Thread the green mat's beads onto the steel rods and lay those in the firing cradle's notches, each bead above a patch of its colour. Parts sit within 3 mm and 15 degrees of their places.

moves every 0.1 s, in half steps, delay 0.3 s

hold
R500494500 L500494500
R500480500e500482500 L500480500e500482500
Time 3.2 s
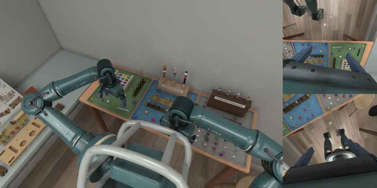C552 R521670322500600500578500438110e585626283 L455676378501600501422500562110e388635346

R500466500e500464500 L500466500e500466500
R500462500e500458500 L500462500e498460501
R500472500e501468502 L500472500e500468500
R500486500 L500486500
hold
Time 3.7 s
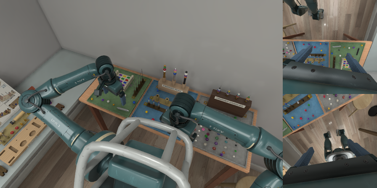C552 R521664322500600500578500438110e585622282 L455671378501600501422500562110e388631346

hold
hold
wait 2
R497500499
R494502496498504505500
R486504493494508511500
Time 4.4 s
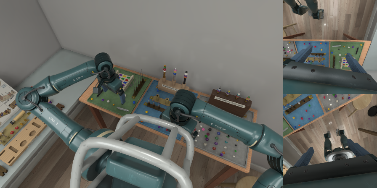C552 R521662322500600500578500438110e585618282 L455668378501600501422500562110e388627346

R479506488492512517500e507504497
R468504484490518522500e510502493
R462502480486524528500e513508494
R454500477480528533500e516514493
R449494475473534538500e518516492
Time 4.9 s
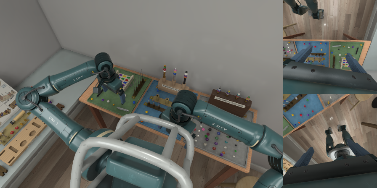C552 R517662320491599496574504432110e586619282 L455668378501600501422500562110e388627346

R442484474469540543500e520518491
R438474475462546546500e522520490
R438462480453552547500e523522487
R442450489445558549500e524524485
R447438500435560551500e526528484
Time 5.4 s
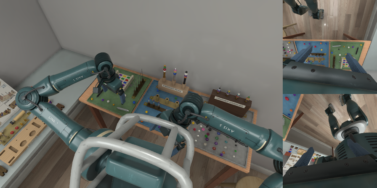C552 R504660313455587483546506411110e590622280 L455668378501600501422500562110e388627346

R456426514425564554500e527530483
R470420531417566553500e528532481
R488420551408566555500e528532479
R510424575401568558500e527536477
R534436594397566558500e526536475
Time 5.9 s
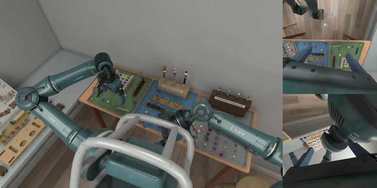C552 R489644313411543483498459409110e597628276 L455668378501600501422500562110e388627346

R558454610396566560500e526534471
R582476619396566562500
R605504619398566561500
R625530615402566560500
R639554599408566559500
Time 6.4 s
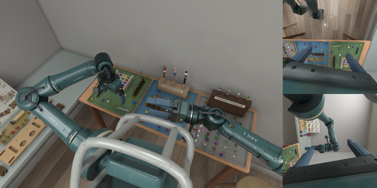C552 R497628337405494529502401486110e604637269 L455668378501600501422500562110e388627346

R651578581414568557500
R656598559417568553500
R655612531421566549500e516528458
R649622505423566544500e514528458
R640626478426564540500e510522460
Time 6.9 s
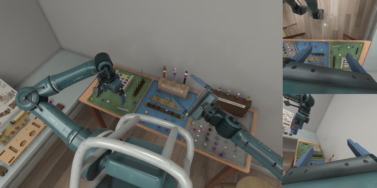C552 R533641363446503584565437544110e610646259 L455668378501600501422500562110e388627346

R624622455431562538500e509520461
R611618434433558532500e507518462
R594608418436554529500e507516462
R581598406439552525500e506512464
R567584401442546522500e503512468
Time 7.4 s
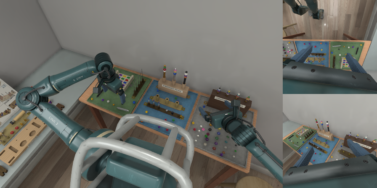C552 R570674359489552585599496516110e614652248 L455668378501600501422500562110e388627346

R557570397447540518500e502512466
R546556398451536513500e501512469
R536542405455532512500
R529534410458528510500
R524524417462524508500
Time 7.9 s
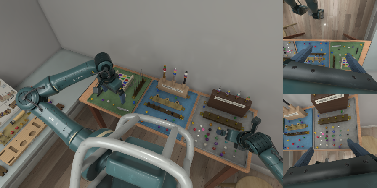C552 R590698333503588547594514469110e615657237 L455668378501600501422500562110e388627346

R519516426468520506500e499506483
R515510436472518506500e499512483
R509508448476514504500
R506506460482510504500
R505504472487506501500
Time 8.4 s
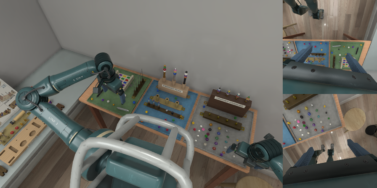C552 R596705310502599513582506444110e615658230 L455668378501600501422500562110e388627346

R503502481492504501500
hold
hold
hold
hold
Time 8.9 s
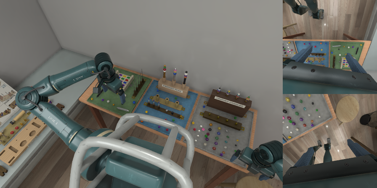C552 R598706301500600500578500437110e615659227 L455668378501600501422500562110e388627346

L504504500498498496500
L513510501499498492500
L522518501497496488500e500512504
L530522499494494483500e500514504
L539526498493490479500e496520506
R500498500 L547530496491488475500e495526509
L555532495489488470500e499530512
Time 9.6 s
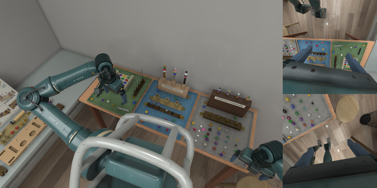C552 R598706301500600500578500437110e615659227 L458670378506600499421505561110e387629347

L563532493487486466500e496534511
L572530489483482464500
L579528486480480461500
L586524485477480458500
L592518480472478458500e505544520
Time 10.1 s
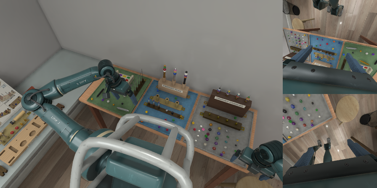C552 R598706301500600500578500437110e615659227 L471679377531595492419531550110e387636349

L595512477469474457500e511552524
L597506476465474457500e513550523
L596498474460472456500
L593494473457472458500
Re502500499 L591488472453472460500e525546526
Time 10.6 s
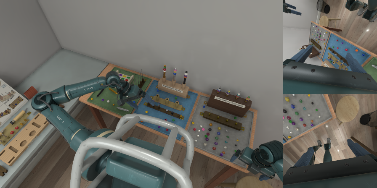C552 R598706301500600500578500437110e615659227 L494685372566573482430568522110e388648355

L582486474450472461500e528538527
L577484472449472464500e535536528
L569488473446474467500e539540528
L561490475446474472500
L554494478445474476500
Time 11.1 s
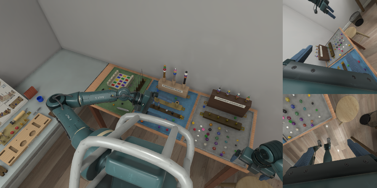C552 R598706301500600500578500437110e614659227 L519683365592534481462589474110e395661362

L547498477447476480500e545530528
L537506479446476483500e549524526
L528512481450476486500e552516527
L520518482454478490500e548514524
L514524483455478494500e552512523
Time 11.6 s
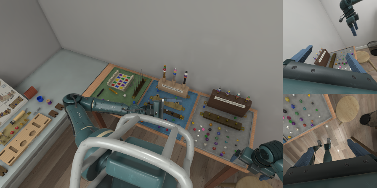C552 R598706301500600500578500437110e614659227 L535682358600503496495568427110e407670370

L506528484459478497500e551506521
L501532487464480499500e548504518
L495532489469480499500e547502516
L490534492472480502500e546498514
L486532493477482502500e542494514
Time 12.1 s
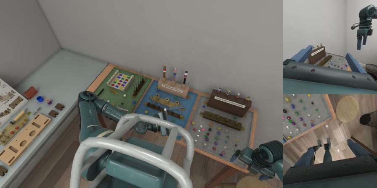C552 R598706301500600500578500437110e614659227 L540687353598497518518531407110e421674376

L484528494481484502500e538494511
L483526497484484503500e535494510
L482524499486484504500e533494509
L480520500491486504500e527494507
L483516501493490503500e521494504
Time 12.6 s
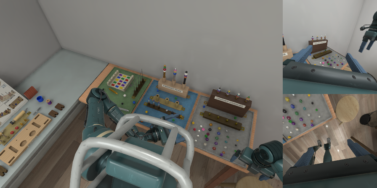C552 R598706301500600500578500437110e614659227 L537696350594503535535508407110e432673379

L486512502495492502500e517492503
L489510500496494502500e514496502
L494506501498496501500e512498501
L496504500e506500499
L498500501500498500500
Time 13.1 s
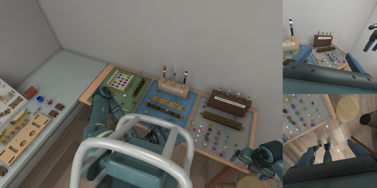C552 R598706301500600500578500437110e614659227 L532700350589509544544501410110e439672381

hold
L500500500
hold
hold
B501503501
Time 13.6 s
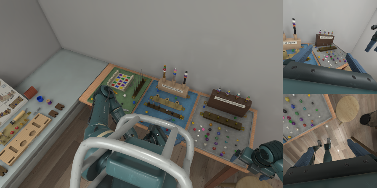C552 R598706301500600500578500437110e614659227 L531701350588510547547500412110e441671381

B504507503
B506511504
B508514505
B510518507
B512522509
B513525510
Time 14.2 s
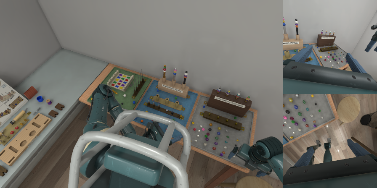C552 R596706305500600500578500438110e614659231 L528701354587510548548500412110e439672384

B515528511
B516531512
B517533512
B518535513
B519536514
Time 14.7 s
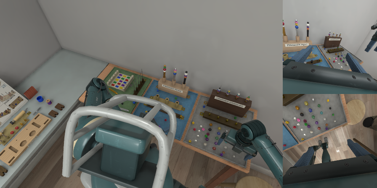C552 R588706323500600500581500441110e609659248 L519701369585510551551500414110e429672395

B520538515
B520538515
B520539515
B520538515
B520538514
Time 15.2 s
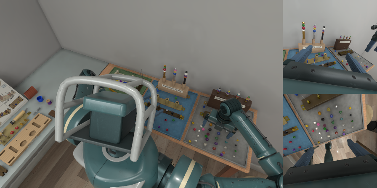C552 R575706349500600500584500445110e600659274 L504701391583510556556500417110e413672411

B519537514
B518535514
B518533513
B517531512
B515528511
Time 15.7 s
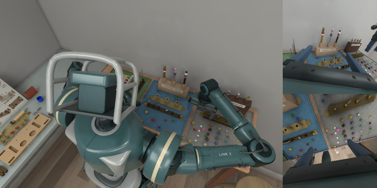C552 R561706375500600500586500450110e590659302 L487702413579510560560500420110e395672429

B513525510
B512522508
B510519507
B508515506
B506511504
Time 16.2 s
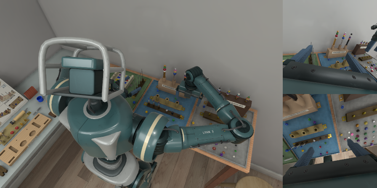C552 R549706394500600500589500454110e580659324 L473701429577510563564500423110e380672441

B503507502
hold
hold
hold
hold
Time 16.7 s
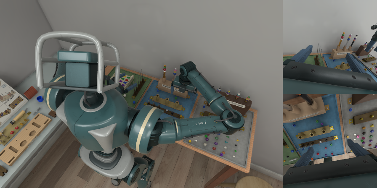C552 R544706402500600500589500455110e576659333 L468702436576510564565500424110e373672447

hold
hold
hold
R491514484500500500460 L495520498502500499460e491524489
R479530468500500500460 L490544498503500497460e484546479
R468548453500500500460 L485570496506498495460e488556479
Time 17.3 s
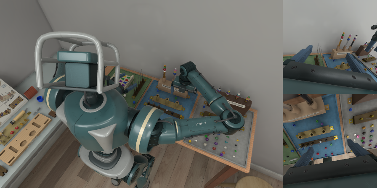C552 R544706401500600500589500455110e576659333 L468701435576510564565500424110e373672447

R464562444500500500460 L482584495508498494460e487564471
R463572442500500500460 L482586495506498493460e489560470
R466578449498498501460 L485574496506498495460e498544481
R479578468499498503460 L499546503504500498460
R493576485501500502466 L510522513502500499460
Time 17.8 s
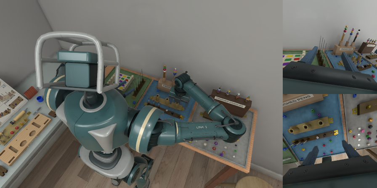C552 R537718390500600500589500455073e576662326 L464718434576504565565502424073e370683442

R498556496 L509506511500500500466
R500536500
R501518502
hold
hold
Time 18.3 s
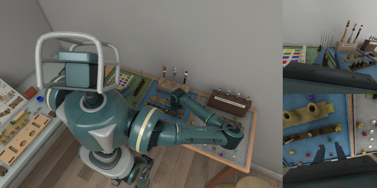C552 R532736384499600500590501456028e575669322 L465726435576500565565502424028e371690440

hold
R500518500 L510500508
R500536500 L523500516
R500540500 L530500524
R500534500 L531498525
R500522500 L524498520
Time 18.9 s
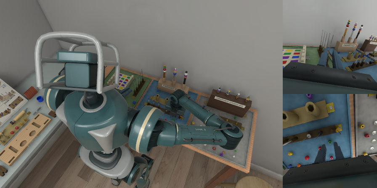C552 R533739385499600501590501455026e575670323 L465726436576500565565502424017e372689440

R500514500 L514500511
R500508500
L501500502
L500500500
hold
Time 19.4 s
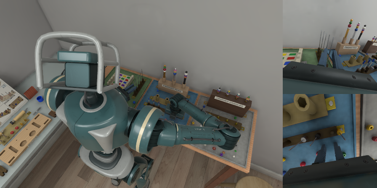C552 R533747385499600500590501455026e574673324 L472726441575500566566502425017e376689441

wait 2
R500478500500500500495
R502458495498500501500
R508452474496500502500
R514460450493500503500
R519476434489500505500
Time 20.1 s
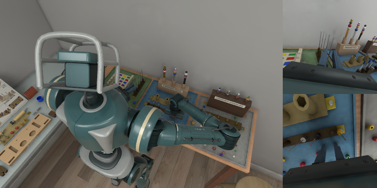C552 R532746385499600500590501456024e574673323 L472726442576500566566502425017e376689441

R518492433489500505500
R515500447491500504500
R508500465495500502500
R506500484
R502500495
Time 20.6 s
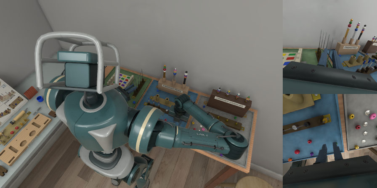C552 R536737373496600495589501455021e575666311 L472726441576500566565502424017e376689441

hold
hold
R503520501
R503540501
R503542501
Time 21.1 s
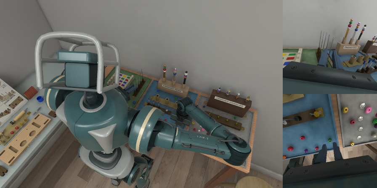C552 R538737367495599491590501455021e574664306 L472726442576500566566502424017e376689441

R500534500
R500524500
R500516500
R500508500
hold
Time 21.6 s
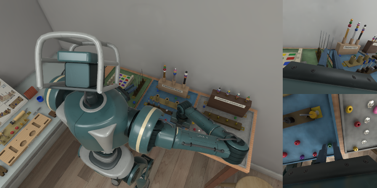C552 R538746367495599491590501455021e574667308 L472726441576500566566502424017e376689441

hold
R500500500500500500479 L500500500500500500483
hold
hold
hold
hold
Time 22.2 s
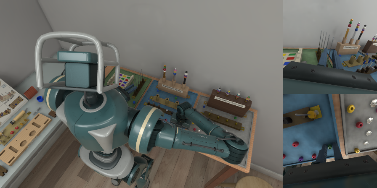C552 R538748367495599491589501455018e574668309 L472726442576500566566502425017e376689441

hold
hold
hold
hold
hold
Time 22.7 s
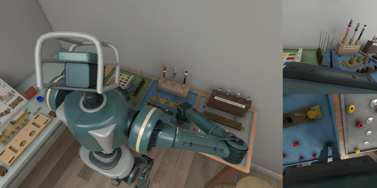C552 R538748367495599491589501455013e574668309 L472726442575500566566502425003e376689441

R500496500
R500476500
R499452503500498500500 L500498500
R486432517498492501500e506484513 L500486500
R473424532498484501500e507490541 L500470500
R458430552498474501500e509500573 L500448500e493474510
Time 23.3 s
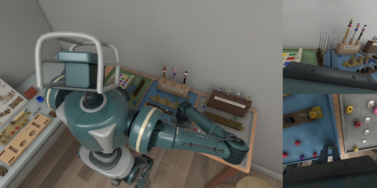C552 R538744367495600491590501455013e574667308 L472726442575500566566502425001e376689441

R446444564500466500500 L504434498e492468512
R441450573500464500500 L520442491499502498500e509480511
R439450574498464501500 L536460483e535498510
R441448573498464501500 L550480475499500498500
R442450570500464500500 L555494475498500496500
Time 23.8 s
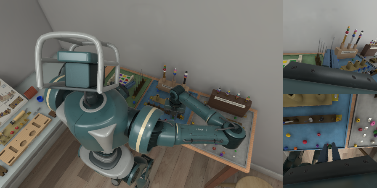C552 R528726379497599490597500476013e576665322 L473714441575501566566502425001e374684443

R441450573501464502500 L546502479
R441450573501464502500 L529502487
R441450573500462500500e452474597 L512500492500502500500
R441448573500462500500e448450589
R441448573500464500500e444446580 L500500500e498498501
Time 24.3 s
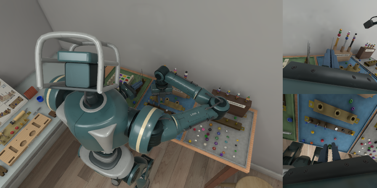C552 R512712399500599488599501510013e570664353 L485711436576500565565500424001e387688444

R442450570501464502500e440444571 Le503496501
R442450570501464502500e433446565
R443450572501466502500e430450558
R448456565500468500500e433450546
R457466555502472499500e441454534
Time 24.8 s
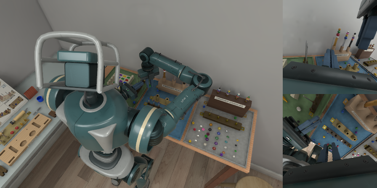C552 R496698419504599488590501544013e555653377 L486711435576500565565500424001e389688444

R474490534503482501500
R487512515
R497514503500498500500
R501506502
hold
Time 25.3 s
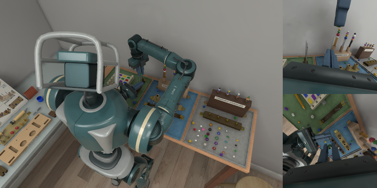C552 R485690432507599490577501564013e539641388 L486711435576500565565500424001e389688444

hold
R502516499
R502530499
R501528497
R500518500
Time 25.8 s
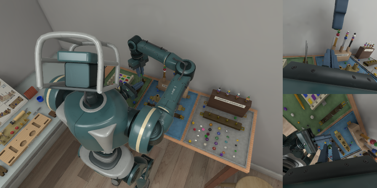C552 R485692433507599490576501564013e538642389 L486711435576500565565500424001e389688444

R500510500
hold
hold
hold
R500522500
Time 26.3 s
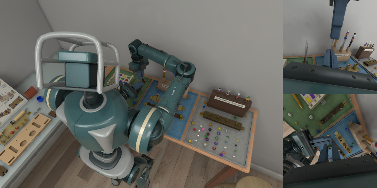C552 R485698432507599490577501564013e539646389 L486711435576500565565500424001e389688444

R500542500
R500542500
R502530499
R499516498
R499506498
hold
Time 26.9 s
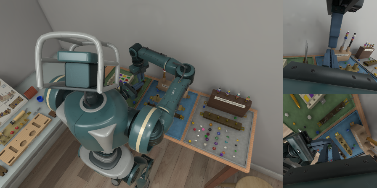C552 R485704432507599490577501564013e539649389 L486711435576500565565500424001e389688444

hold
R500500500500500500513
hold
hold
hold
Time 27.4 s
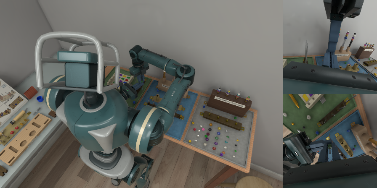C552 R485707432507599490577501564013e539650389 L486711435576500565565500424001e389688444

R500496500
R501476502
R502456499500502500500
R509448487501508502500
R520458471503514501500e529474478 L500500500498498501500
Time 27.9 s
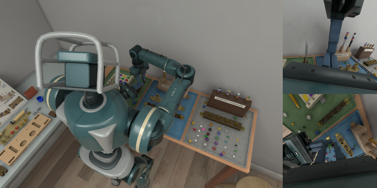C552 R485706432507599490577501564026e539650389 L486711435576500565565500424001e389688444

R536500453504522500500e553490461 L498498501494494501500
R546542437504530500500 L495496504487490499500
R552562430503534501500 L493496508479484498500
R552562430503534503500 L488496508474480496500
R552562430505534502500 L486496508472476495500
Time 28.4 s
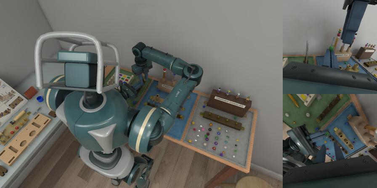C552 R489698426506599492583500556026e546645384 L486711435575501566566499425001e389688444

R552560430504534500500 L487496510472476497500
R553562432503534501500 L488496508472476497500
R553562432503534501500 L486494508472476497500
R552562430504534500500 L488494508472476497500
R550560431504534500500e534522410 L488496508472476495500
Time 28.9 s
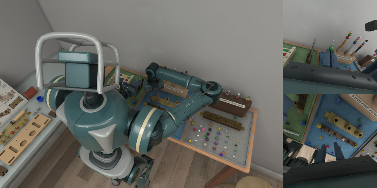C552 R505716406502600495597499524026e563654366 L483709438560518578580479443001e392693443

R545554440504530500500e528516412 L487496506472476495500
R539548450504524500500e520514423 L487496506472478497500
R525542467503514501500 L487496506475480498500
R511532486500506500500 L489496505479482498500
R504516498 L493498503484486498500
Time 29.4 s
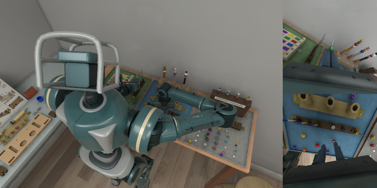C552 R518732388500600500600500494026e574661342 L479708439542538582589464470001e397697440

L496500502488490499500
hold
hold
hold
R500520500
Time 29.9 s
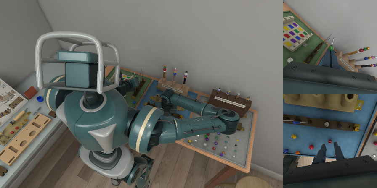C552 R520738385500600500599500489026e575664336 L477707440532550580591460488001e401699438

R500538500
R500542500
R502534499
R500524500
R500516500
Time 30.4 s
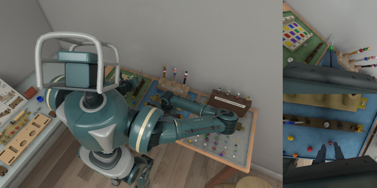C552 R520743385500600500599500489026e574666336 L477708440532550580591460488001e401699438

R500508500
hold
hold
Le499490507
Le504466523
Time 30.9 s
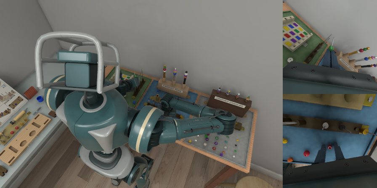C552 R520748385500600500599500489026e574669337 L477707440532550580591460488001e401699438

Le509442535
L500500500e515430537
L499502498498500501500e518426534
L501502497e519424531
Le523426522
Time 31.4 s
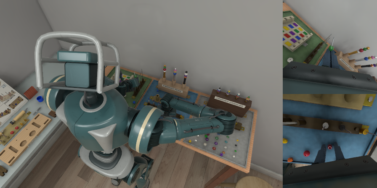C552 R520748385500600500599500489026e574668337 L477707440532549581591460488001e402693442

L501502497e524422520
Le528420514
L499502498499502503500e526416510
Le531416501
Re500500500 L499500498498500501500e533416496
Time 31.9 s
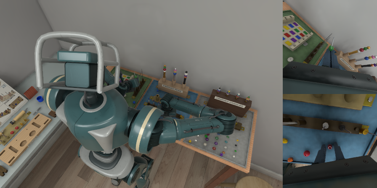C552 R520748385500600500599500489026e574668337 L477707440532549581591459488001e408672450

L499502498e535416491
Le538418483
R500500500500500500474 L498500501496498502500e529432482
R500500500 L496498500492494501500e507466492
L494498501487488499500
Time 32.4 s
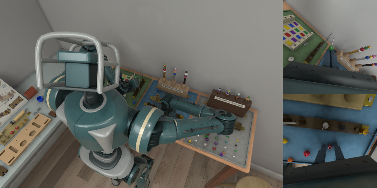C552 R520748385500600500599500489026e574669337 L477708440533550580591459488001e416650449

L493498503481484497500
R500490500 L491496504479484498500
R500468500 L490494502479482498500
R497446503502502504500 L492494501477482497500
R491432513504502514500 L492496501477480497500
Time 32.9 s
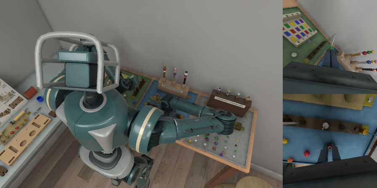C552 R520747385500600500599500489013e574668337 L476707441526558577591458501001e418641448

R483436521505504522500 L490496502477480497500
R477454528509506529500 L489496500477482497500
R475468533510506533500e504492476 L491496500477482497500
R475472533509506535500e504492479 L491496500477480497500
R475472533509506535500 L492494501477480497500
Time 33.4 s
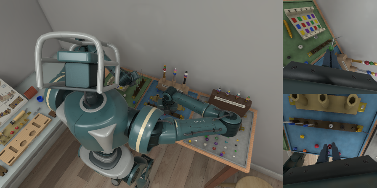C552 R518733388488599504598512487013e575663333 L473706441514573567587459526001e411642450

R475472533511508534500 L492494501477480497500
R475472531511508534500 L492494501477480497500
R475470533511506534500 L491494500477482497500
R477470532511506534500 L491494500477482497500
R477470532511506534500 L493494499477480497500
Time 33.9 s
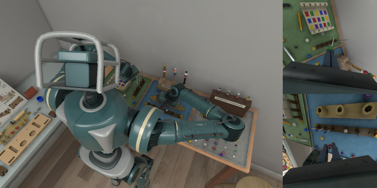C552 R511725397458590514588544484013e576662328 L471705441506586551579465551001e405643451

R477468532511508534500 L494494501477480497500
R477468532511506534500 L494494501478482499500
R477468532511506534500 L491492500478482499500
R477468532511506534500 L493492499477480497500
R479468531509506533500 L493494499477480497500
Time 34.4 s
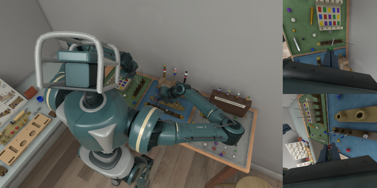C552 R504716406433569526568572485013e576665325 L468703441501595531567477571001e399645452

R481468531509508533500 L494494501479482496500
R479466531511508534500 L496492500481484497500
R479466531511506534500 L496494500482486499500
R482468532511506534500 L496496500484488498500
R481468531511506534500 L497496499490492498500
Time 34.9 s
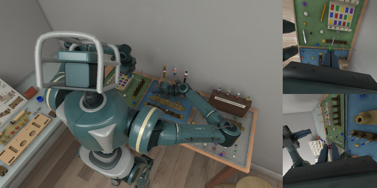C552 R499707415417542536541591489013e574672326 L466701441499599511553491585001e394647452

R483468530510506533500e480554509 L499498498495494498500e495494498
R484470527509506529500e477556508 L500498500
R482478523505506522500e475552509
R478490519503504512500e479540512
R479498512e483528512
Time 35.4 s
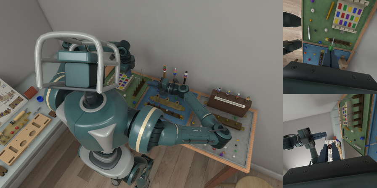C552 R494698423410510543510599497013e571684329 L466700440500600500545500589001e392648452

R487500506e492514506
Re499502503
hold
hold
R487500506 L500500500
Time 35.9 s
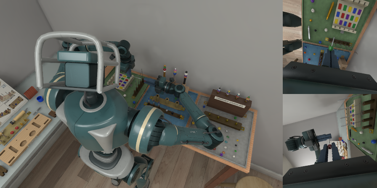C552 R489696427411502545502600499013e566693331 L466700441500600500545500589001e392648452

R474500512e486520517
R475500513
R483500510
hold
hold
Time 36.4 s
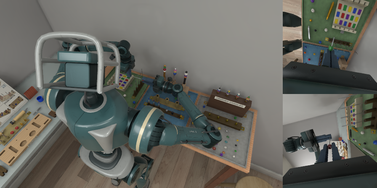C552 R487696428411503545502600499013e565695333 L466700441500600500545500589001e392648452

R500500500
hold
R496500502
R478502510
R457502522
R442502531
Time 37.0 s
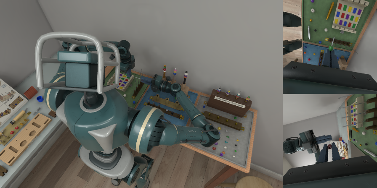C552 R484696429411503545502600499013e564696335 L466700441500600500545500589001e392648452

R440502532
R452502526
R468502517
R484500507
hold
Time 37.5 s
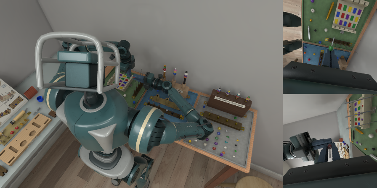C552 R471696436411502545502600499013e560698345 L466700441500600500545500589001e392648452

hold
hold
R500500500501500502513
hold
hold
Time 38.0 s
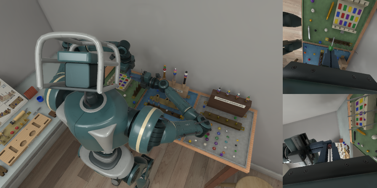C552 R468696437411503545502600499013e558699348 L466700441500600500545500589001e392648452

hold
hold
hold
R513500494e510490493
R530500484e518488477
R553498472e521490455
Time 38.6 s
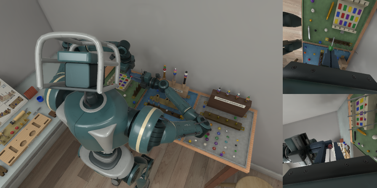C552 R468696437411502545502600499026e557699348 L466700441500600500545500589001e392648452

R574496460
R580502455498498495500
R570510451492498488500
R548518452487496482500
R526528455482496475500
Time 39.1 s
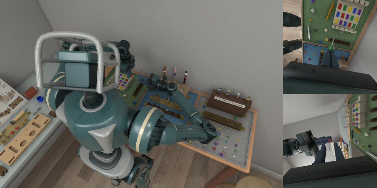C552 R479696432411502545502600499026e562697339 L466700441500600500545500589001e392648452

R517532459481496472500
R513534461482496471500
R514534458481496469500
R514532458480496470500
R514532458480496470500
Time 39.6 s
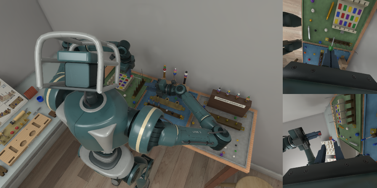C552 R492703418413527541523596486026e570685327 L466700441500600500545500589001e392648452

R514532458481496472500e511464495
R515532456480494470500
R517532455480494470500
R515532456480496470500
R516532458480496470500
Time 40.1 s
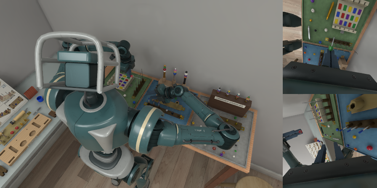C552 R496712407424557530550582471026e574674324 L466700441500600500545500589001e392648452

R518530457480496470500
R517530455480496470500
R518530457481496472500
R518530457481496472500
R517528455480494470500
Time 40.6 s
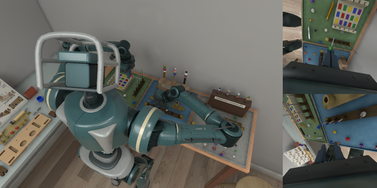C552 R500721395443581514571558460026e575670325 L466700441500600500545500589001e392648452

R517528455480494470500
R518526457481496469500e497498528
R518526457481496469500e498498529
R519524459481496472500e496502530
R516522462482496475500e495504528
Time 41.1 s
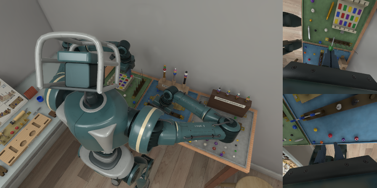C552 R505729383467594496585528455026e575669329 L466700441500600500545500589001e392648452

R512522473487498482500e495506522
R507526486493500490500e496512511
R502522495
R501510497499500498500
hold
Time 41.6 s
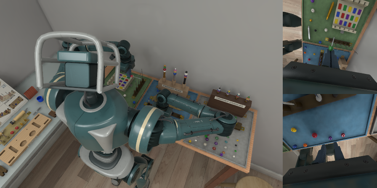C552 R509735374489598482589501455026e574670336 L466700441500600500545500589001e392648452

hold
hold
R501520502
R501538502
R500542500
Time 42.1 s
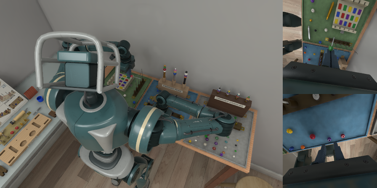C552 R509737373491598481589500455026e573671337 L466700441500600500545500589001e392648452

R500534500
R500524500
R500516500
R500508500
hold
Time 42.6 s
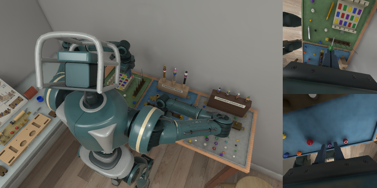C552 R510746373491598481589500455026e572675337 L466700441500600500545500589001e392648452

R500500500
hold
R500500500500500500474
hold
hold
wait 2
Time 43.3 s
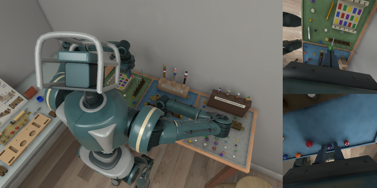C552 R510747374490598481589500455021e572676337 L466700441500600500545500589001e392648452

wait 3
R500496500
R500478500
R499456503501500502500
R494436511504500509500
R492430521507500516500
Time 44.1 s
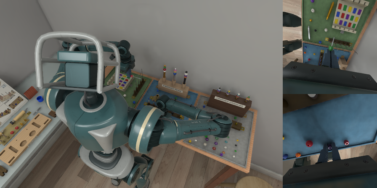C552 R510746374490598481589500455013e572676337 L466700441500600500545500589001e392648452

R488446532511500524500
R485464540514498531500
R484472542517500532500
R484474542517500532500
R484472542517500532500
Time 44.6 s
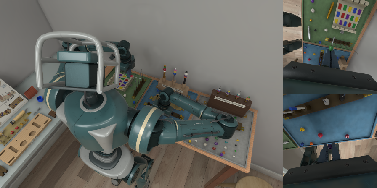C552 R508732378480597487589513456013e574670334 L466700441500600500545500589001e392648452

R487472543517500532500e502492486
R485470544517500532500e502494490
R484470542517502532500e500506489
R486470542517502532500
R488470541517500532500
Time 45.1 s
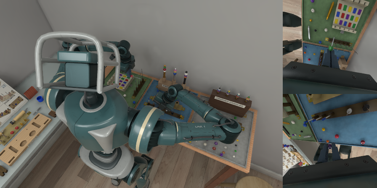C552 R503724390449586502579548462013e575669328 L466700441500600500545500589001e392648452

R486470542517500532500
R486468542517500532500
R486468542517500532500
R488468541517500532500
R488468541517500532500
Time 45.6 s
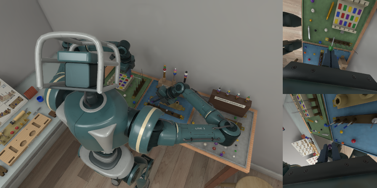C552 R499715402426565514560574471013e574671327 L466700441500600500545500589001e392648452

R488466541517500532500
R488466541517502532500
R490468540514502531500
R490468540514500531500
R490466540517500532500
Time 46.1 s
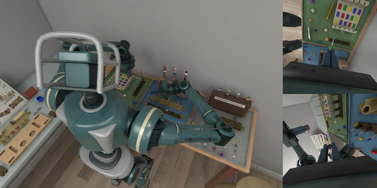C552 R496707412411541521537591482013e572679330 L466700441500600500545500589001e392648452

R490470535515500528500
R489476529513500523500e475542522
R482486523507500515500e473540519
R479494516e476532515
R484498509501500502500
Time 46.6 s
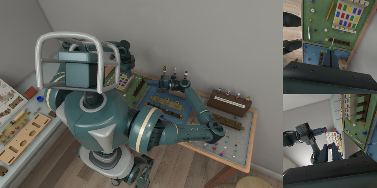C552 R493697423403508525507600497013e567689336 L466700441500600500545500589001e392648452

hold
hold
hold
R488502508
R476502515
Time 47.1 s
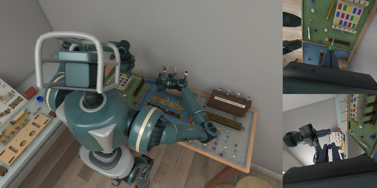C552 R490696426403502525502600499013e562696340 L466700441500600500545500589001e392648452

R475502513
R482500508
R491500504
hold
hold
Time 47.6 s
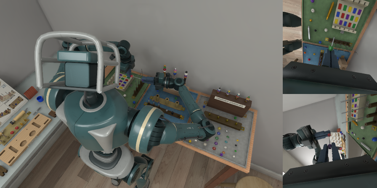C552 R486696429403502525502600499013e561697342 L466700441500600500545500589001e392648452

hold
R481500511
R463500519
R463502519
R473502514
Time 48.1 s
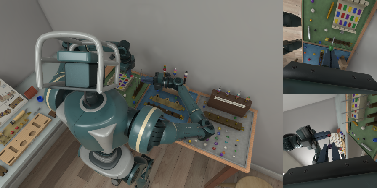C552 R485696429403503525502600499013e560697343 L466700441500600500545500589001e392648452

R485502507
hold
hold
hold
R502500499500500500513
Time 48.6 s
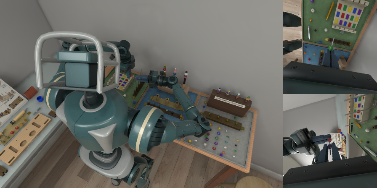C552 R477696433403502525502600499013e557699349 L466700441500600500545500589001e392648452

hold
hold
hold
hold
hold
R511498495
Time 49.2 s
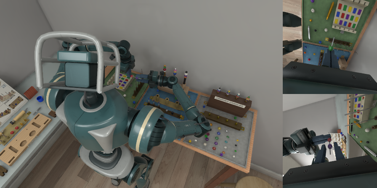C552 R477696433403502525502600499026e557699348 L466700441500600500545500589001e392648452

R531498486
R555500475499502498500e528482461
R575506466497504493500
R581512470493508485500 L495502504
R574520480487514477500 L484506514504500498500
R565524488486516473500 L475512522507500497500
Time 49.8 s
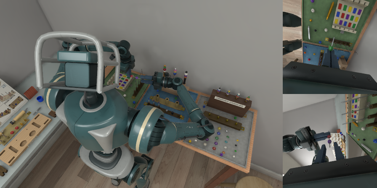C552 R486697429404504526504600499026e560697344 L466700441500600500545500589001e392648452

R562526492485516472500 L469514527510500498500
R564528491485518472500 L466518531512500497500
R564528491485518472500 L461522535511500495500
R564526491484518470500 L457526537513500494500
R566526490484518470500e515456476 L458532539515500493500
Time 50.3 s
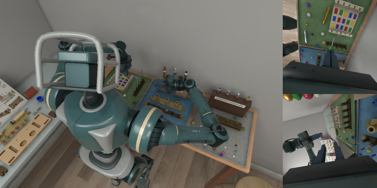C552 R505703425412529537525596485026e569687331 L460703446502600506545494589001e386649451

R568526489485518472500e513458476 L460536538515498495500
R568528489485518472500 L462538537514498496500
R568526489485516472500 L465540534513500494500
R567526487484516470500 L466542531515500493500
R567526487484518470500 L468546530515500493500
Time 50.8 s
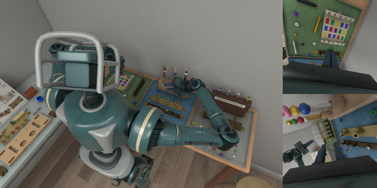C552 R523710422430556544545582466026e573676323 L449711456507598518544480588001e371653448

R569524487485518472500 L469548529513500494500
R569524487485518472500 L471548528513500494500
R569526487484518470500 L473548528513500494500e473510484
R569524487484518470500 L477548521510500498500
R568524485485518472500 L485546516507498497500
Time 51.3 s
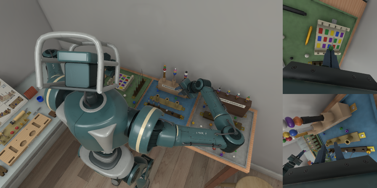C552 R539716419453577544557564449026e575670319 L440722463512595529543469585001e360659443

R569522487485518472500 L491542509
R570522484484518470500 L494536505502500499500
R568522485484516470500 L496528502
R568520485485516472500e501494513 L500522500
R568520485485518472500 L502516499
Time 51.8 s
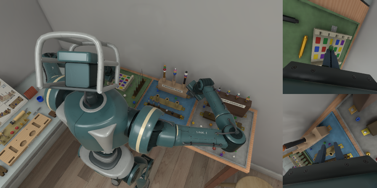C552 R560724415487592536561536429026e575668319 L435736468515592537542460582001e356663440

R570520484484518470500
R562524483486516473500 L500500500
R551530486490514478500
R535536491493510484500
R515534495
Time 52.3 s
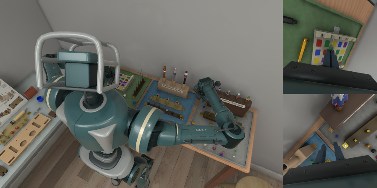C552 R577729411515596524555512418026e575667323 L435741468515592537542460582001e356665441

R504524498
hold
hold
hold
R499520503 L500506500
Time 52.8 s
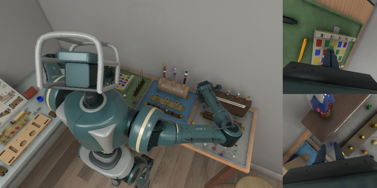C552 R585737409527595517550501413026e575670325 L435740469515592537542460582001e356665440

R501538502 L500512500
R500542500 L500516500
R500534500 L498514501
R500524500 L498510501
R497516499 L500508500
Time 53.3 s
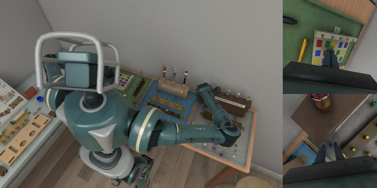C552 R585742409527595517550501413026e574672326 L435742469515592537542460582001e357665441

hold
R500502500
hold
hold
R500500500500500500474 L500500500500500500516
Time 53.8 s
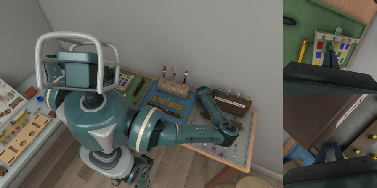C552 R585747409527595517550501413026e574674327 L434744469515592537542460582001e357666441

hold
hold
hold
hold
hold
R500496500 L500496500
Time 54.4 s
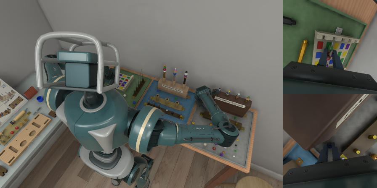C552 R585747409527595517550501413014e574674327 L434744469515592537542460582017e357666441

R500476500 L500478500
R498454501500498500500e505480496 L502456499503502501500
R483434506500490500500e506472495 L505446498511506504500
R463430510498482501500e505474498 L511452491519512507500
R443442515498474501500 L517472488525516511500
R433458517500466500500 L518490487525520513500
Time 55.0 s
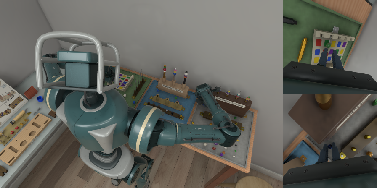C552 R584740409527595517551501414013e574672326 L435738468515591539543459580017e356665440

R428470520500464500500 L520498486527520512500
R426470520498464501500 L519498485528520514500
R426470520498464501500 L519498485528520514500
R428470520500464500500 L520496486527520512500
R428470520500462500500 L520496486529520511500
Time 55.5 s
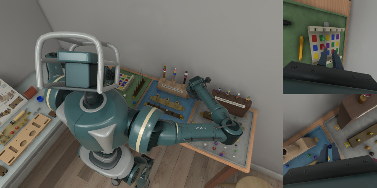C552 R570728413522595523571500429013e575668327 L439732466514583554558449563017e360665443

R428470520498462501500e498490529 L521496484529520511500e537510514
R427470518498464501500e496490535 L521496484527520512500
R427468518500464500500e494494536 L522496486528520514500
R427468518501464502500e494492536 L521498484528520514500
R425470519500464500500 L521496484527520512500
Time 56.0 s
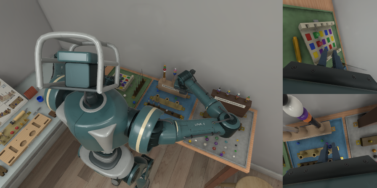C552 R550720418513595529591500458013e575667334 L444731462517568572574443536017e369668446

R427470518498464501500 L521494484527520512500
R427468518498464501500 L521496484527520512500
R429468517500464500500 L523496483527520512500
R427470518501464502500 L523496483530520513500e521530497
R425470519501464502500 L523494483530520513500e504544489
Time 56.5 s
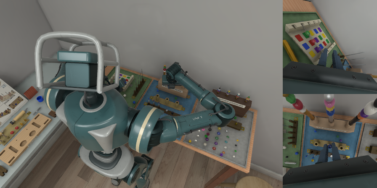C552 R528710423502595531600500495013e573665345 L451729457526548584585448503017e379672449

R427468518500464500500 L523494483527520512500e496542486
R426468516498464501500 L523494483527520512500e497540484
R426468516498464501500 L522494481529520511500e495536485
R426470516500464500500 L524494480529522511500e496530486
R429470517501464502500 L524494480530522513500e497524488
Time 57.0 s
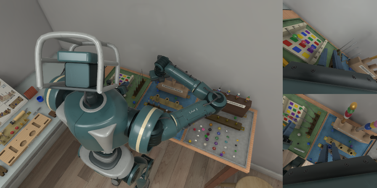C552 R508701428492595530596500529013e568662358 L458728452538529588589462474017e384680447

R436472514501468502500 L522496481528520514500e498522490
R446476511500472500500 L523496479527520512500e496520491
R459482507500480500500 L523496479529520511500e490522487
R474488505500488500500 L525496482527520512500e496514491
R487494501 L532496499522516510500
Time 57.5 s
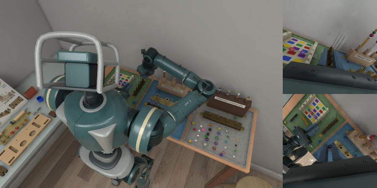C552 R489694432482595525582500558013e559658372 L464727447553511584584483449017e383688444

R496500502 L541496517516512506500
L535498524508506503500
L523500522
L511500515
L502500505500502500500
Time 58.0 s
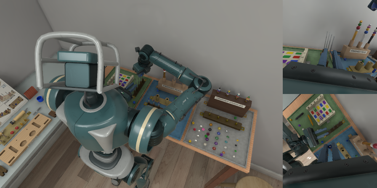C552 R484691433481595523577500564013e555657377 L472726445564500577577501436017e384690443

L500500500
hold
L500500500500500500483
hold
hold
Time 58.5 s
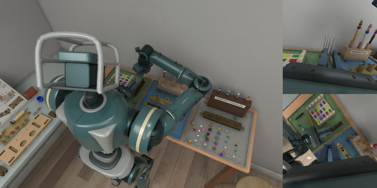C552 R484692433481595523577500564013e555657377 L475726449565500576576502435017e385689444

hold
hold
hold
hold
hold
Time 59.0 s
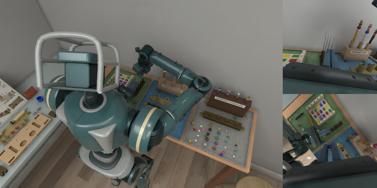C552 R484692433481595523577500564013e555657377 L475726449565499576576502435001e385689444

L500498500
L500486500
L499470498
L499448498
L503434497e493466514
L516440482500506500500
L529460463499512498500
L541482451499518498500
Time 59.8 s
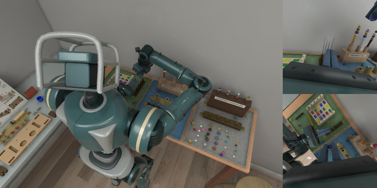C552 R484692433481595523577500564013e555657377 L475718448565500576576502435001e384686445

L544494447499520498500
L536500458499514498500
L523502472497510499500e524502500
L511500486
hold
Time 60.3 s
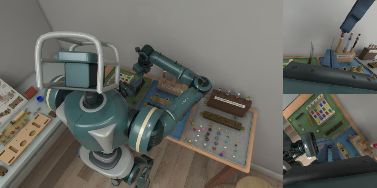C552 R484692433481595523577500564013e555657377 L484710438574500567567501426001e389684446

hold
hold
R500512500502498499500
R497524499503498497500
R497526499
R500520500
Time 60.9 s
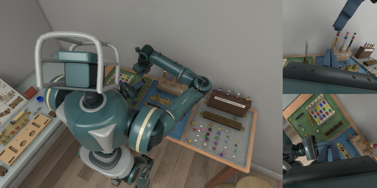C552 R484692433481595523577500564013e555657377 L486711435576500565565500424001e392684446

hold
R500504500
hold
hold
R500520500
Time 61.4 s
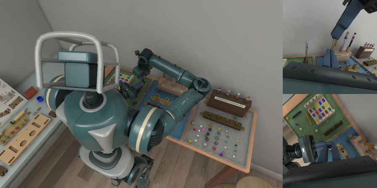C552 R484697433482595524576498565013e555659377 L486711435576500565565500424001e392684446

R502542499
R502544499
R502530499
R500516500
hold
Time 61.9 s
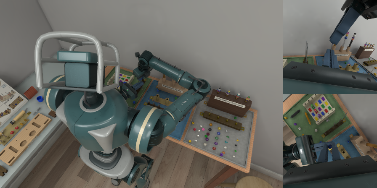C552 R484701432482595524576498565013e555662376 L486711435576500565565500424001e392684446

hold
hold
R502500499500500500513
hold
R500500500
hold
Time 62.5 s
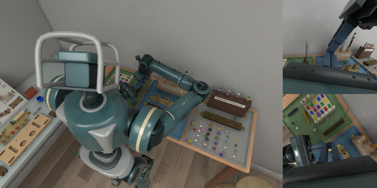C552 R484706432482595524576498564013e555664376 L486711435576500565565500424001e392684446

R500488500
R498464501
R504448500500504500500e500466504
R520446500498512501500
R540470497498520501500 L498500501497498499500
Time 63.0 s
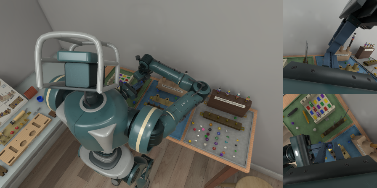C552 R484705432482595524576498564026e555664376 L486711435576500565565500424001e392684446

R559514495497530499500 L497498503491492500500
R572546494496536500500 L494498505484486498500
R575554492496536500500 L490494507477480497500
R575552492496536500500 L489494509472478497500
R574550493496536500500 L489496509472478497500
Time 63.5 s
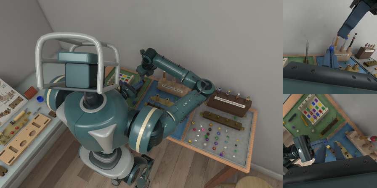C552 R492697432486596525585499552026e559659372 L486711435574502567567498426001e392685446

R575552492496538500500 L486496508472476495500
R575554492497538499500e520514458 L486496508472476495500
R575552492497536499500 L488494508472476497500
R574550493496536500500 L488496508472476497500
R575552492496538500500 L488496508472476497500
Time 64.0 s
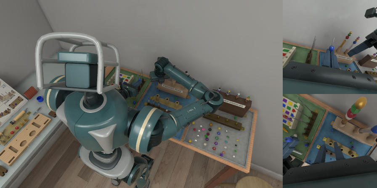C552 R512711430494597525598501520026e566666360 L483709438560518578580479443001e395690444

R575552492496538500500 L487496506472476497500
R568554491497532499500 L487496506472478497500
R554554493497526499500 L489496505475480498500
R535550495497518499500 L491496504481484497500
R515540500 L495498502488490497500
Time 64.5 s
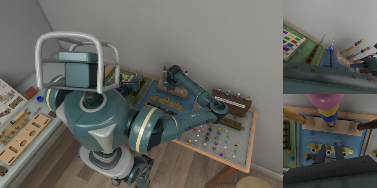C552 R533725428502598522599501485026e570670351 L479708440542537582589465470001e399693442

R504526500 L496500502493494499500
L498500501
hold
hold
hold
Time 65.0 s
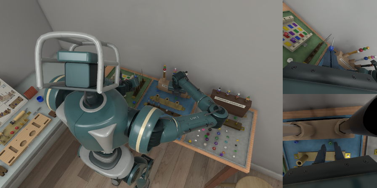C552 R541737427505598520596501472026e570674348 L477707440533550580591460488001e401696441

R501518502
R501538502e496506506
R500542500e495510504
R500532500
R499524498
R500516500
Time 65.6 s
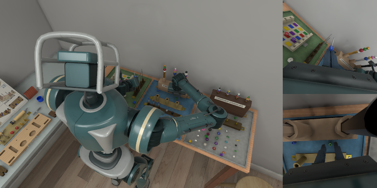C552 R541741427505598520596501472026e569675348 L477707440533550580591460488001e401696441

R500508500
hold
hold
hold
R500500500500502500474 L498498501496496500500
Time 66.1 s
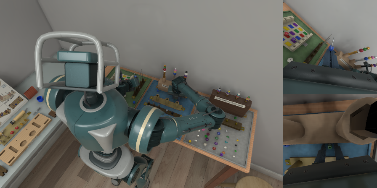C552 R541747427505598520596501472026e568678349 L477707440533550580591460488001e401696441

L496498502488492499500e510490507
R498500501500500500500 L496500500481488497500e518432536
R500496500 L491498500479484498500e525398546
R500478500 L488496503478480499500e519418531
R498456501501500502500 L489498500476480500500e513456514
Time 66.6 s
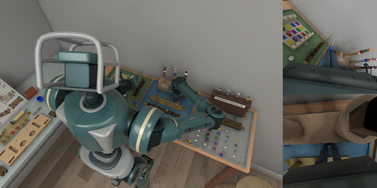C552 R541747427505598520596500471015e568678349 L477707440530553579591459492001e402695441

R487436501504500509500 L489496500477480497500e504472509
R477430502506502517500 L489496500477482497500e499478507
R467446500509502525500 L492496501475482498500e496482506
R461466500512502532500 L492496501475480498500e497490503
R458474499513504534500 L492494501477480497500e495488504
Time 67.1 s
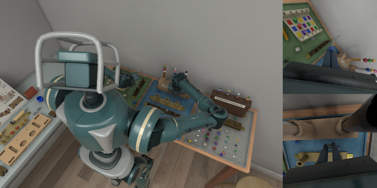C552 R539737427501598522596505472014e570675347 L474706441518569571588458519001e406677448

R459474501513504534500 L491496500477482497500e493488503
R456474500513502534500 L489496500477482497500e491482504
R457472502515504533500 L491494500477480497500e490476507
R456472500515504533500 L493494499477480497500e490472507
R459472501513502534500 L491494500477482497500e487470506
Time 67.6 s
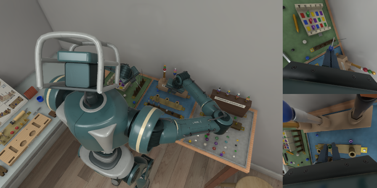C552 R530728427477592531590532471014e572674340 L472705441509582557583462542001e405673450

R459472501513502534500 L491494500477482497500e485472505
R459470501513504534500 L493494499475482498500e483472506
R460470498513504534500 L493494499475482498500e486470504
R460470498513502534500 L493494499477480497500e482476504
R461468500513502534500 L493492499477480497500e481476502
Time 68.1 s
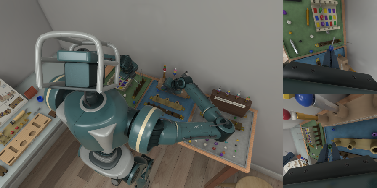C552 R518720428451576543574562475014e573676333 L469703441502592539572471563001e401666451

R461468500515502533500 L493494499477482497500e483472501
R461470500515504533500 L493494499478482499500e481474502
R462470499513504534500 L493494499479482498500
R462468498513502534500 L496492500481484497500
R460468498513502534500 L496494500484486498500
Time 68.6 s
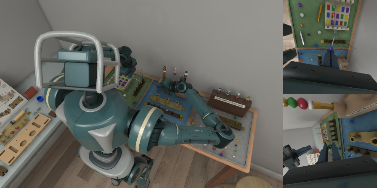C552 R507711427432551553550585482014e572680328 L467702441500598518558485580001e397659452

R462468499513504534500 L496496500487490499500
R464468499512504532500 L497498499491494500500
R466472498513502529500
R471476498512502526500
R481482497506502519500
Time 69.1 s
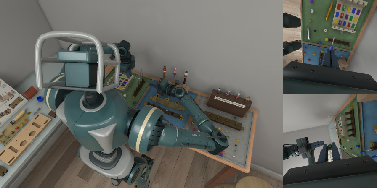C552 R497703427423521560521597492014e568690324 L466700441500600502546499589001e393658452

R488488499504502514500
hold
R498498501
hold
hold
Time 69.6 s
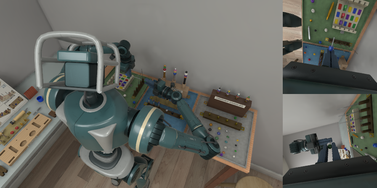C552 R490697427422499563499600500014e562700322 L466700440500600500545500589001e393658452

R485502507
R471504513
R472502515
R481500511
hold
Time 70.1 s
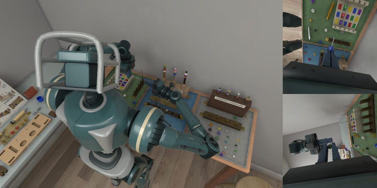C552 R488697428422499563499600500014e561701323 L466700440500600500545500589001e393658452

hold
hold
R478500510
R457500522e497500543
R443500530e494498560
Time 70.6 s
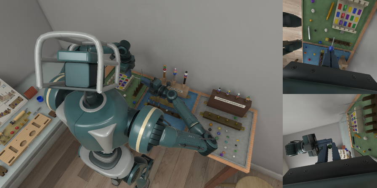C552 R485697429422499563499600500014e560702327 L466700440500600500545500589001e393658452

R440500532e492494565
R452500526e493492552
R468500517e494492536
R485500507e497496517
R496500502e501498506 L500500500
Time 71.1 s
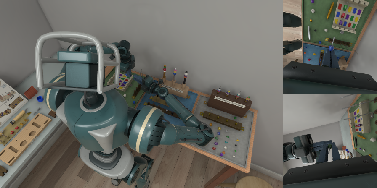C552 R472697436422499562499600500014e559701338 L466700440500600500545500589001e393659452

Re501498502
hold
hold
R500500500500500500512
R500500500
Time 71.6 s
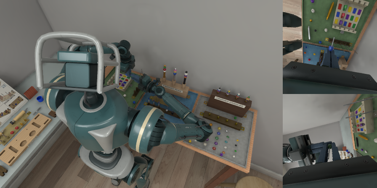C552 R469697437422499562499600500014e559700343 L466700440500600500545500589001e393659452

hold
hold
hold
hold
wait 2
R504500498
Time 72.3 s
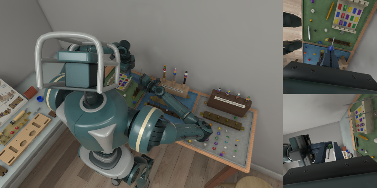C552 R469697437422499562499600500026e558700343 L466700441500600500545500589001e393659452

R521500488
R544500476
R569502464
R583502456499498498500e516498418
R576510450496496491500e527472429
R562518448490494483500e535450442
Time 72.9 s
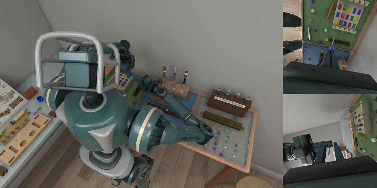C552 R474697435422499563499600500026e559701338 L466700441500600500545500589001e393659452

R541524451485492476500e537438461
R528530455481490472500e534434478
R522532457480488470500e529438487
R521534455480488470500
R521534455480490470500
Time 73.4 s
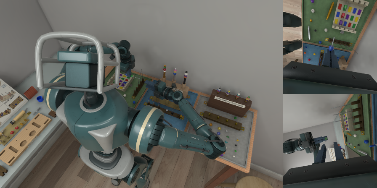C552 R492700422420513559511599493026e567692320 L466700440500600500545500589001e393659452

R523532454480490470500
R523532454480488470500
R522532453478488471500
R523530454480490470500
R525530454480490470500
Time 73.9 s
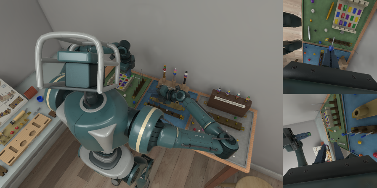C552 R497709411423543547537590479026e572679316 L466700441500600500545500589001e393659452

R524530452480488470500
R524530452480488470500
R527528453480488470500
R527528453480490470500
R527528453480490470500
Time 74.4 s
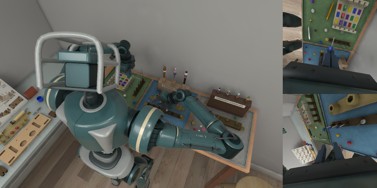C552 R504717398435570529563571468026e574673315 L466700441500600500545500589001e393659452

R527528453480488470500
R527528453478488471500
R527526453478490471500
R527526453480490470500e501500517
R527524453480488470500
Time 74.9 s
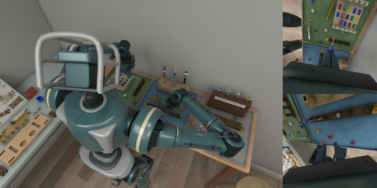C552 R512726384459591506585540465026e574672316 L466700441500600500545500589001e393659452

R525522458481490472500
R521520464485492476500
R513522476491494484500
R506526489495496494500
R501518497
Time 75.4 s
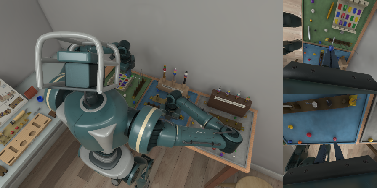C552 R519733371486598485595509469026e574673321 L466700441500600500545500589001e393659452

hold
R500500500
hold
R500502500
R500518500
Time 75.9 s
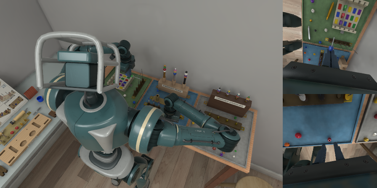C552 R521737368494598480596501472026e574675322 L466700441500600500545500589001e393659452

R502536499
R502540499
R500534500
R500524500
R500516500
hold
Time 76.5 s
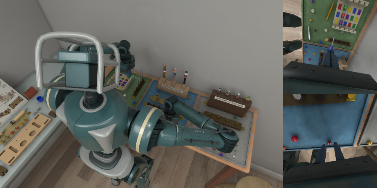C552 R521743368493598480596501472026e573677322 L466700441500600500545500589001e393659452

hold
hold
R500500500499500498474
hold
hold
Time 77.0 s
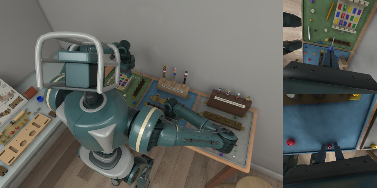C552 R521747368493598480596501472026e573678322 L466700441500600500545500589001e393659452

hold
hold
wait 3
R500488500
R500466500
R496444506502502505500
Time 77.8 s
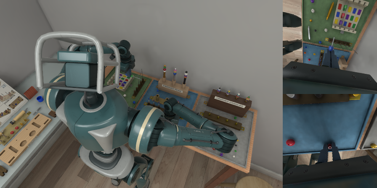C552 R521747368494598480596500472014e573679322 L466700441500600500545500589001e393659452

R489432518507502515500
R481438531508502523500
R475458542511502528500
R473472547512502532500
R471474548513504534500
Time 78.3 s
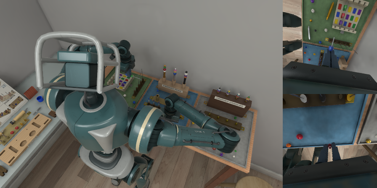C552 R521738369491598482596503471014e574675321 L466700441500600500545500589001e393659452

R470474546514504535500e501494497
R472474545514504535500
R476472548515504533500
R475472546515504533500
R472472545513504534500
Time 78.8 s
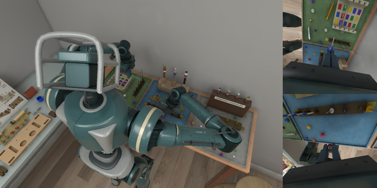C552 R513727382461592493589536471014e574673321 L466700441500600500545500589001e393659452

R472472545513502534500
R473470547515502533500
R475470546515504533500
R477470546513504534500
R477470546513504534500
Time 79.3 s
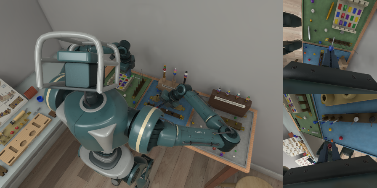C552 R506719394434575505572565475014e574675323 L466700440500600500545500589001e393658452

R477470546513504534500
R477468546513504534500
R477468546515504533500
R477468546515504533500
R479468545512504532500
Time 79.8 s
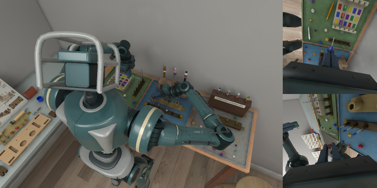C552 R499711407414549516547587483014e571682327 L466700441500600500545500589001e393658452

R479468545513504534500e477536528
R479472540512504532500
R482474537511502528500
R486478528510502522500
R491484519507502515500
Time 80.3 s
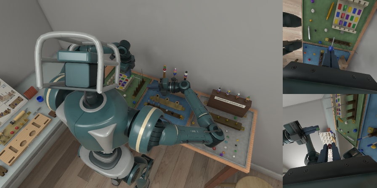C552 R493702419404518523517598494014e566692334 L466700441500600500545500589001e393658452

R494492511501502508500
R498496505502500504500
hold
hold
R485500507
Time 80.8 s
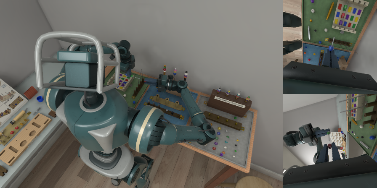C552 R490697426403499525499600500014e561699339 L466700441500600500545500589001e393658452

R473502512
R473502514
R483500510
hold
R498500501
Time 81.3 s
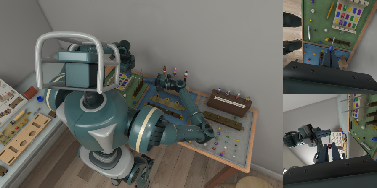C552 R487697428403498525498600501014e559700341 L466700441500600500545500589001e393658452

hold
hold
R480500509
R464500518
R463500519e490502526
R473500514
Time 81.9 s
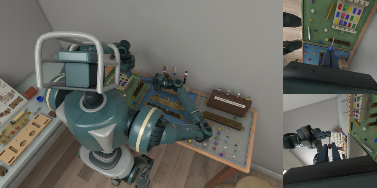C552 R485697429403498525499600501014e559700342 L466700441500600500545500589001e393658452

R485500507
R496500502
hold
hold
R500500500500500500512
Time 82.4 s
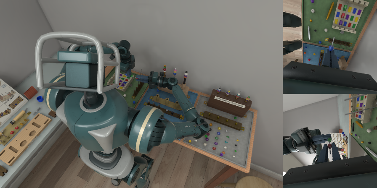C552 R477697433403498525499600501014e556701348 L466700441500600500545500589001e393659452

hold
hold
hold
hold
hold
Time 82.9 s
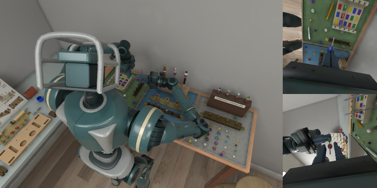C552 R477697433403499525499600501026e556701348 L466700441500600500545500589001e393659452

R511500495
R530500484
R555502471501498497500
R572506461503496492500
R573510458507490486500 L496504506502500499500
R559514460510484478500e527466481 L490512518504500498500
R548518465512482473500e524464494 L486520526506500495500
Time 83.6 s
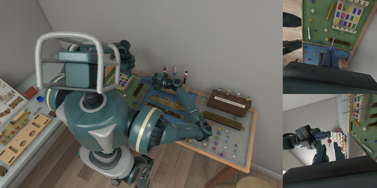C552 R483697430403499525499600501026e558700343 L466700441500600500545500589001e393659452

R546520466512480473500e520468495 L482526532508500494500
R546522466512480473500 L477530537509500496500
R549522467513480470500 L474534545511500495500
R547520468513480470500 L471536548513500494500
R549520467514480472500 L471538548515500493500
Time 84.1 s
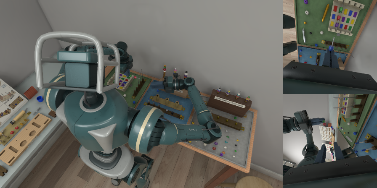C552 R499701419402517512518598511026e565692337 L463704446502600504545495589001e388660452

R548520470512480473500 L471536548514500492500
R550520469511480471500 L471536548512500492500e457506487
R550520469513480470500 L470536551513498494500
R550518469514480472500 L472536550515498493500
R551520468512480473500 L471538548515500493500
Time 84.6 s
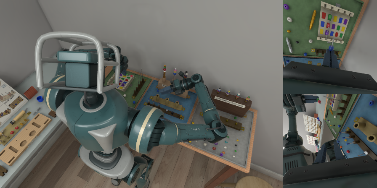C552 R514707409411545498542586530026e569686335 L454715459509598517545481587001e376665449

R551520468511480471500 L469538549513500494500
R550520469513480470500e511472482 L471536548512500492500
R550520471514480472500 L472536545512500492500
R552518470514480472500 L478538539511500495500
R550520471511480471500 L484542527507500497500
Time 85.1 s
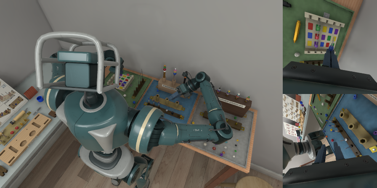C552 R528713401427568489556567549026e572681332 L446725473514595528543468585001e366667445

R550522471511482471500 L490540518505500498500
R549524471514480472500 L492534512
R546526470514480472500 L498528505
R546530470513480470500 L501524502
R544532471513480470500 L500516500
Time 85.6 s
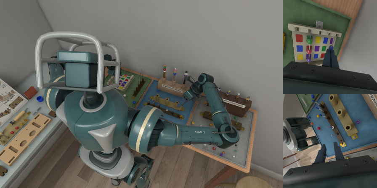C552 R542719393450586487560545566026e574675325 L441736481518592535542460582001e361671442

R541534470512482473500
R541536470512482473500
R541536470513480470500 L500500500
R539532474512482473500
R534528478511484475500
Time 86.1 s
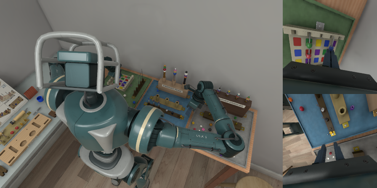C552 R554727385477597492555520581026e574671315 L441740481518592535542460582001e361673441

R526528484508488483500
R516528491505494491500
R505522496
R501510497499500498500
R500502500
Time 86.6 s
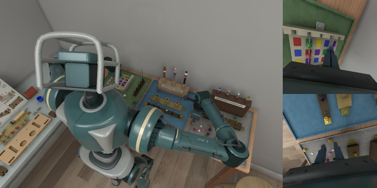C552 R562736379498600500545501589026e573668305 L441740481518592535542460582001e361673441

R498500501
hold
R500510500 L502504499
R500530500 L501510497
R500540500 L499514498
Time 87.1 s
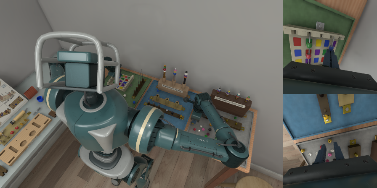C552 R563738379499600500545501589026e573668305 L441740481518592535542460582001e361673441

R500538500 L500514500
R500530500 L500512500
R500520500 L500510500
R500510500 L500506500
hold
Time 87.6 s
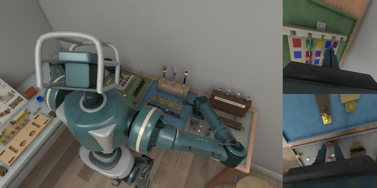C552 R562746379499600500545501589026e573671306 L441743481518592535542460582001e362674441

hold
hold
hold
R500500500500500500474 L500500500500500500516
hold
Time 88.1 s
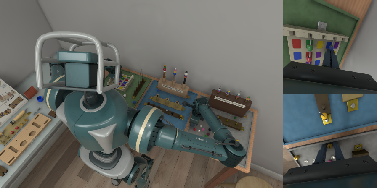C552 R562748379499600500545501589026e573672307 L441744481518592535542460582001e362675441

hold
hold
hold
hold
hold
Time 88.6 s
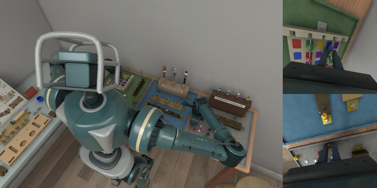C552 R562748379499600500545501589013e573672307 L441744481518592535542460582017e362675441

hold
R500488500 L500488500
R500466500 L500466500
R494442507 L501450497504504500500
R483424516500502500500 L507448492514510502500
R467420528500506500500 L511460491521514508500e500484504
R450428540500510500500 L514480487526518510500
R439438550500510500500e506514566 L518496485528520509500
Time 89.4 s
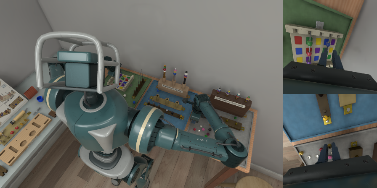C552 R562739380499600500545500589013e573670306 L441737480518591537544458580017e361672441

R436442553500512500500 L517500484526520510500
R434444552498512501500 L517496484526520510500
R430448554498512501500 L517496484528520509500
R427454553500512500500 L518498485528520509500
R425458552500510500500e489484593 L517498484528520509500
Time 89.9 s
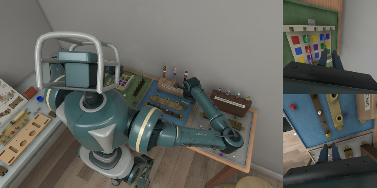C552 R547720391500600500553500584013e574672319 L446732477519581555560446558017e362672442

R421462553500510500500e486460596 L519496483529520511500
R420466552500512500500e482450592 L517496484528520509500
R418468552500512500500e473452591 L519496483528522509500
R418468552500512500500e462458592 L519496483528520509500
R418470552500512500500e457464585 L519496483528520509500
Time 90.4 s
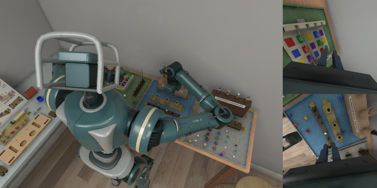C552 R527708406501600499562500579013e572670345 L451731472524566571575440530017e365675443

R418470551500512500500e449458582 L519496483528520509500
R418468551500510500500e448458574 L518496481528520509500
R418468552501510502500 L518494481528520509500
R426472549500510500500 L520496480526520510500
R432472544500510500500 L520494482528520509500
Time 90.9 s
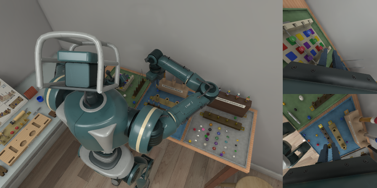C552 R507701418502600498570500572013e561658369 L455730468533550580582443501017e368679443

R445478534502508499500 L520496482528520509500
R462486524503506501500 L520496480529520511500e515504504
R480492514 L520496480529520511500e515502504
L520494480528520509500e512502503
L521496478528520509500
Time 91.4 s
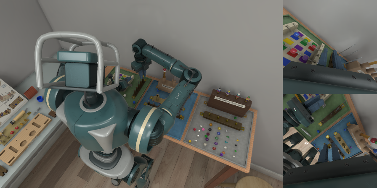C552 R486693431502600498576500565013e545652385 L461729462547530583584456468017e372682443

L519496478528520509500
L519496478526522510500
L521496479526522510500
L521496478528520509500
L521496478528520509500
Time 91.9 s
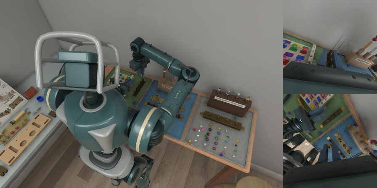C552 R485692432501600499577500564013e543651387 L466727457561514578579476443017e375683444

L525496487526518508500
L537498505519514507500
L541500517511510506500
R500500500 L533498520505504502500e526492510
L518500516
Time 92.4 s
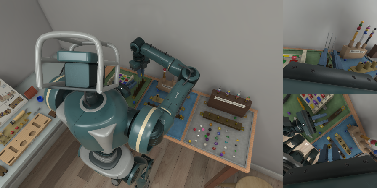C552 R485692432501600499577500564013e543651387 L473726452574501568568499426017e379683445

hold
L501500502
hold
hold
L500500500500500500483
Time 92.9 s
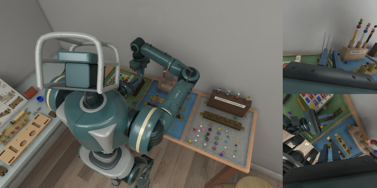C552 R485692432501600499577500564013e543651387 L479726456575500566566502425017e384682447

hold
hold
hold
hold
hold
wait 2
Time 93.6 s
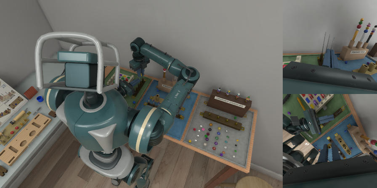C552 R485692432501600499577500564013e543651387 L479726456575500566566503425001e384682447

hold
R500500500
L502492499
L502480499
L501458497
L501436497
L502432490e488464508
L506448475499502498500
L514472458
L522488442499502498500
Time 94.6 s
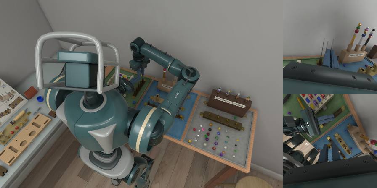C552 R485692432501600499577500564013e543651387 L479718456575500566566503425002e381678447

L523498435
L522500437499500498500
L515500451499500498500e540524495
L511500466
L507500481
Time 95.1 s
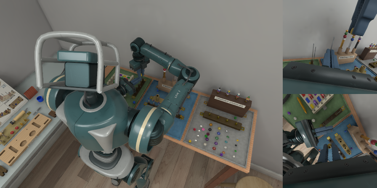C552 R485692432501600499577500564013e543651387 L483711443576500565565501424001e387679448

L503500492
hold
hold
R500514500
R502526499
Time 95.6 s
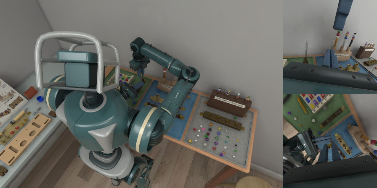C552 R485692432501600499577500564013e543651387 L486711435576500565565501424001e394683447

R502528499
R500518500
R500510500
hold
hold
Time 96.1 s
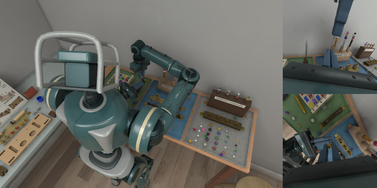C552 R485696432501600499577500564013e543654387 L486711435576500565565501424001e393683447

hold
R499522498
R499542498
R500544500
R500532500
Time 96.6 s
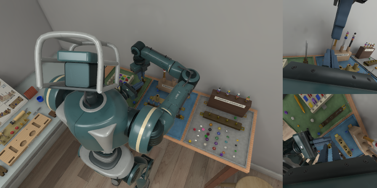C552 R485698432501600499577500564013e544654387 L486711435576500565565501424001e393683447

R500516500
R500506500
hold
hold
R500500500499500498513
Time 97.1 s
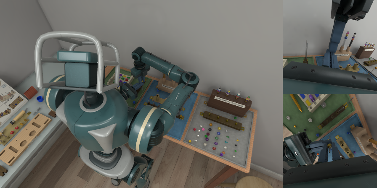C552 R485706432501600499577500564013e544659386 L486711435576500565565501424001e393683447

hold
hold
hold
R500494500
R500474500
R502454499
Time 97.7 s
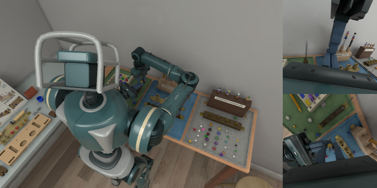C552 R485707432502600498577500564026e544659386 L486711435576500565565501424001e393683447

R513444499500508500500
R527450497501516502500 L498500501497500499500
R546488490501526502500e534492474 L497500503493496499500
R560526488500534500500e544508467 L495498504487490499500
R566544486500536500500 L494496505479484498500
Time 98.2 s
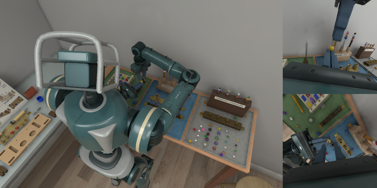C552 R487697432502600498579500561026e544655386 L486711435576500565565500424001e393683447

R568546485500538500500 L490496507474478496500
R568546485500538500500 L487494510472476497500
R566546486500538500500 L487494510472476497500
R566544486500538500500 L488496508472476497500
R569544487500538500500 L488496508472476497500
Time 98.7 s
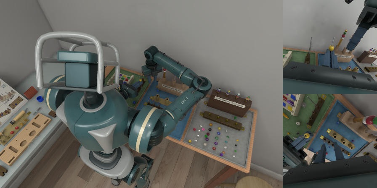C552 R503704428500600499594500533026e555658377 L484710437566510574575487435001e394686446

R566546486502536499500 L488496508472478495500
R566546486502536499500 L488494508472478495500
R566544486500538500500e521512460 L487496506472476497500
R569544487500538500500e520510458 L487496506472476497500
R569544487500538500500e519510459 L489496505475478498500
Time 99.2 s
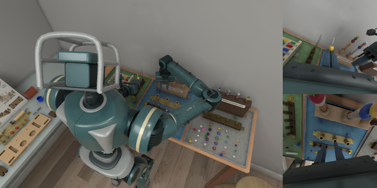C552 R521717424500600499600500498026e564664364 L481709439550529582586469459001e397690444

R564546486500536500500 L489496505479482498500
R554548489502532499500 L493498503484486498500
R542550492502524499500 L496498502490492498500
R524544496499512498500 L498498501496496500500
R510534498499504498500 L498500501
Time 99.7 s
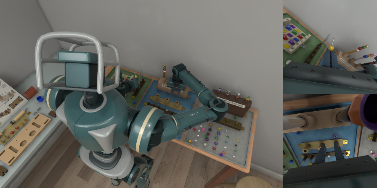C552 R539729421499600500593501464026e569668353 L477707440534547581591461484001e401693442

R500518500
hold
hold
hold
R500518500
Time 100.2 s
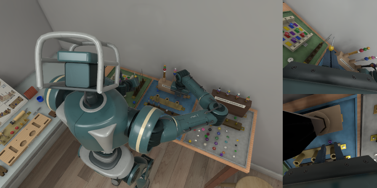C552 R544738420500600500590500456026e570672350 L477707440532550580591460488001e402694441

R500536500
R501542497
R500534500
R500524500
R500516500
hold
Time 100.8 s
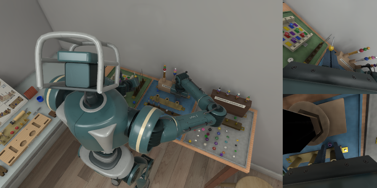C552 R544745420500600500590500456026e569674350 L477707440532550580591460488001e402694441

hold
hold
R500500500500500500474 L498498501495496498500
L496498502488492497500e506490504
L494500501481486497500e519438531
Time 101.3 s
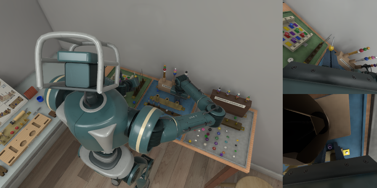C552 R544748420500600500590500456026e568676350 L477707440532550581591460488001e402694442

R500496500 L492498501478482499500e524402544
R500476500 L487496501476480500500e516422530
R498452501501500502500 L487496499473480499500e507454515
R486434502505500511500 L487496501472478497500e501472508
R471430504509500520500 L490496502474478496500e500484504
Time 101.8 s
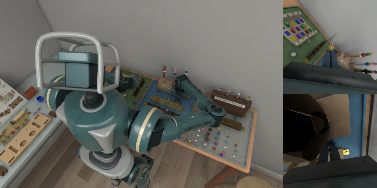C552 R544747420500600500590500456013e568676350 L476706441524560576590458505001e405683447

R461444507514502527500 L491496500475480498500e499490503
R453462508517500532500 L489496500475480498500e495488504
R451472507516500535500 L490494502475480498500e492482506
R449472508517500536500 L490494502474480496500e491480504
R451470507518500536500 L491494500474480496500e488472508
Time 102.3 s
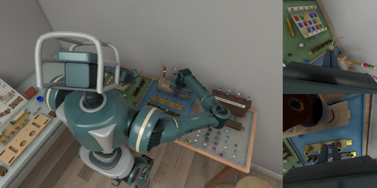C552 R537731421485598508588517456013e571671346 L472705441512577563586460533001e406675449

R452470506518500534500 L491496500475480498500e490472507
R453468508518500534500 L491494500475480498500e489474505
R453468508518500536500 L493494499474478496500e483476506
R452468506518500534500 L493494499475478498500e483474506
R452466506518500534500 L490494498475480498500e480474505
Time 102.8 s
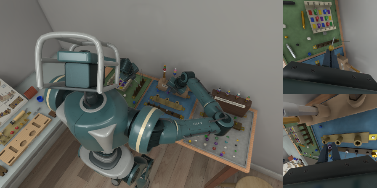C552 R524723423454586523577551462013e572674339 L470704441504589545576468557001e403669451

R452466506518500534500 L490492498475480498500e482474504
R454468505516500535500 L493492499475480498500e482474504
R454466505517500536500 L493492499474480496500e477476502
R454464505518500536500 L493492499474480496500e480488500
R454464505518500534500 L494492501479482496500
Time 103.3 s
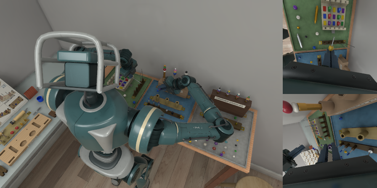C552 R512715424432565534558576472013e572678333 L468702441499597525563481575001e399662452

R456466505518500534500 L496496500482486499500
R457464506518500534500 L497496499487490499500
R456466505518500534500 L497496499491492500500
R461468502516500530500
R468472501512500527500 L500500500
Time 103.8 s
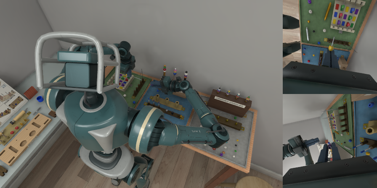C552 R499704426415530543527595487013e569687330 L466700441499600503547498588001e394660452

R477480502509500520500
R486488502506500513500
R494494501
R498498501501500502500
hold
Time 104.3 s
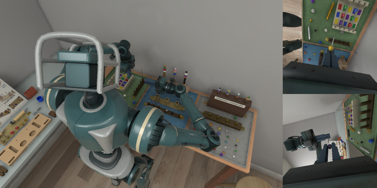C552 R490697427411503545503600498013e563698330 L466700441500600500545500589001e394660452

hold
R485500507
R472500515e496500524
R472500515
R483502510
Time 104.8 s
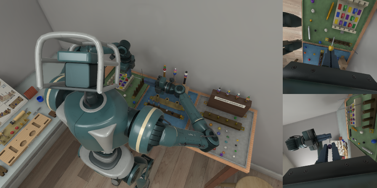C552 R489696427411502545501600499013e562699330 L466700441500600500545500589001e394660452

R491502504
hold
R500500500
hold
R498500501
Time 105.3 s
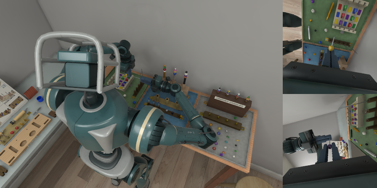C552 R484696430411502545501600499013e561699335 L466700441500600500545500589001e394660452

R481500511
R459502521
R443502530
R440502532
R452500524
R468500517
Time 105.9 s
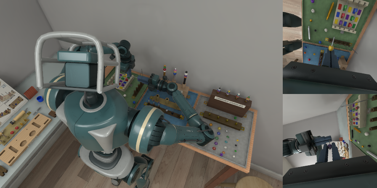C552 R478696433410501545501600499013e560701338 L466700441500600500545500589001e394660452

R486502508
hold
hold
R500500500500500500513
hold
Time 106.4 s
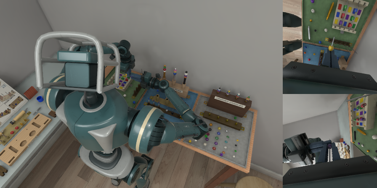C552 R469697438411502545501600499013e555702347 L466700441500600500545500589001e394660452

hold
hold
hold
hold
R503500497
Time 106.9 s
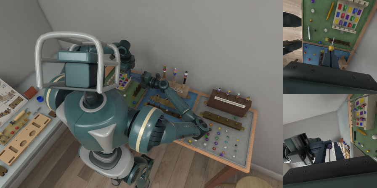C552 R469697438411502545501600499026e555702347 L466700441500600500545500589001e394660452

R521498488e515492484
R545498478e522490466
R569498464e527488444
R584500458499500498500
R576508468496502491500
R557516485490506483500 L498500501
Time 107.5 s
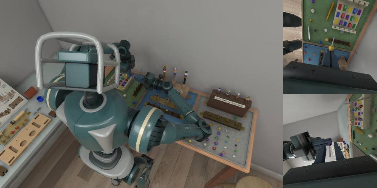C552 R475696434411502545501600499026e558701344 L466700441500600500545500589001e394660452

R537524503486508473500 L489500505
R521530512482508471500 L481500511
R515530518481510469500 L473500514
R515530518481510469500 L470500516
R516530517481510469500 L464500518
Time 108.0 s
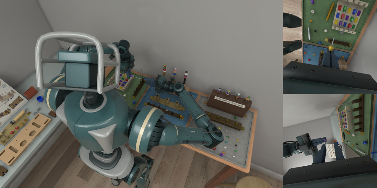C552 R491701429414519548516598490026e566693332 L464700441500600500545500589001e393660452

R516530517481510469500 L461500520
R516530515481510467500e508452536 L463500519
R516530515481512467500e503454540 L466500518
R518528516481512469500e498462540 L472500515
R520528515481510469500 L476500511
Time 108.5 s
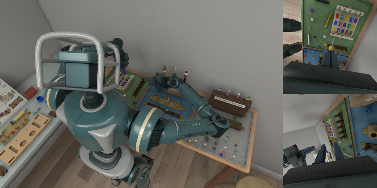C552 R495708434427548549540588473026e570680340 L456700445500600500545500589001e383661451

R519528513481510469500 L482500508
R517528512481510469500 L486502508
R517528514481510469500
R517526514481512469500 L498500501
R518526511481512469500
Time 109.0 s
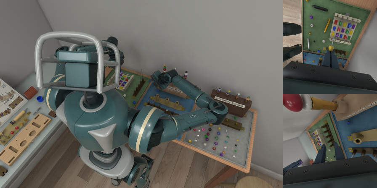C552 R500717438453577544561564453026e570671351 L448700449500600500545500589001e376660449

R518526511481510467500
R518524511481510469500
R518524511481510469500e465482553
R518524511481510469500e459480556
R518524511481510469500
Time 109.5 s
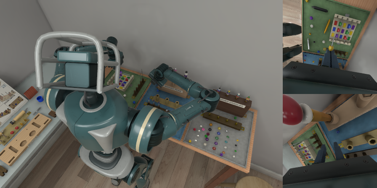C552 R505724441483593532570534438026e564666364 L448700449500600500545500589001e375661449

R515530509483508473500
R512536508486506480500
R508536503492504488500
R504532500
R500518500 L500500500
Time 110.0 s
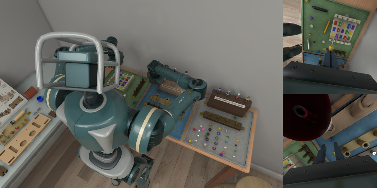C552 R509731444509598518570506429026e553663378 L448700450500600500545500589001e375661449

hold
hold
R500520500
R502540499
R502544499
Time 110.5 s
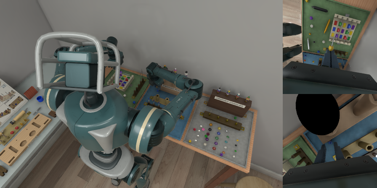C552 R510737445515598514569500428026e550666381 L448700450500600500545500589001e375661449

R500534500
R500524500
R499516498e498500501
R500508500
hold
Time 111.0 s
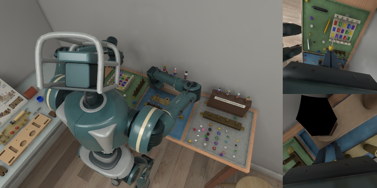C552 R511745445515598514569500428026e549670381 L448700450500600500545501589001e375661449

hold
hold
R500500500500500500474
hold
hold
hold
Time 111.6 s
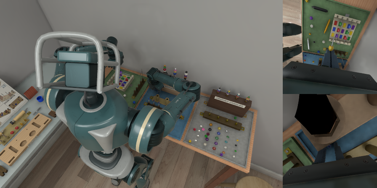C552 R510747445515598514569500428026e548670381 L448700450500600500545500589001e375661449

hold
hold
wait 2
R500488500
R500466500
R497444499504500505500 L505500498
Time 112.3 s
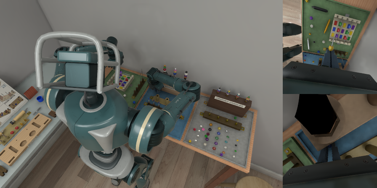C552 R510747445515598514569500428013e548670381 L448700450500600500545500589001e375661449

R493430494509498511500 L514500492
R490436492513496518500 L523500487
R486456489518494525500 L528498485
R483472488519494528500 L534500482
R483474486522494529500e541504446 L539500480
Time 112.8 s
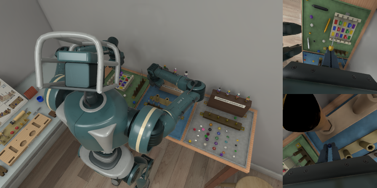C552 R509735444509598519570508429013e552666378 L450700449500600500545500589001e376661449

R484472485522492529500 L539500480
R484472485522492529500 L536500482
R485472487520494530500 L530500484
R485472487522494529500 L525500487
R484472485521494528500 L520500491e521494502
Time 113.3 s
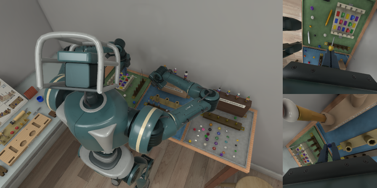C552 R505726440482591537568539437013e564666364 L460700444499600500545500589001e386661451

R484470485521494528500 L516498493e516492502
R484468485520494530500 L511498495499500498500
R484468485520492530500
R484470483521492528500
R485468482522494529500
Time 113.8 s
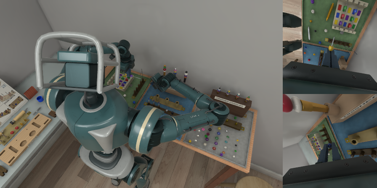C552 R501718436457573552556567452013e570670349 L465700441500600500545500589001e393660452

R486468484522494529500
R486468484522494529500
R487468482521494528500
R487468482521494528500
R487468482521492528500
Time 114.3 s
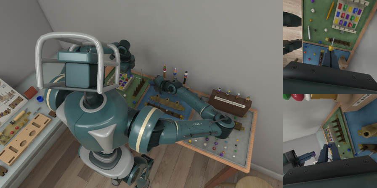C552 R497709432436547561537588471013e573674336 L466700441500600500545500589001e393660452

R485466482522492529500
R485468482521494528500
R488472483520494524500
R485478491515496518500
R479488503507498510500
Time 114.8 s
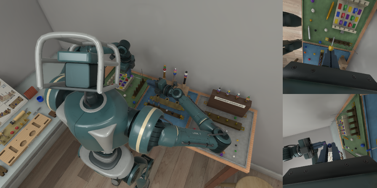C552 R494701427425519563515598489013e570687325 L466700441500600500545500589001e393660452

R479496507
hold
hold
R500500500
hold
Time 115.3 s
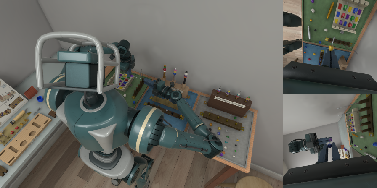C552 R490696426422502562501600499013e564697323 L466700441500600500545500589001e393660452

R492500506
R480500514e497500523
R474500516e497500528
R477502513e497502523
R485502507e499502513
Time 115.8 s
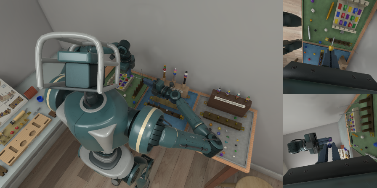C552 R488696427422502562501600499013e564697324 L466700441500600500545500589001e393660452

Re500500504
R500498500501500502500
hold
hold
R480502509
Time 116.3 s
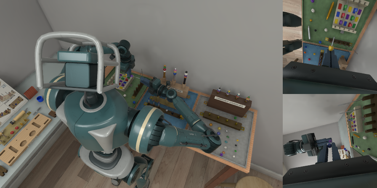C552 R484696429422502562501600499013e564697329 L466700441500600500545500589001e393660452

R464502518
R463500519
R473500514
R487500506
hold
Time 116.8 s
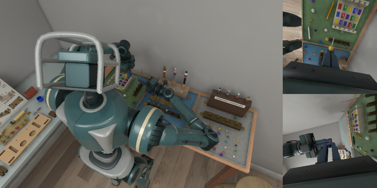C552 R480696431422501562501600500013e562698332 L466700441500600500545500589001e393660452

R500500500
hold
R500500500500500500511
hold
hold
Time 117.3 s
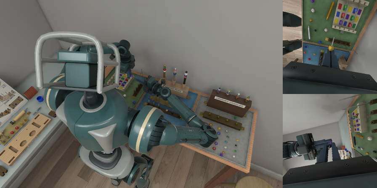C552 R477696433422501562501600499013e562698336 L466700441500600500545500589001e393660452

hold
hold
hold
R504500498
R520500491e507494481
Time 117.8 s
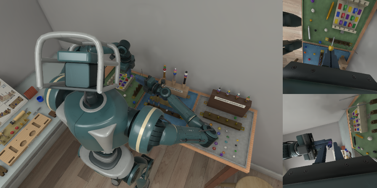C552 R477696433422501562501600499024e562698336 L466700441500600500545500589001e393660452

R541500479
R564502462498500496500
R578506449496500491500 L498502501
R580516440492500482500 L493508508504500498500
R577526432487500475500 L486516517507500497500
R573532429485500472500 L480522524507500497500
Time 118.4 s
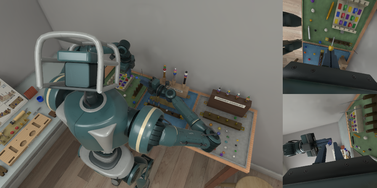C552 R483696430422501562501600499024e564696327 L466700441500600500545500589001e393660452

R573532428484498470500 L476526530510500498500
R576532426483498468500 L473532537512500497500
R577530428484500470500 L469536538513500494500
R576532426484500470500 L468538541513500494500
R578532425483500468500 L466538542513500494500
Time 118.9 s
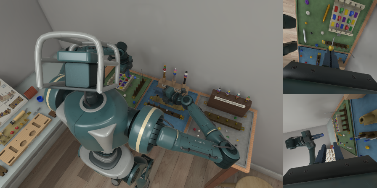C552 R506703410425527561524596488024e571678306 L462705446502600506545494589001e387662451

R579530427484500470500 L466536542515500493500
R579532427484500470500e480420461 L466536542515500493500
R578532425484500470500 L468538541513498494500
R581530426484500470500 L468538541513498494500
R581530426482500471500 L468536541515500493500
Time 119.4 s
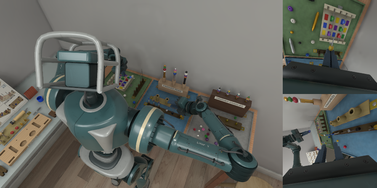C552 R527712390437555555550583474024e569653291 L453715457508598518545481587001e374666448

R581528426483500468500 L466536542515500493500
R578528425483498468500 L468536541513500494500
R580528424483500468500 L471538537511500495500
R580528424484500470500 L479540527509500496500
R580526424484500470500 L486542517
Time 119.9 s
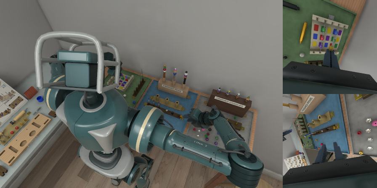C552 R549720370456578545570561464024e562635283 L444725468513595530543468584001e362669443

R583526425484500470500 L492538510504498498500
R583526425482500471500 L494530507
R581526426484500470500 L499524503502500499500e503502501
R579524427484500470500 L500520500
R573520434485500472500 L500510500
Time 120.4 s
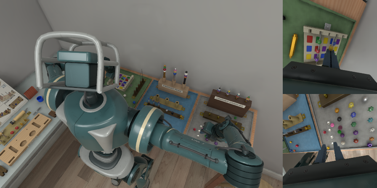C552 R568727352478592534583536457024e557626281 L438735474516592536542461582001e357672439

R560520444487500475500e505486520
R537522466493500484500e511496519
R518524485e512506512
R506516495e508506507
Re502500504
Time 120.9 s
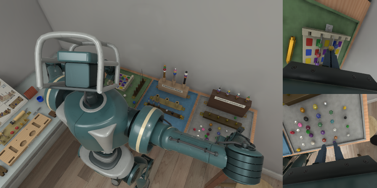C552 R590734331506598519589504454024e557621284 L438740475516592537542460582001e358673439

hold
hold
R496520506 L500506500
R494540511 L502514499
R495544509 L502516499
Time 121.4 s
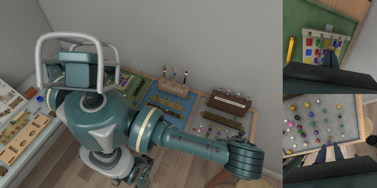C552 R593738329509598518589501454024e558622286 L438740475516592537542460582001e358673439

R499536503 L500514500
R500526500 L500510500
R500516500 L500508500
R500508500
hold
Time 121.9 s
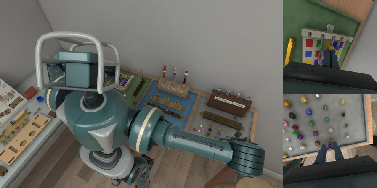C552 R592746331508598518589501454024e563628289 L438743475516592537542460582001e358674439

hold
R500500500498500501476 L502500499500500500516
hold
hold
hold
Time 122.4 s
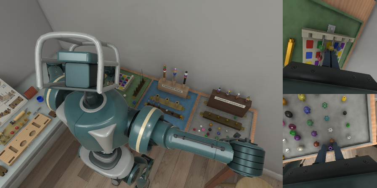C552 R592748331508598518589501454024e564629289 L438744475516592537542460582001e358675439

hold
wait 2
Re496508486
Re493514475
R500500500e492518473
Re490518474
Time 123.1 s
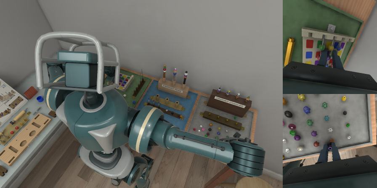C552 R592748331508598518589501454013e564630289 L438744474516592537542460582017e358675439

Re490518474
R499500498e492520477
Re489516476
R500502500500502500500e490520478
Re490518478
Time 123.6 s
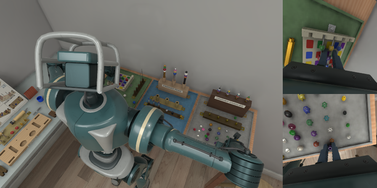C552 R592748331508598518589501454013e561634282 L438744474516592537542460582017e358675439

R499502498e491520480
Re492522482
Re488520479
R497502499e489520481 L500500500
Re490522483
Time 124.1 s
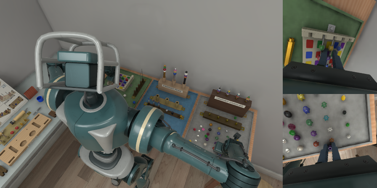C552 R592748331509598518589501454013e559639277 L438744474516592537542460582017e358675439

R499498498e491518484 L501494502
R499478498e485508482 L500474500
R496454502e479494479 L500454500503502501500
R481436517502494499500 L505448498511508504500
R464432536500488500500 L511454495519512507500
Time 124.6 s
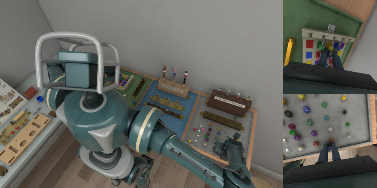C552 R592748331509598518589500454013e556645272 L438744475516592537542460582017e358675439

R445446553501482502500 L517472494524518509500
R433464565501480502500 L519492494526520510500
R427472571500478500500 L521498493526520510500
R427472571498476501500e524518520 L523498492526520510500
R427472571500476500500e528524529 L521498493528520509500
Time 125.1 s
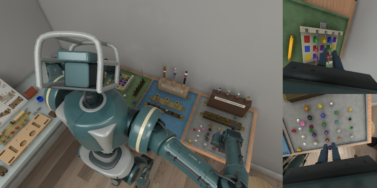C552 R584733338507598518592500461013e551643267 L440733474516587546551453572017e358671440

R427470572500478500500e535528539 L522496490528522509500
R427472571499478503500 L521496493528522509500
R427470571501478502500 L521496493528520509500
R427472571500476500500 L523496492528520509500
R427472571500476500500 L522496490526520510500
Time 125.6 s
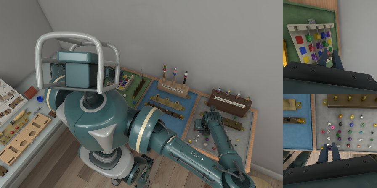C552 R564725357504598519598500482013e559647274 L446732472519575564568443547017e363675442

R427472571501478502500 L522496490526520510500
R428472570501478502500 L523496492528520509500
R428472568500476500500 L523496492528520509500e518506505
R427470571500476500500e522522622 L522496490526520510500
R427470571500478500500e514514623 L524494489528522509500
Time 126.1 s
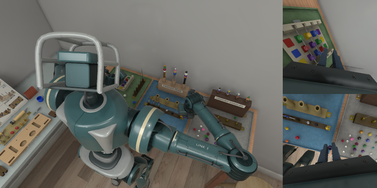C552 R545716376499598519600500503013e571656294 L452730470527558577579441517017e367678443

R427472571500478500500 L524496489528522509500
R426472569500478500500 L522496490526520510500
R426470569501478502500 L524496489526520510500
R427470571501476502500 L523496487528522509500
R428470570500476500500 L523496487528522509500
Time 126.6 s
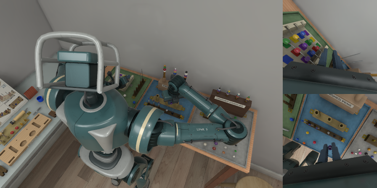C552 R525708395496598518597499525013e576663327 L459729467539540583585449485017e371681444

R428472568500478500500 L523496487528520509500
R426472569500478500500e450482597 L525496487528520509500
R428470568500476500500e447478587 L525496487526520510500
R429470567501476502500e445480578 L523496487526520510500
R436474562501480502500 L522496486528522509500
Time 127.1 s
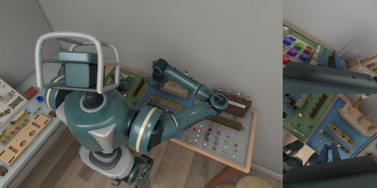C552 R505700413492598516589500545013e567662359 L465728464552522582583464457017e374682444

R445478553503484501500 L524496485528522509500e514492507
R462484537503488501500 L524496485526520510500
R477490521500492500500 L528496489526520510500
R489496509 L537498503521516508500
R497498503 L541498519515510504500
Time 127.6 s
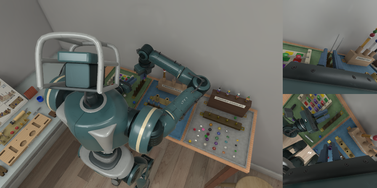C552 R488694429489598514580501560013e553657379 L471727460565509575575484436017e378682445

L536498521507506501500
L525500517
L511500510
hold
hold
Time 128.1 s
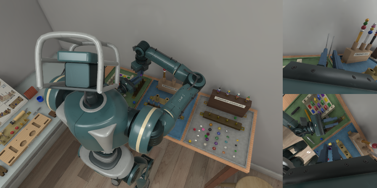C552 R484692433488598513577500564013e549656382 L481726461575500566566502425017e384681447

L500500500
L500500500500500500483
hold
hold
hold
hold
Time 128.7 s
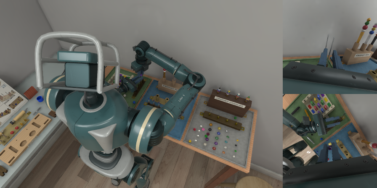C552 R484692433488598513577500564013e549656382 L483726463575500566566502425017e385681447

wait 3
L502498499
L502486499
L501468497
L501444497e486466508
L501430493e489460509
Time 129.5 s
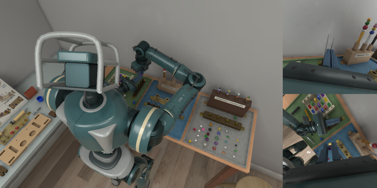C552 R484692433488598513577500564013e549656382 L482726463575500566566502425001e385681447

L504440474
L506462449
L508482426499502498500
L511496414
L510500416499502498500e541534494
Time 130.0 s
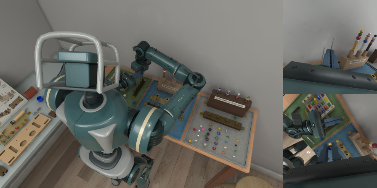C552 R484692433488598513577500564013e549656382 L483714462575500566566502425001e382674449

L509500428e541530494
L507500448499500498500
L505500467
L502500486
hold
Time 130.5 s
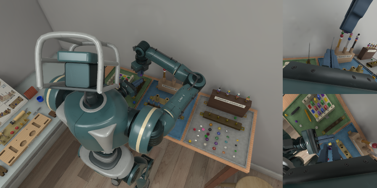C552 R484692433488598513577500564013e549656382 L486710439576500565565501424001e390681448

hold
R498514501
R498528501
R500528500
R503520501
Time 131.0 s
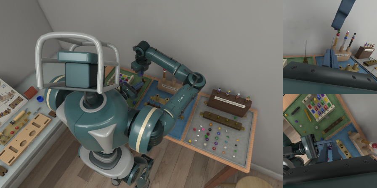C552 R484692433488598513577500564013e549656382 L486711435576500565565500424001e393684447

R500510500
hold
hold
R500522500
R502542499
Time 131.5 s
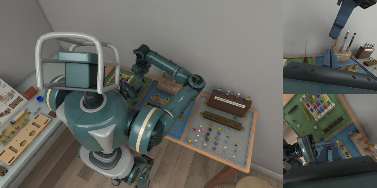C552 R484697433488598513577500564013e550659382 L486711435576500565565500424001e393684447

R502542499
R502530499
R500516500
hold
hold
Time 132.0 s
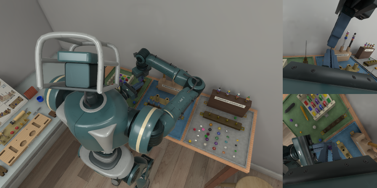C552 R484704433488598513577500564013e550663381 L486711435576500565565500424001e393684447

hold
R500500500500500500510
R500500500500500500508
hold
hold
R500488500
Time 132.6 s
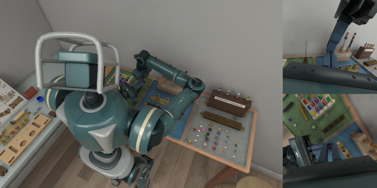C552 R484706433488598513577500564016e550664381 L486711435576500565565500424001e393684447

R500466500
R504448494500502500500
R514440483500508500500
R532460464498516501500 L498500501496498500500
R551500442496524500500e547500453 L498498501491494500500
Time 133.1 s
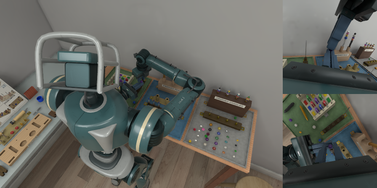C552 R484703433488598513577500564021e550662381 L486711435576500565565500424001e393684447

R562532428496528500500e556510435 L497498503487488499500
R565542425495530498500 L495498504481484497500
R563542425493530499500 L494496505477480497500
R561538426494530501500 L494494505475480498500
R562538424494530501500 L494496505475480498500
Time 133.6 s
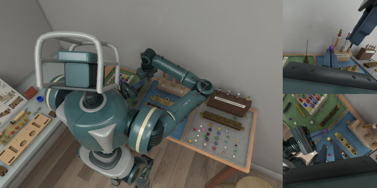C552 R494697422491599513586501551021e559660371 L486710436573503568568495427001e394685446

R564540423493530499500 L494496505474478496500
R563540425493530499500 L494496505474478496500
R563538425495530498500 L494496505474480496500
R563538425495530498500 L492496506477480497500
R563538425494530501500 L493496503477478497500
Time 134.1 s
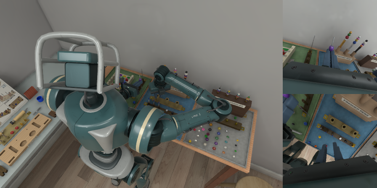C552 R511708401494599510597503524021e572665347 L484709437559519578580479445001e397689444

R563538425494530501500 L493494503475478498500
R562540424495530498500 L493496503475480498500
R563540425495530498500 L493496503479482496500
R563538425495530498500 L495498502481484497500
R563538425496530500500 L496498502484486498500
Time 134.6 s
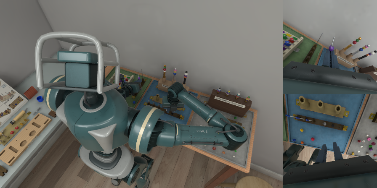C552 R528719381497600507600504495021e576664317 L482708438543536582589466468001e402694442

R562538424496530500500 L498498501488490499500
R560534429495528498500 L498498501
R553532437495524498500 L498500501497498499500
R538530454496518500500
R520530476497510499500
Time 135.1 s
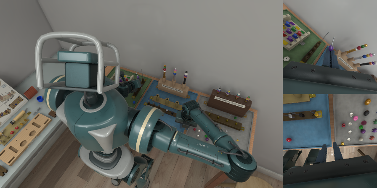C552 R545730360499600503594502467021e569655289 L481707438533549581591460487001e406696440

R507522492
hold
hold
R498500501
hold
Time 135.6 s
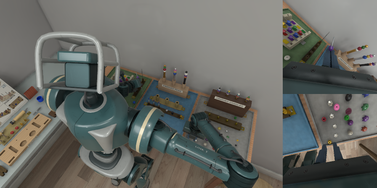C552 R553738350500600500589500454021e565650282 L481707439532550580591460488001e406696440

R499510503
R498530505
R498540505
R499538503
R500530500
R502520499
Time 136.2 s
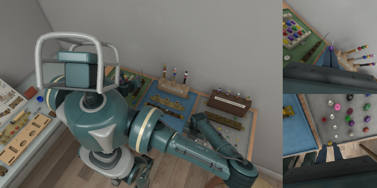C552 R553741351500600500589500454021e566652284 L480707439532550580591460488001e406696440

R500510500
hold
hold
R500500500
hold
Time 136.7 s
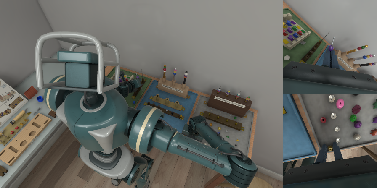C552 R553748351500600500589501454021e568654287 L481707439532550580591460488001e406696440

L502500499e506478513
Le512448527
L499500498e516430535
L499502498e519424531
L501502497498502501500e520422526
Le522418521
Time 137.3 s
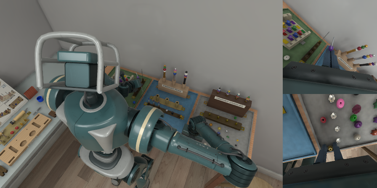C552 R553748351500600500589500454021e568654287 L481707439533549581591459488001e407691443

L499502498499500503500e528420514
Le528420509
L499502498e530418504
L499502498498500501500e532414499
L499502498e533414491
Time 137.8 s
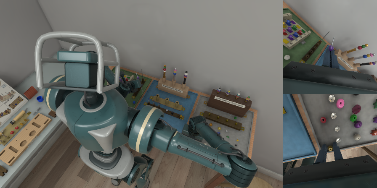C552 R553748351500600500589500454021e568654287 L481707438533549581591460488001e413670449

L499502498e538414483
Le539416476
R500500500500500500479 L497500499496498502500e535424471
L496498500492494501500e516454482
L496498500487490499500
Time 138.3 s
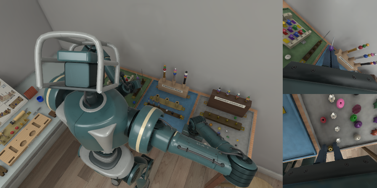C552 R553748351500600500589500454021e568654288 L481707439533549581591459488001e422647448

L496498502482486499500
R500494500 L496496502479482498500
R500474500 L496494500477480497500
R495450504502500504500 L495494498474480496500
R483434521505500511500 L493496499474480496500
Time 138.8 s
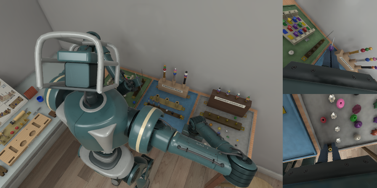C552 R553748351500600500589500454014e568654288 L480707439526558577591458500001e424637445

R471432537511500519500e492498488 L494496501475480498500
R460448553515500528500 L496496500475480498500
R455464560518500534500 L496494500477478497500
R452470564518500534500 L496494500476478496500
R451470566518500534500 L495494498474480496500
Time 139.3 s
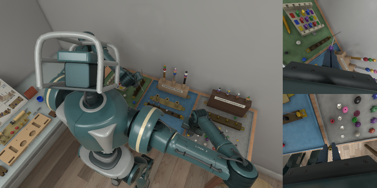C552 R549733357490599506588512455014e565652284 L478706439514574565587459528001e418638447

R451470566518500536500 L495494498475480498500
R450468564518500536500 L495494498475480498500
R452468564518500534500 L497494497475480498500
R452468564518500534500 L497492497474478496500
R454468563518500534500 L497492497476478496500
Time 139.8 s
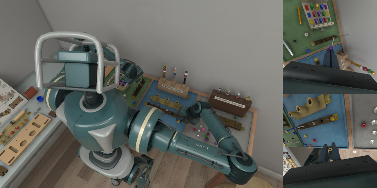C552 R535725374459589521579546460014e569655290 L477704438505587548578466553001e412640449

R453466561518500534500 L497494497477480497500
R454466563518500534500 L497494497475480498500
R454466563518502536500 L497492499475480498500
R456466562518502536500 L497492499475480498500
R455464560519500533500e507522545 L497492497477480497500
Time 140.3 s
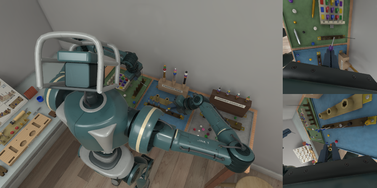C552 R524717389436570532562572468014e572660299 L476703437500596529566478572001e407643451

R455464560519500533500 L498492496479482496500
R457464561518500534500 L499494498481486497500
R457464561518500534500e494556549 L499496498487490499500
R458464558518500534500e486570546 L499498498493492499500
R462468552516500530500e481572540 L499498498
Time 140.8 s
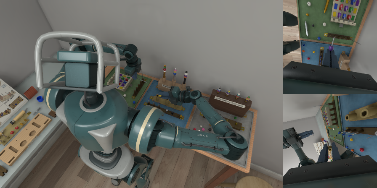C552 R510706408417536542532593484014e575667312 L475701436500600505549496587001e403646451

R467474543513500525500e476568535
R476482530508502518500e479552522 L500500500500500500500
R487488519506502513500e484534514 L500500500
R495492509
R499498503501500502500
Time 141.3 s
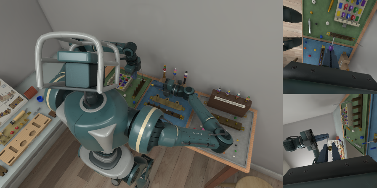C552 R500697422411506544505600497014e571684324 L475700436500600500545500589001e402647452

hold
hold
R485500507
R471502513e488522517
R471502513e485528516
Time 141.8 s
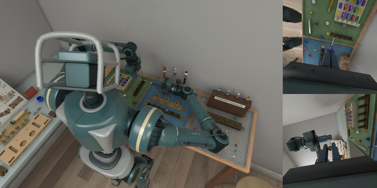C552 R499696423411501545501600499014e569689326 L475700436500600500545500589001e402647452

R482502508e489520509
R493500503
R498500501
hold
hold
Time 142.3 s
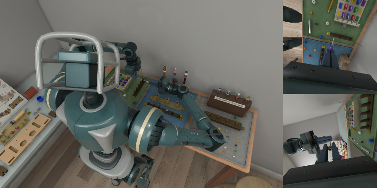C552 R494696426411501545501600499014e566693329 L475700436500600500545500589001e402647452

R478500510e490514516
R457502522e481526531
R442502531
R440502532
R452500524
R470500516
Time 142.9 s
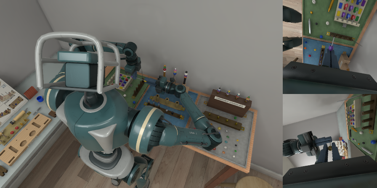C552 R490696427411501545501600499014e564696332 L475700436500600500545500589001e402647452

R485500507
R495500502
hold
hold
R502500499500500500512
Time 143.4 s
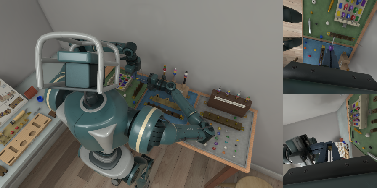C552 R478697434411501545501600499014e560699341 L475700436500600500545500589001e402647452

hold
R500500500
hold
hold
hold
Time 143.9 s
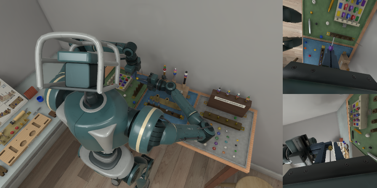C552 R478697434411501545501600499026e560699341 L475700436500600500545500589001e402647452

R504500498
R521498488
R543498478
R568498465 L500500500
R586500457e525476434
R595506457499500492500
R599512462494502483500
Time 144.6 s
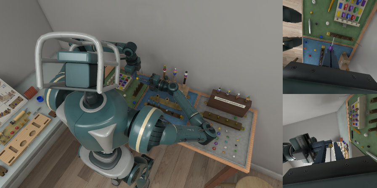C552 R483697432411501545501600499026e562698337 L475700436500600500545500589001e402647452

R601522465493504475500
R602530469490504469500
R604530473489506466500
R604530473488506464500
R604532473488506464500e514450472
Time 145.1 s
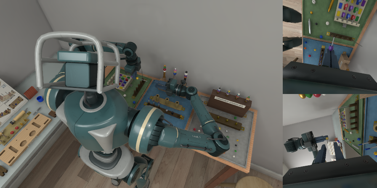C552 R508699421413513547513599496026e569688321 L475700436500600500545500589001e401647452

R604532473489506466500
R606530472491506465500
R605530470490506463500
R605530470488506464500
R606530472489506466500
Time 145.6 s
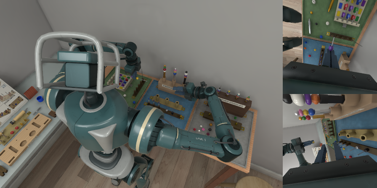C552 R536708413425545548543589484026e573675312 L474700436500600500545500589001e401647452

R606530472489506466500
R608528471488506464500
R609528468488506464500
R607528469491506465500
R609528470491506465500e503488501
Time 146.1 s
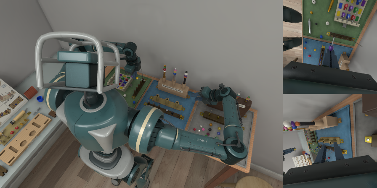C552 R565716405447571546568568473026e573669308 L475700436500600500545500589001e401647452

R609526468488506464500 Le502494499
R609524468488506464500
R607526469488506464500
R608528471488506464500
R606526472491506465500
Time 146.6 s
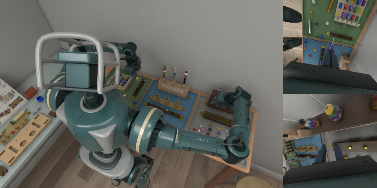C552 R595724397476589540585539463026e574667308 L475700436500600500545500589001e401646452

R591530474492506468500
R570536479494504476500
R537538490496502486500
R513532499
R501520502
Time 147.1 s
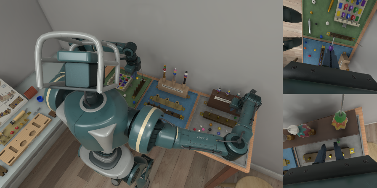C552 R621730389505595532590510457026e574668311 L475700436500600500545500589001e401646452

hold
R498500501
hold
R500502500
R500518500
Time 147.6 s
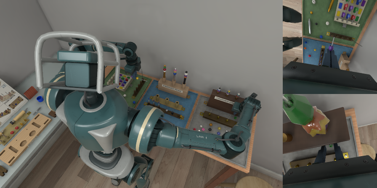C552 R628738388514595529590501456026e574671314 L475700436500600500545500589001e401646452

R500536500
R498540501
R500534500
R500524500
R500516500
hold
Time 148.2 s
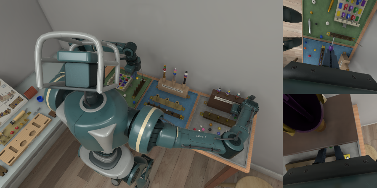C552 R628744388513595529590501456026e574673315 L475700436500600500545500589001e401646452

hold
R500500500
hold
R500500500500500500474
hold
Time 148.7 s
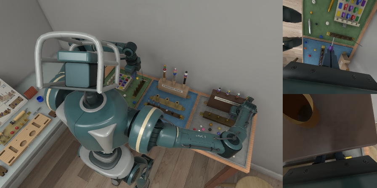C552 R628747388513595530590501456026e573675316 L475700436500600500545500589001e401646452

hold
hold
hold
hold
hold
hold
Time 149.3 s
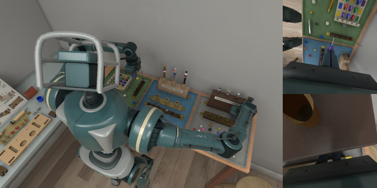C552 R628747388513595530590501456013e573675316 L475700436500600500545500589001e401646452

R500496500
R500476500
R500452500
R494426501501500502500
R483412506502500505500
R449426514507500515500
R415450525512500526500
R397470529515500533500
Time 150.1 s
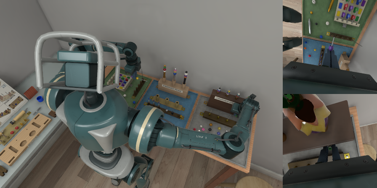C552 R628740388513595530590501456013e574671313 L475700436500600500545500589001e401646452

R391476532518500536500
R390478532518500536500
R390478532518500534500
R389478531518500534500
R389476531518500536500
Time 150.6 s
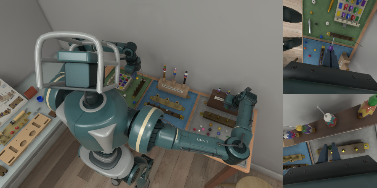C552 R606724394493591540586526457013e574666306 L475700436500600500545500589001e401646452

R391476532518498536500
R391476532518498536500
R391474532516500535500
R391474532516500535500e500500500
R393474531518500534500
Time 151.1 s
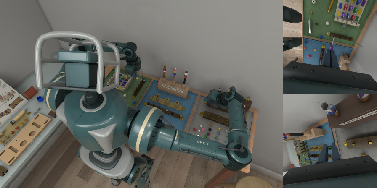C552 R579718401469579553575555463013e572664301 L475700436500600500545500589001e401646452

R395472530518500534500
R392474529518500534500
R394472528518500534500
R395472530518500534500
R395472530518500534500
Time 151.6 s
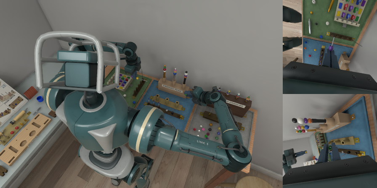C552 R547710410445554564551582474013e572666301 L475700436500600500545500589001e401646452

R396472527518500534500
R400472526517500532500
R408474524515500528500e478578530
R420478521513500525500e470582525
R443484515509500520500e471566518
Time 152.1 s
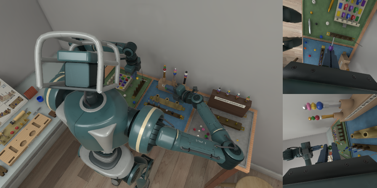C552 R519702418433523570522597489013e571677306 L475700436500600500545500589001e401646452

R465488509506500513500e479542512
R484496503502500505500e490520507
R494498501e496506502
R500500500
hold
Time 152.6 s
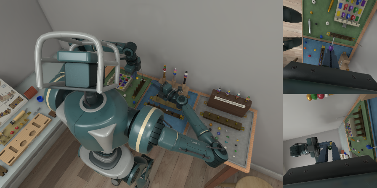C552 R500696423430501572501600499013e565694312 L475700436500600500545500589001e401646452

R498502501
R486502508
R475502513
R477502513
R482500508
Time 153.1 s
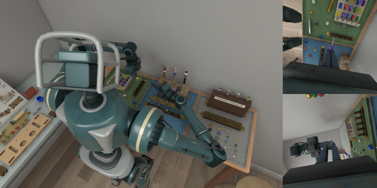C552 R500696423430501572501600500013e564695313 L475700436500600500545500589001e401646452

hold
R498500501
hold
hold
R481502511
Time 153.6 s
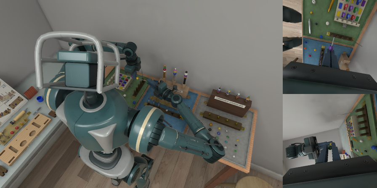C552 R495696426430501572501600500013e564696317 L475700436500600500545500589001e401646452

R463502519
R463500519
R473500514
R487500506
R496500502
hold
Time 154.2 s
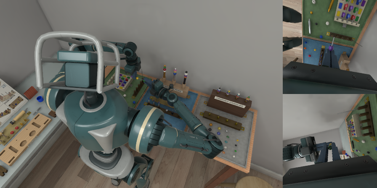C552 R490697428430501572501600500013e564696323 L475700436500600500545500589001e401646452

hold
R500500500500500500513
hold
hold
hold
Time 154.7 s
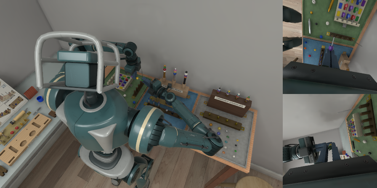C552 R487697430430501572501600500013e564696325 L475700436500600500545500589001e401646452

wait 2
R511500495
R530500484e500502467
R553500472501498497500e502494446
R570502460499496494500e506482436
R568506456498490486500e513466441 L498504505
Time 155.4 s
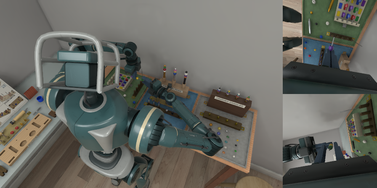C552 R488697429430501572501600500026e564696324 L474700436500600500545500589001e401646452

R553510456498484477500e520454462 L490510518504500498500
R542512461498480470500 L484516527505500498500
R538512463497480469500 L481520531505500498500
R540514462497480469500 L480522538507500497500
R541514459496480471500 L476526544509500496500
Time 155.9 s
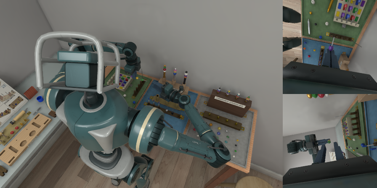C552 R504698419426509567512599499026e567689310 L474701438501600501545499589001e400646452

R541514459496480471500 L471530548511500495500
R540514462497480469500 L471530548511500495500
R540514462497480469500 L472528550511500495500e459510497
R542516461497480469500 L472530550511500495500e463504495
R542518461495480469500 L470530551511500495500e464512494
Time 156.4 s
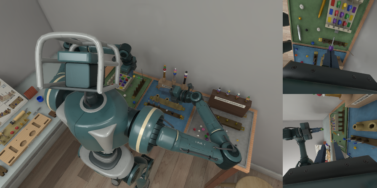C552 R514702408421533551539592501026e571678306 L467708448504600509545491589001e391650452

R542520461495480469500 L470530551511500495500e462514493
R540520462497480469500 L472528550511498495500
R538526463498480470500 L471530548511498495500
R539528465498480470500 L472530550511500495500
R540532467495480469500 L470530551511500495500
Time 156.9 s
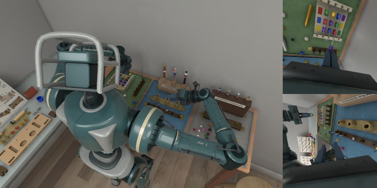C552 R525706399425555537562578507026e572670303 L460715460508598517545481587001e380653451

R540534467495480469500 L471530548511500495500
R540534467497480469500 L472528550511500495500
R540532467497480469500 L473528547511500495500
R540534467495480469500 L474530545511500495500
R540534467495480469500 L479534536509500496500
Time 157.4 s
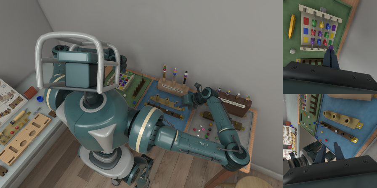C552 R536714388440578521580556520026e572667301 L451724475513595528543469585001e372657448

R540534467497480469500 L486538526505500498500
R540532467497480469500 L490538518504500498500
R541532468497480469500 L494532511
R541532468497480469500 L498526505
R542532468495480469500 L501520502e505502502
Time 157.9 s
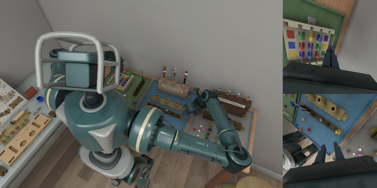C552 R547724379463592509588532534026e572665299 L445733486516592535542461582001e367662446

R540530471496482471500 L500514500
R535526475497484475500
R527524481498488481500 L499502498
R515526489500494489500
R505524496500498496500
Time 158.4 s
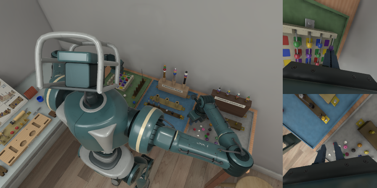C552 R558732371487599502587510549026e571662296 L444740487516592536542460581001e368664446

hold
hold
hold
R500518500 L500506500
R500538500 L498512501
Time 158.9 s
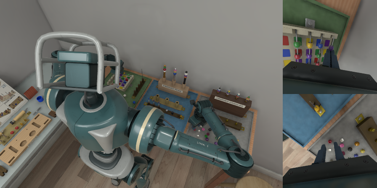C552 R562738368499600501584500555026e571662296 L444740487516592536542460581001e368664446

R500542500 L500514500
R500534500 L501512502
R500524500 L501510502
R500516500 L500508500
hold
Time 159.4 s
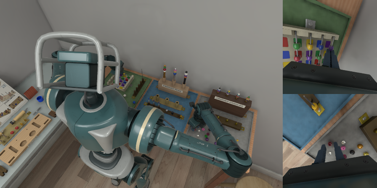C552 R562743368499600501584501555026e571665297 L444742487516592536542460582001e368665446

hold
hold
R500500500500500500474 L502504499499500498516
hold
hold
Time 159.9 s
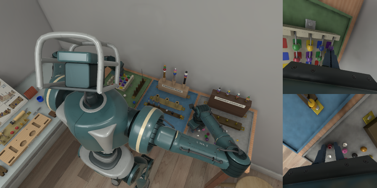C552 R562748368499600501584501555026e571667297 L444743487516592537542460581001e369665446

hold
hold
hold
R501496502 L498496501
R500476500 L498476501
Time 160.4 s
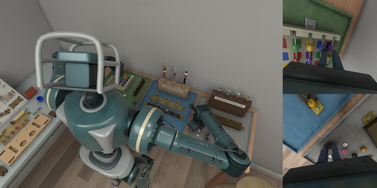C552 R562748368499600501584501555013e571667297 L444744487516592537542460581017e369666446

R496454502 L502456499503500501500
R482434515 L507448497511506504500
R465426529498498501500 L512452492517512508500
R445436544 L516470491523518512500
R432452557500498500500e509550564 L519490489527520512500
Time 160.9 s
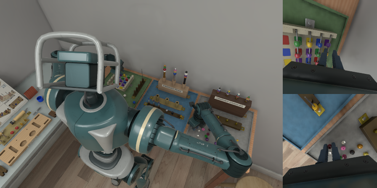C552 R562741369499600501584500555013e571664296 L444738487516591538542459581017e368664446

R425460562500496500500 L521498488530520513500
R423460563 L520498486528520514500
R424462561498496501500 L520498486527520512500e523502507
R425460562e491532612 L520498486527520512500
R425460562500498500500e492502613 L523498487529520511500
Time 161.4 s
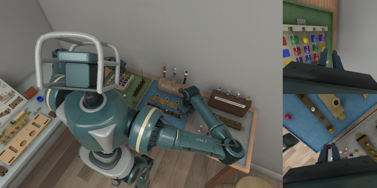C552 R545726382499600500582500557013e573673309 L449732485515582556560448560017e370662447

R423460563500496500500e493476611 L520498486530520513500
R425460562e488458609 L520496486528520514500
R425458562500498500500e482446605 L522496486527520512500
R427458562500496500500e475438599 L522496486527518512500
R427458562e464438595 L522496486527520512500
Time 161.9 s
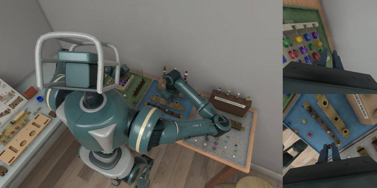C552 R525715399500600499580500560013e571678339 L455731481519566573576443532017e376664449

R425458562501498502500e455436590 L522496486530520513500
R424458561501496502500e449452582 L522496486530520513500
R426458560e441460577 L524496485527520512500
R426458560500498500500 L524496485527520512500
R433462557502496499500e439452559 L524496485527520512500
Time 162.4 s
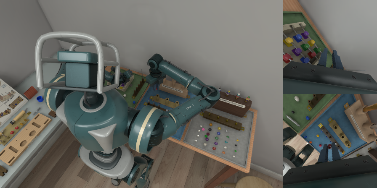C552 R505703416501600498579500562013e563662366 L461730477527548584586448502017e383667450

R443470548 L524496485529520511500
R459476536 L524492485529520511500e516516497
R475484522 L525494482528520514500e511520495
R489494509500500500500 L523496483528520514500e503530492
R496500502 L525496482529520511500e502526495
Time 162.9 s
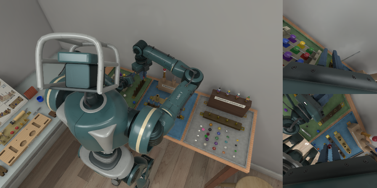C552 R487694430501600498577500564013e547651384 L468728473539528587588462473017e390670451

L525494482529520511500e499526494
L524494480529520511500e498522495
L522496481527520512500e494524492
L526496484527520512500e498516495
L533496500522516510500
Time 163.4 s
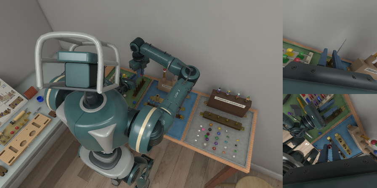C552 R485692432501600498577500564013e543649387 L475727468553511584584483449017e392676449

L539498518517512508500
L534498526
L523500522503502501500
L511500515
hold
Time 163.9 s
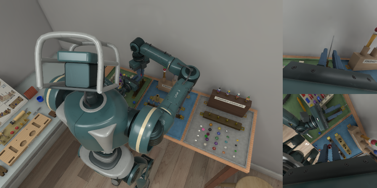C552 R485692432501600498577500564013e543649387 L483726468564500577577502436017e394679448

L500500500
hold
L500500500500500500483
hold
hold
hold
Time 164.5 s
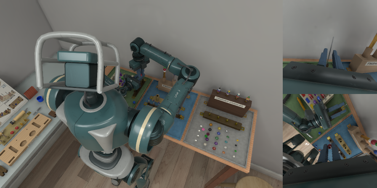C552 R485692432501600498577500564013e543649387 L485726470565500576576503435017e395679449

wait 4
L500498500
L499486498
L499470498
L500448500
L499432498500502500500e487456510
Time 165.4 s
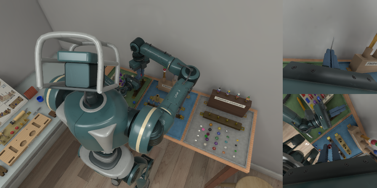C552 R485692432501600498577500564013e543649387 L485726470565500576576502435001e395679449

L501442478500504500500
L500460456500506500500
L501478434499508498500
L502492418499510498500
L503502411499512498500e516520497
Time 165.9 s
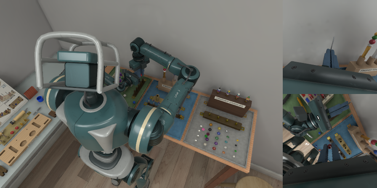C552 R485692432501600498577500564013e543649387 L485713468565500576576502435001e392671451

L503502411499512498500e523520496
L503500420499512498500e523518496
L502500431499510498500
L501502449500508500500
L501502469500504500500
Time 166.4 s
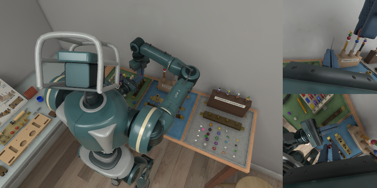C552 R485692432501600498577500564013e543649387 L486710450572500570570501428001e395674450

L500500485
hold
hold
hold
R500514500
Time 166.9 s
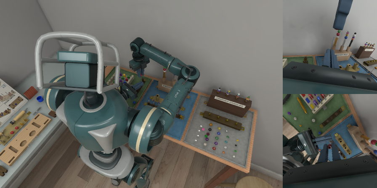C552 R485692432501600498577500564013e543649387 L486711435576500565565500424001e399678449

R498526501
R500528500
R499520498
R499510498
hold
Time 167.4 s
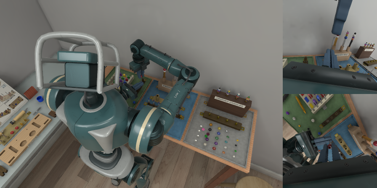C552 R484696432501600498577500564013e543651387 L486711435576500565565500424001e398678449

hold
R500522500
R502544499
R502544499
R500532500
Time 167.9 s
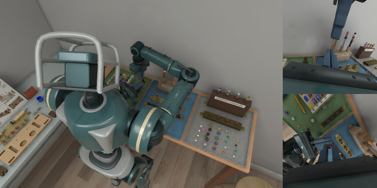C552 R484698432501600499577500564013e543652387 L486711435576500565565500424001e398678449

R500518500
hold
hold
hold
R500498500500500500513
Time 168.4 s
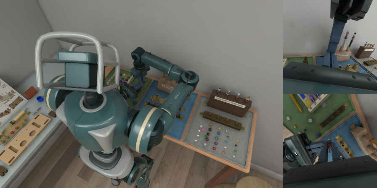C552 R485707432501600498577500564013e544657386 L486711435576500565565500424001e398678449

hold
R500500500
hold
R500488500
R498466501
R501444497500502500500
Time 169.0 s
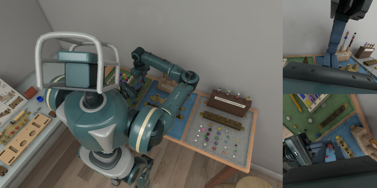C552 R485707432501600498577500564026e544657386 L486711435576500565565500424001e398678449

R508432490500508500500
R521448478500518500500 L500500500497498499500
R534482465500528500500 L497498503491492500500
R544508456500534500500 L494496505482486499500
R544516456500536500500e550506455 L490496507477482497500
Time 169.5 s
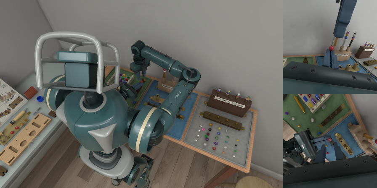C552 R486694430501600499580500561026e544652386 L486711435576500565565500424001e398678449

R544516456500536500500 L488496508474478496500
R544514456500538500500 L487494510472476495500
R544516456500538500500 L487494510470476496500
R544516456500536500500 L486494508472476497500
R543516454500536500500 L488496508472476497500
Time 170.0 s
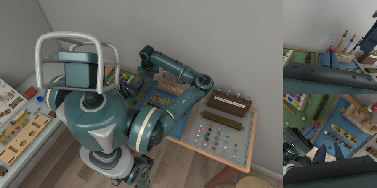C552 R496696420501600499594500535026e556653376 L484710437567510574575487435001e399681448

R545514453500536500500 L488496508472476497500
R544514456500536500500 L487496506472476497500
R544514456498536501500 L487494506472476495500
R544514456498536501500 L487494506472476495500e509510496
R544514456500536500500 L485496507471476498500e509508496
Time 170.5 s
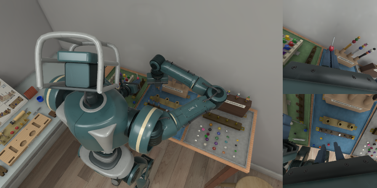C552 R509700407500600500600500497026e567656361 L480708439547532582587468462001e400685446

R541514459500532500500 L487496506472478497500e508510494
R536512464499528498500 L489496505472478497500e513494501
R529510472499524498500 L488496503472478497500e519452518
R521508479500518500500 L488496503472476497500e518432525
R512504488500510500500 L487496501471476498500e511444519
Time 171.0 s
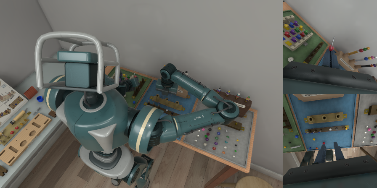C552 R521704395499600500594500466026e574657343 L477707440531552579591459492001e403688444

R504502494 L487496501471476498500e504458514
L487496501471476498500e499462512
R500498500500500500500 L487496501471476498500e495464509
L489496500471478498500e493462508
L489494500471478498500e487456510
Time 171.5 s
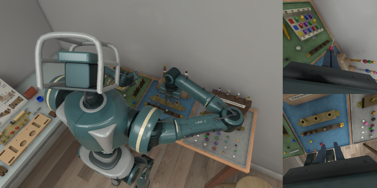C552 R525706391500600500589500455026e575658335 L473706441516571568588458523001e406676449

L489494500472476497500e486456508
L488494499472476497500e484454507
L488494499471476498500e483452506
L490492498470476496500e476462504
R501500502 L491492500470476496500e477482502
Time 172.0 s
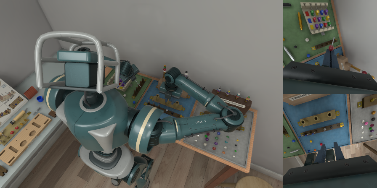C552 R525705391500600500589500455026e575658335 L470704441505587550578466552001e404665451

L490494498471478498500e481498502
Re500504500 L490494498471478498500
R500498500 L493488499472478497500
L493488499474478496500
L493494499477480497500
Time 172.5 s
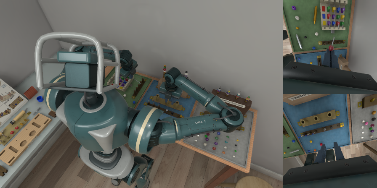C552 R525706391500600500589500455026e575658335 L468703441499597524562481576001e398657452

L496494500479484498500
L496496500486488498500
L496498502493492499500
hold
L500500500
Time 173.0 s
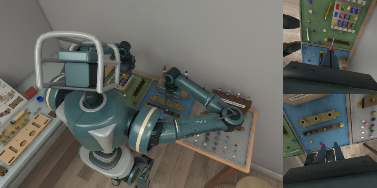C552 R525706391500600500589500455026e575657335 L466700441500600502547498588001e394658452

hold
hold
R480510500500500500495
R458524499
R434538499
R419544500
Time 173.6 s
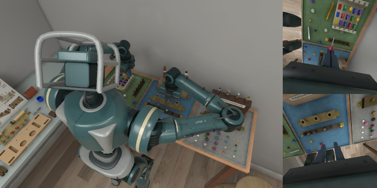C552 R525706391500600500589500455026e575657335 L466700441500600500545500589001e393659452

R410548501
R410550499e465528582
R409550497
R410548499
R410550499
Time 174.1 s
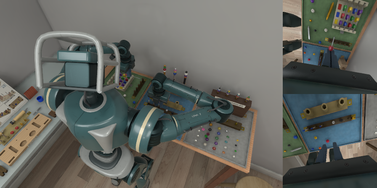C552 R507715391500600500589500455021e571664351 L466700441500600501545500589001e393659452

R412550500
R420546499500498500500
R434540499
R458534499
R482528499
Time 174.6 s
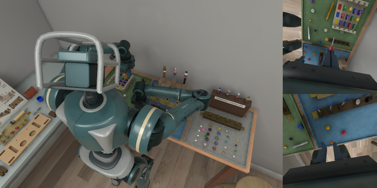C552 R482729391500600500589500455021e556674372 L466700441500600501545500589001e393659452

R498516501
hold
R500500500
hold
R500502500
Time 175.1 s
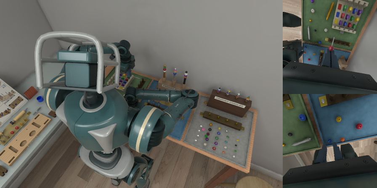C552 R472737391500600500590500456021e547681378 L466700441500600501545500589001e393659452

R500520500
R500536500
R500540500
R502534499e500510496
R500524500
R501514502
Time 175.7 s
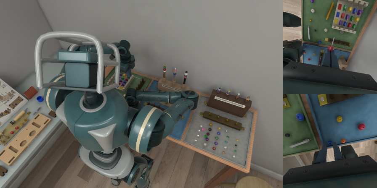C552 R472741391500600500590500456021e547683377 L466700441500600501545500589001e393659452

R500506500
hold
hold
hold
R500500500500500500479
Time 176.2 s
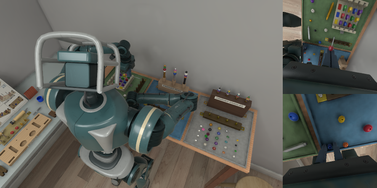C552 R473747391500600500590500456021e547685376 L466700441500600501545500589001e393659452

hold
hold
hold
hold
hold
R500488500
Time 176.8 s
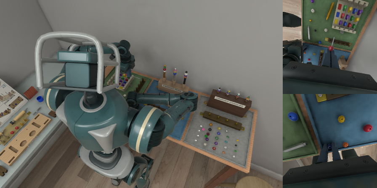C552 R473747391500600500590500456014e547685376 L466700441500600501545500589001e393659452

R500466500
R501446506502500505500
R504432514506500513500
R509436520510500522500
R512456526515500528500
R512470527517500532500
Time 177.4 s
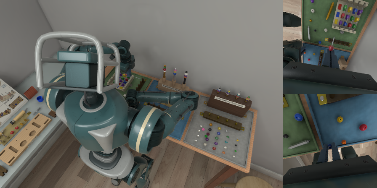C552 R473741391498600501590502456013e548682377 L466700441500600501545500589001e393659452

R513474529517500532500
R513474529515500533500
R513472529517500532500e540492434
R515472528517500532500
R515470528517500532500
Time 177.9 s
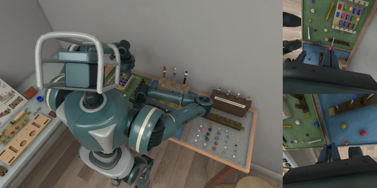C552 R476728398473595513586530458013e561679363 L466700441500600501545500589001e393659452

R515472528517500532500
R515470528517500532500
R515468528515500533500
R515468528515500533500
R515470528518500534500
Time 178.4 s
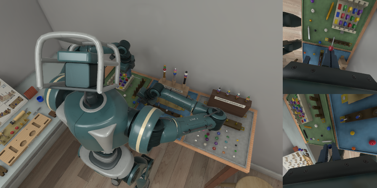C552 R479721405446580527572560465013e570678345 L466700441500600501545500589001e393659452

R517470527517500532500
R517468527517500532500
R517466527517500532500
R517466527517500532500
R517468527517500532500
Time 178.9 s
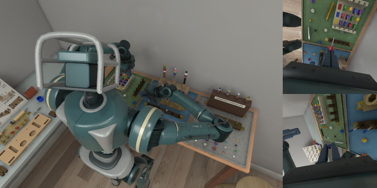C552 R484712413425555536550583476013e572680333 L466700441500600501545500589001e393659452

R517468527518500534500
R518466525517500532500
R517466523516500530500
R514472522514500527500
R505480520512500521500e482528508
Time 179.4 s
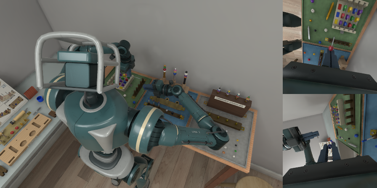C552 R488704420414527542525596488013e568689328 L466700441500600501545500589001e393659452

R488488517
R483496512502500504500
R489500505
hold
R500500500
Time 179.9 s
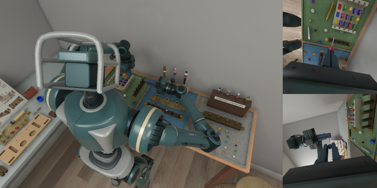C552 R491696426410500544501600501013e563697330 L466700441500600501545500589001e393659452

hold
R494500505
R481502511
R475502513
R479500512
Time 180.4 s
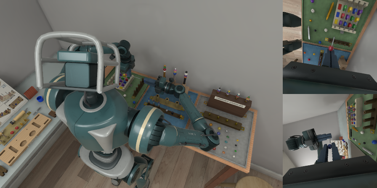C552 R489696427410500544500600501013e563698331 L466700441500600501545500589001e393659452

R485500507
hold
hold
hold
R478500510
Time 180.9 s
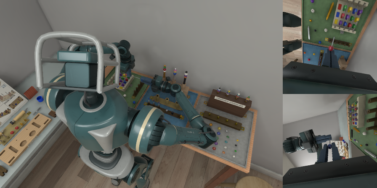C552 R484697430410500544500600501013e561700335 L466700441500600501545500589001e393659452

R457500522
R442500531 L500500500
R440500532
R450500525500502500500e485502540
R468500517e492498526
R486500508e495498513
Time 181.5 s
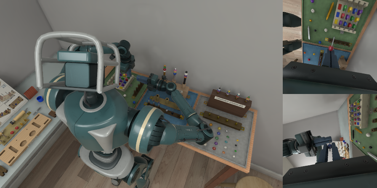C552 R476696434410500544500600501013e558701341 L466700441500600501545500589001e393659452

hold
hold
hold
R500500500500500500513
hold
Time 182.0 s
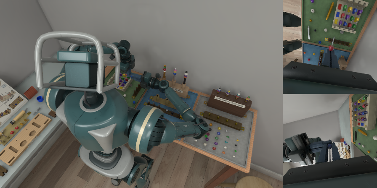C552 R469696438410500545500600501013e556702348 L466700441500600501545499589001e393659452

hold
hold
hold
hold
R510500493
R530500484
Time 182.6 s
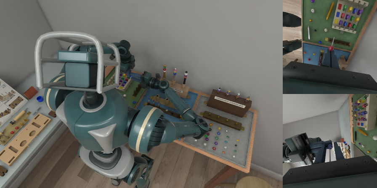C552 R469696438410500545500600501026e556702348 L466700441500600501545500589001e393659452

R554500473
R575500462
R581502457498500496500
R574502455495500489500e540458442
R557504461489500481500
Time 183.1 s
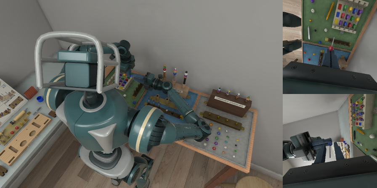C552 R475696435411500545500600501026e558701342 L466700441500600501545500589001e393659452

R539508469486498473500
R527510472484498470500
R525510473483500468500
R525510473483500468500
R525508473483500468500
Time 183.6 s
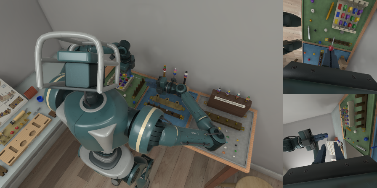C552 R491697424411512545511599495026e568690329 L466700441500600501545500589001e393659452

R525508473483500468500
R527508472485500467500
R527510472485500467500
R527508472483500468500
R527508472483500468500
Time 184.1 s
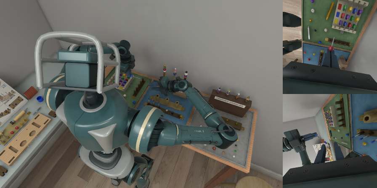C552 R499700416421547539542588479026e573676326 L466700441500600501545500589001e393659452

R527508472484500470500
R528508470484500470500
R530508469483500468500e502476510
R529506472483500468500e501474517
R529504472483500468500
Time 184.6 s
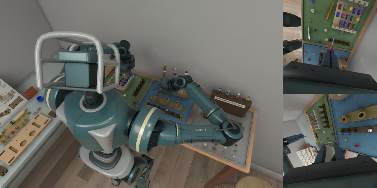C552 R507703409440574531566568467026e575668325 L466700441500600501545500589001e393659452

R528504470481500469500
R530506469481500469500
R531504471483500468500
R531504471483500468500
R527504472484498470500
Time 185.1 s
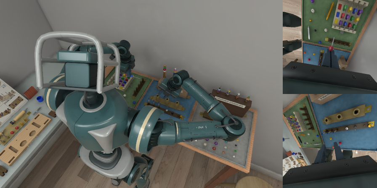C552 R514704402462591519581542459026e576662328 L466700441500600501545500589001e393659452

R526502475486498473500
R521500479488500479500
R514500487493500485500
R507500492496500491500
hold
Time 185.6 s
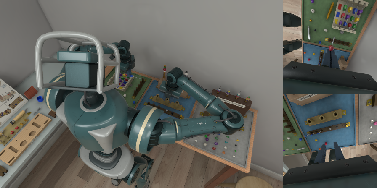C552 R523706393492600504589508455026e575659334 L466700441500600501545500589001e393659452

hold
hold
B500503500
B500508500
B499514500
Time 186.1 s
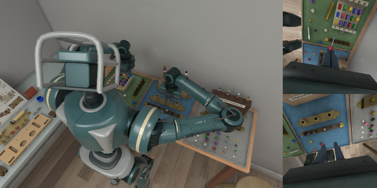C552 R525705391500600500589500455026e575659335 L466700441500600501545500589001e393659452

B499519500
B499525500
B499529500
B499532500
B499534500
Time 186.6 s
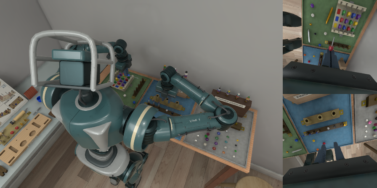C552 R519705394500600500589500455026e570659337 L460700443500600501545500589001e388659454

B499535500
B499535500
B499535500
B499534500
B499532500
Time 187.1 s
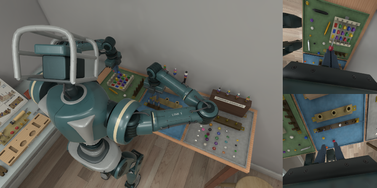C552 R502705402500600500589500455026e555659345 L443700451500600501545500589001e373659462

B499528501
B499524501
B500519500
B500514499
B500508500
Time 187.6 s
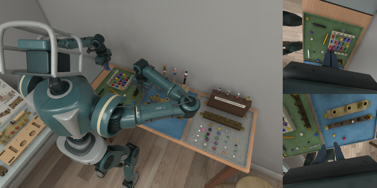C552 R487705409500600500589500455026e538659352 L427700458500600501545500589001e356659469

hold
hold
hold
hold
hold
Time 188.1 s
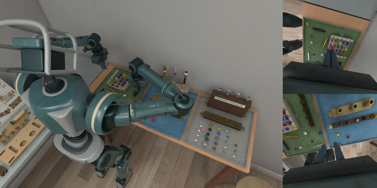C552 R482705411500600500589500455026e533659355 L423700461500600501545500589001e350659472

R478508505 L485500507
R454516510 L472500515
R429522517 L459500521
R412528520 L452500524
R404532521 L445500529
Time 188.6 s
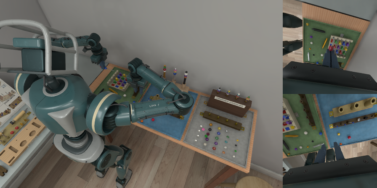C552 R479707412500600500589500455026e532659357 L421700461500600501545499589001e349659472

R402532522 L442502531
R402532522 L443500528
R402532522e437520588 L450500525
R402532522e430518582 L459500521
R404532521 L466500518
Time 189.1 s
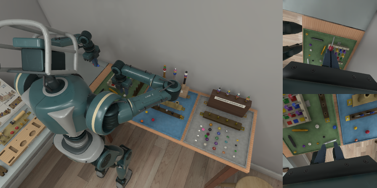C552 R455714417500600500589500455026e524665380 L407700469500600500545500589001e335660470

R404532521 L473500514
R402532522 L479500512
R402532522
R402532522 L496500502
R405532523
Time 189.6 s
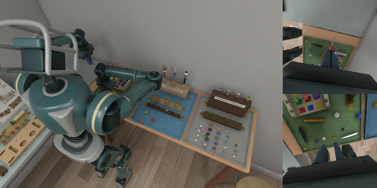C552 R428723423500600500589500455026e504671402 L397700473500600500545500589001e325660466

R407532522
R414530519e416510523
R429526517
R457526511
R483526506
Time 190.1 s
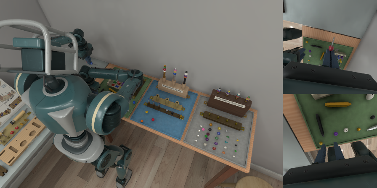C552 R405731429500600500589500455026e479678414 L396700474500600500545500589001e323660466

R496516502
R500504500500498500500
R500500500
hold
R500504500
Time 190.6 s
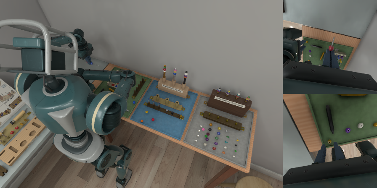C552 R394738431500600500589500455026e468680415 L396700474500600500545500589001e323659466

R503518501
R503534501
R503540501
R500534500
R500524500
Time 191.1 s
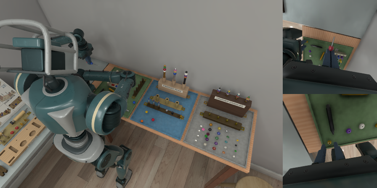C552 R394740431500600500590500456026e468681415 L396700474500600500545500589001e323659466

R500516500
hold
hold
hold
R500500500500500500474
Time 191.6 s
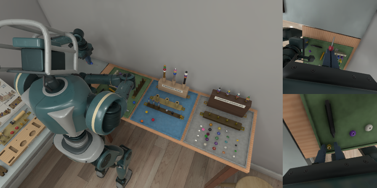C552 R394747431500600500590500456026e468685414 L396700474500600500545500589001e323659466

hold
hold
hold
hold
hold
hold
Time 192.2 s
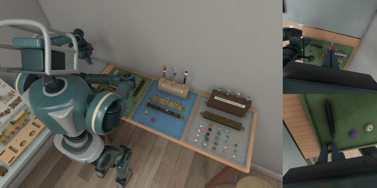C552 R394747431500600500590500456014e468685414 L396700474500600500545500589001e323659466

hold
R500488500
R500466500
R505444502502500505500 L507500497
R516430506506500513500e543472503 L522500490
R528438509510500522500e569476493 L536500482
R536456512512500527500 L545500478
R541470512516500530500 L550500475e551494516
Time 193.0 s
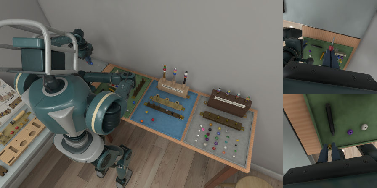C552 R394743431499600500590501456013e470682414 L396700474500600500545500589001e324660466

R541474512517500532500 L557500470
R543474511515500533500 L558498469
R543472513515500533500 L553498472
R541472512517500532500 L547500477
R541472512517500532500 L539500480
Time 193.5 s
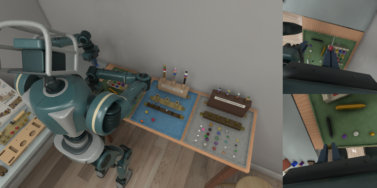C552 R404729434473596513586530458013e492681407 L409700468500600500545500589001e336659470

R543472511517500532500e566508422 L530500484
R543472511517500532500e559504421 L523500487
R543470511517500532500 L516500491
R543470511515500533500
R544468511516500535500
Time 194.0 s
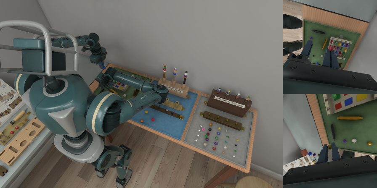C552 R416721438446580527572560465013e512685388 L421700462500600501545500590001e348659472

R545468512518500534500
R545468512517500532500
R544468511517500532500
R546468510517500532500
R547468512517500532500
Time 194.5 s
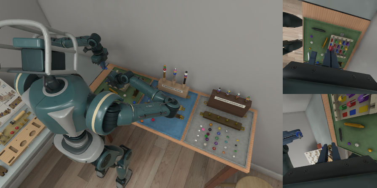C552 R428712441425555537549584476013e523686367 L423700460500600501545500589001e350659472

R544468511517500532500
R546466510517500532500
R544468509516498530500
R536470508515498528500
R521478508512500521500
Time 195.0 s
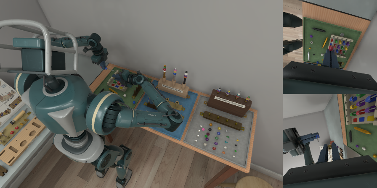C552 R440703444413524543522597489013e523693353 L423700460500600501545500589001e350659472

R499488512505500511500
R485496511502500504500
R490500507
hold
hold
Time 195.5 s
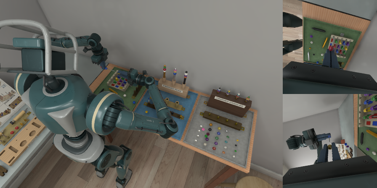C552 R448697446410501544501600500013e518701349 L423700460500600501545500589001e350659472

hold
R485500507
R473500514e496502521
R473500514e496500521
R483500510
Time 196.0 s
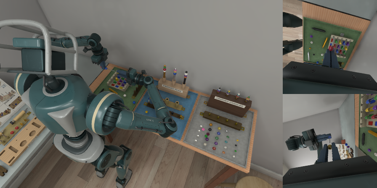C552 R447697447410500544500600501013e518702350 L423700460500600501545500589001e350659472

R491500504
hold
hold
R483500510
R464500518
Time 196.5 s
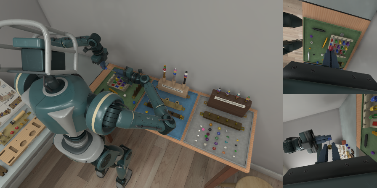C552 R441697450410500544500600501013e517702354 L423700460500600501545500589001e350659472

R463500519
R473500514
R485500507
hold
hold
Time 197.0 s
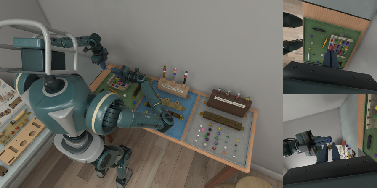C552 R436697453410500544500600501013e515704359 L423700460500600501545500589001e350659472

hold
R500500500501500502513
hold
R500500500500500500500
hold
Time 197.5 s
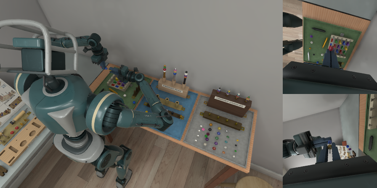C552 R434696454410500544500600501013e514704360 L423700460500600501545500589001e350659472

hold
hold
R511500495
R528500485
R550500475
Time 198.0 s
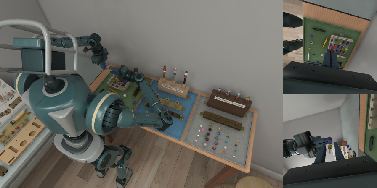C552 R434697454410499544500600501026e514704360 L423700460500600501545500589001e350659472

R569500464e524482447
R577498461 L503510501504500498500
R571498463 L508526503509500496500
R556500473 L515546504516500493500
R539500480 L520564504521500488500
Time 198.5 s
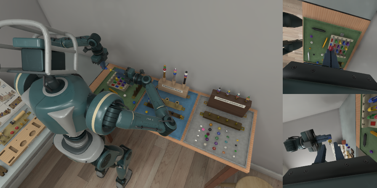C552 R444697448410500544500600501026e517702352 L423700460500600501545500589001e350659472

R521500488 L522574505525500487500
R507500497 L523578507527500486500
L525578506527500486500
L522578505526500488500
L517574503522500490500
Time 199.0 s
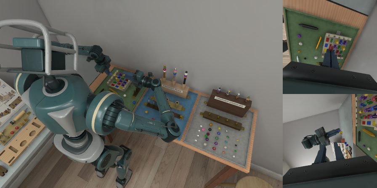C552 R457696441410499544500600501026e520699343 L427716462509598519544479587001e350665471

L512568501514500492500
L507556501506500495500
L503538501e503512497
L500522500
L500508500
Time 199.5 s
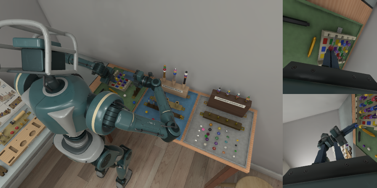C552 R458696442410499544500600501026e520699343 L432734463517592536542460581001e353677469

hold
hold
L500506500
L500512500
L500516500
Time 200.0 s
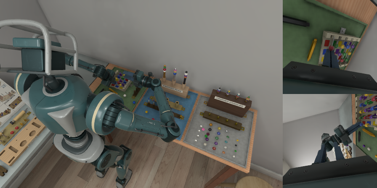C552 R457696442410499544500600501026e520699343 L432740463518591537541459581001e353679468

L500514500
L500510500
L502506499
hold
L500504500
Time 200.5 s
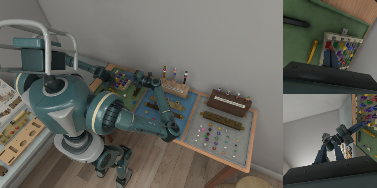C552 R457696442410499544500600501026e520699343 L432743463518591537541459581001e353680468

hold
hold
L500500500500500500516
hold
hold
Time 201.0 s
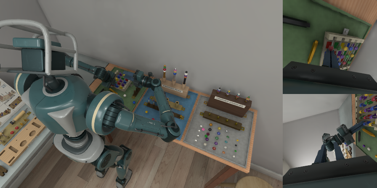C552 R457696442410499544500600501026e520699343 L432744463518591537541459581001e353681468

hold
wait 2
L500496500
L500480500
L500460500
L500436500
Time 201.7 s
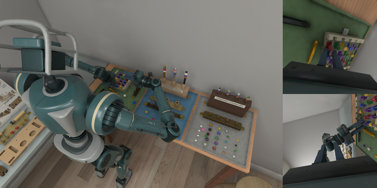C552 R457696442410499544500600501026e520699343 L432744463518591537541459581017e353681468

L498420501
L498410501
L498412501
L498420501501500502500
L500432500
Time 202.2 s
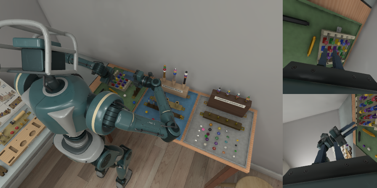C552 R457696442410499544500600501026e520699343 L432731463518591537541459581017e353675469

L502450499e502470505
L500468500e502476504
L499484503
hold
L500500500
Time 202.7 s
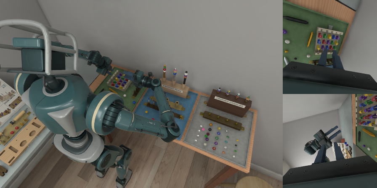C552 R457696442410499544500600501026e520698343 L432712463518591537541459581017e354665471

hold
hold
hold
hold
hold
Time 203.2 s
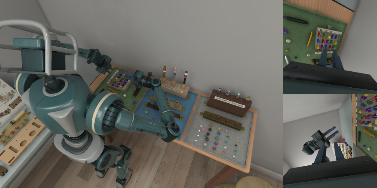C552 R457696442410499544500600501026e520699343 L432709463517591537541459581017e354663472

hold
hold
hold
hold
hold
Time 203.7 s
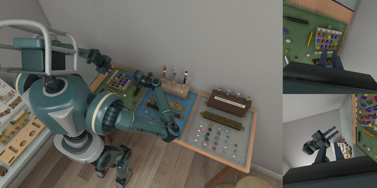C552 R457696442410499544500600501026e520699343 L432709463517591537541459581017e354664472

done
